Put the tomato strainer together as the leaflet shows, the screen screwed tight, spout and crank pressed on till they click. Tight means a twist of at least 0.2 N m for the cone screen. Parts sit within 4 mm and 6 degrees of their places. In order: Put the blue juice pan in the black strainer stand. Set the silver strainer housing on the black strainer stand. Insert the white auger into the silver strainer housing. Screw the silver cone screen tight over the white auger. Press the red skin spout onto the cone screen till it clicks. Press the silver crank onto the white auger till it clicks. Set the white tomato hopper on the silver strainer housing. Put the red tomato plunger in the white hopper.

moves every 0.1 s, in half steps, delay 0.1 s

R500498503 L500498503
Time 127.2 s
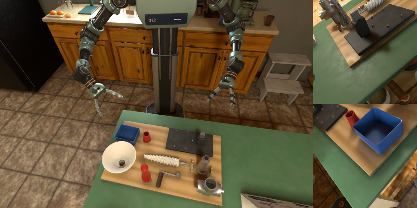C549 R431693412562567459425534443126t500425646i512574647m488574647e390641514 L580692416458552426435540565126t500575645i512426647m488426647e619643535

R501498501
R503494497500502497500
R507490493499508493500
R510486487497514486500
R510480482497518480500
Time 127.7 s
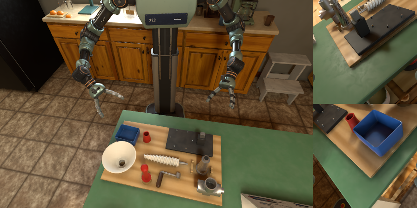C549 R432692411563565457425536445126t500425646i512574647m488574647e391641514 L580692416458552426435540565126t500575645i512426647m488426647e619643535

R511474475499522476500
R511470469500526469500
R510464465500532463500
R504460459500538458500
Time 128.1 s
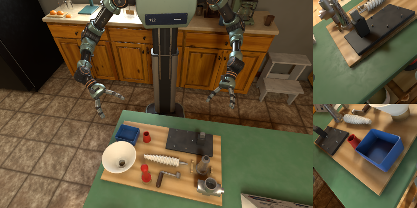C549 R434687405566553447425549456126t500425646i512574647m488574647e392642514 L580692416458552426435540565126t500575645i512426647m488426647e619643535

R497458458501542453500
R487456456504544448500
R477458455504548442500
R465462453507554436500
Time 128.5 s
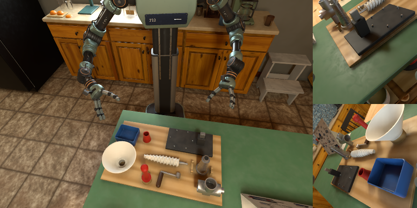C549 R433678395562533428436574479126t500425646i512574647m488574647e394645515 L580692416458553426435540565126t500575645i512426647m488426647e619643535

R452470458511556432500
R441480463513558428500
R428494470515562422500
R421514480518562419500
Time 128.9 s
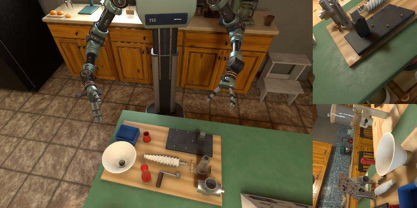C549 R423671385539513409477597504126t500425646i512574647m488574647e398648516 L580692416458553426435540565126t500575645i512426647m488426647e619643535

R417532490521564417500
R418552503522566415500
R425572519527568414500
R438588531528568412500
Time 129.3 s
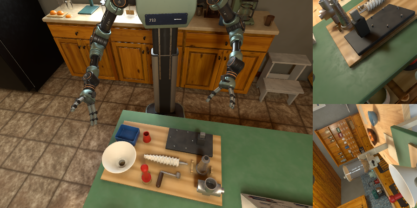C549 R404678382502516401542589515126t500425646i512574647m488574647e403651517 L580692416458553426435540565126t500575645i512426647m488426647e619643535

R448596535528568409500
R458580520522566412500
R469556497517562415500
R483540483513560414500
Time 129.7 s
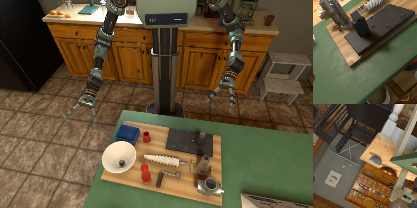C549 R392697387474543413591542494126t500425646i512574647m488574647e408655515 L580692416458552426435540565126t500575645i512426647m488426647e619643535

R499532476513558414500
R516526476515556414500
R530522482518556414500
R540520489520558415500
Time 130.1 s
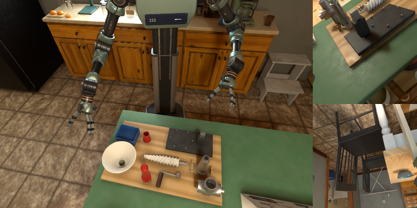C549 R391706383476568431588485455126t500425646i512574647m488574647e410656503 L580692416458553426435540565126t500575645i512426647m488426647e619643535

R545514491522556421500
R549506493524552425500
R557496494524546431500
R561488496524542436500
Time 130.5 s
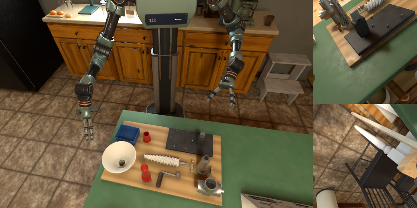C549 R401710381497586449542455421126t500425646i512574647m488574647e412654490 L580692416458552426435540565126t500575645i512426647m488426647e620643535

R562482497527536442500
R561476498527532445500
R559472500524526450500
R555470501523522458500
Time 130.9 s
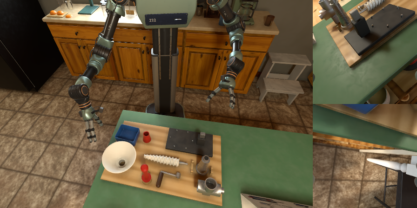C549 R415707380524590463498462407126t500425646i512574647m488574647e414651481 L580692416458552426435540565126t500575645i512426647m488426647e620643535

R550470501521518462500
R541472501518514467500
R533474501516510473500
R524478501511506480500
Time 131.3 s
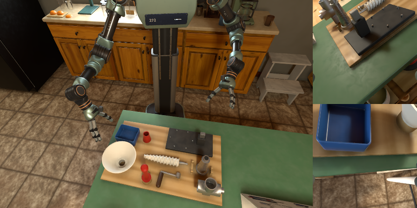C549 R426701380545585472476481405126t500425646i512574647m488574647e415649475 L580692416458552426435540565126t500575645i512426647m488426647e620643535

R517484503507504487500
R511490503504502493500
hold
hold
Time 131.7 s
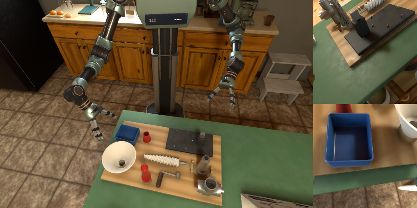C549 R431698380553581475471490405126t500425646i512574647m488574647e415648473 L580692416458552426435540565126t500575645i512426647m488426647e620643535

hold
hold
hold
R499496504
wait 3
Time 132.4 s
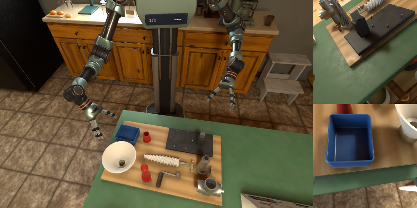C549 R431697381553581476471490405126t500425646i512574647m488574647e415648473 L580692416458552426435540565126t500575645i512426647m488426647e620643535

R513500504503500497500t500504500i500496500m500496500
R528502506504500493500t500512500i500488500m500488500
R545504508506498489500t500507503i500495502m500495502
R555506510508496486500t500500499i500499499m500499499
R545506508507498487500t500500499i500497499m500497499
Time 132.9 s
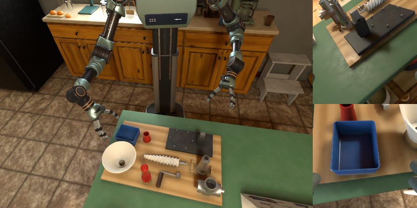C549 R436698382557579478471494404115t500434647i512565647m488565647e417649473 L580692416458553426435540565126t500575645i512426647m488426647e620643535

R531506506504500493500t500501498i500498499m500498499
Rt500503499i500497499m500497499
Rt500503500i500498500m500498500
Rt500513503i500490502m500490502
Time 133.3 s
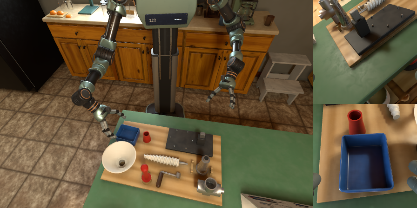C549 R444700383561577482472500404113t500434646i512564647m488564647e421650472 L580692416458552426435540565126t500575645i512426647m488426647e620643535

R500498503t500502500i500499500m500499500
R501500501t500504501i500496501m500496501
R508508500t500496498i500504499m500504499
R517520497501498499500t500497499
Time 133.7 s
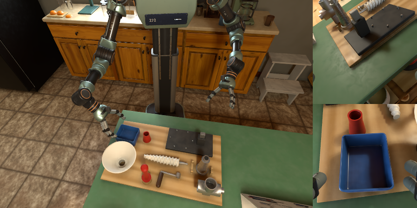C549 R443700383561577482472500404103t500440647i512559647m488559647e421650472 L580692416458552426435540565126t500575645i512426647m488426647e620643535

R528534491i500503499m500503499
R537540489t500502499i500498499m500498499
R533538493t500505500i500498500m500498500
R525530494t500502500i500498500m500498500
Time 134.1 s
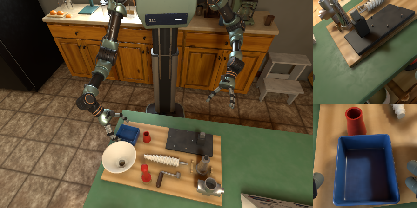C549 R449706381562576483473501404106t500438646i512561647m488561647e426650468 L580692416458553426435540565126t500575645i512426647m488426647e620643535

R517520497
R513514499
hold
hold
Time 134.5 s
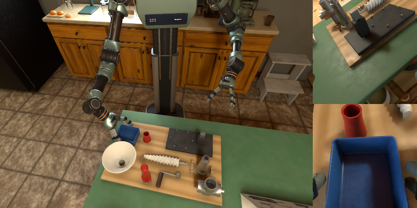C549 R453712380562577483473501404103t500440646i512559647m488559647e429649466 L580692416458552426435540565126t500575645i512426647m488426647e620643535

hold
R500500503t500507500i500492500m500492500
Rt500510500i500488500m500488500
R500498503t500510500i500488500m500488500
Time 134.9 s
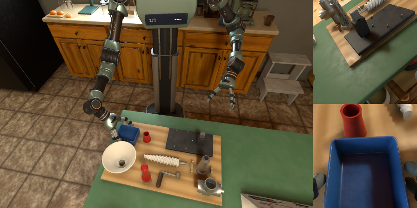C549 R454712379562577483473500404096t500443646i512556647m488556647e430649466 L580692416458552426435540565126t500575645i512426647m488426647e620643535

Rt500507500i500490500m500490500
Rt500497500i500499500m500499500
Rt500502501i500497501m500497501
Rt500508501i500494500m500494500
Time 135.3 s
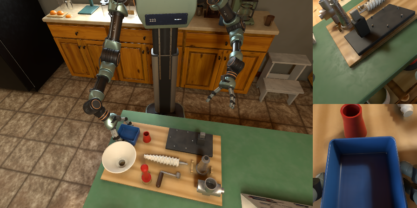C549 R454712380562577483473501404088t500445646i512550647m488550647e430649466 L580692416458552426435540565126t500575645i512426647m488426647e620643535

Rt500510501i500493500m500493500
Rt500513500i500490500m500490500
Ri500490500m500490500
hold
Ri500489500
hold
R499490501
R499478501
R497462503
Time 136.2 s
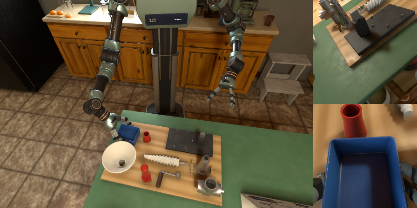C549 R454712380562577483473501404086t500447646i512549647m488549647e430650466 L580692416458552426435540565126t500575645i512426647m488426647e620643535

R497448506499500499500
R494430508493504499500
R492412511487508499500
R490400507482510499500
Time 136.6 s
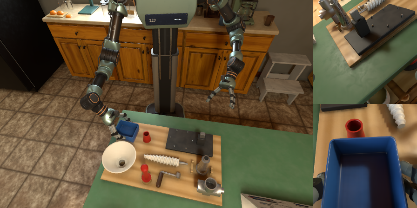C549 R453701380562576480471498404086t500447646i512549647m488549647e427651470 L580693416458552426435540565126t500575645i512426647m488426647e620643535

R489396494475512500500
R490406482472512500500
R489420477475508500500
R490440482479504499500
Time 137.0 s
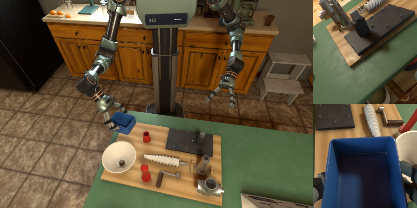C549 R451681378559572463463482409086t500447646i512549647m488549647e420653478 L580692416458552426435540565126t500575645i512426647m488426647e620643535

R494462489486502497500
R496478496493500499500
hold
hold
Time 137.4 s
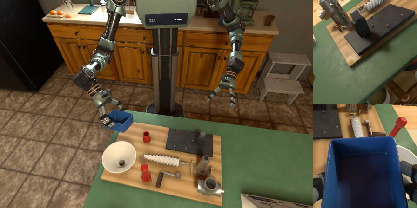C549 R449672375559567454461473412086t500447646i512549647m488549647e417652479 L580692416458552426435540565126t500575645i512426647m488426647e620643535

hold
B502503503
B509510513
B518521527
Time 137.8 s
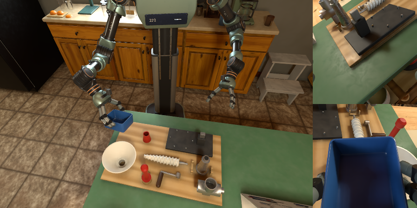C549 R450672375559567454462473412086t500447646i512549647m488549647e418652479 L581692416458552426435540565126t500575645i512426647m488426647e620643535

B526533540
B532542550
B535547557
B536548559
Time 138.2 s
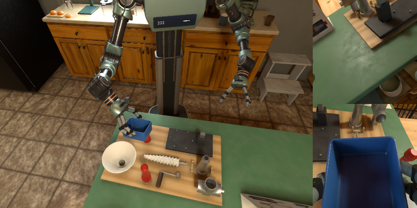C549 R479672360564566461472473408086t500447646i512549647m488549647e437652459 L605692415467553422429540557126t500575645i512426647m488426647e632643537

B536547558
B532541551
B525533542
B517522529
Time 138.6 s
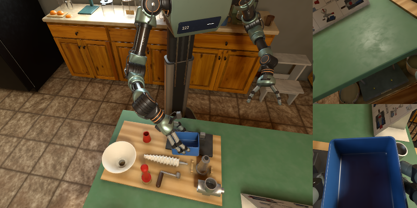C549 R530672343569567472488473404086t500447646i512549647m488549647e469652435 L644693418480553417420539545126t500575645i512426647m488426647e649642544

B509511515
hold
hold
hold
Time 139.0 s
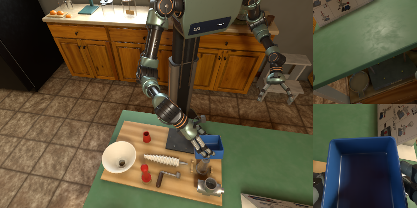C549 R546672340570567476493473404086t500447646i512549647m488549647e480652428 L657693421484552416417539540126t500575645i512426647m488426647e654642547

hold
hold
hold
hold
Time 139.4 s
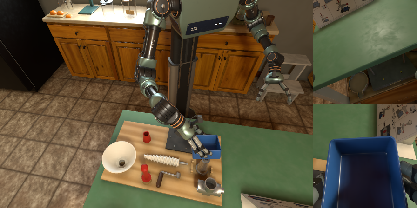C549 R545672340571567476493473404086t500447646i512549647m488549647e480652428 L655692421484553416418540540126t500575645i512426647m488426647e653643547

hold
hold
hold
R493500510503500500500
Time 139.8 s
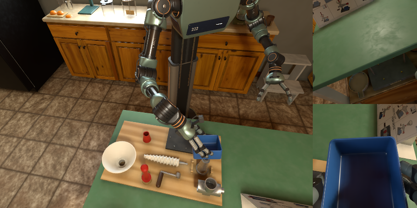C549 R545672340571567476493473404086t500447646i512549647m488549647e480652428 L655692421484552416418540540126t500575645i512426647m488426647e654643547

R484504521507500501500
R468512538510500504500
R453518555514502506500
R442526567517504508500
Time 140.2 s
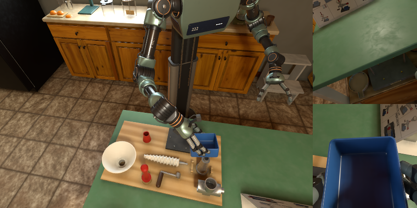C549 R542673344570569479493477403086t500447646i512549647m488549647e476652430 L656693421484552416417540540126t500575645i512426647m488426647e654643547

R441530571517506511500
R446540571517508511500
R456548569516508510500
R469560568514510506500
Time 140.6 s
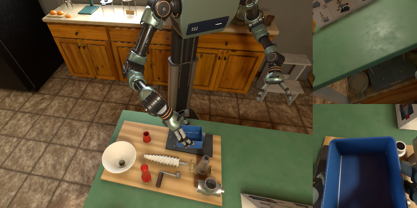C549 R530680358563576484490488401086t500447646i512549647m488549647e462650439 L655692421484552416418540540126t500575645i512426647m488426647e654643547

R483564559511510500500
R494560548510508496500
R500552537508506494500
R501534521
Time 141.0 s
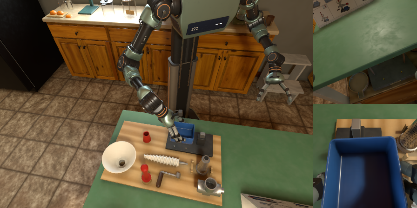C549 R525694371561578487483497402086t500447646i512549647m488549647e456651451 L655692421484552416418540540126t500575645i512426647m488426647e654643547

R501520510
R500510503
hold
hold
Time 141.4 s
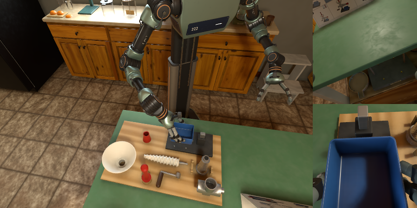C549 R526700373562577488482499402086t500447646i512549647m488549647e458652454 L655692421484553416418540540126t500575645i512426647m488426647e654643547

hold
hold
R500508503501500499500
R500520503
R500524500500502500500
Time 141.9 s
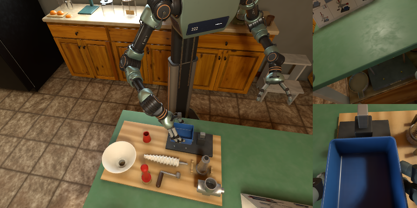C549 R526701373563577488482500402086t500447646i512549647m488549647e458653454 L655692421484552416418540540126t500575645i512426647m488426647e654643547

R499524499
R499518501
R499516501
R499514501
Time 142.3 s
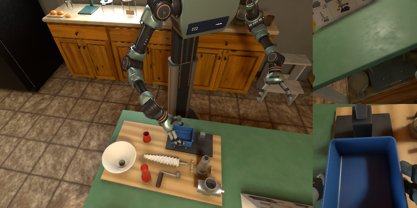C549 R526706373563577488481500402086t500447646i512549647m488549647e461654454 L655692421484553416418540540126t500575645i512426647m488426647e654643547

R499512501
hold
hold
hold
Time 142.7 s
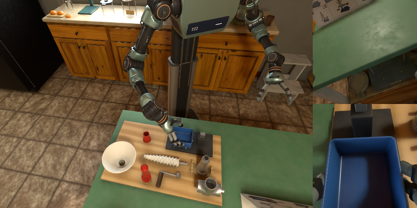C549 R526709373563577488481500402086t500447646i512549647m488549647e462655455 L655692421484552416418540540126t500575645i512426647m488426647e654643547

R500498503
Rt500509500i500492500m500492500
Rt500503500i500497500m500497500
Rt500499500i500501500m500501500
Rt500498500i500502500m500502500
Rt500497500i500504500m500504500
Rt500496500i500504500m500504500
Rt500495500i500507500m500508500
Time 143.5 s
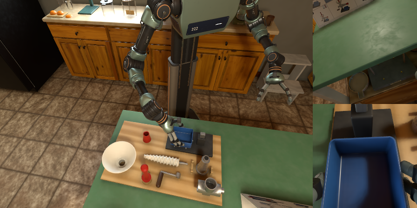C549 R526709373563577488481500402090t500444646i512551647m488551647e462655455 L655692421484552416418540540126t500575645i512426647m488426647e654643547

Ri500506500m500506500
Rt500498500
hold
hold
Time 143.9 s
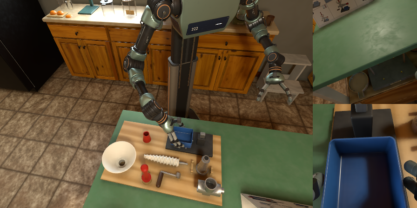C549 R526709373562577488481500402102t500440646i512558647m488558647e462655455 L655692421484552416418540540126t500575645i512426647m488426647e654643547

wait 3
R490488504
R480474506
R469462509
R465456504t500505500i500497500m500497500
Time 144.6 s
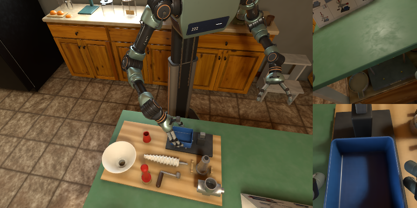C549 R524706374562577487481500402102t500440646i512558647m488558647e459653455 L656692421484552416417540540126t500575645i512426647m488426647e654643547

R480454477499510499500t500513500i500489500m500489500
R503456446499520499500i500489500m500489500
R521458419499526499500i500489500m500489500
R532460408500526500500t500504500i500496500m500496500
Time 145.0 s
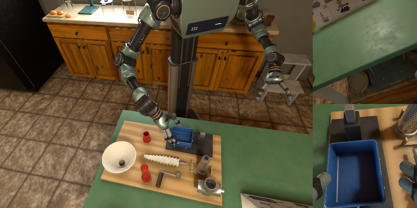C549 R520697368562577483474499404084t500450646i512550647m488550647e453649451 L655692421485552416418540540126t500575645i512426647m488426647e654643547

R535462405503526500500t500503500i500496500m500496500
R537462404503526500500t500497500
R535464402501526501500t500498500
R534464404501526501500t500499500
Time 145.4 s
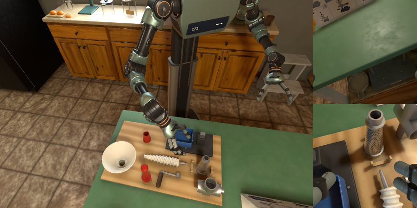C549 R527689348558577473456501410075t500453646i512545647m488545647e468653439 L656692421484553416417540540126t500575645i512426647m488426647e654643547

R535464402500526500500t500506500i500496500m500496500
R535468408497524500500t500504500i500499500m500500499
R535478419496520501500t500503500i500498500m500498500
R532488433496516501500i500502500m500502500
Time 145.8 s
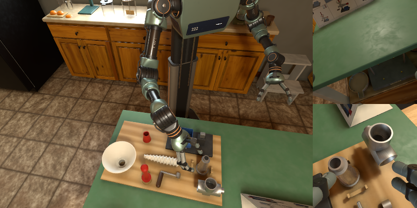C549 R535683327552577463440502420071t500455646i512542647m488542647e485651424 L655692421484553416418540540126t500575645i512426647m488426647e654643547

R523498458497510500500
R514504477497506500500
R504504493
hold
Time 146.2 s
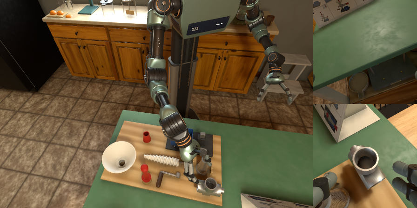C549 R540682316549577458434500425072t500455646i512544647m488544647e494647417 L656693421484553416418540540126t500575645i512426647m488426647e654643547

hold
hold
R506510497
R513522490
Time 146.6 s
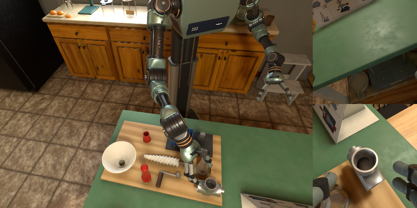C549 R540682316548576457434500425072t500455646i512544647m488544647e494647418 L655692421484552416418540540126t500575645i512426647m488426647e654643547

R521532482
R525538477t500504500i500496500m500496500
R524538482i500495500m500495500
R517530486t500500499i500500499m500499500
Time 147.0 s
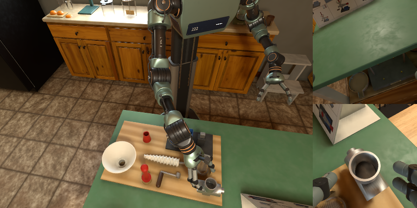C549 R545689312548577458434500425071t500456646i512544647m488544647e499645415 L656692421484552416418540540126t500575645i512426647m488426647e654643547

R513518490t500505500i500496500m500496500
R508512494t500502500i500498500m500498500
R503506497t500505500i500496500m500496500
Rt500499500i500499500m500499500
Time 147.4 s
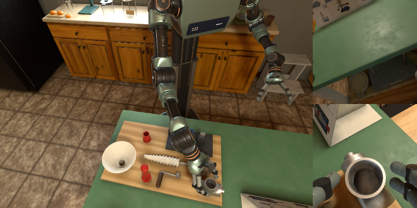C549 R548694309548576457434500425063t500460646i512540647m488539647e503642412 L656692421484552416418540540126t500575645i512426647m488426647e654642547

Rt500499500
Rt500504500i500496500m500496500
Rt500512500i500488500m500488500
Rt500512500i500488500m500488500
Rt500512500i500488500m500488500
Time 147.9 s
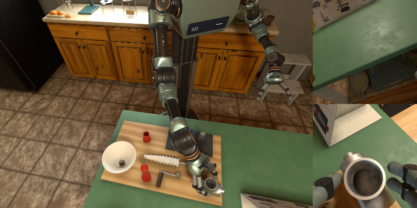C549 R548695309548577457434500425053t500464646i512535647m488535647e504642411 L656692421484552416418540540126t500575645i512426647m488426647e654642547

Rt500502499i500499499m500498499
Rt500509497i500496498m500494498
Rt500516494i500491497m500489496
Rt500518494i500489497m500487496
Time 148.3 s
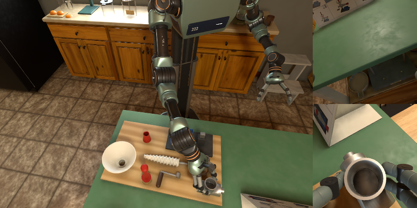C549 R548695309548577457434500425042t500470645i512528646m488530647e504642411 L656692421484552416418540540126t500575645i512426647m488426647e654642547

Rt500518495i500488497m500485496
Ri500487497
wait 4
R499496501
hold
hold
R499482501
R499468501
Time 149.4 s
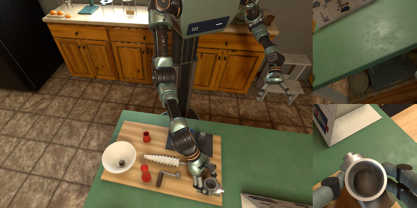C549 R548695309548577458434500425041t500471645i512528646m488530646e504642411 L656692421484552416418540540126t500575645i512426647m488426647e654642547

R497454503
R499444504
R509436511
R521434521
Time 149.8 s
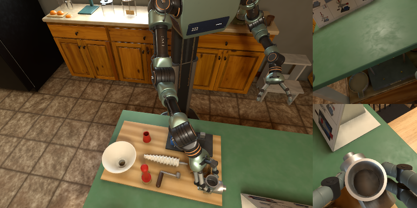C549 R548685309548577457434500425041t500471645i512528646m488530646e503642412 L655692421484552416418540540126t500575645i512426647m488426647e654642547

R540434540500498497500
R552434558
R551440576501500496500
R538446586
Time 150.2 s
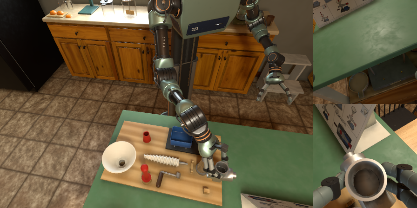C549 R557672318549576457434501425041t500471645i512528646m488530646e505646416 L655693421484553416418540540126t500575645i512426647m488426647e654642547

R517458596501502499500
R499470603
R482482606501500501500
R472490605503500503500
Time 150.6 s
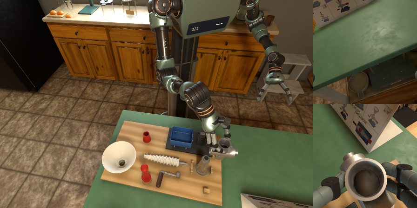C549 R560664339549576457433501426041t500471645i512528646m488530646e507655428 L656693421484552416418540540126t500575645i512426647m488426647e654642547

R466496602501500504500
R466498599
R470498586499498501500
R475498571499500501500
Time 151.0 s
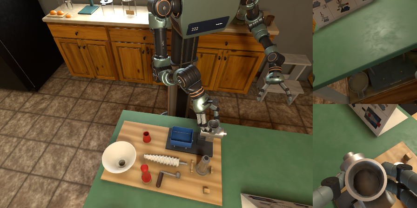C549 R554663360547577457433500426041t500471645i512528646m488530646e502662444 L656692421484552416418540540126t500575645i512426647m488426647e654643547

R482502550
R490506530
R494504511
hold
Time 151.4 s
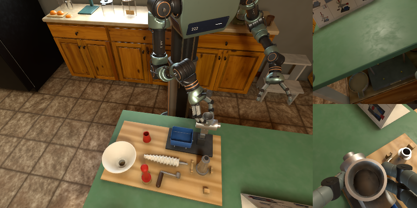C549 R551664369547577456432499426041t500471645i512528646m488530646e499665454 L656692421484552416418540540126t500575645i512426647m488426647e654643547

hold
hold
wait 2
R499498504
hold
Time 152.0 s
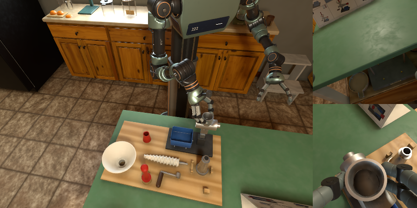C549 R551664369547577457433499426041t500471645i512528646m488530646e498665454 L656692421484552416418540540126t500575645i512426647m488426647e654643547

hold
hold
R497506503499500501500
R496514501
R499516501
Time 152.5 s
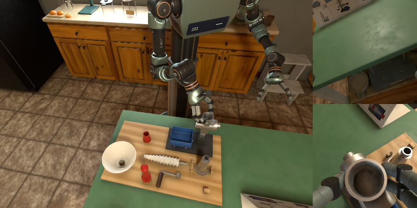C549 R551665369546577456433499426041t500471645i512528646m488530646e498665455 L656692421484552416418540540126t500575645i512426647m488426647e654643547

R499512501
R499510501
R497508503
R497508503
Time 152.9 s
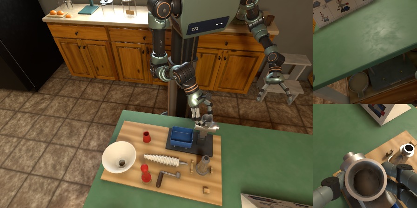C549 R551668369546577456433498426041t500471645i512528646m488530646e498665457 L656692421484552416418540540126t500575645i512426647m488426647e654643547

R497510503
R499512501
R499514501500500500500
R499516501
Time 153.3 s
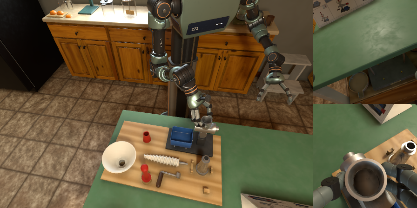C549 R551671369546577456433498426041t500471645i512528646m488530646e498665458 L656692421484552416418540540126t500575645i512426647m488426647e654643547

R497516503
R497516503
R497512503
R499506501
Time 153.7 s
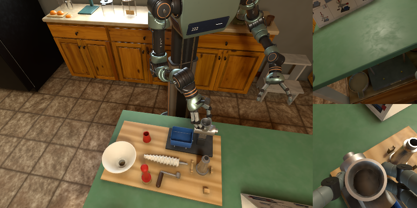C549 R551675369546577456433498426041t500471645i512528646m488530646e497665460 L656692421484552416418540540126t500575645i512426647m488426647e654643547

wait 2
Rt500512497i500491498m500488498
Rt500504499i500497499m500496499
Rt500499500i500501500m500501500
Rt500498500i500502500m500502500
Rt500497500i500503500m500503500
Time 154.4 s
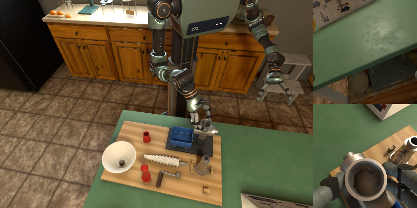C549 R551676369546577456433498426044t500469645i512530646m488532646e497665461 L656692421484552416418540540126t500575645i512426647m488426647e654643547

Rt500496500i500504500m500504500
Rt500491500i500509500m500508500
Rm500506500
Ri500505500
hold
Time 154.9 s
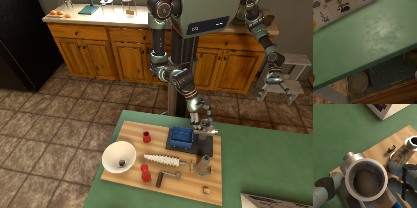C549 R551676369546577456433498426058t500462645i512537646m488538646e497665461 L656692421484552416417540540126t500575645i512426647m488426647e654643547

hold
hold
R493488507
R484478513
R476466521
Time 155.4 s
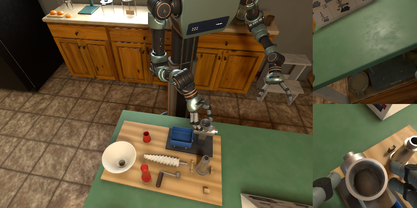C549 R550676369546577456433498426062t500460645i512538646m488539646e497665461 L656692421484552416417540540126t500575645i512426647m488426647e654643547

R468460524501498501500t500503500i500498500m500497500
R455466517500494506500t500504500i500497500
R439484504501490513500t500503500i500498500
R424510489507486518500t500505500i500496500m500497500
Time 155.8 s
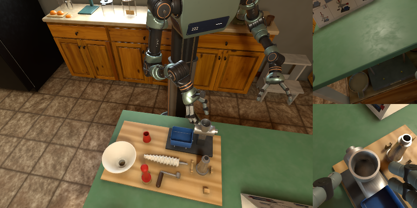C549 R544668373545578457434497425058t500462645i512537646m488537646e485664458 L656692421484552416417540540126t500575645i512426647m488426647e654643547

R414530476510482521500t500500501i500500501m500499500
R411542468511480520500t500499500
R415546463513482518500t500498500i500501500
R415550461511482517500
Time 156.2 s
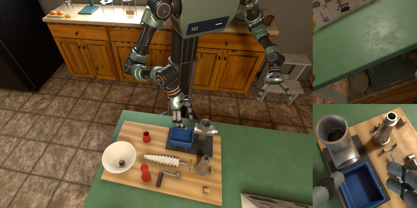C549 R527674369538586467444493417055t500464646i512536647m488535646e462653448 L655692421484553416418540540126t500575645i512426647m488426647e654643547

R421550461509480514500
R421554458506478514500
R424552458503478514500
R424554461500478517500
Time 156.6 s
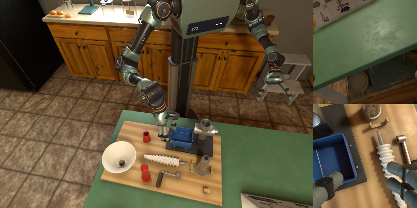C549 R509685360532592479458494409056t500463645i512536646m488535646e455646442 L655692421484552416418540540126t500575645i512426647m488426647e654643547

R426552463497476517500
R438546469496478516500
R452536477496484516500
R470526485497490511500
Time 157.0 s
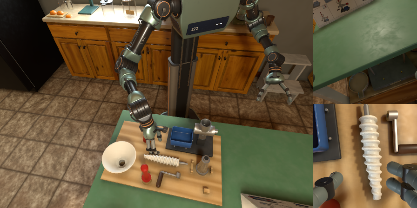C549 R494697352525595483475490404056t500463645i512536646m488535646e456645437 L655692421484553416418540540126t500575645i512426647m488426647e654643547

R487518493497494506500
R496510499
hold
hold
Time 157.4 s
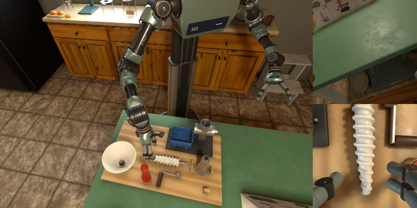C549 R490702349521596483481487403056t500463645i512536646m488535646e458646436 L655692421484553416418540540126t500575645i512426647m488426647e654643547

hold
hold
hold
R500496500
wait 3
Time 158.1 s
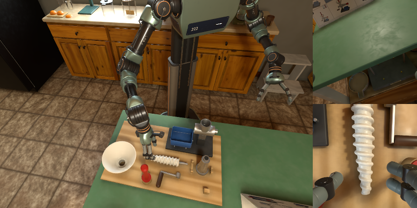C549 R490701349521596483481487403056t500463645i512536646m488535646e458646436 L655692421484552416418540540126t500575645i512426647m488426647e654643547

R503510500
R507526499
R510542496
R511550494499502501500t500504500i500496500m500496500
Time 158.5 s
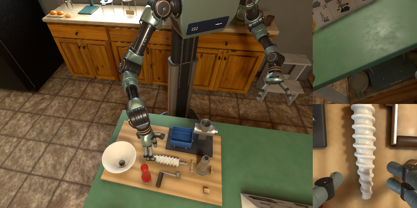C549 R491705349521596483481487403056t500463645i512536646m488535646e460647436 L655692421484552416418540540126t500575645i512426647m488426647e654643547

R511548494i500497500m500497500
R508538494t500512498i500491499m500491499
R504526496t500503500i500498500m500498500
R504518499499500499500t500510498i500491499m500492499
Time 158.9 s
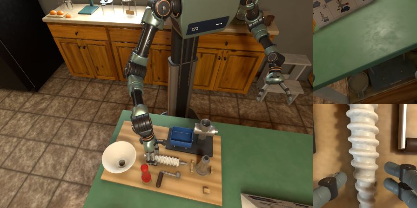C549 R493715347520596483480487403043t500470645i512531646m488530646e467651435 L655692421484552416418540540126t500575645i512426647m488426647e654643547

R501508501t500497501i500501501m500502501
hold
R499500501
Rt500504501i500495500m500495500
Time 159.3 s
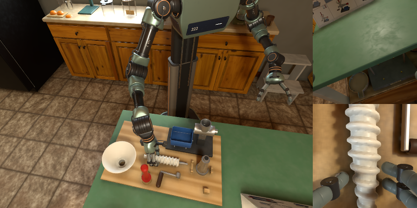C549 R493717347521596482480486403043t500470645i512530647m488530647e468651435 L655692421484552416418540540126t500575645i512426647m488426647e654643547

Rt500512500i500487500m500488500
Rt500512500m500487500
Rt500511500i500495500m500488500
Rt500505498i500496498m500498499
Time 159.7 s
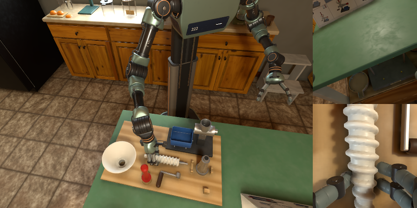C549 R493717346521596482480486403027t500478646i512523648m488520647e468651435 L655692421484553416418540540126t500575645i512426647m488426647e654643547

R500498503t500515493i500487495m500492496
Rt500523488i500479491m500485492
hold
Rt500525489i500476491m500482493
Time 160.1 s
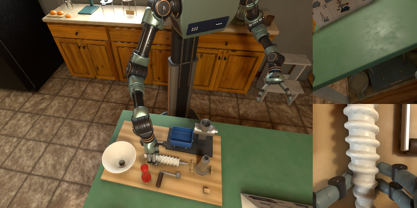C549 R493717346521596482480486403024t500480645i512523647m488519646e468651435 L655692421484553416418540540126t500575645i512426647m488426647e654643547

hold
hold
R499484501
R499468501
R499452501
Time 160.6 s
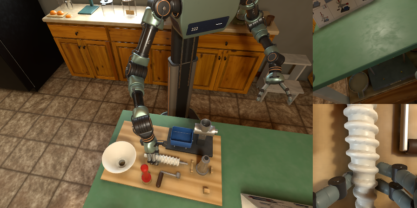C549 R493715346521596482480486403024t500480645i512523647m488519645e468651435 L655692421484552416418540540126t500575645i512426647m488426647e654643547

R497442506
R493434524499502501500
R489430545496506504500
R490426566494506506500
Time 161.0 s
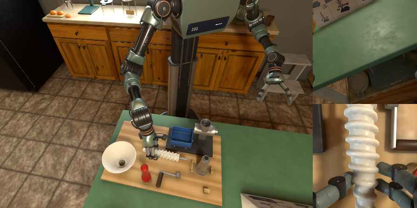C549 R492703349519596481479485403024t500480645i512523647m488519645e462649436 L655693421484553416418540540126t500575645i512426647m488426647e654643547

R495424582492504506500
R503426591490500507500
R513434589490496507500
R523450582493494504500
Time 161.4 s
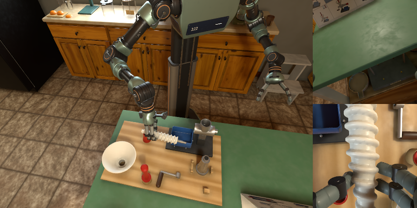C549 R492688366513596474478477405024t500480645i512523647m488519645e442637446 L655692421484552416418540540126t500575645i512426647m488426647e654643547

R530468566496492499500
R528482545499494499500
R521490524499496499500
R511496508
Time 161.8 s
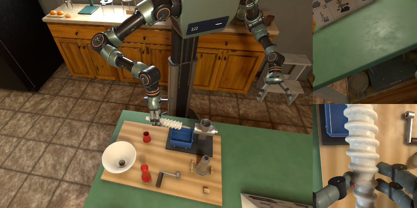C549 R497682379513595471483474405024t500480645i512522647m488519645e431621448 L655692421484552416418540540126t500575645i512426647m488426647e654643547

hold
R500498503
hold
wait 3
R501498501
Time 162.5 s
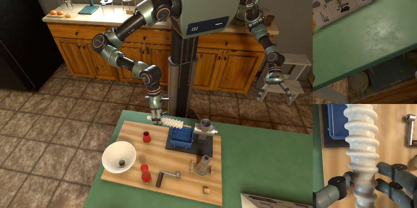C549 R498682379513595471483474405024t500480645i512522647m488519645e431622449 L655692421484553416418540540126t500575645i512426647m488426647e654643547

hold
R500498503
R500498503
hold
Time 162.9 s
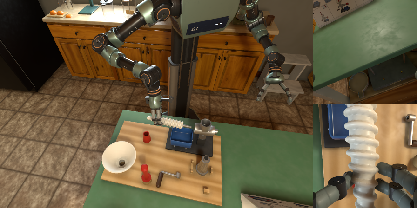C549 R498682379513595471483474405024t500480645i512522647m488519645e431623449 L655692421484553416418540540126t500575645i512426647m488426647e654643547

R507500501
R517504500500500497500
R528508497500500494500
R533512496497500492500i500475490m500483494
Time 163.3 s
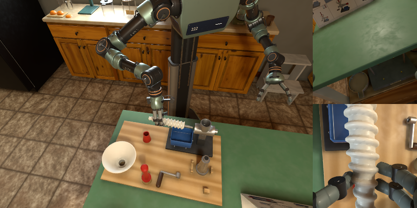C549 R500683379515595471483474405024t500480645i512522647m488519645e434628451 L655692421484553416418540540126t500575645i512426647m488426647e654643547

R535514496497500489500
R533514496497500489500
R530510496497500489500
R523504497
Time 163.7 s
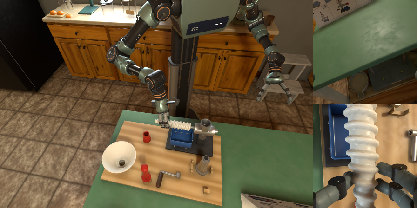C549 R508687377522593470481474405024t500480645i512522647m488519645e443641455 L655692421484553416418540540126t500575645i512426647m488426647e654643547

R518500499499500496500
R516498499
R514498500
R514498500
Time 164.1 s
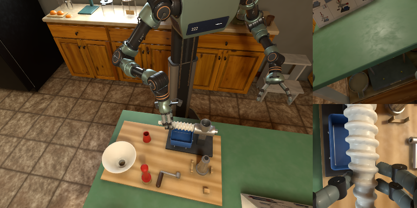C549 R512687376524592469480474406024t500480645i512522647m488519645e449647456 L655692421484553416418540540126t500575645i512426647m488426647e654643547

R521498499
R530498496
R535496496
R538496496
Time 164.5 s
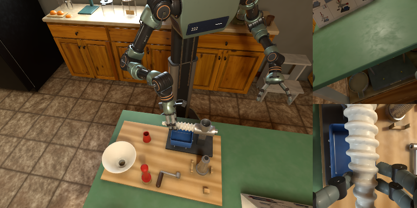C549 R517687375524592469480474406024t500480645i512522647m488519645e458653457 L655692421485553416418540540126t500575645i512426647m488426647e654643547

R540496494
R540498494
R535498496
R533498496m500484495
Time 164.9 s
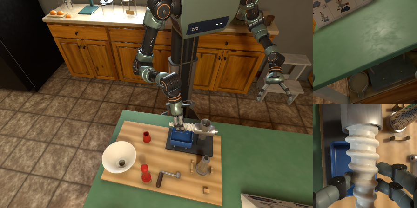C549 R526687374524592469480474406024t500480645i512522647m488519645e474661457 L656692421484553416417540540126t500575645i512426647m488426647e654643547

R528498497
R523496497
R516496499
R513498499
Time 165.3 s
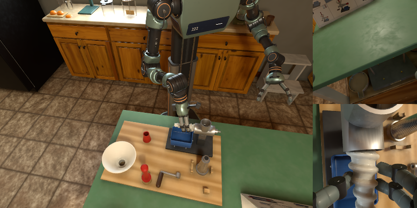C549 R531687373524592469480474406024t500480645i512522647m488519646e485664457 L656692421484552416418540540126t500575645i512426647m488426647e654643547

R510498499
hold
hold
hold
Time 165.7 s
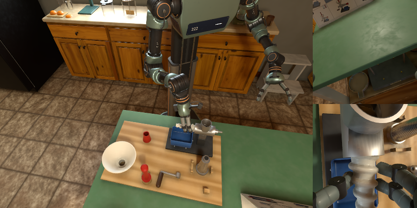C549 R533687372524592469480474406024t500480645i512522647m488519646e489664457 L655692421484552416418540540126t500575645i512426647m488426647e654643547

hold
Rt500513496i500487496m500492498
Rt500501500i500499500m500499500
Rt500499500i500501500m500501500
Rt500498500i500503500m500503500
Rt500497500i500503500m500504500
Rt500492500i500508500m500509500
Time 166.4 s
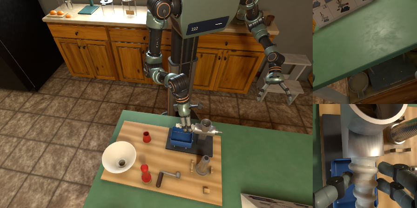C549 R533687372524592469480474406029t500477645i512525647m488521646e489664457 L655692421484552416418540540126t500575645i512426647m488426647e654643547

Rt500490500i500506500m500509500
Rt500493500
hold
hold
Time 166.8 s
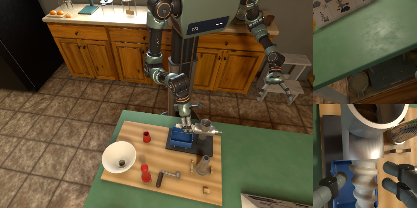C549 R533687372524592469480474406046t500468645i512531647m488530646e489664457 L656692421484552416417540540126t500575645i512426647m488426647e654643547

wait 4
R496498501
hold
hold
hold
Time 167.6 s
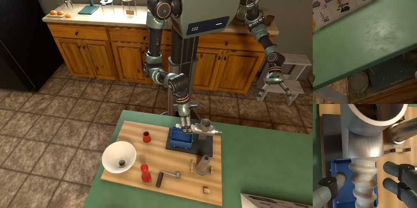C549 R533687372524592469480474406046t500468645i512531647m488531646e488664457 L656692421484552416418540540126t500575645i512426647m488426647e654643547

R494486506
R490470510
R486456517
R484446516500498500500t500496500i500504499m500504500
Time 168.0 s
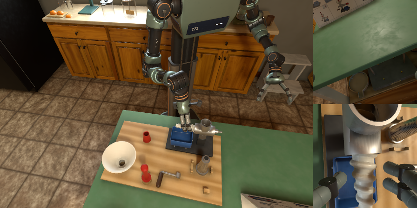C549 R532683373524592469480474406046t500468645i512531647m488531646e487664456 L656692421484552416418540540126t500575645i512426647m488426647e654643547

R490448493500490503500t500491500i500509499m500509500
R501458465500478506500i500508500
R511472441501468507500
R518484431504464507500
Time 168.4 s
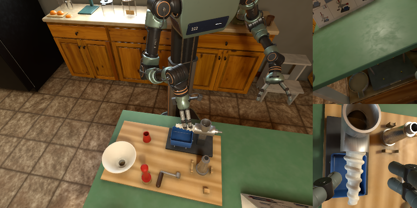C549 R531673370525593472491473404061t500460645i512539647m488538646e484661448 L655692422484552416418540540126t500575645i512426647m488426647e654643547

R522494424507462507500
R524502425507462507500
R525510429507464510500
R528514435507464510500
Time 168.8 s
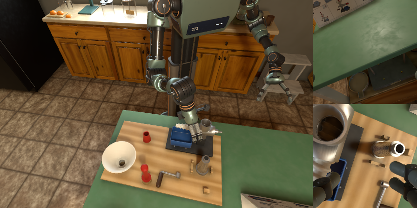C549 R536673354526595484519479404064t500459645i512540647m488539646e493656430 L656693421484553416418540540126t500575645i512426647m488426647e654643547

R531516443507464513500
R528518452504466516500
R527516462503466517500
R523512469501466516500
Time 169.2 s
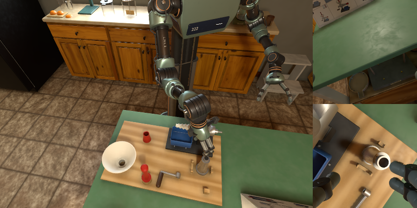C549 R542678342519598495545487412064t500459645i512540647m488539646e507647417 L656693421484553416418540540126t500575645i512426647m488426647e654643547

R521510473500466517500
R517510477500468520500
R514508483499472518500
R511506486497476514500
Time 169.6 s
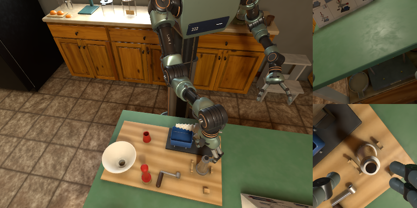C549 R547680336506600500567496426064t500459645i512540647m488539646e517639411 L656692421484552416418540540126t500575645i512426647m488426647e654642547

R506508492499484510500
R500508497500490506500
R497504500
hold
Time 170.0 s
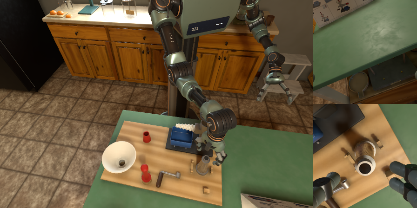C549 R548682334500600500575500434064t500459645i512540647m488539646e521635409 L656693421484552416417540540126t500575645i512426647m488426647e654642547

hold
hold
R499510501
R499524501
R497540503
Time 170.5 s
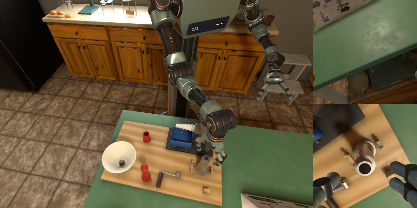C549 R548683334500600500575500434064t500459645i512540647m488539646e521635409 L656692421484552416418540540126t500575645i512426647m488426647e654642547

R497548503497500500500
R497554503
R499554501
R499554501
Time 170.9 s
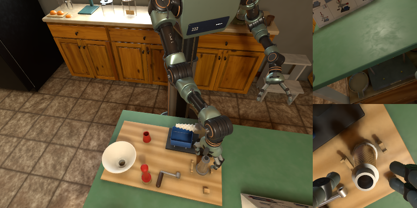C549 R548693334500600499575500433064t500459645i512540647m488539646e521636410 L656692421484552416418540540126t500575645i512426647m488426647e654642547

R499550501
R499542501t500505500i500497500m500497500
R499532501t500503500
R499522501t500506500i500495500m500496500
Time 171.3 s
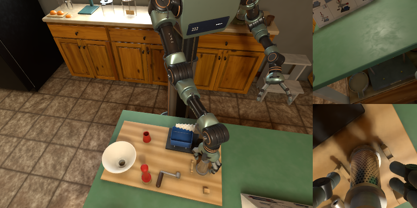C549 R548705334500600499575500433063t500460645i512539647m488539646e521635409 L656692421484552416418540540126t500575645i512426647m488426647e654642547

R497516503t500500501i500499500m500499500
R497508503t500499500
R497502503
hold
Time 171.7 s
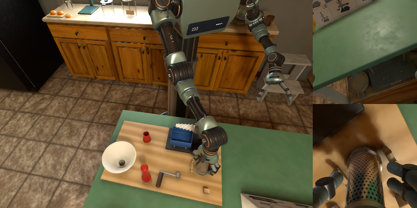C549 R548709334500600499575499433057t500463646i512536647m488536646e521634408 L656692421484552416417540540126t500575645i512426647m488426647e654642547

Rt500505500i500496500m500496500
Ri500495500m500495500
Rt500505500i500495500
Rt500505500i500495500m500495500
Rt500505500i500495500m500495500
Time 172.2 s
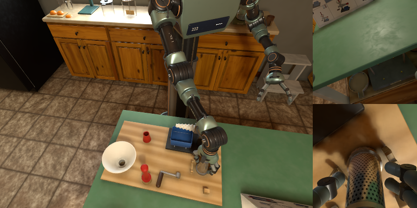C549 R548709334500600499575499433050t500466646i512533647m488533646e521634408 L656692421484552416418540540126t500575645i512426647m488426647e654642547

Rt500505500i500494500m500495500
Rt500505500i500494500m500495500
Rt500501500i500494500m500495500
Ri500499500
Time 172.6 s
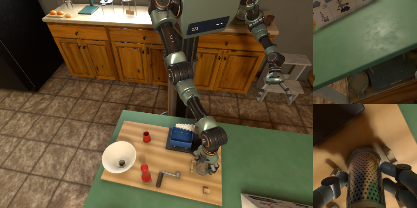C549 R548709334500600499575499433039t500471646i512527647m488527646e521634408 L656692421484552416418540540126t500575645i512426647m488426647e654642547

Rt500501499i500498499m500501500
Rt500512497i500491498m500494499
Rt500522493i500484495m500486496
Rt500529489i500478493m500479493
Rt500527489i500478492
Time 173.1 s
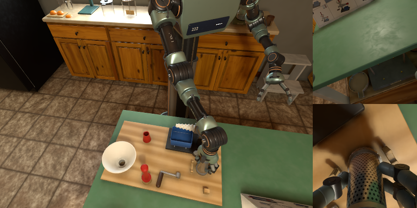C549 R548709334500600499575499433035t500474645i512525647m488525646e521634408 L656692421484552416418540540126t500575645i512426647m488426647e654642547

Ri500477492m500479493
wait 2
R499484501 L493496499500498503500
R497468503501500499500 L484492496500496508500
R496450504500498494500 L472484492501492516500
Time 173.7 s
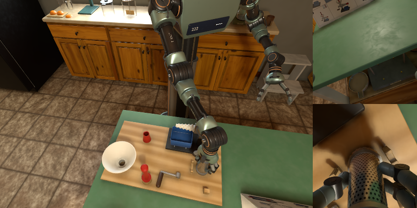C549 R548708334500600499575499433034t500474645i512525647m488525646e521635409 L655692421484552416417539540126t500575645i512426647m488426647e653643547

R492444506500496489500 L460478489504490521500
R480450506499492479500 L450474485504486524500
R467460507496488470500 L443470483506482528500
R458472509493484467500 L442468482507482527500
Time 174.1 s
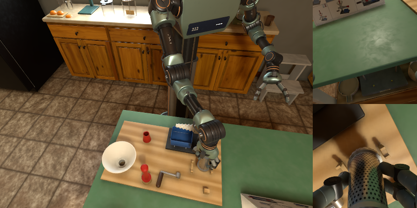C549 R547697335508600498576493436034t500474645i512525647m488525646e517639411 L648689418483552416410526534126t500575645i512426647m488426647e648647546

R453478510490480467500 L442466482507484524500
R451484513489478469500 L449470483506486523500
R451488516486478472500 L458476486504490518500
R451488518483476472500 L470482490504494513500
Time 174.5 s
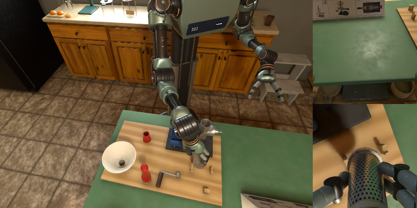C549 R538693336532595495580470448034t500474645i512525647m488525646e500647416 L636683414484553417403507523126t500575645i512426647m488426647e634655542

R452488523483476472500 L482488496501496507500
R453490527483476475500 L492494500500498503500
R452490531483476475500
R452490534482476473500
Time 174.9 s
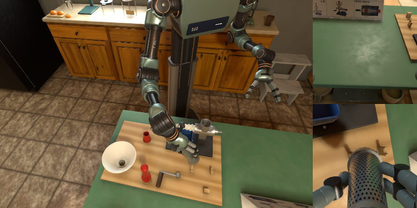C549 R528691340551586491580449468034t500474645i512525647m488525646e482650423 L632680412484553417402500519126t500575645i512426647m488426647e627659539

R452492537482476473500
R451494538482478473500
R449494540483478472500
R449494543482480470500
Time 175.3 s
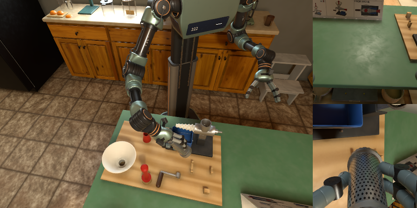C549 R518689348568573490572431489034t500474645i512525647m488525646e463647432 L632680412483553417402500520126t500575645i512426647m488426647e627659539

R448496544479482470500
R448498544477486472500
R451500544474488472500
R458500543474490472500
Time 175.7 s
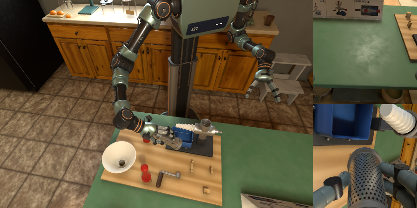C549 R507689356583555490556418509034t500474645i512525647m488525646e450641440 L632680412483553417402500520126t500575645i512426647m488426647e627659539

R462500541473490473500
R468500541470492473500
R472502542470496473500
R480500542469498475500
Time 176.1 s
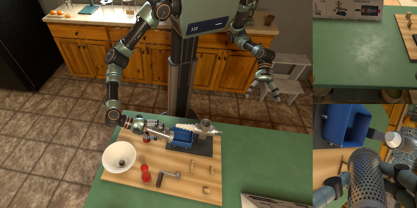C549 R499689365593535487538412530034t500474645i512525647m488525646e444639446 L632680412483553417402500520126t500575645i512426647m488426647e627659539

R489498542469498475500
R497496542470498476500
R506496542470500476500
R521494535473500479500
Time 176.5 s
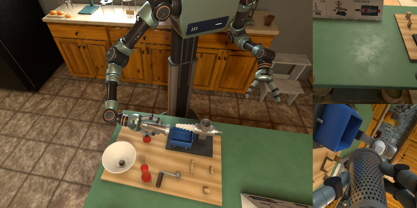C549 R495688373597514483521415549034t500474645i512525647m488525646e443640452 L632680412484553417402500520126t500575645i512426647m488426647e627659539

R537494525477500483500
R550494510484500490500
R557496497490500499500
R559498491490500501500
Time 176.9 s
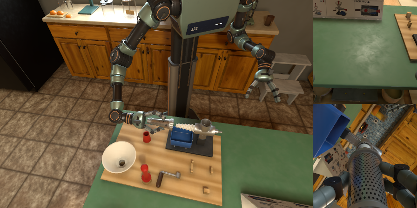C549 R502688378598499481511423563034t500474645i512525647m488525646e447645456 L632680412484553417402500520126t500575645i512426647m488426647e627659538

R561498490490500501500
R557498489489500503500
R551496491487500504500
R535498496489500503500
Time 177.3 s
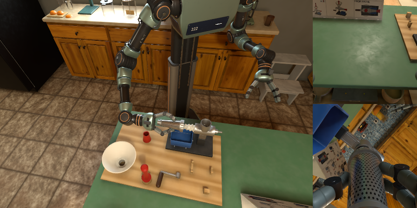C549 R515687375598498481512428568034t500474645i512525647m488525646e453650456 L632680412484553417402500520126t500575645i512426647m488426647e627659538

R521498499492500503500
R508498500
R503496503497500500500
hold
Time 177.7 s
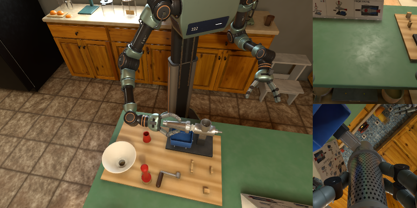C549 R520688374598499481513432572034t500474645i512525647m488525646e456652456 L632680412484553417402500520126t500575645i512426647m488426647e627659539

R500498503
hold
hold
L501496504
R503498503
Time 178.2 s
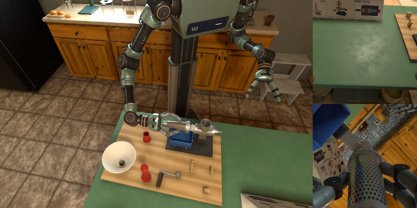C549 R520687374598499481513433573034t500474645i512525647m488525646e456652456 L632680412484553417402500520126t500575645i512426647m488426647e627659539

hold
hold
hold
R510496501
R518496499
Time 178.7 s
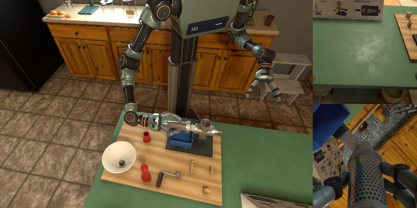C549 R521688374598499481513433573034t500474645i512525647m488525646e456652456 L632680413484553417402500520126t500575645i512426647m488426647e627658539

R523498497
R523498497
R518498499
R513498499
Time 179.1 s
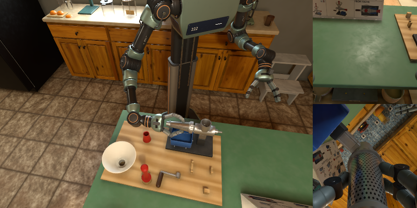C549 R525688374598499481513433573034t500474645i512525647m488525646e459653456 L632680413484553417402500520126t500575645i512426647m488426647e627658539

R510498499
R510498501
R510496501
R510496501
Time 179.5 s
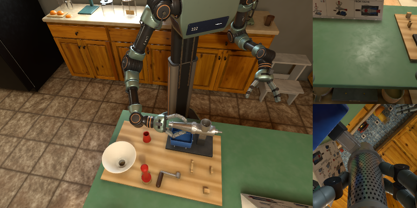C549 R527688373598499481513433573034t500474645i512525647m488525646e460654455 L632680413484553417402500520126t500575645i512426647m488426647e627658539

hold
hold
hold
R503496503499502501500
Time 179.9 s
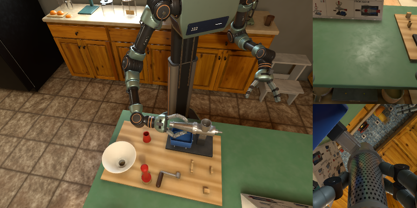C549 R528688373598499481513433573034t500474645i512525647m488525646e461655455 L632680413484553417402500520126t500575645i512426647m488426647e627658539

R504496504500502503500
hold
R504496504507500501500
R504496501544502493500
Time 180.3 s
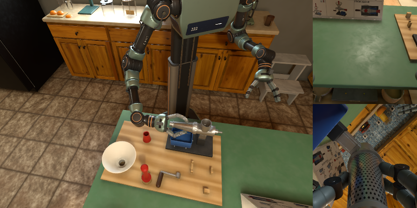C549 R528687373598500480515433573034t500474645i512525647m488525646e460654456 L632680413484553417402500520126t500575645i512426647m488426647e627658539

R504496501582502483500
R504496501602502480500
R504496501606500479500
R504498501607500477500
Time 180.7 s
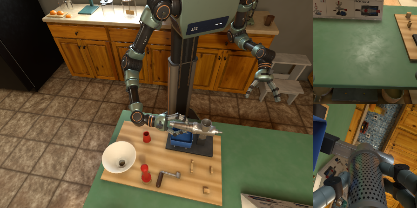C549 R528687373598501480508406532034t500474645i512525647m488525646e460654457 L632680413484553417402500520126t500575645i512426647m488426647e627658539

R503498503607502477500
R501498501606502479500t500525490m500478492
R501498501606500479500
R501498501606500479500
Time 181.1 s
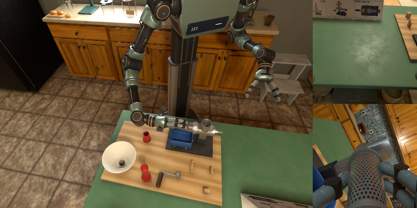C549 R529687373598501480492411456034t500474645i512525647m488525646e460654457 L632680413484553417402500520126t500575645i512426647m488426647e627658539

R501498501606500479500
R503498503606500479500
R503496503603500479500
R503496503603502479500
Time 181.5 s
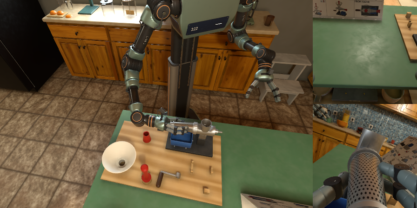C549 R529687373598501480482470406034t500474645i512525647m488524646e460654456 L632680413484553417402500520126t500575645i512426647m488426647e627658539

R503498503606502479500
R503498503606500479500
R501498501606500479500
R501496501605500477500
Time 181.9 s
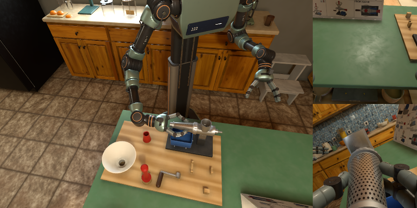C549 R529687373598501480482547414034t500474645i512525647m488524646e460654456 L632680413484553417402500520126t500575645i512426647m488426647e627658539

R501496501607502477500
R503496503606502479500
R503498503606500479500
R503498503607500477500
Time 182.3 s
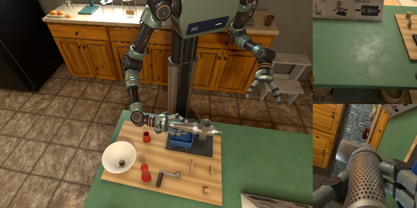C549 R529687373598501480493596472034t500474645i512525647m488524646e460654456 L632680413484553417402500520126t500575645i512426647m488426647e627658539

R501498501605502477500
R501498501603502479500
R501498501603500479500
R500498503606500479500
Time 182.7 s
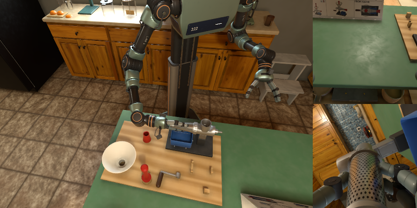C549 R529687373598501480509587548034t500474645i512525647m488524646e460654456 L632680413484553417402500520126t500575645i512426647m488426647e627658539

R501498504606502479500
R501498504607502477500
R500498503598500479500t500519494i500483495m500484495
R501496501564500487500t500507499i500494499m500494499
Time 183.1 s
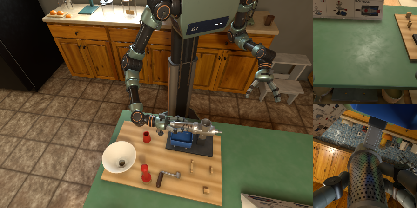C549 R529687373598501480519527594034t500474645i512525647m488524646e460654457 L632680413484553417402500520126t500575645i512426647m488426647e627658539

Rt500499500i500501500m500501500
R500496503504500499500t500498500i500502500m500502500
Rt500497500i500503500m500503500
R501498501t500497500i500504500m500504500
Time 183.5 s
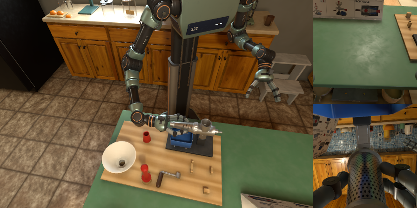C549 R529687373598501480520498598038t500472646i512527647m488526646e460654456 L632680413484553417402500520126t500575645i512426647m488426647e627658539

Rt500493500i500508500m500507500
Rt500495500i500506500
hold
hold
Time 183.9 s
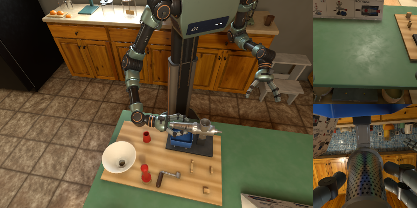C549 R529687373598500480520498598049t500466646i512533647m488532646e460654456 L632680413484553417402500520126t500575645i512426647m488426647e627658539

R500498503493500501500m500501500
R500498503458500509500
R500498503421500517500
R500498503402500521500
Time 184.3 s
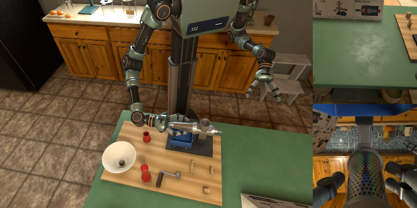C549 R529687373598500480520511597052t500465646i512534647m488533646e460654456 L632680413484553417402500520126t500575645i512426647m488426647e627658539

R500498503400498521500
R500498503398498520500
R500498503397500521500
R500498503397500521500
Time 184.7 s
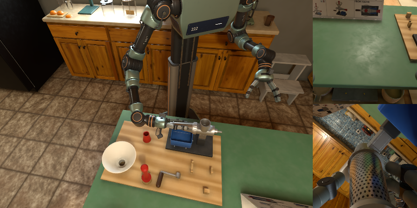C549 R529687373598501480512575564052t500465646i512534647m488534646e460654456 L632680413484553417402500520126t500575645i512426647m488426647e627658539

R500498503398498520500
R499498501398498520500
R501498501397500521500
R501498501398500520500
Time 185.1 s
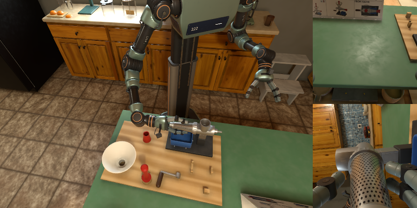C549 R529687373598500481499600495052t500465646i512534647m488534646e460654456 L632680413484553417402500520126t500575645i512426647m488426647e627658539

R500498503397498521500
R500498503400500521500
R500498503398500520500
R500498503395498520500
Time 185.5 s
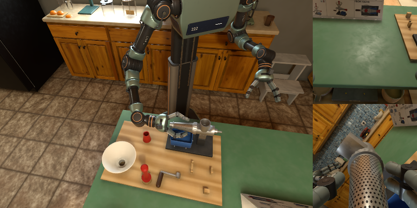C549 R529687373598501480485569429052t500465646i512534647m488534646e460654456 L632680413484553417402500520126t500575645i512426647m488426647e627658539

R499496501398498520500
R500498503397500521500
R500498503397500521500
R500498503400500521500
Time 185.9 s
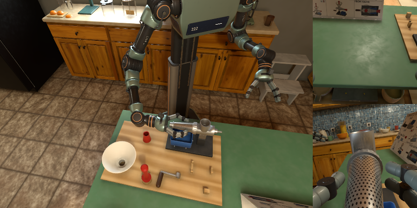C549 R529687373598501481481498402052t500465646i512534647m488534646e460654456 L632680413484553417402500520126t500575645i512426647m488426647e627658539

R500498503400500521500
R500498503397498521500
R499498501398498520500
R500498500401500520500
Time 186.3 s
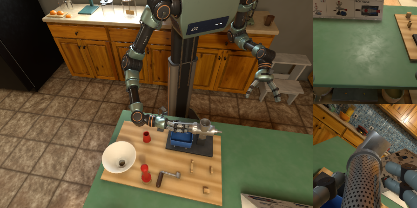C549 R529687373598501480487429431052t500465646i512534647m488534646e460654456 L632680413484553417402500520126t500575645i512426647m488426647e627658539

R501498501397500521500
R501498504397500521500
R500498503397498521500
R500498503400498521500
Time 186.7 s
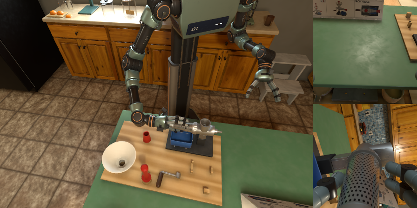C549 R529687373598501480500400498052t500465646i512534647m488534646e460654456 L632680413484553417402500520126t500575645i512426647m488426647e627658539

R499498501407500520500
R500498503439500513500
hold
R500498503496500501500
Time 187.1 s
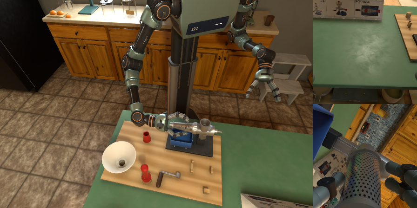C549 R529687373598501480512418556052t500465646i512534647m488534646e460654456 L632680413484553417402500520126t500575645i512426647m488426647e627658539

Rt500504500i500495500m500496500
Rt500505500m500495500
Rt500505500i500494500
Rt500505500i500494500m500495500
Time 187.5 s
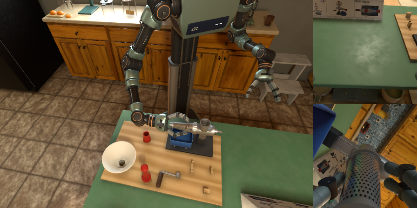C549 R529687373598501480513420558046t500468646i512531647m488531646e460654456 L632680413484553417402500520126t500575645i512426647m488426647e627658539

Rt500500499i500494500m500495500
Rt500499500i500494500m500495500
Ri500499500m500495500
Rm500495500
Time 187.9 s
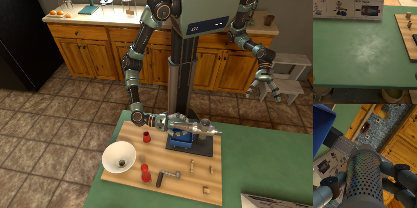C549 R529687373598501480513419558040t500469645i512526647m488526646e460654456 L632680413484553417402500520126t500575645i512426647m488426647e627658539

Rm500495500
Rt500505499i500495499m500497499
Rt500515496i500487496m500490497
Rt500516495i500486496m500489496
Rt500517495i500486496m500487496
Rt500518494i500485495m500486495
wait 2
R499498501541500490500
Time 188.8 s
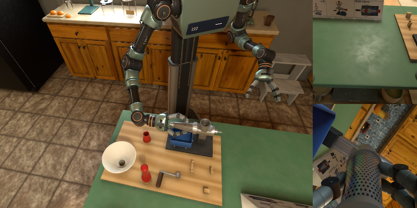C549 R529687373598501480513419558035t500471645i512524646m488522646e460654456 L632680413484553417402500520126t500575645i512426647m488426647e627658539

R499498501582500483500
R500498503599502480500
R500496503599502480500
R499496504600500479500 L499498504
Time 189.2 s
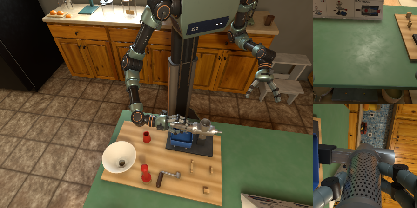C549 R529687373598501480502400505035t500471645i512523646m488522646e460654456 L632680413483553417402500520126t500575645i512426647m488426647e627658539

R499498501599500480500t500519494m500486496
R497498503602500480500t500522493i500483495m500484495
R497496503600502479500t500525491i500481494m500482494
R497496503599502480500t500522493i500483495m500484495
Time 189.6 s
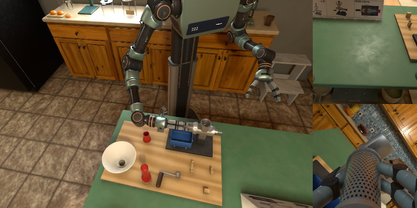C549 R529687373598501480489423437034t500471645i512523646m488521646e460654456 L632680413483553417402500520126t500575645i512426647m488426647e627658539

R499496504600500479500t500525491i500481494m500482494
R497496506600500479500t500526490i500480493m500481493
R496494504600500479500
R496494504600500479500
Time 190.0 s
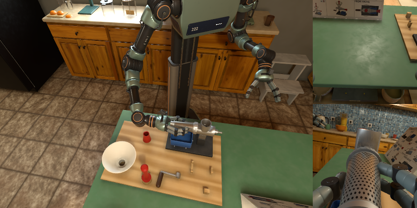C549 R529688373598501480480488403034t500471645i512523646m488521646e460654456 L632680413483553417402500520126t500575645i512426647m488426647e627658539

R496494504600500479500
R496494504600500479500
R496494504600500479500
R496494504599500480500
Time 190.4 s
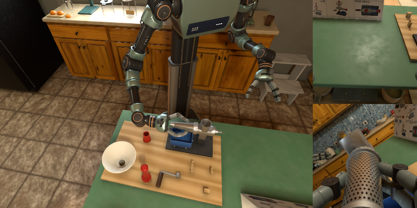C549 R529688373598501481484559421034t500472645i512523646m488522646e461655456 L632680413483553417402500520126t500575645i512426647m488426647e627658539

R496494504598500479500
R496492504599502477500
R496492501600502479500
R496494501600500479500
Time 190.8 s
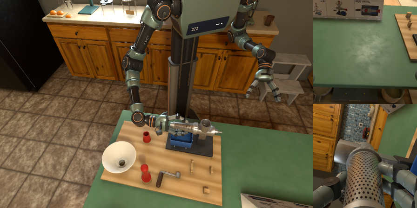C549 R529688373598501480496598482034t500473644i512524647m488522647e461655456 L632680413483553417402500520126t500575645i512426647m488426647e627658539

R496494504598500479500
R496496504579500483500
R497496503557500489500
R496498499533500493500
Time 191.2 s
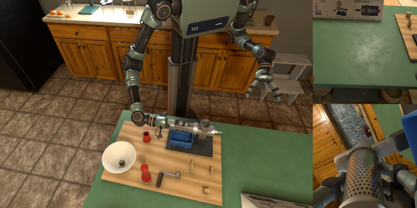C549 R529687374598501481508591542032t500473644i512524647m488519645e460654456 L632680413483553417402500520126t500575645i512426647m488426647e627658539

Ri500477492m500486495
R496502493504502499500
hold
hold
Rt500518494i500482494m500491497
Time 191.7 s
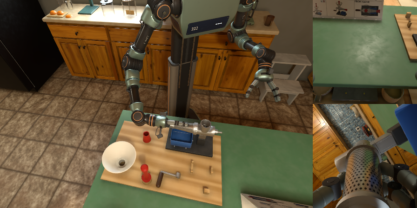C549 R529687374598501481509586550031t500473644i512525647m488517645e460654456 L632680413483553417402500520126t500575645i512426647m488426647e627658539

Rt500506498i500494498m500497499
Rt500499500i500501500m500501500
Rt500498500i500502500m500502500
Rt500497500i500503500m500503500
Rt500496500i500503500m500503500
R500498500t500489501i500510500m500516501
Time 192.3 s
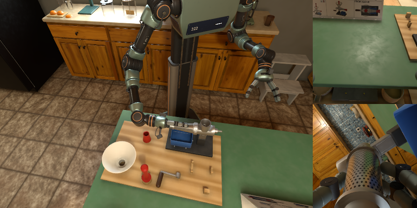C549 R529687373598501480510586551037t500470645i512528647m488521645e460654456 L632680413483553417402500520126t500575645i512426647m488426647e627658539

Rt500492501m500519501
Rt500496501i500507500m500517501
Rm500506500
Ri500501500m500499500
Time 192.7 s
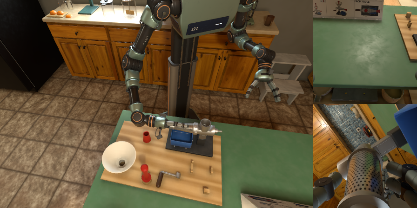C549 R529687373598501480510586551058t500462646i512536647m488538647e460654456 L632680413483553417402500520126t500575645i512426647m488426647e627658539

hold
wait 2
R486498506503500500500 L490496510503504503500t500492500i500509500m500509500
R470498507504500499500 L476494518507508507500t500488500i500512500m500512500
R451498510507500499500 L459492530511514511500t500489500i500511500m500511500
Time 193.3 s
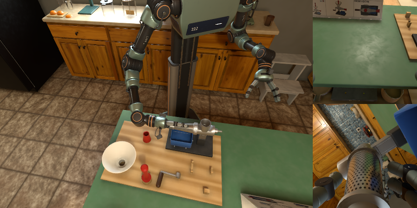C549 R528687373598501480510585551058t500462646i512537647m488537647e459654456 L631680413482554418402499521126t500573646i512428647m488428647e628658539

R436500513510500499500 L448490538514518514500t500491500i500511500m500511500
R426500514511500497500 L446488540516520516500t500493500i500511500m500511500
R428498513511500497500 L453490533514518514500t500494500i500511500m500511500
R429496506510502501500 L468492524511512511500t500494500i500511500m500511500
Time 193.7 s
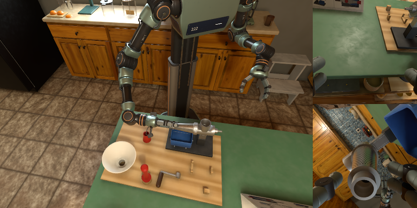C549 R515687375598501480511582557058t500462646i512537647m488537647e452649457 L621678420468559426406488531099t500560646i512443647m488443647e628657541

R436490493507502507500 L482496516506508508500t500494500i500511500m500511500
R453478470503502520500 L492498509t500493500i500511500m500511500
R472466446500500531500 Lt500492500i500504500m500504500
R494460435497496537500 Lt500491500i500505500m500505500
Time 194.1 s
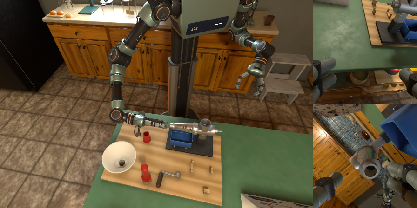C549 R502686373597508479506579561058t500462646i512537647m488537647e444642455 L616677424460561431409480536079t500553646i512456647m488456647e629657541

R511460432493492535500 Lt500491500i500504500m500504500
R524466436489488534500 Lt500501500i500501500m500501500
R532472439486486534500 Lt500496499i500506499m500506499
R541482442486484531500 Li500501500m500501500
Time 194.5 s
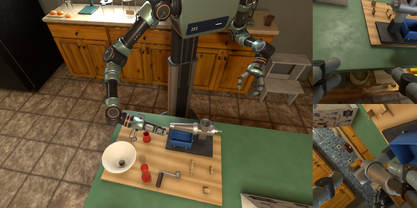C549 R503679359593532484482580557058t500462646i512537647m488537647e443637444 L615677424460561431409480536066t500544646i512461647m488461647e629657541

R547486445487484530500
R552488445486484531500 Lt500497500i500501500m500501500
R552490450486484531500 Li500499500m500499500
R548488457489486528500 Lt500498500
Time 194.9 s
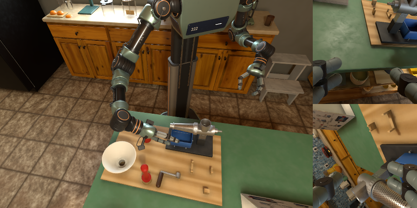C549 R512676346585551490458579545058t500462646i512537647m488537647e455641431 L616677424460561431409480536061t500541645i512462647m488462647e629657541

R540488466492488523500 Li500499500m500499500
R525490477493492516500
R514492489493496510500
R506494497
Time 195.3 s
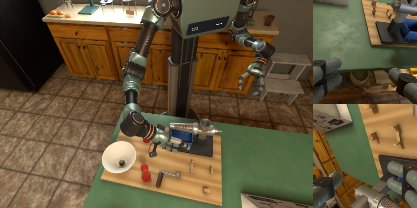C549 R521675338577564494442573535058t500462646i512537647m488537647e468642421 L616678424460560431409480536060t500539645i512462647m488462647e629657541

R501496501499500501500
hold
hold
hold
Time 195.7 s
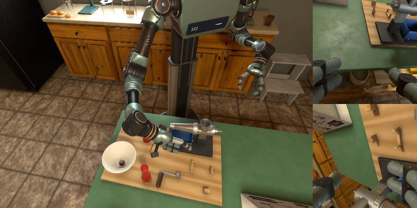C549 R521674337575565493440573534058t500462646i512537647m488537647e469642420 L615677424460560431409480536060t500539645i512462647m488462647e629657541

B500497494
B500493484
B499487472
B499482461
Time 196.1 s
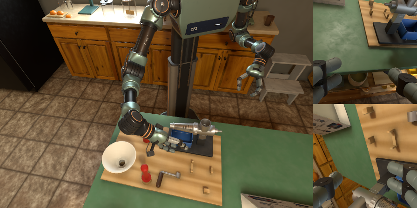C549 R515674338575566491441572535058t500462646i512537647m488537647e466642422 L612678421457560433410480539060t500539645i512462647m488462647e629657539

B499476451
B498472441
B497469433
B497467429
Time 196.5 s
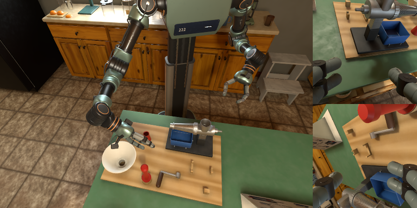C549 R479675343573566479447572544058t500462646i512537647m488537647e446642432 L587678410447560440417480553060t500539645i512462647m488462647e623657526

R499496504 B497465425
B496463420
B496463419
B497465423
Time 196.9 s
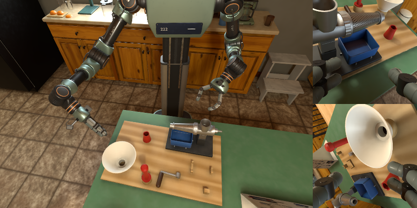C549 R429675360566565463459573555058t500462646i512537647m488537647e417642454 L550678401435560454431480570060t500539645i512462647m488462647e611657506

B497464423
B497467430
B497470434
B498474444
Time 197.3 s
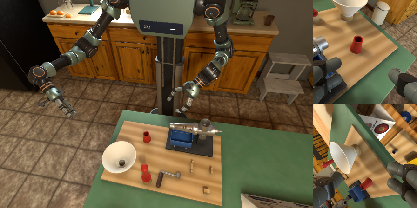C549 R385675386557565450472573563058t500462646i512537647m488537647e394642482 L513677400427561469448480583060t500539645i512462647m488462647e595657489

B498478452
B499484464
B499489474
B500493486
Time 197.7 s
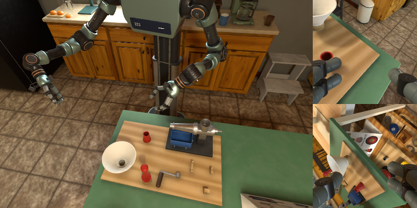C549 R363675407550565443480573566058t500462646i512537647m488537647e384642502 L491677404423561479459480589060t500539645i512462647m488462647e584657480

hold
hold
hold
hold
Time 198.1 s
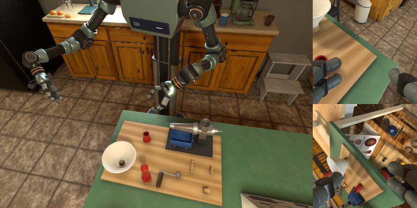C549 R361674409549565442481573566058t500462646i512537647m488537647e382642505 L489678404423561480461480590060t500539645i512462647m488462647e581657479

hold
hold
R501502501 L501502501
R503512500e500514497 L503514500e499516499
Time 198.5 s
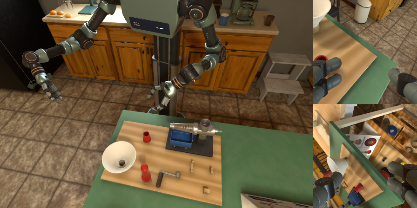C549 R361675409549565442481573566058t500462646i512537647m488537647e382642505 L489677404423560480461480590060t500539645i512462647m488462647e581657479

R503528500e500532497 L503530500e499534499
R501542501e501544499 L501544501e497544500
R501550501e503544497 L501550501e496544504
R501548501e503544497 L501548501e497542503
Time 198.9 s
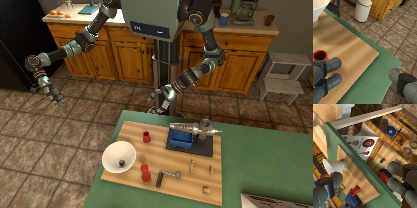C549 R361682409549565442481573566058t500462646i512537647m488537647e382647505 L489685404423560480461480590060t500539645i512462647m488462647e581663479

R503542503e501542499 L501542501e499542501
R503536503e500540500 L503538503e499542499
R501538501e499542499 L503538503e499542499
R501536501e500540497 L501538501e500542497
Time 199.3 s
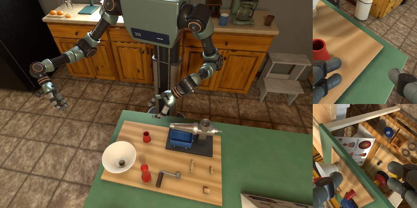C549 R361692409549565442481573566058t500462646i512537647m488537647e382657505 L489695404423560480461480590060t500539645i512462647m488462647e580672480

R501538501e500542497 L501540501e499542499
R501534501e499542499 L501534501e501542496
R501520501e497532500 L501520501e504534493
hold
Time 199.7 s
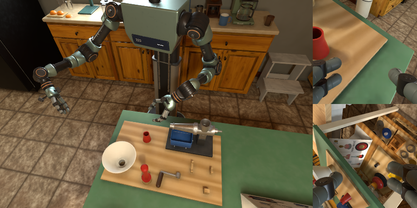C549 R361700409549565442481573566058t500462646i512537647m488537647e382666505 L489703404423560480461480590060t500539645i512462647m488462647e581681479

hold
hold
hold
hold
L506500489497496500500
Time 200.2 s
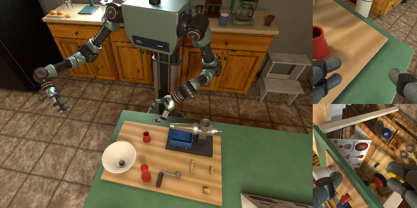C549 R361700409549565442481573566058t500462646i512537647m488537647e382667505 L489703404423560480461480590060t500539645i512462647m488462647e581682479

L510502473492492500500
L514506449483488500500
L517508435477482500500
L517506438477482500500
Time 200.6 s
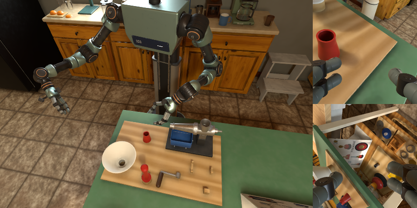C549 R361700409549565442481573566058t500462646i512537647m488537647e382667505 L490704398424559472456486589060t500539645i512462647m488462647e582682477

L511506449480484500500
L506506463486488500500
L500504480492492500500
L500502492494496500500
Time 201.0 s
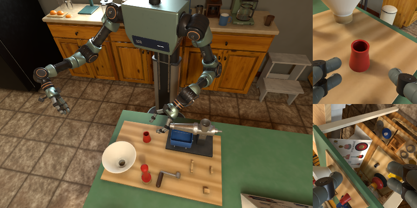C549 R361700409549565442481573566058t500462646i512537647m488537647e382667505 L492705386428554456447498584060t500539645i512462647m488462647e580683477

L501500499497498500500
hold
hold
L493504496
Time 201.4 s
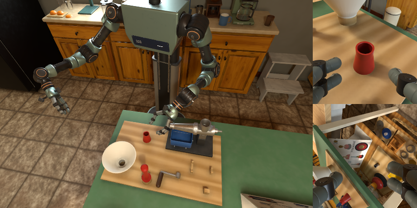C549 R361700409549565442481573566058t500462646i512537647m488537647e382667505 L492706385429553453445500583060t500539645i512462647m488462647e578684478

L482512487
L469522480
L462528476t500496500i500504500m500504500
L465524479i500503500m500503500
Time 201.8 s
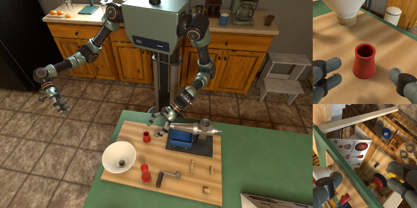C549 R361700409549565442481573566058t500462646i512537647m488537647e382667505 L488709382429553453445500583060t500539645i512462647m488462647e570687477

L475518483t500497500i500503500m500503500
L483514489t500495500i500504500m500504500
L489510492t500490499i500508499m500508499
L494504497t500500501i500501500m500501500
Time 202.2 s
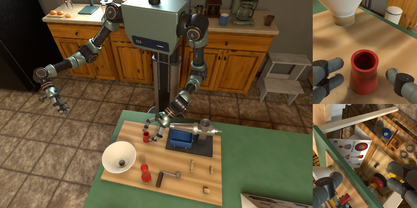C549 R361700409549565442481573566058t500462646i512537647m488537647e382667505 L482713378429553453445500583053t500535645i512465647m488465647e560690476

Lt500503500
hold
Lt500495500i500505500m500505500
Lt500488500i500512500m500512500
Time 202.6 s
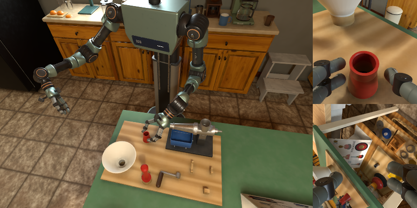C549 R361700409549565442481573566058t500462646i512537647m488537647e382667505 L481714378429553453445500583050t500534645i512467647m488467647e558690476

Lt500488500i500512500m500512500
Lt500488500i500512500m500512500
Lt500498499i500501499m500502499
Lt500492496i500503498m500507497
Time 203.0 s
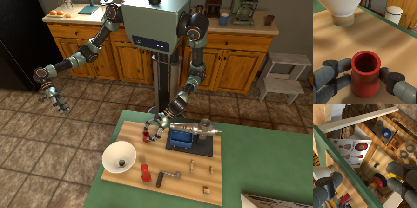C549 R361700409549565442481573566058t500462646i512537647m488537647e382667505 L481714378429553453445500583031t500525646i512478647m488475647e558690476

Lt500485493i500508496m500511495
Li500509497m500512496
Lt500484495i500511497m500514496
hold
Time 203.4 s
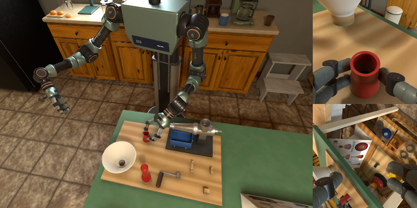C549 R361700409549565442481573566058t500462646i512537647m488537647e382667505 L481714378429553453445500583030t500524644i512478646m488475646e558690476

hold
L503486500t500485495
L503470500
L501454501497504500500
L501448501494508497500
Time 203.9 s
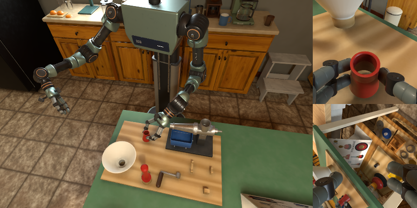C549 R361700409549565442481573566058t500462646i512537647m488537647e382667505 L481711378429553453445500583029t500523645i512478646m488476646e559690475

L499454501487516490500
L499464501483522486500
L499472501480526483500
L500478503480528483500
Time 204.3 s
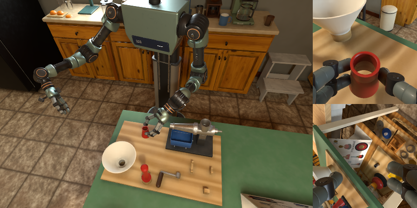C549 R361700409549565442481573566058t500462646i512537647m488537647e382667505 L480702378428554457454510588029t500523645i512478646m488476646e560690471

L497482503479528484500
L499486504479528484500
L500486503479528484500
L500488503479528484500
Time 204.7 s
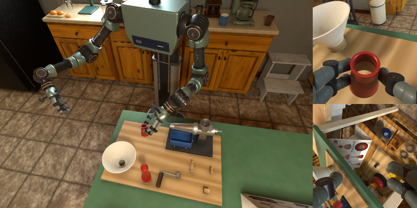C549 R361700409549565442481573566058t500462646i512537647m488537647e382667505 L480699378426557463475528593029t500523645i512478646m488476646e560690466

L500490503479528487500
L500490503479530487500
L501490501479528487500
L501490501479528487500
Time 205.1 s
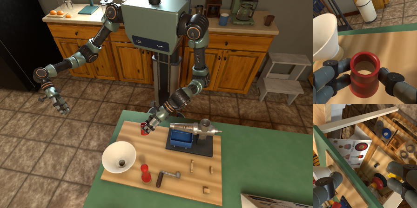C549 R361700409549565442481573566058t500462646i512537647m488537647e382667505 L479697379425559470499544590029t500523645i512478646m488476646e561690461

L503492503479528487500
L503492503479528487500
L504490501477528489500
L504492501477528489500
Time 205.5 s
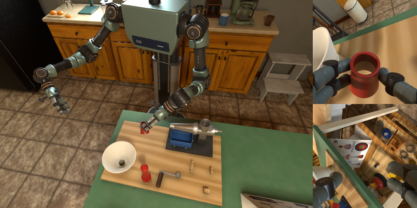C549 R361700409549565442481573566058t500462646i512537647m488537647e382667505 L479695379426562476522557579029t500523645i512478646m488476646e561689456

L504492501477530489500
L504492501477530489500
L504492501477528489500
L504492501479530490500
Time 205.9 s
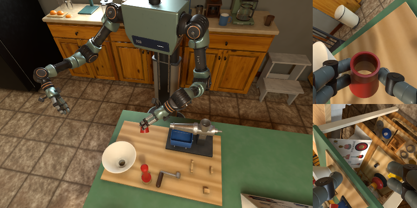C549 R361700409549565442481573566058t500462646i512537647m488537647e382667505 L480694379426565481542566562029t500523645i512478646m488476646e562688452

L504492501479530490500
L506492500477530492500
L506492500477530492500
L507494501477530492500
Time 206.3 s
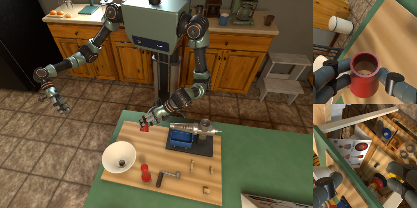C549 R361700409549565442481573566058t500462646i512537647m488537647e382667506 L481692379427567486559571539029t500523645i512478646m488476646e561687448

L506492500477530492500
L507494501479530493500
L507492501479530493500
L508492500477530492500
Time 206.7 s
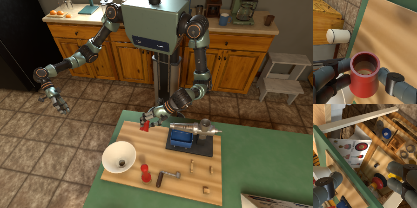C549 R361700409549565442481573566058t500462646i512537647m488537647e382667506 L482691379429570491569572513029t500523645i512478646m488476646e561686445

L508494500479530493500
L508494500477530494500
L508492500477530494500
L508492500477530494500
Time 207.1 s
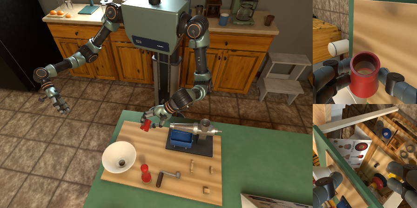C549 R361700409549565442481573566058t500462646i512537647m488537647e382667506 L483690379431572495572568485029t500523645i512478646m488476646e561685442

L508494500477532494500
L508494500479532496500
L511494500479532496500
L511494500479530496500
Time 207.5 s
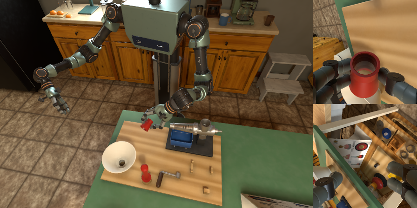C549 R361700409549565442481573566058t500462646i512537647m488537647e382667506 L484689379433574499568560458029t500523645i512478646m488476646e561684439

L511494500479530496500
L511494500479532496500
L510494499479532496500
L511494500479532496500
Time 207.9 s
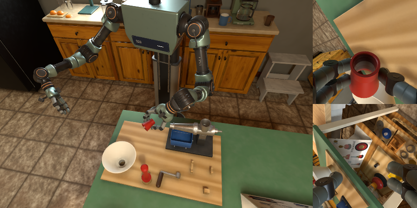C549 R361700409549565442481573566058t500462646i512537647m488537647e382667506 L487688379436577502557550435029t500523645i512478646m488476646e562683436

L513494499479532496500
L514494500480532497500
L514494500480532497500
L516496499479532496500
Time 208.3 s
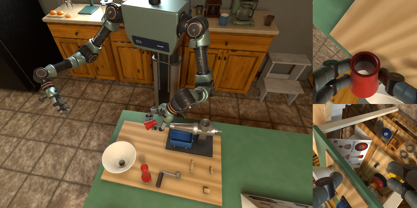C549 R361700409549565442481573566058t500462646i512537647m488537647e382667506 L489688378439579505540537416029t500523645i512478646m488476646e562682433

L516496499479532496500
L516496499480532497500
L518496499482532499500
L518496499480532500500
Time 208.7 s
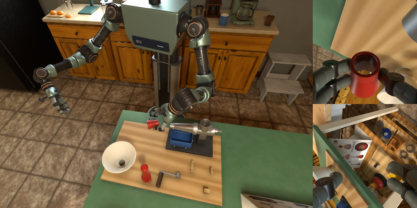C549 R361700409549565442481573566058t500462646i512537647m488537647e382667506 L492687378442581507519522404029t500523645i512478646m488476646e563680431

L521496499479532499500
L524496499480532497500
L527498499484528499500
L527498499487522499500
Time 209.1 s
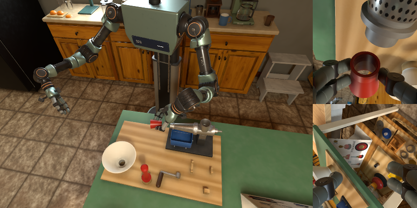C549 R361700409549565442481573566058t500462646i512537647m488537647e382667506 L496687377445583508495507400029t500523645i512478646m488476646e566678429

L525498497490514499500
L524498499494508500500
hold
L506498500500502500500
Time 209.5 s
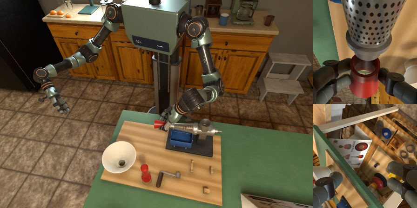C549 R361700409549565442481573566058t500462646i512537647m488537647e382667506 L501687376447584509484500401029t500523645i512478646m488476646e572676428

L501498501
hold
hold
hold
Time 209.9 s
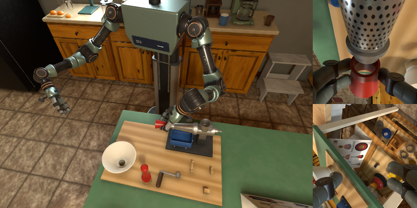C549 R361700409549565442481573566058t500462646i512537647m488537647e382667506 L502687376447584510483500401029t500523645i512478646m488476646e573675428

L510500499500500503500
L517500497500498506500
L520498497500498506500
L517498500
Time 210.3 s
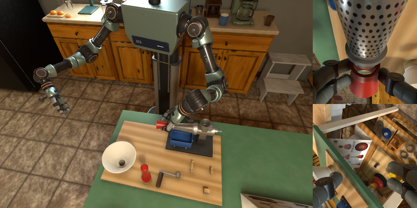C549 R361700409549565442481573566058t500462646i512537647m488537647e382667506 L504687376445583509484500401029t500523645i512478646m488476646e577674429

L513498501500500503500
L508498500
L508498500
L508498500
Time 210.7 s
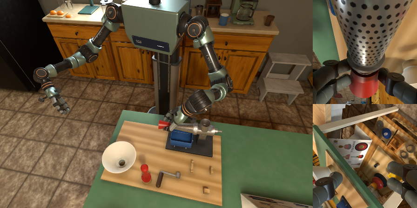C549 R361700409549565442481573566058t500462646i512537647m488537647e382667506 L506687375444582509484500401029t500523645i512478646m488476646e582672429

L507498501
hold
hold
hold
L504498504500502500500
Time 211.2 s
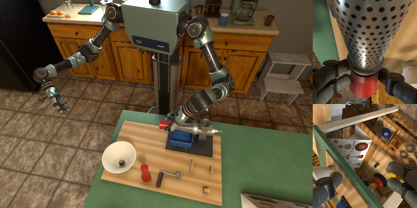C549 R361700409549565442481573566058t500462646i512537647m488537647e382667506 L507687375444582509484500401029t500523645i512478646m488476646e583671429

L507498507500504500500
L507498510501506499500
L507498510501506499500
L510498507500504500500
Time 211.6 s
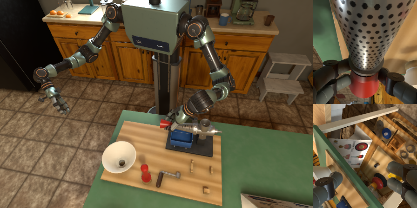C549 R361700409549565442481573566058t500462646i512537647m488537647e382667506 L508687376444582511481501402029t500523645i512478646m488476646e584670429

L513498504500504500500
L511498503
L508498500
hold
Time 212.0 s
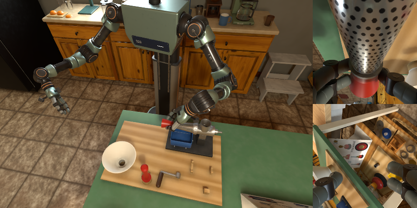C549 R361700409549565442481573566058t500462646i512537647m488537647e382667506 L510687377445582513478501402029t500523645i512478646m488476646e586669429

L503498500i500510497m500515495
L501498501
L499498501
hold
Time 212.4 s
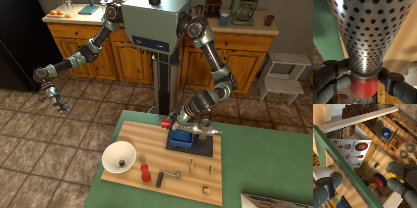C549 R361700409549565442481573566058t500462646i512537647m488537647e382667506 L510687377445582513478501402029t500523645i512478646m488476646e586669429

hold
L500498503
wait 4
L499498504
hold
hold
Lt500489497i500507498m500511497
Lt500496499i500502499m500504499
Lt500501500i500499500m500499500
Lt500502500i500498500m500498500
Lt500503500i500497500m500497500
Lt500504500i500496500m500496500
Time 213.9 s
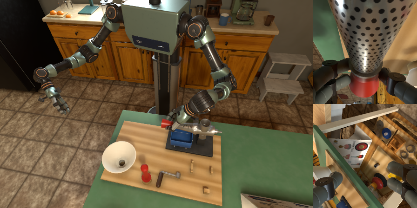C549 R361700409549565442481573566058t500462646i512537647m488537647e382667506 L509687377445582513479501402033t500526645i512477646m488474646e585669429

Lt500509500i500490500m500492500
L501498501m500494500
hold
hold
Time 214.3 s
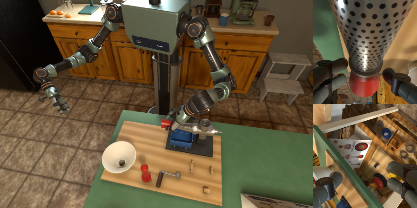C549 R361700409549565442481573566058t500462646i512537647m488537647e382667506 L509687377445582513478501402047t500533645i512469646m488468646e585669429

hold
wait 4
L504498501
hold
hold
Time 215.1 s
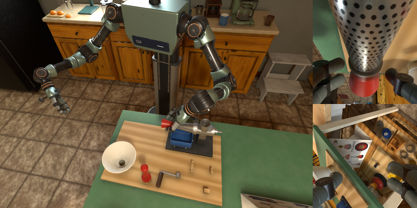C549 R361700409549565442481573566058t500462646i512537647m488537647e382667506 L509687377445582513478501402051t500535645i512466646m488467646e585669429

hold
R507492493 L504486501
R514482480501500501500 L508470500
R528470460504500501500 L513452499
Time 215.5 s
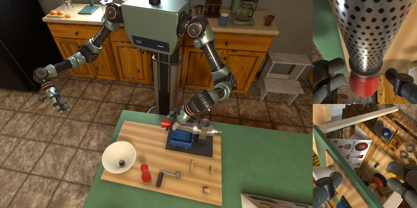C549 R361700409549565442481573566058t500462646i512537647m488537647e382667505 L510686377445582513479501402051t500535645i512466646m488467646e586668428

R539460446508500503500 L516446496500498500500t500505500i500495500m500495500
R548450435511502506500 L514452483503490500500t500513500i500487500m500487500
R554446429514504508500 L511466469507480499500t500520500i500479500m500479500
R556444426516504510500 L507482456511470497500t500522500i500476500m500475500
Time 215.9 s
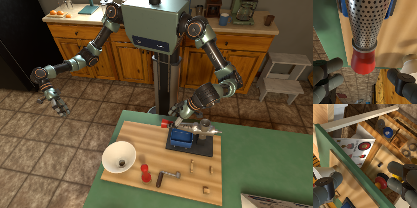C549 R368692398547570446480568570058t500462646i512537647m488537647e386667494 L512676375445582511481501402060t500540645i512462646m488462647e590662424

R554444426518506510500 L501496450514466494500t500518500i500480500m500479500
R554444426520510511500 L498504451513466493500t500512500
R555444428521512513500 L498508453513466493500t500508500
R555444431521514513500 L500512458513464493500i500498500
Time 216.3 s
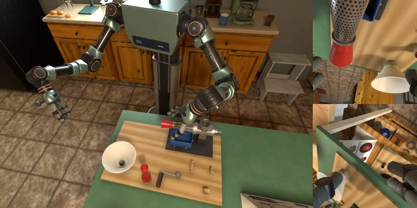C549 R380681382539579453479557579058t500462646i512537647m488537647e395663474 L513674364445584507505511401109t500563645i512437647m488436647e583663419

R555444431520514514500 L499514459514464491500t500502500
R556444429517516517500 L497516460513466490500t500499500
R555446431514516517500 L496520462513468490500t500499500
R555446433511514517500 L496522465513466490500
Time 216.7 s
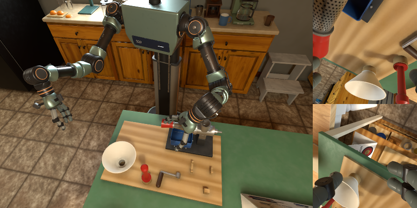C549 R391670366526589462483543589058t500462646i512537647m488537647e407650455 L513678355449586502531520407115t500567645i512435647m488435647e574665416

R552448439507512518500 L496522465511466489500
R545452446501510516500 L494522466513466487500
R537460458499508513500 L494524469513466487500
R523472474499506510500 L494524469511466486500
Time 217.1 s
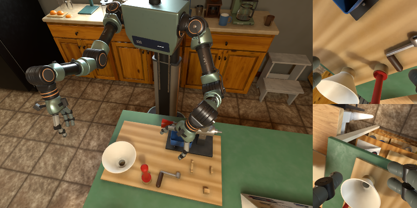C549 R402659352512593466486535593058t500462646i512537647m488537647e418634443 L512683346456590499554526420114t500566645i512435647m488435647e565666413

R511482486 L494524469511466486500
R504490496 L493524470511466486500
R500496503499500501500 L493526470510466484500
L494526472508468483500
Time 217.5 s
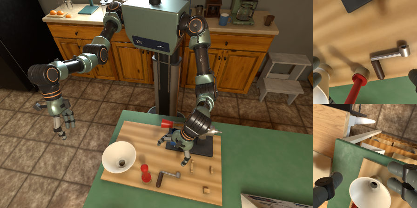C549 R406655348507594466487535593058t500462646i512537647m488537647e421627441 L511689339466594498574526439114t500566645i512435647m488435647e555666410

L494524475508468483500
L493524476508468480500
L493524476507468479500
L493524476507468479500
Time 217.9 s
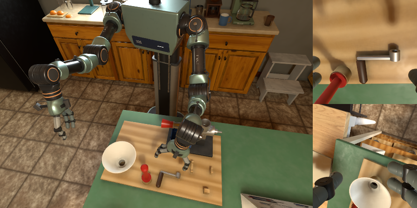C549 R406656348506594465487535593058t500462646i512537647m488537647e421628441 L510696333478598499590520460114t500566645i512435647m488435647e545663406

L494522477504470479500
L494520483503476480500
L496518487500482483500
L499516493500488489500
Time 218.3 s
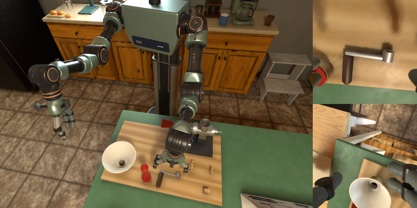C549 R405656348506594465487535593058t500462646i512537647m488537647e421628441 L509701327493600500598507481114t500566645i512435647m488435647e536657403

L499516499500492492500
hold
R500498503 L500502503
L500498503
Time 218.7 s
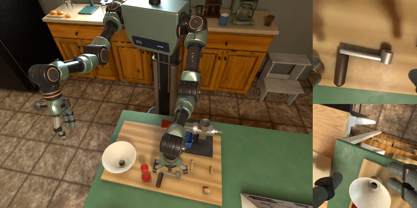C549 R406656348506594465487535593058t500462646i512537647m488537647e421628441 L509705326500600501599500487114t500566645i512435647m488435647e532655402

hold
hold
hold
R499498507
R497498508 L499496504
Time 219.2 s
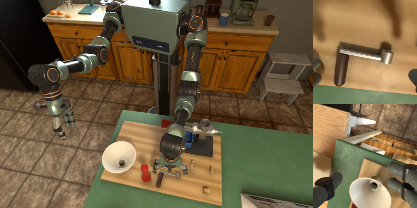C549 R405656348506594465487535593058t500462646i512537647m488537647e421628441 L509705326500600501599500487114t500566645i512435647m488435647e532655402

hold
hold
hold
L499508504
L500520506
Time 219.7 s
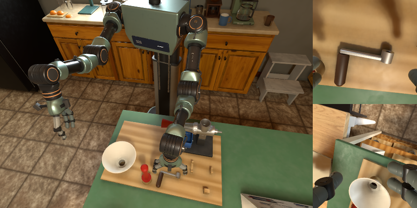C549 R405656348506594465487535593058t500462646i512537647m488537647e421629441 L509705326500600500599500487114t500566645i512435647m488435647e532655402

L500536506
L500544506
L500540506501500501500
L500532503
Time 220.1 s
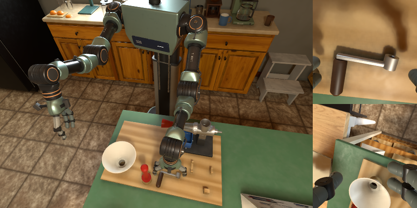C549 R405656348506594465487535593058t500462646i512537647m488537647e421629441 L509712326500600501599500487114t500566645i512435647m488435647e532656403

L500522503
L500514503
L501506504
hold
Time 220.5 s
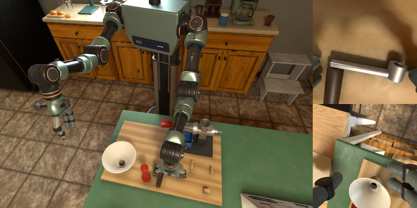C549 R405656348506594465487535593058t500462646i512537647m488537647e421629441 L509718326499600502599501487114t500566645i512435647m488435647e532656402

hold
L500496503t500496500i500504500m500504500
Lt500488500i500512500m500511500
Li500512500m500511500
Lt500491500i500512500m500511500
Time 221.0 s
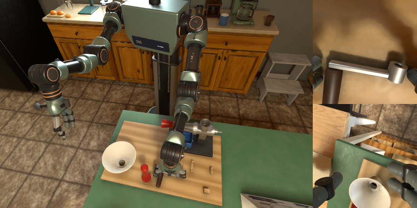C549 R405656348506594465487535593058t500462646i512537647m488537647e421629441 L509718326499600501599501487105t500562645i512439647m488439647e532656402

Lt500500501i500502500m500503500
Lt500489502i500508501m500512501
Lt500477501i500515501m500520501
Lt500472500i500519500m500522501
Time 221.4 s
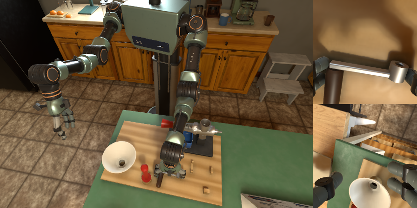C549 R405656348506594465487535593058t500462646i512537647m488537647e421629441 L509718326499600501599501487096t500558646i512448647m488443646e532656402

Lt500471498i500522498m500527499
Lt500469497m500527499
hold
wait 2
L500482506t500472499i500519499m500525500
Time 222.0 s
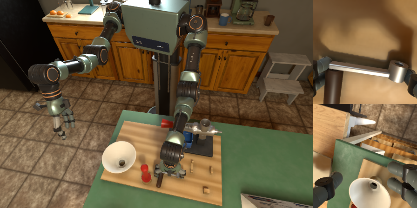C549 R405656348506594465487535593058t500462646i512537647m488537647e421629441 L509718326499600501599501487092t500556645i512450647m488444647e532656402

L500468503t500473499m500524500
L501452501t500474499i500518499
L501440499499496501500i500517499m500523500
L503424483497490506500t500475500
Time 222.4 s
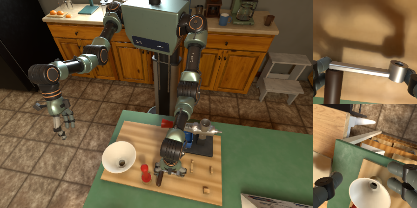C549 R405656348506594465487535593058t500462646i512537647m488537647e421629441 L509711326499600501599501487092t500557645i512450647m488444647e532656402

L504412465494482511500
L496406451492476517500m500522500
L479416448490476521500i500516500
L452428446484478524500t500475500
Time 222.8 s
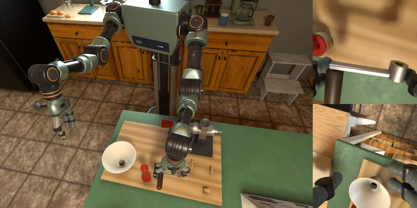C549 R405656348506594465487535593058t500462646i512537647m488537647e421629441 L508694317490599496599510501092t500557646i512451647m488444647e534649398

L428442451480482525500
L411458462479486524500
L402466470476488521500
L398474480475488520500
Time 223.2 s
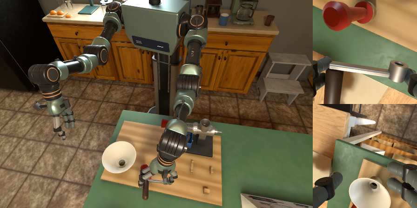C549 R405656348506594465487535593058t500462646i512537647m488537647e421629441 L492683306474595481595528511092t500557646i512450647m488444647e530639394

L397474487475490520500
L412476497477492517500
L428476502480492517500
L452480503486494511500
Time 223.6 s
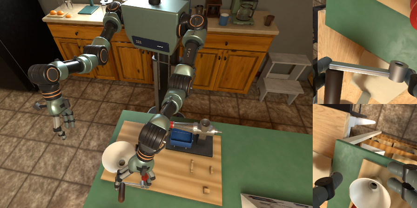C549 R405656348506594465487535593058t500462646i512537647m488537647e421629441 L472678303464586463590542512092t500557646i512450647m488444647e522642397

L472486503490496507500
L487490504
hold
hold
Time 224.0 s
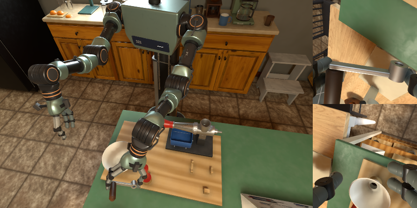C549 R405656348506594465487535593058t500462646i512537647m488537647e421629441 L466676302462582457588547511092t500557646i512450647m488444647e519645400

hold
hold
hold
L501498504
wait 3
B499500503
B496499510
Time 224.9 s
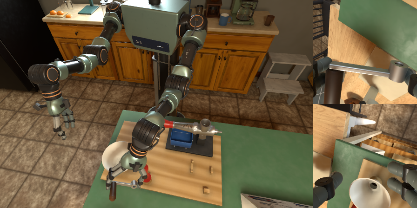C549 R405656348506594465487535593058t500462646i512537647m488537647e421629441 L466676302462582457588547511092t500557646i512450647m488444647e519645400

B492498522
B488498534
B484497545
B481496555
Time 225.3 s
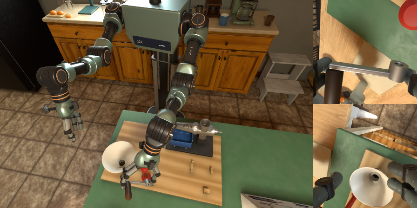C549 R418656345509594466480535591058t500462646i512537647m488537647e426629440 L482676304465582454587547518092t500557646i512450647m488444647e526645404

B478495563
B476494569
B474493574
B473493579
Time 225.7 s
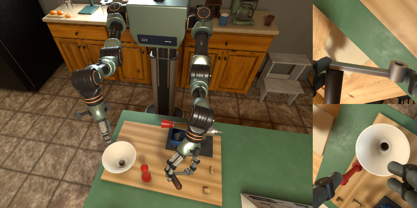C549 R453656342515594468463535586058t500462646i512537647m488537647e441629437 L524676315474582449581547534092t500557646i512450647m488444647e546645420

B473493579
B472493579
B473493575
B475494572
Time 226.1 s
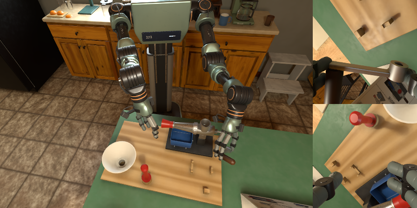C549 R494656348522594473444535575058t500462646i512537647m488537647e461629437 L570676338487582444571547552092t500557646i512450647m488444647e567645445

B477494568
B480495560
B483496550
B486497539
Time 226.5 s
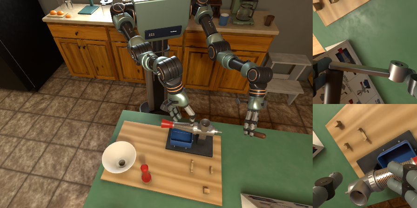C549 R527655360527594477431535563058t500462646i512537647m488537647e478629441 L603676364498582442560547565092t500557646i512450647m488444647e580645470

B490498528
B495499516
hold
hold
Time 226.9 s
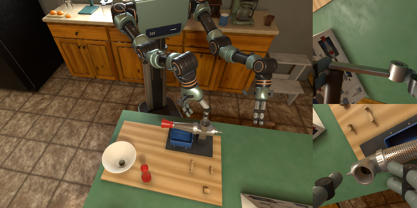C549 R538655366528594479426535558058t500462646i512537647m488537647e485628444 L614676376502582442555547569092t500557646i512450647m488444647e584645482

hold
hold
hold
hold
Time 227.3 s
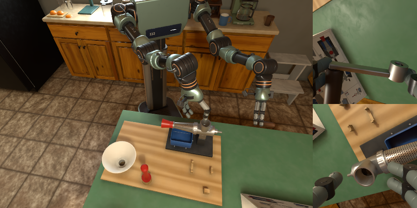C549 R538656365528594479426535558058t500462646i512537647m488537647e485629444 L613676375502582443555547569092t500557646i512450647m488444647e584645482

hold
hold
hold
hold
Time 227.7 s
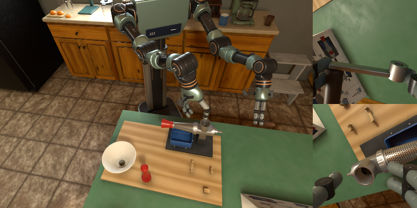C549 R538656366528594479426535558058t500462646i512537647m488537647e485629444 L613676375502582443555547569092t500557646i512450647m488444647e584645482

R499506513503500503500t500497500i500502500m500502500 L492498500500498503500
R500518523506498506500t500489500i500511500m500511500 L480498494497494506500
R503538537511496511500t500484500i500516500m500516500 L462500485493490513500
R504552547516496516500 L446504475493486518500
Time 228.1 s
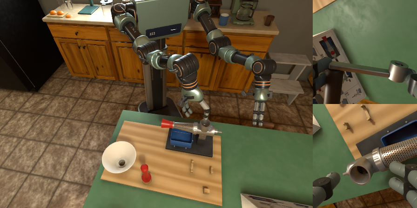C549 R538658368526595482425531558069t500456646i512542647m488542647e485629444 L611676374501581442552549570092t500557646i512450647m488444647e583645481

R504556547516496516500 L431504468492484523500
R503550537514496511500 L422504465489482525500
R499542521507498507500 L424506466490482527500
R497538508503500503500 L429504466490482527500
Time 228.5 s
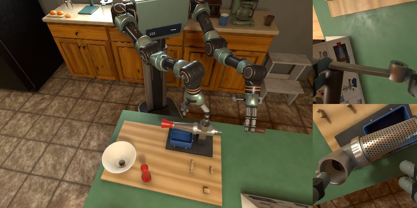C549 R539670376516598493421517558089t500446646i512553647m488552647e488631447 L596678366495577436533562571092t500557646i512450647m488444647e577645479

R499538504 L441502469492484525500
R497536503 L448504473494484525500
R496528504 L453500479496486524500
R496518504 L462500487497490520500
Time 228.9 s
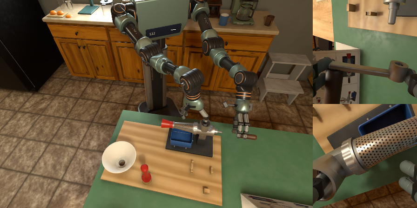C549 R539679377516599494421516559090t500446646i512553647m488553647e488634447 L584679358489572432511569571092t500557646i512450647m488444647e572642477

R497512506 L473498496497494511500
R499510504 L480496500499496507500
R501506504 L489498503
R501504504 L496496504
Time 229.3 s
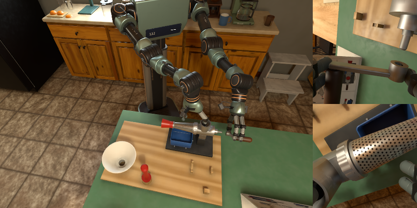C549 R539681377516599494421516559090t500446646i512553647m488553647e488635448 L579679356486570430502571571092t500557646i512450647m488444647e570640476

R501506504
R500508506
hold
hold
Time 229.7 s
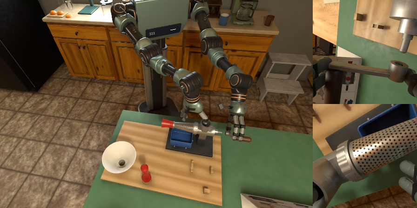C549 R540682376517598493421518559090t500446646i512553647m488553647e488635448 L579679357486570430502571571092t500557646i512450647m488444647e570640476

hold
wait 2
L501498504
Lt500474499i500516499m500523500
hold
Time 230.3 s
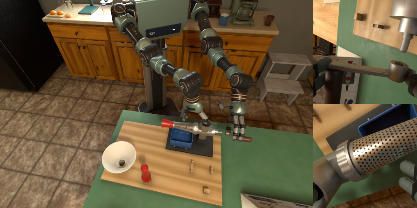C549 R540682376517598493421518559090t500446646i512553647m488553647e488636448 L579679357486570430502571571092t500557646i512450647m488444647e570640476

Rt500500499
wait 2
L492496506499500499500
Rt500500501 L483496506500500497500
L482496507500500497500
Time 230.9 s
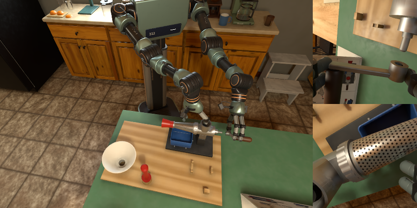C549 R540682376517598493421518559090t500446644i512553647m488553647e488636448 L579679357486570430503571571092t500557645i512450647m488444647e570641476

Rt500501501 L484496507
Rt500501501 L486498506
Rt500502501 L489496503
L492498506
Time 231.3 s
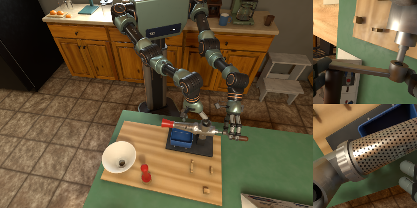C549 R540682376517598493421518559091t500445645i512553647m488553647e488636448 L575679357487570430504571571092t500557645i512450647m488444647e567644477

L494498506
L496498504t500475499
hold
hold
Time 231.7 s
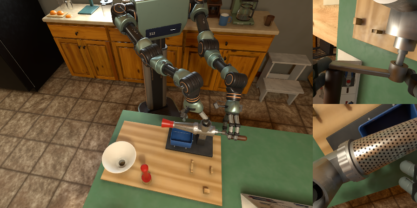C549 R540682376517598493421518559090t500446645i512553647m488553647e488636448 L574679358487570430504571570092t500557645i512450647m488444647e566645477

hold
L493496504
L489496506
L486496506500498503500
L489496506
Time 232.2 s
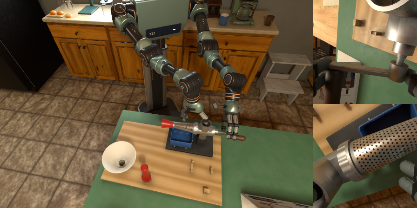C549 R540682376517598493421518559090t500446645i512553647m488553647e488636448 L573679358487570430503571571092t500557645i512451647m488445647e566645477

L489496506
R499506507 L489496506
Rt500502501 L489496506500500503500
L487496504
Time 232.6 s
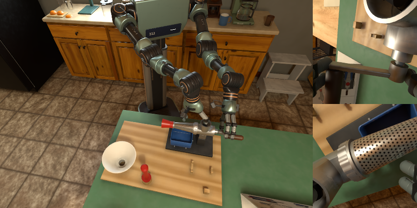C549 R540682376517598493421518559090t500446645i512553647m488553647e488636448 L571679358487570430502571570092t500557645i512451647m488445647e564647478

L492498503
L496498501
Rt500500501 L499498501
Rt500499500 L500498503
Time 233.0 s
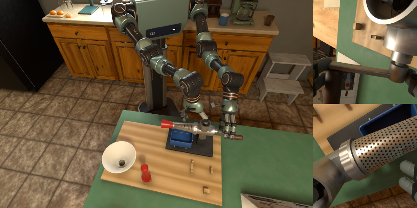C549 R540682376517598492421518559089t500447646i512553647m488553647e488636448 L570679359486570430502571570092t500557645i512451647m488445647e564647478

Lt500476500i500515499m500522500
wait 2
Lt500488501i500507500m500511501
Lt500499500i500500501m500500501
Lt500501500i500498500m500498500
Lt500502500i500497500m500497500
Lt500503500i500497500m500497500
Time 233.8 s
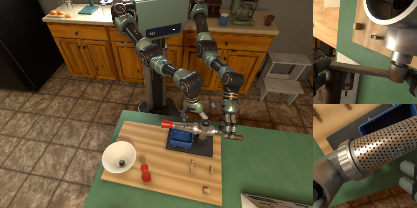C549 R540682376517598493421518559090t500446646i512553647m488553647e488636448 L570679359486570430502571571096t500559645i512449647m488443647e564647478

Rt500501500 Lt500506500i500490500m500493500
Rt500502500 L500498503t500509500i500486500m500490500
Lt500507500m500494500
Lt500503500
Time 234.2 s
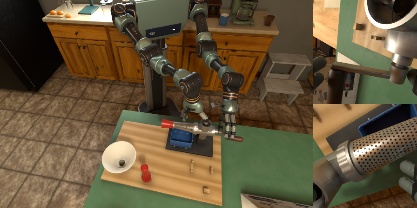C549 R540682376517598493421518559092t500444645i512553647m488553647e488635448 L570679358486570430502571571110t500566645i512440647m488436647e564647478

Rt500503500
Lt500499501
Rt500504501
Rt500504501 L501492510t500499500
L503484520
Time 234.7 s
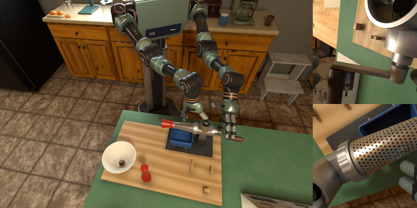C549 R540682376517598493421518559091t500444645i512553647m488553647e488635448 L570679358486570430502571571118t500569646i512434647m488433647e564647478

L504472530
Rt500504501 L507460541
L507460538
R497502508t500505501 L506470531
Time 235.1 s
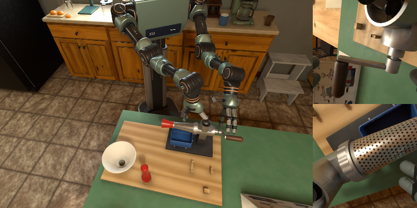C549 R540682376517598493421518559091t500445645i512553647m488553647e488635448 L571674364486570430502571570117t500568645i512434647m488433647e563653481

R496500507t500505500 L503482517
R497498506 L500492508
R497498506
L497498503
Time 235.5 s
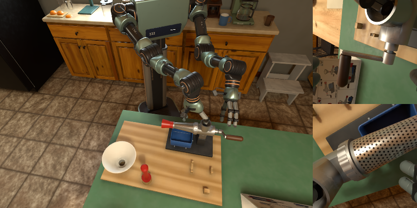C549 R540682376517598493421517559089t500447646i512553647m488553647e488635448 L572670368486570430502571570117t500568645i512434647m488433647e563655482

hold
hold
R497498506t500501501
hold
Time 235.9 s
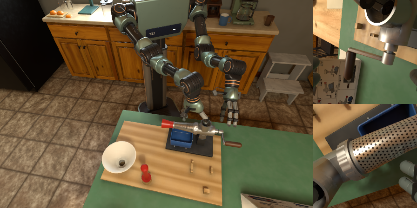C549 R540682376516598493421517559088t500448645i512553647m488553647e488635448 L572670368486570430502571571117t500568645i512434647m488433647e563655482

hold
Rt500499500
hold
R499498504
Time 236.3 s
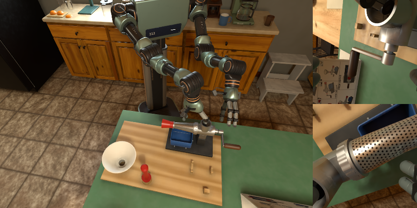C549 R540681377516598494421517559089t500447646i512553647m488553647e488635448 L572670368486570430502571571117t500568645i512434647m488433647e563655482

hold
Rt500499500
L500498503
R497496506
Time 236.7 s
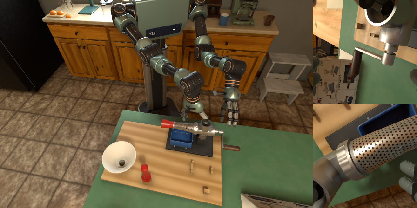C549 R540681376516599494421517559090t500446646i512553647m488553647e488634448 L572670368486570430502571571117t500568645i512434647m488433647e563655482

hold
R499496504
hold
hold
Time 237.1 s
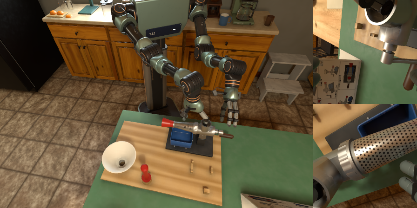C549 R540681377516599494421516559090t500446646i512553647m488553647e488634448 L572670368486570430502571571117t500568645i512434647m488433647e563655482

hold
hold
hold
hold
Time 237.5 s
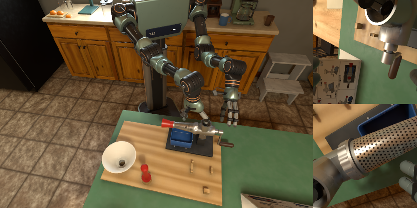C549 R540681377516599494421516559090t500446646i512553647m488553647e488634448 L572670368486570430502571571117t500568645i512434647m488433647e563655482

R497496506
hold
R499494504
R497492503
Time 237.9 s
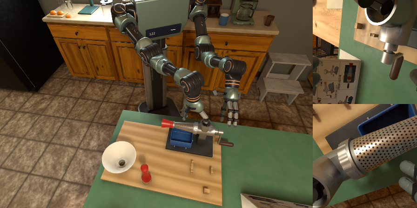C549 R540681377516599494421516559090t500446646i512553647m488553647e488634448 L572670368486570430502571571117t500568645i512434647m488433647e563655482

R497488503
R497488503
R499490504
hold
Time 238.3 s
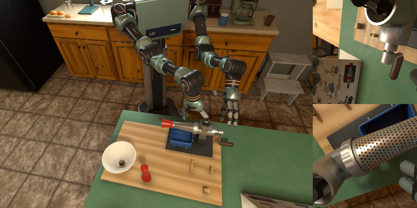C549 R540679376516599494421516559090t500446646i512553647m488553647e488633447 L572670368486570430502571571117t500568645i512434647m488433647e563655482

hold
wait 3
R497498506 L497496500
hold
hold
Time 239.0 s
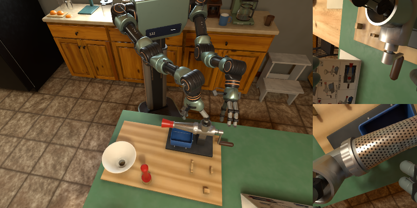C549 R540679377516599494421516559090t500446646i512553647m488553647e488633447 L572669368486570430502571571117t500568645i512434647m488433647e563655482

hold
L501510507504500501500
L507526513507498504500
L517550520510494510500
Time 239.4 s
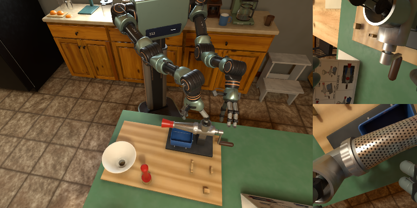C549 R540679377516599494421516559090t500446646i512553647m488553647e488634447 L572671368485571431501569572117t500568645i512434647m488433647e563655482

L524572527514488514500
L527586530517486514500
L521590530517488511500
L509586525516496504500
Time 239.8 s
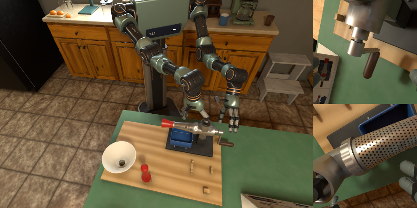C549 R540679377516599494421516559090t500446646i512553647m488553647e488634447 L577687373484577438489561579117t500568645i512434647m488433647e567658485

L496576518513502501500
L489558500508502500500
L490546484
L489534477
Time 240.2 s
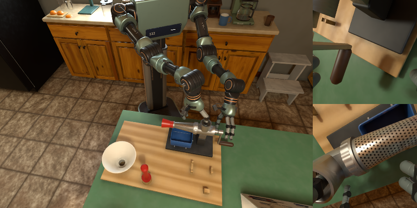C549 R540679377516599494421516559090t500446646i512553647m488553647e488634447 L577703375483581445487554583117t500568645i512434647m488433647e568659486

R499498504 L491530480
L494520492
L497510503
L499506510
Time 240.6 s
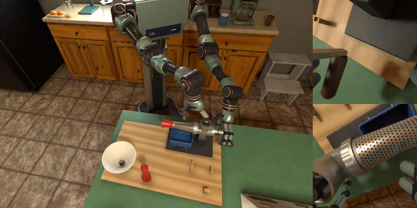C549 R540679377516599494421516559090t500446646i512553647m488553647e488634448 L576709371483582445488554583117t500568645i512434647m488433647e568652481

L500504511
L501502513
L501500513
L501500513
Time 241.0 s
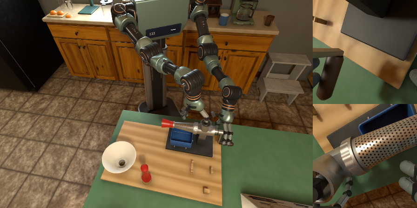C549 R540679377516599494421516559090t500446646i512553647m488553647e488634448 L576711373483581445488554583117t500568645i512434647m488433647e568654483

L501500513
L500498511
hold
L497494503
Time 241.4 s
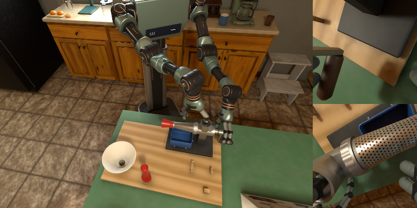C549 R540679377516599494421516559090t500446646i512553647m488553647e488634447 L577711374483581445488554583117t500568645i512434647m488433647e568657485

L497490500
hold
hold
hold
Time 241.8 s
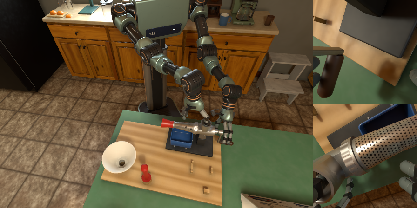C549 R540679377516599494421516559090t500446646i512553647m488553647e488634447 L576710374483581445488554583117t500568645i512434647m488433647e568657484

R497484506 L500486511
R499468504 L503474520
R499454504 L507460530
R493448504t500505500i500497500m500496500 L513452533
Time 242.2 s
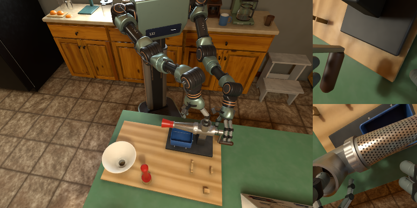C549 R540675377516599494421516559090t500446646i512553647m488553647e489633447 L577707376483581445488554583117t500568645i512434647m488433647e567659486

R470454496500502497500t500512500i500489500m500488500 L533464521499496496500
R445464485500504494500i500489500m500488500 L547478507499492493500
R417484476499504493500t500508500i500489500m500488500 L542490500499494493500
R398500472499504490500t500504500i500488500m500488500 L527494499499496496500
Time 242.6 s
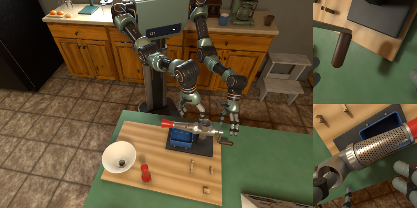C549 R533666374518598493422519560070t500456646i512544647m488542647e486632445 L585701380487581443486555582117t500568645i512434647m488433647e569663489

R390510475497504489500t500504500i500488500m500488500 L511494500
R387512478494504489500t500505500i500488500m500488500 L503494503500498497500
R391516482491502489500t500511500i500489500m500494500
R391518485491500489500t500512500i500494500m500495500 L499498504500500500500
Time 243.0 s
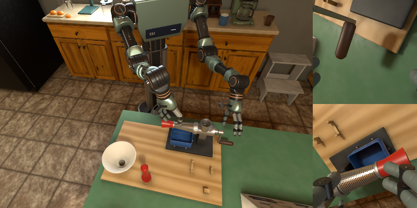C549 R510669368526596489426527561052t500461646i512530647m488529647e472645443 L587700379490582443486556582117t500568645i512434647m488433647e571662489

R390520486489500489500t500512500i500495500m500496500
R390522486489498489500t500506499i500494499m500492499
R391524487489498489500t500504500i500498500m500498500
R390526489489498489500t500502500
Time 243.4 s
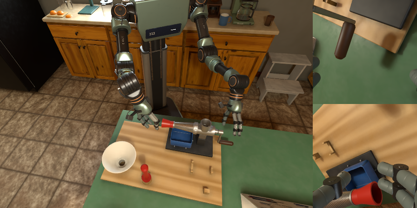C549 R487674365534592482428538558033t500473646i512523647m488523646e452655444 L587700379490582443486556582117t500568645i512434647m488433647e571662489

R395526489489498489500
R394526487489500492500i500501500
R392526489489502492500
R392526489489506492500
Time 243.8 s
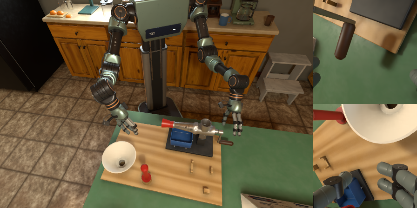C549 R464679361541588474431548554032t500475646i512524647m488524647e430659448 L587700379490582443486556582117t500568645i512434647m488433647e571662489

R395524489490508493500
R395524489490508496500
R411522490492508497500
R429522492493508499500
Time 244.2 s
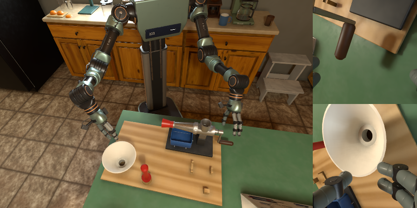C549 R441685358543584466436555554032t500475646i512524647m488524647e412658454 L587700379490582443486556582117t500568645i512434647m488433647e571662489

R455518494494506500500
R477514497
hold
hold
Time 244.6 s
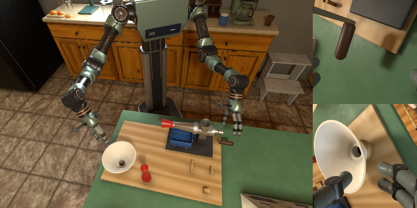C549 R433689356543582462438557554032t500475646i512524647m488524647e406657457 L587700379490582443486556582117t500568645i512434647m488433647e571662489

hold
hold
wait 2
R503498503
R504496501 L503498503
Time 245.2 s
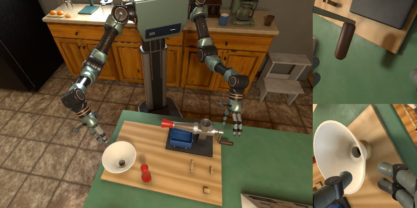C549 R433689356542582462438557554032t500475646i512524647m488524647e406657457 L587700379490582443486556582117t500568645i512434647m488433647e571662489

R504496501
hold
L501498504
hold
R504502501
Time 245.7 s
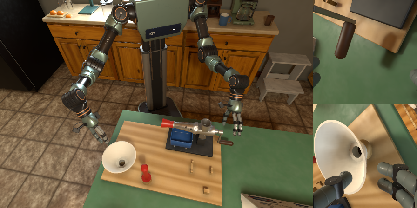C549 R433689356542582462438557554032t500475646i512524647m488524647e406657456 L587700379490582443486556582117t500568645i512434647m488433647e571662489

R508510497
R514522491501502501500
R518532487
R521536487t500503499i500498499m500499499
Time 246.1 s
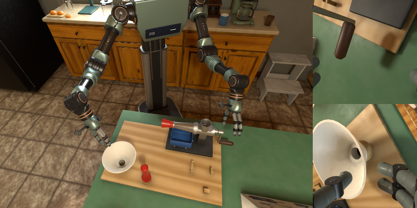C549 R435693354542583463438556555032t500475646i512524647m488524647e409658455 L587700379490582443486556582117t500568645i512434647m488433647e571662489

R517528489t500507498i500495499m500495499
R514520491t500502500i500498500m500499500
R510514496t500506498i500496499m500496499
R507510499t500500501i500500501m500500501
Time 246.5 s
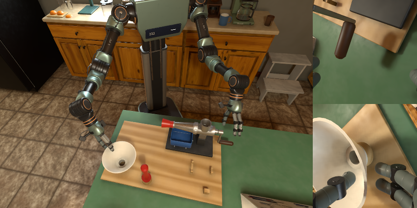C549 R439699351542583463438556555025t500479645i512521646m488522646e414659453 L587700379490582443486556582117t500568645i512434647m488433647e571662489

Rt500499501
Rt500497501
Rt500503500i500496500m500496500
Rt500505500i500494500m500494500
hold
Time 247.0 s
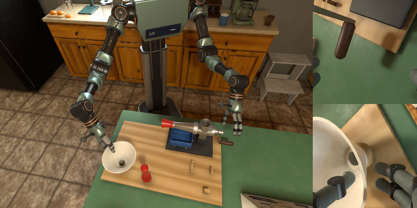C549 R439700351542583463438556555025t500479645i512520647m488521647e416659453 L587700379490582443486556582117t500568645i512434647m488433647e571662489

Rt500504500i500494500m500495500
Rt500505500i500494500m500494500
Rt500505500i500494500
Rt500505500i500494500m500494500
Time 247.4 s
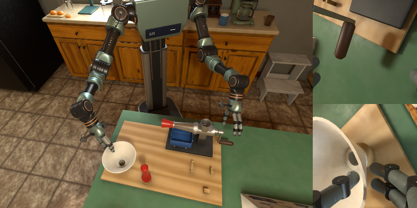C549 R439700351542583463438556555012t500485645i512513647m488514647e416659453 L587700379490582443486556582117t500568645i512434647m488433647e571662489

Rt500505500i500494500m500494500
Rt500505500i500494500m500494500
Rt500505500m500495499
Rt500505498i500495498m500496498
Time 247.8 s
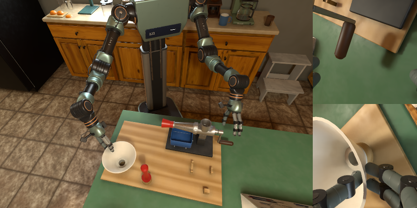C549 R439700351542583463438556555000t500491646i512507648m488508647e416659453 L587700379490582443486556582117t500568645i512434647m488433647e571662489

Rt500514492i500488493m500489494
Rt500522486i500481489m500482490
Rt500524485i500480489m500481490
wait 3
R501482504
R503466503
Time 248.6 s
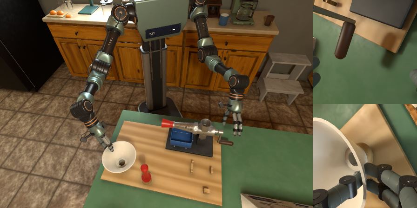C549 R439700351542583463438556556000t500493645i512505646m488506646e416659453 L587700379490582443486556582117t500568645i512434647m488433647e571662489

R506450503
R513442504500498500500
R541438510499490499500
R572438513500484497500
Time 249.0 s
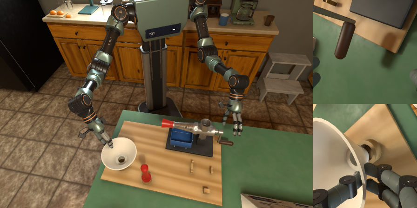C549 R441690351542583463438556555000t500493645i512505646m488506646e415657452 L587700379490582443486556582117t500568645i512434647m488433647e571662489

R593440517500482497500
R600444518500482497500
R602446520500482497500
R599446520500482497500
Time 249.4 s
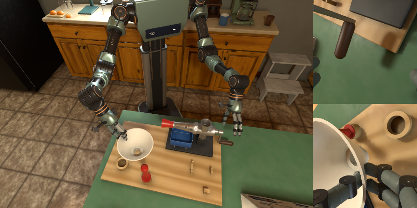C549 R461679354548582469432557546000t500493645i512505646m488506646e423657448 L587700379490582443486556582117t500568645i512434647m488433647e571662489

R599446520501482496500
R600444521501482496500
R600444521503484497500
R600444521503486497500
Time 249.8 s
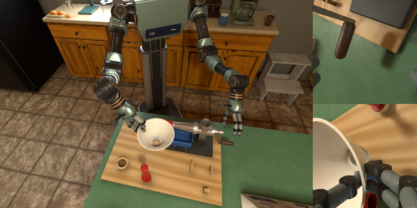C549 R482668358553581476428558538000t500493645i512505646m488506646e436655444 L587700379490582443486556582117t500568645i512434647m488433647e571662489

R602446522501486499500
R602448522501484499500
R600452524500484500500
R599454525499486501500
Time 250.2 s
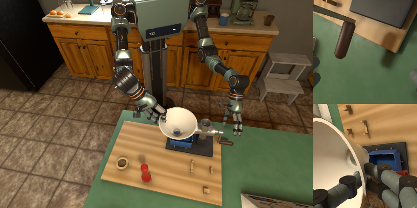C549 R504657362556581484424558531000t500493645i512505646m488506646e452649440 L587700379490582443486556582117t500568645i512434647m488433647e571662489

R602456528499486501500
R600460532497486503500
R588472531496488501500
R571482528496490501500
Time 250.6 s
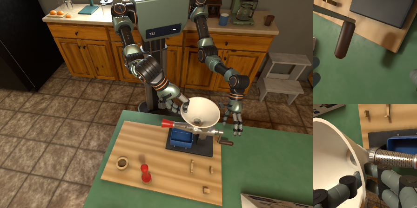C549 R525649368556582489421557522000t500493645i512505646m488506646e468641440 L587700379490582443486556582117t500568645i512434647m488433647e571662489

R547492521496492501500
R527500513
R510502507
R501500504
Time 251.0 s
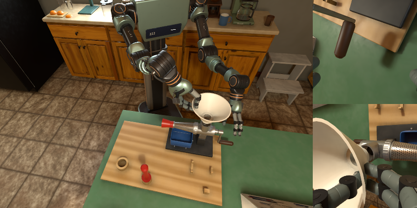C549 R535648371555583490419556517000t500493645i512505646m488506646e475639442 L588700379490582443486556582117t500568645i512434647m488433647e571662489

hold
hold
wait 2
R496498501
hold
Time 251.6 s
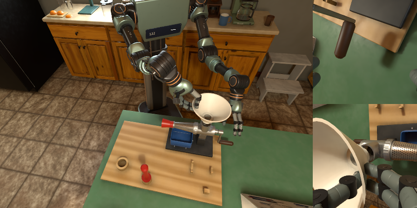C549 R535648371555583489419556517000t500493645i512505646m488506646e475639442 L587700379490582443486556582117t500568645i512434647m488433647e571662489

R497498503
hold
hold
R501498504500498503500
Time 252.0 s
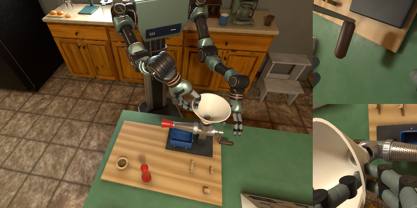C549 R534648371555583489419556517000t500493645i512505646m488506646e475639442 L587700379490582443486556582117t500568645i512434647m488433647e571662489

R507498504501498510500
R513500501503500514500
R514502503503500514500
R508502503501500510500
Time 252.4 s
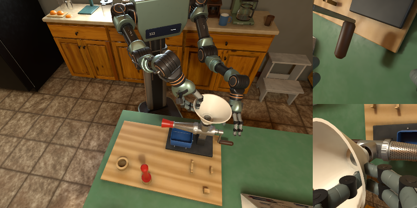C549 R536649371549587491415550517000t500493645i512505646m488506646e478635442 L587700379490582443486556582117t500568645i512434647m488433647e571662489

R504504504500500506500
R500508503
R497510503
R494508503499500496500
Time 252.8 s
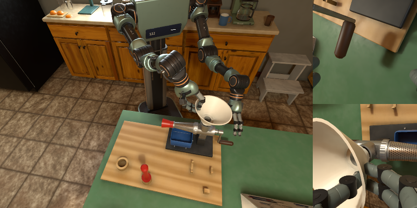C549 R537651371546589492413546517000t500493645i512505646m488506646e480633442 L587700379490582443486556582117t500568645i512434647m488433647e571662489

R490508504499500493500
R490508504499500490500
R492508506497500489500
R492508506497500489500
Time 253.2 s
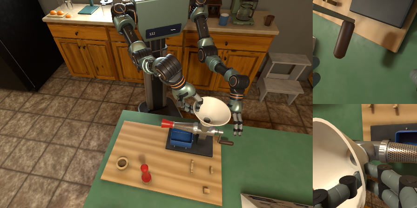C549 R536653371550586491416551517000t500493645i512505646m488506646e478637443 L587700379490582443486556582117t500568645i512434647m488433647e571662489

R492508506499500490500
R493508504499500490500
R492508503499500490500
R494510503499500493500
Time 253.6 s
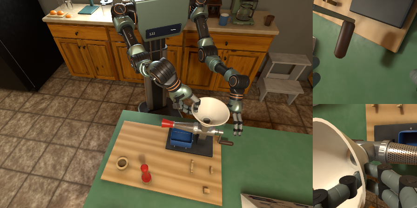C549 R535655372556582489420557516000t500493645i512505646m488506646e475643444 L587700379490582443486556582117t500568645i512434647m488433647e571662489

R497510503
R499512504500500497500
R499508504
R497504503
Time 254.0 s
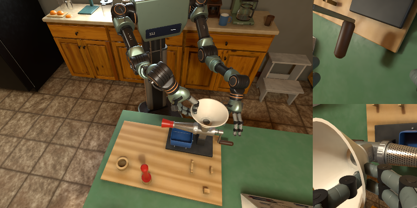C549 R534658372559580489421560516000t500493645i512505646m488506646e473646445 L587700379490582443486556582117t500568645i512434647m488433647e571662489

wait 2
R500498503
Rt500518490i500485493m500486494
Rt500506497i500495498m500495498
Rt500499500i500501500m500501500
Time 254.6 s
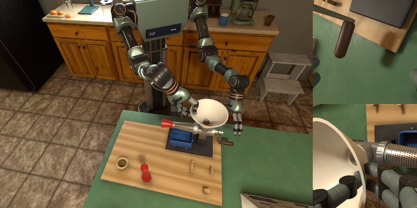C549 R534659372559580489421560516000t500493645i512506646m488506646e473647445 L587700379490582443486556582117t500568645i512434647m488433647e571662489

Rt500498500i500502500m500502500
Rt500497500i500503500m500503500
Rt500497500i500504500m500504500
Rt500487500i500513500m500512500
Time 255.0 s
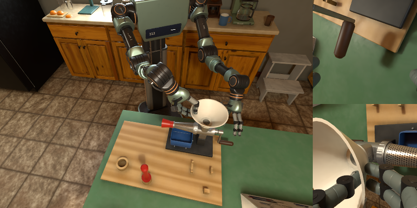C549 R534659372559580489422560516002t500489645i512508647m488509646e473647445 L587700379490582443486556582117t500568645i512434647m488433647e571662489

Rt500489500
Rm500509500
hold
Ri500502500
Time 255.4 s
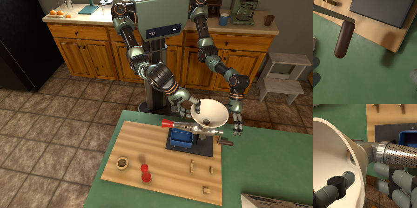C549 R534659372559580489422560516024t500478645i512520647m488519646e473647445 L587700379490582443486556582117t500568645i512434647m488433647e571662489

hold
hold
R490486504
R483474506
R473460507
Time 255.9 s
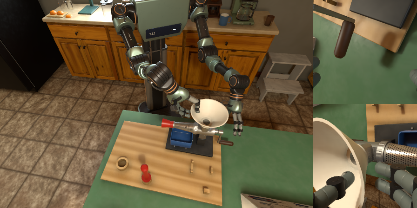C549 R533657372559580489421560516026t500478645i512521647m488521646e473647445 L588700379490582443486556582117t500568645i512434647m488433647e571662489

R467454507499500501500t500495500i500505500m500505500
R453464496492498506500t500487500i500513500m500513500
R443486480484498510500t500486500i500514500m500514500
R438506466475496514500
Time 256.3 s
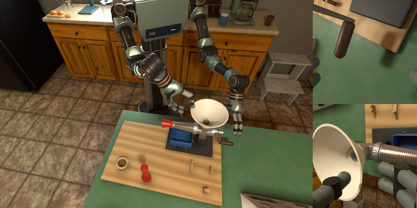C549 R525650371557581486420558513041t500470645i512528647m488528646e470646443 L587700379490581443486556582117t500568645i512434647m488433647e571662489

R435522458470494518500
R435530455469494520500
R436530456469494520500
R439530459468492521500
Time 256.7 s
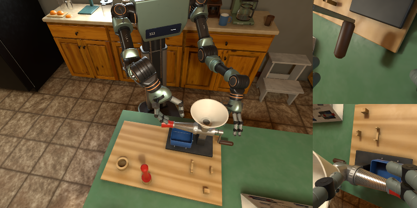C549 R511655361547583471413549498055t500463645i512535647m488535646e464649442 L587700379490582443486556582117t500568645i512434647m488433647e571662489

R439532459468492521500
R442534459469492520500
R443534458469492520500
R443536458469494520500
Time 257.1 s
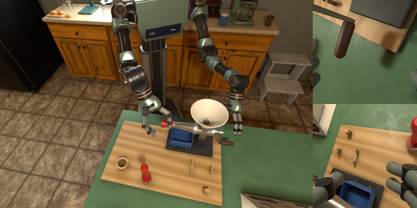C549 R498662351537581454407533483055t500463645i512535647m488535646e458654444 L587700379490581443486556582117t500568645i512434647m488433647e571662489

R442534459469494520500
R442536459469492520500
R445534462470494521500
R450530468475496520500
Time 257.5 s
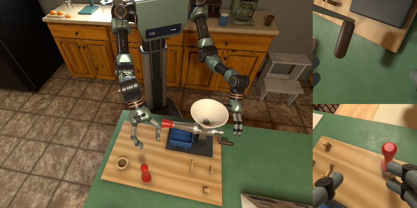C549 R486670341529574439405514472055t500463645i512535647m488535646e451660447 L587700379490582443486556582117t500568645i512434647m488433647e571662489

R462524473479496516500
R475518480486496509500 L500498503
R487514487492498506500
R496506496
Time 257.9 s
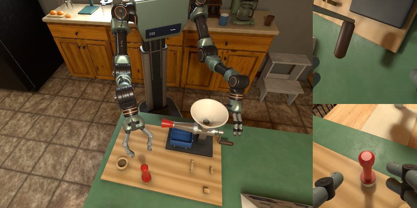C549 R478675335524568430405501469055t500463645i512535647m488535646e447663449 L587700379490582443486556582117t500568645i512434647m488433647e571662489

hold
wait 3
R501498501
R503498503
R503496503
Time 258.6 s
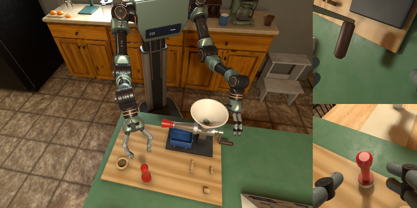C549 R478676335523567430405500469055t500463645i512535647m488535646e447663449 L587700379490582443486556582117t500568645i512434647m488433647e571662489

hold
hold
hold
R503506494
R506518483
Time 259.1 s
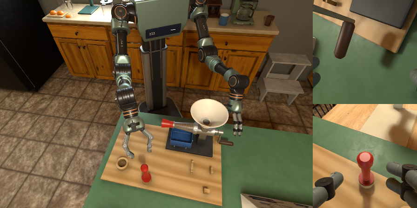C549 R478676335523567430405500469055t500463645i512535647m488535646e447663449 L587700379490582443486556582117t500568645i512434647m488433647e571662489

R510528470499500499500
R511534463t500504500i500496500m500496500
R511534466t500502500i500498500m500498500
R510524476t500506499i500495499m500495499
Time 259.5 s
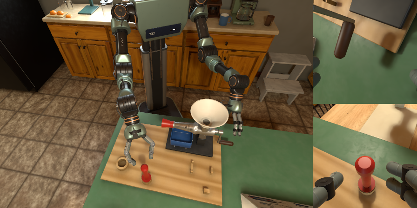C549 R480682328524567430405500469054t500464645i512535647m488535646e450659446 L587700379490582443486556582117t500568645i512434647m488433647e571662489

R507516484t500501500i500499500m500499500
R504510490t500505500i500496500m500496500
R503504497t500501500i500499500m500499500
Rt500500501m500500501
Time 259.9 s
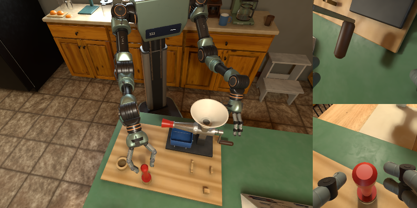C549 R482687324524567430405500469047t500468645i512532646m488531646e452654443 L587700379490582443486556582117t500568645i512434647m488433647e571662489

R500498503i500501500
Rt500503500i500496500m500496500
Rt500512500i500488500m500488500
Rt500512500m500487500
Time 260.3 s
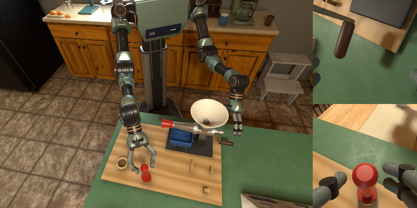C549 R482687323524567429405500469045t500469646i512530646m488531647e452654443 L587700379490582443486556582117t500568645i512434647m488433647e571662489

Rt500512500i500488500m500488500
Rt500502499i500499499m500499499
Rt500505497i500497498m500498498
Rt500509496i500494497m500495497
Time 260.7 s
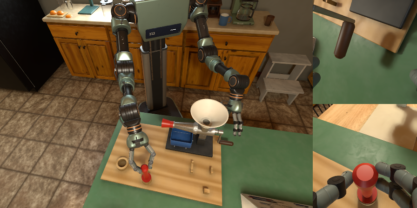C549 R482687323524567429405500469027t500478646i512521647m488520647e452654443 L587700379490582443486556582117t500568645i512434647m488433647e571662489

Rt500510496i500492498m500493498
Rt500510497m500493498
hold
Ri500492498
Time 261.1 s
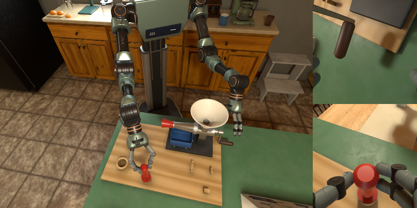C549 R482687323524567429405500469025t500479645i512521646m488521646e452654443 L587700379490582443486556582117t500568645i512434647m488433647e571662489

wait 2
R500484503
R500468503
R500454503
R500446506
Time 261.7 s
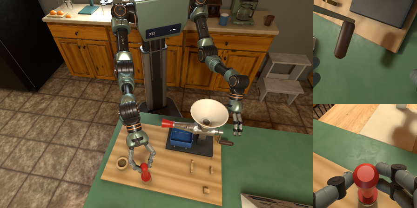C549 R482684323524567429405500469025t500479645i512521646m488521646e452653443 L587700379490582443486556582117t500568645i512434647m488433647e571662489

R510434510501496501500
R521422516503492503500
R541414524503484506500
R555416532506478508500
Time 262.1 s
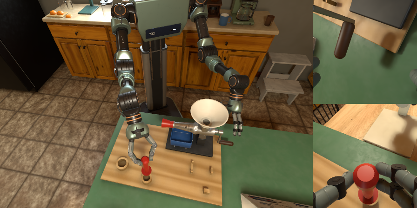C549 R485669325525568431406499465025t500479645i512521646m488520646e453651441 L587700379490582443486556582117t500568645i512434647m488433647e571662489

R564416535507476507500
R565416537507474504500
R562420537506472503500
R564418538504470501500
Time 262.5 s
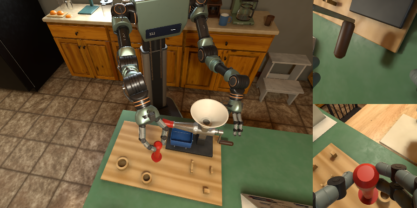C549 R499652332534572440415497448025t500479645i512521646m488520646e459643439 L587700379490582443486556582117t500568645i512434647m488433647e571662489

R562420537506470500500
R561422538504470499500
R561420541503470497500
R562420542501470496500
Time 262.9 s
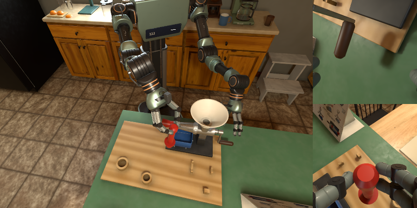C549 R512636340546574451428499431025t500479645i512521646m488520646e465632436 L587700379490582443486556582117t500568645i512434647m488433647e571662489

R561422544501470496500
R562430548500468494500
R567440552499466493500
R571452556500464492500
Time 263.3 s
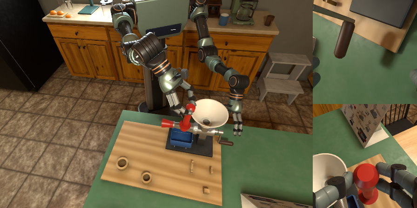C549 R527620349559572463446501416025t500479645i512521646m488520646e469621435 L587700379490582443486556582117t500568645i512434647m488433647e571662489

R572480561499464493500
R572508561496466493500
R564542558496472493500
R551562551497476494500
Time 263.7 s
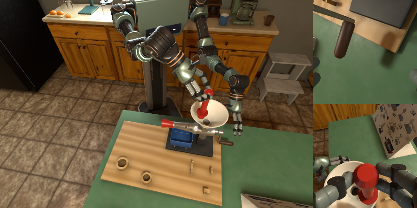C549 R542618362570568478469502405025t500479645i512521646m488520646e475619437 L587700379490582443486556582117t500568645i512434647m488433647e571662489

R537570540497482497500
R523560528497488497500
R507542516
R501526510
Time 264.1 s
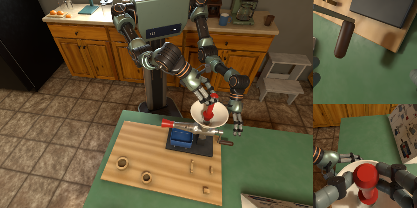C549 R550632369573566485480500402025t500479645i512521646m488520646e478631441 L587700379490582443486556582117t500568645i512434647m488433647e571662489

R500512506
hold
hold
hold
hold
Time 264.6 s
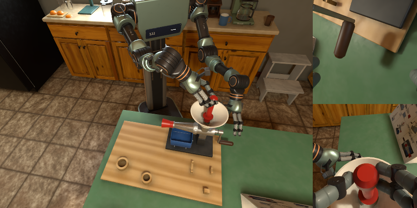C549 R550635369573566485480501402025t500479645i512521646m488520646e478635442 L587700379490582443486556582117t500568645i512434647m488433647e571662489

hold
R497498503
R494498503
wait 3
R501506504t500509497i500491497
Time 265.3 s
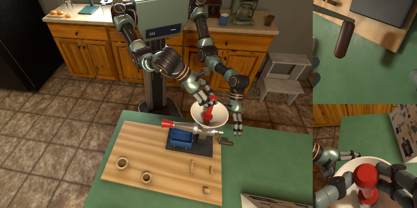C549 R549635369573566485480501402025t500479645i512521646m488520646e478635442 L587700379490582443486556582117t500568645i512434647m488433647e571662489

R501516504500498497500
R501516504
R497512503501500499500
R497508503
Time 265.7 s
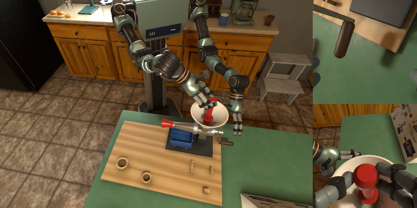C549 R550638369574565486481501402025t500479645i512521646m488520646e478637442 L587700379490582443486556582117t500568645i512434647m488433647e571662489

R499510504
R500510503
R500514503
R497516503
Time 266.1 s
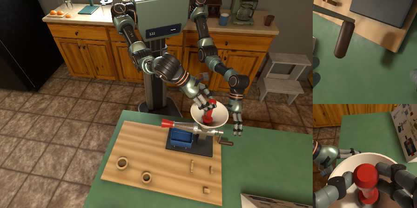C549 R550640369574565486480502402025t500479645i512521646m488520646e478638443 L587700379490582443486556582117t500568645i512434647m488433647e571662489

R497518503
R499516504
R499516504
hold
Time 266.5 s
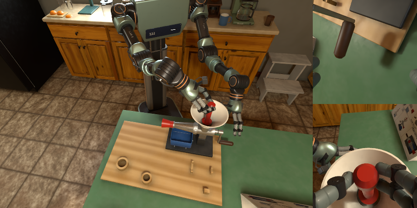C549 R550645369574565486480502402025t500479645i512521646m488520646e477640444 L587700379490582443486556582117t500568645i512434647m488433647e571662489

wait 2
Rt500504499i500495499m500497500
Rt500501500i500499500m500499500
Rt500499500i500502500m500502500
Rt500497500i500503500m500503500
Rt500496500i500504500m500504500
Rt500492500i500508500m500508500
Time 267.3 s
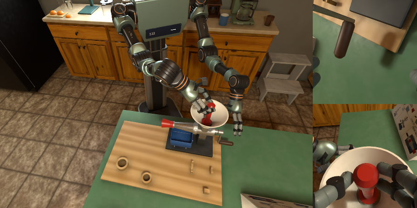C549 R550645369574565486480502402029t500477645i512523646m488522646e477641444 L587700379490582443486556582117t500568645i512434647m488433647e571662489

Rt500492500m500508500
hold
hold
hold
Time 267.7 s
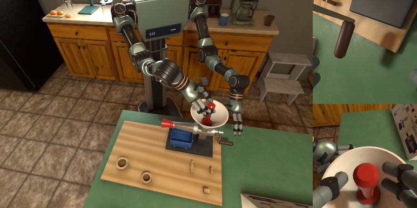C549 R550645369574565486480502402045t500469645i512530646m488530647e477641444 L587700379490582443486556582117t500568645i512434647m488433647e571662489

R494494503t500499500
R486484506
R470472510
R456460513
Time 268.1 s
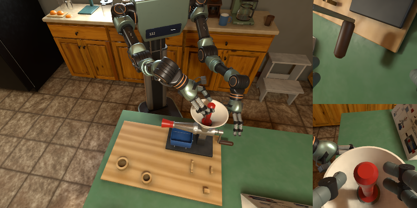C549 R548643370574565486480502402047t500468645i512531646m488531647e477641444 L588700379490582443486556582117t500568645i512434647m488433647e571662489

R451454513
R451454513
R459462510
R472472509
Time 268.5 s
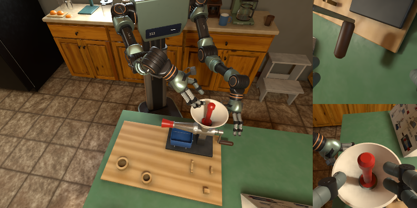C549 R538634372574565486480501402047t500467645i512531646m488531647e472642442 L587700379490582443486556582117t500568645i512434647m488433647e571662489

R486484506
R496492504
hold
hold
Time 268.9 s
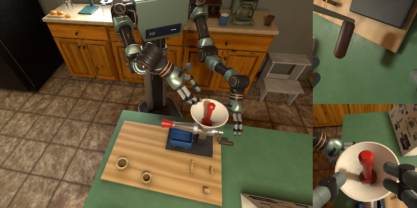C549 R535632372574565486480502402047t500467645i512531646m488531647e470641441 L587700379490582443486556582117t500568645i512434647m488433647e571662489

hold
R492492503t500491500i500509500m500509500 L500484508
R483484506t500483500i500517500m500517500 L501466516
R470472510t500485500 L503444523
R460464511 L504426530
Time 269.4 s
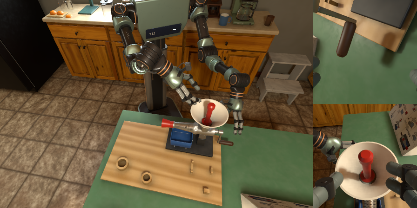C549 R534631372574565486480501402061t500460645i512538647m488538647e469641440 L588697381490581443486556582117t500568645i512434647m488433647e571663490

R459464510 L504422533
R466470509 L503432528
R476478507 L501448521
R484486504 L501468513
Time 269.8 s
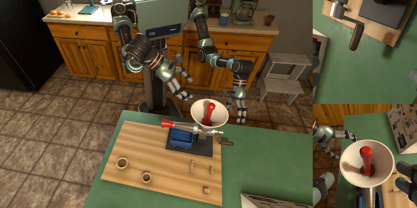C549 R526624374574565486480501402080t500451645i512548646m488548647e465639438 L589682387490581443486556582117t500568645i512434647m488433647e572664491

L501484507
hold
hold
R499496504
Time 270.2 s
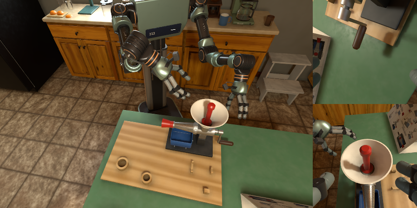C549 R524622374574565486480502402080t500451645i512548646m488548647e463639438 L589678388490581443486556582117t500568645i512434647m488433647e572663491

hold
hold
R500498503
hold
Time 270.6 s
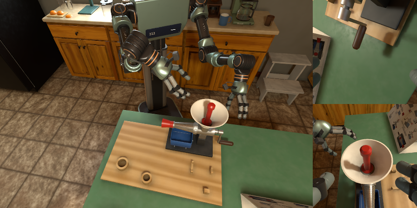C549 R524622374574565486480502402080t500451645i512548646m488548647e463639438 L589678388490582443486556582117t500568645i512434647m488433647e572663490

hold
hold
hold
hold
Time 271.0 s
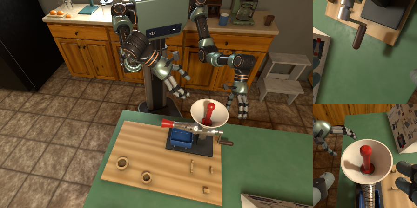C549 R524622374574565486480502402080t500451645i512548646m488548647e463639438 L589678388490582443486556582117t500568645i512434647m488433647e572663490

hold
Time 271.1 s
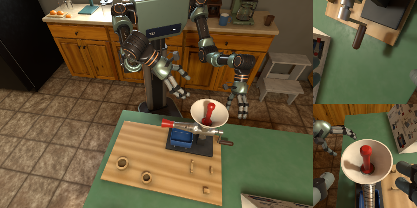C549 R524622374574565486480502402080t500451645i512548646m488548647e463639438 L589678388490582443486556582117t500568645i512434647m488433647e572663490

hold
hold
hold
hold
L500498503
done
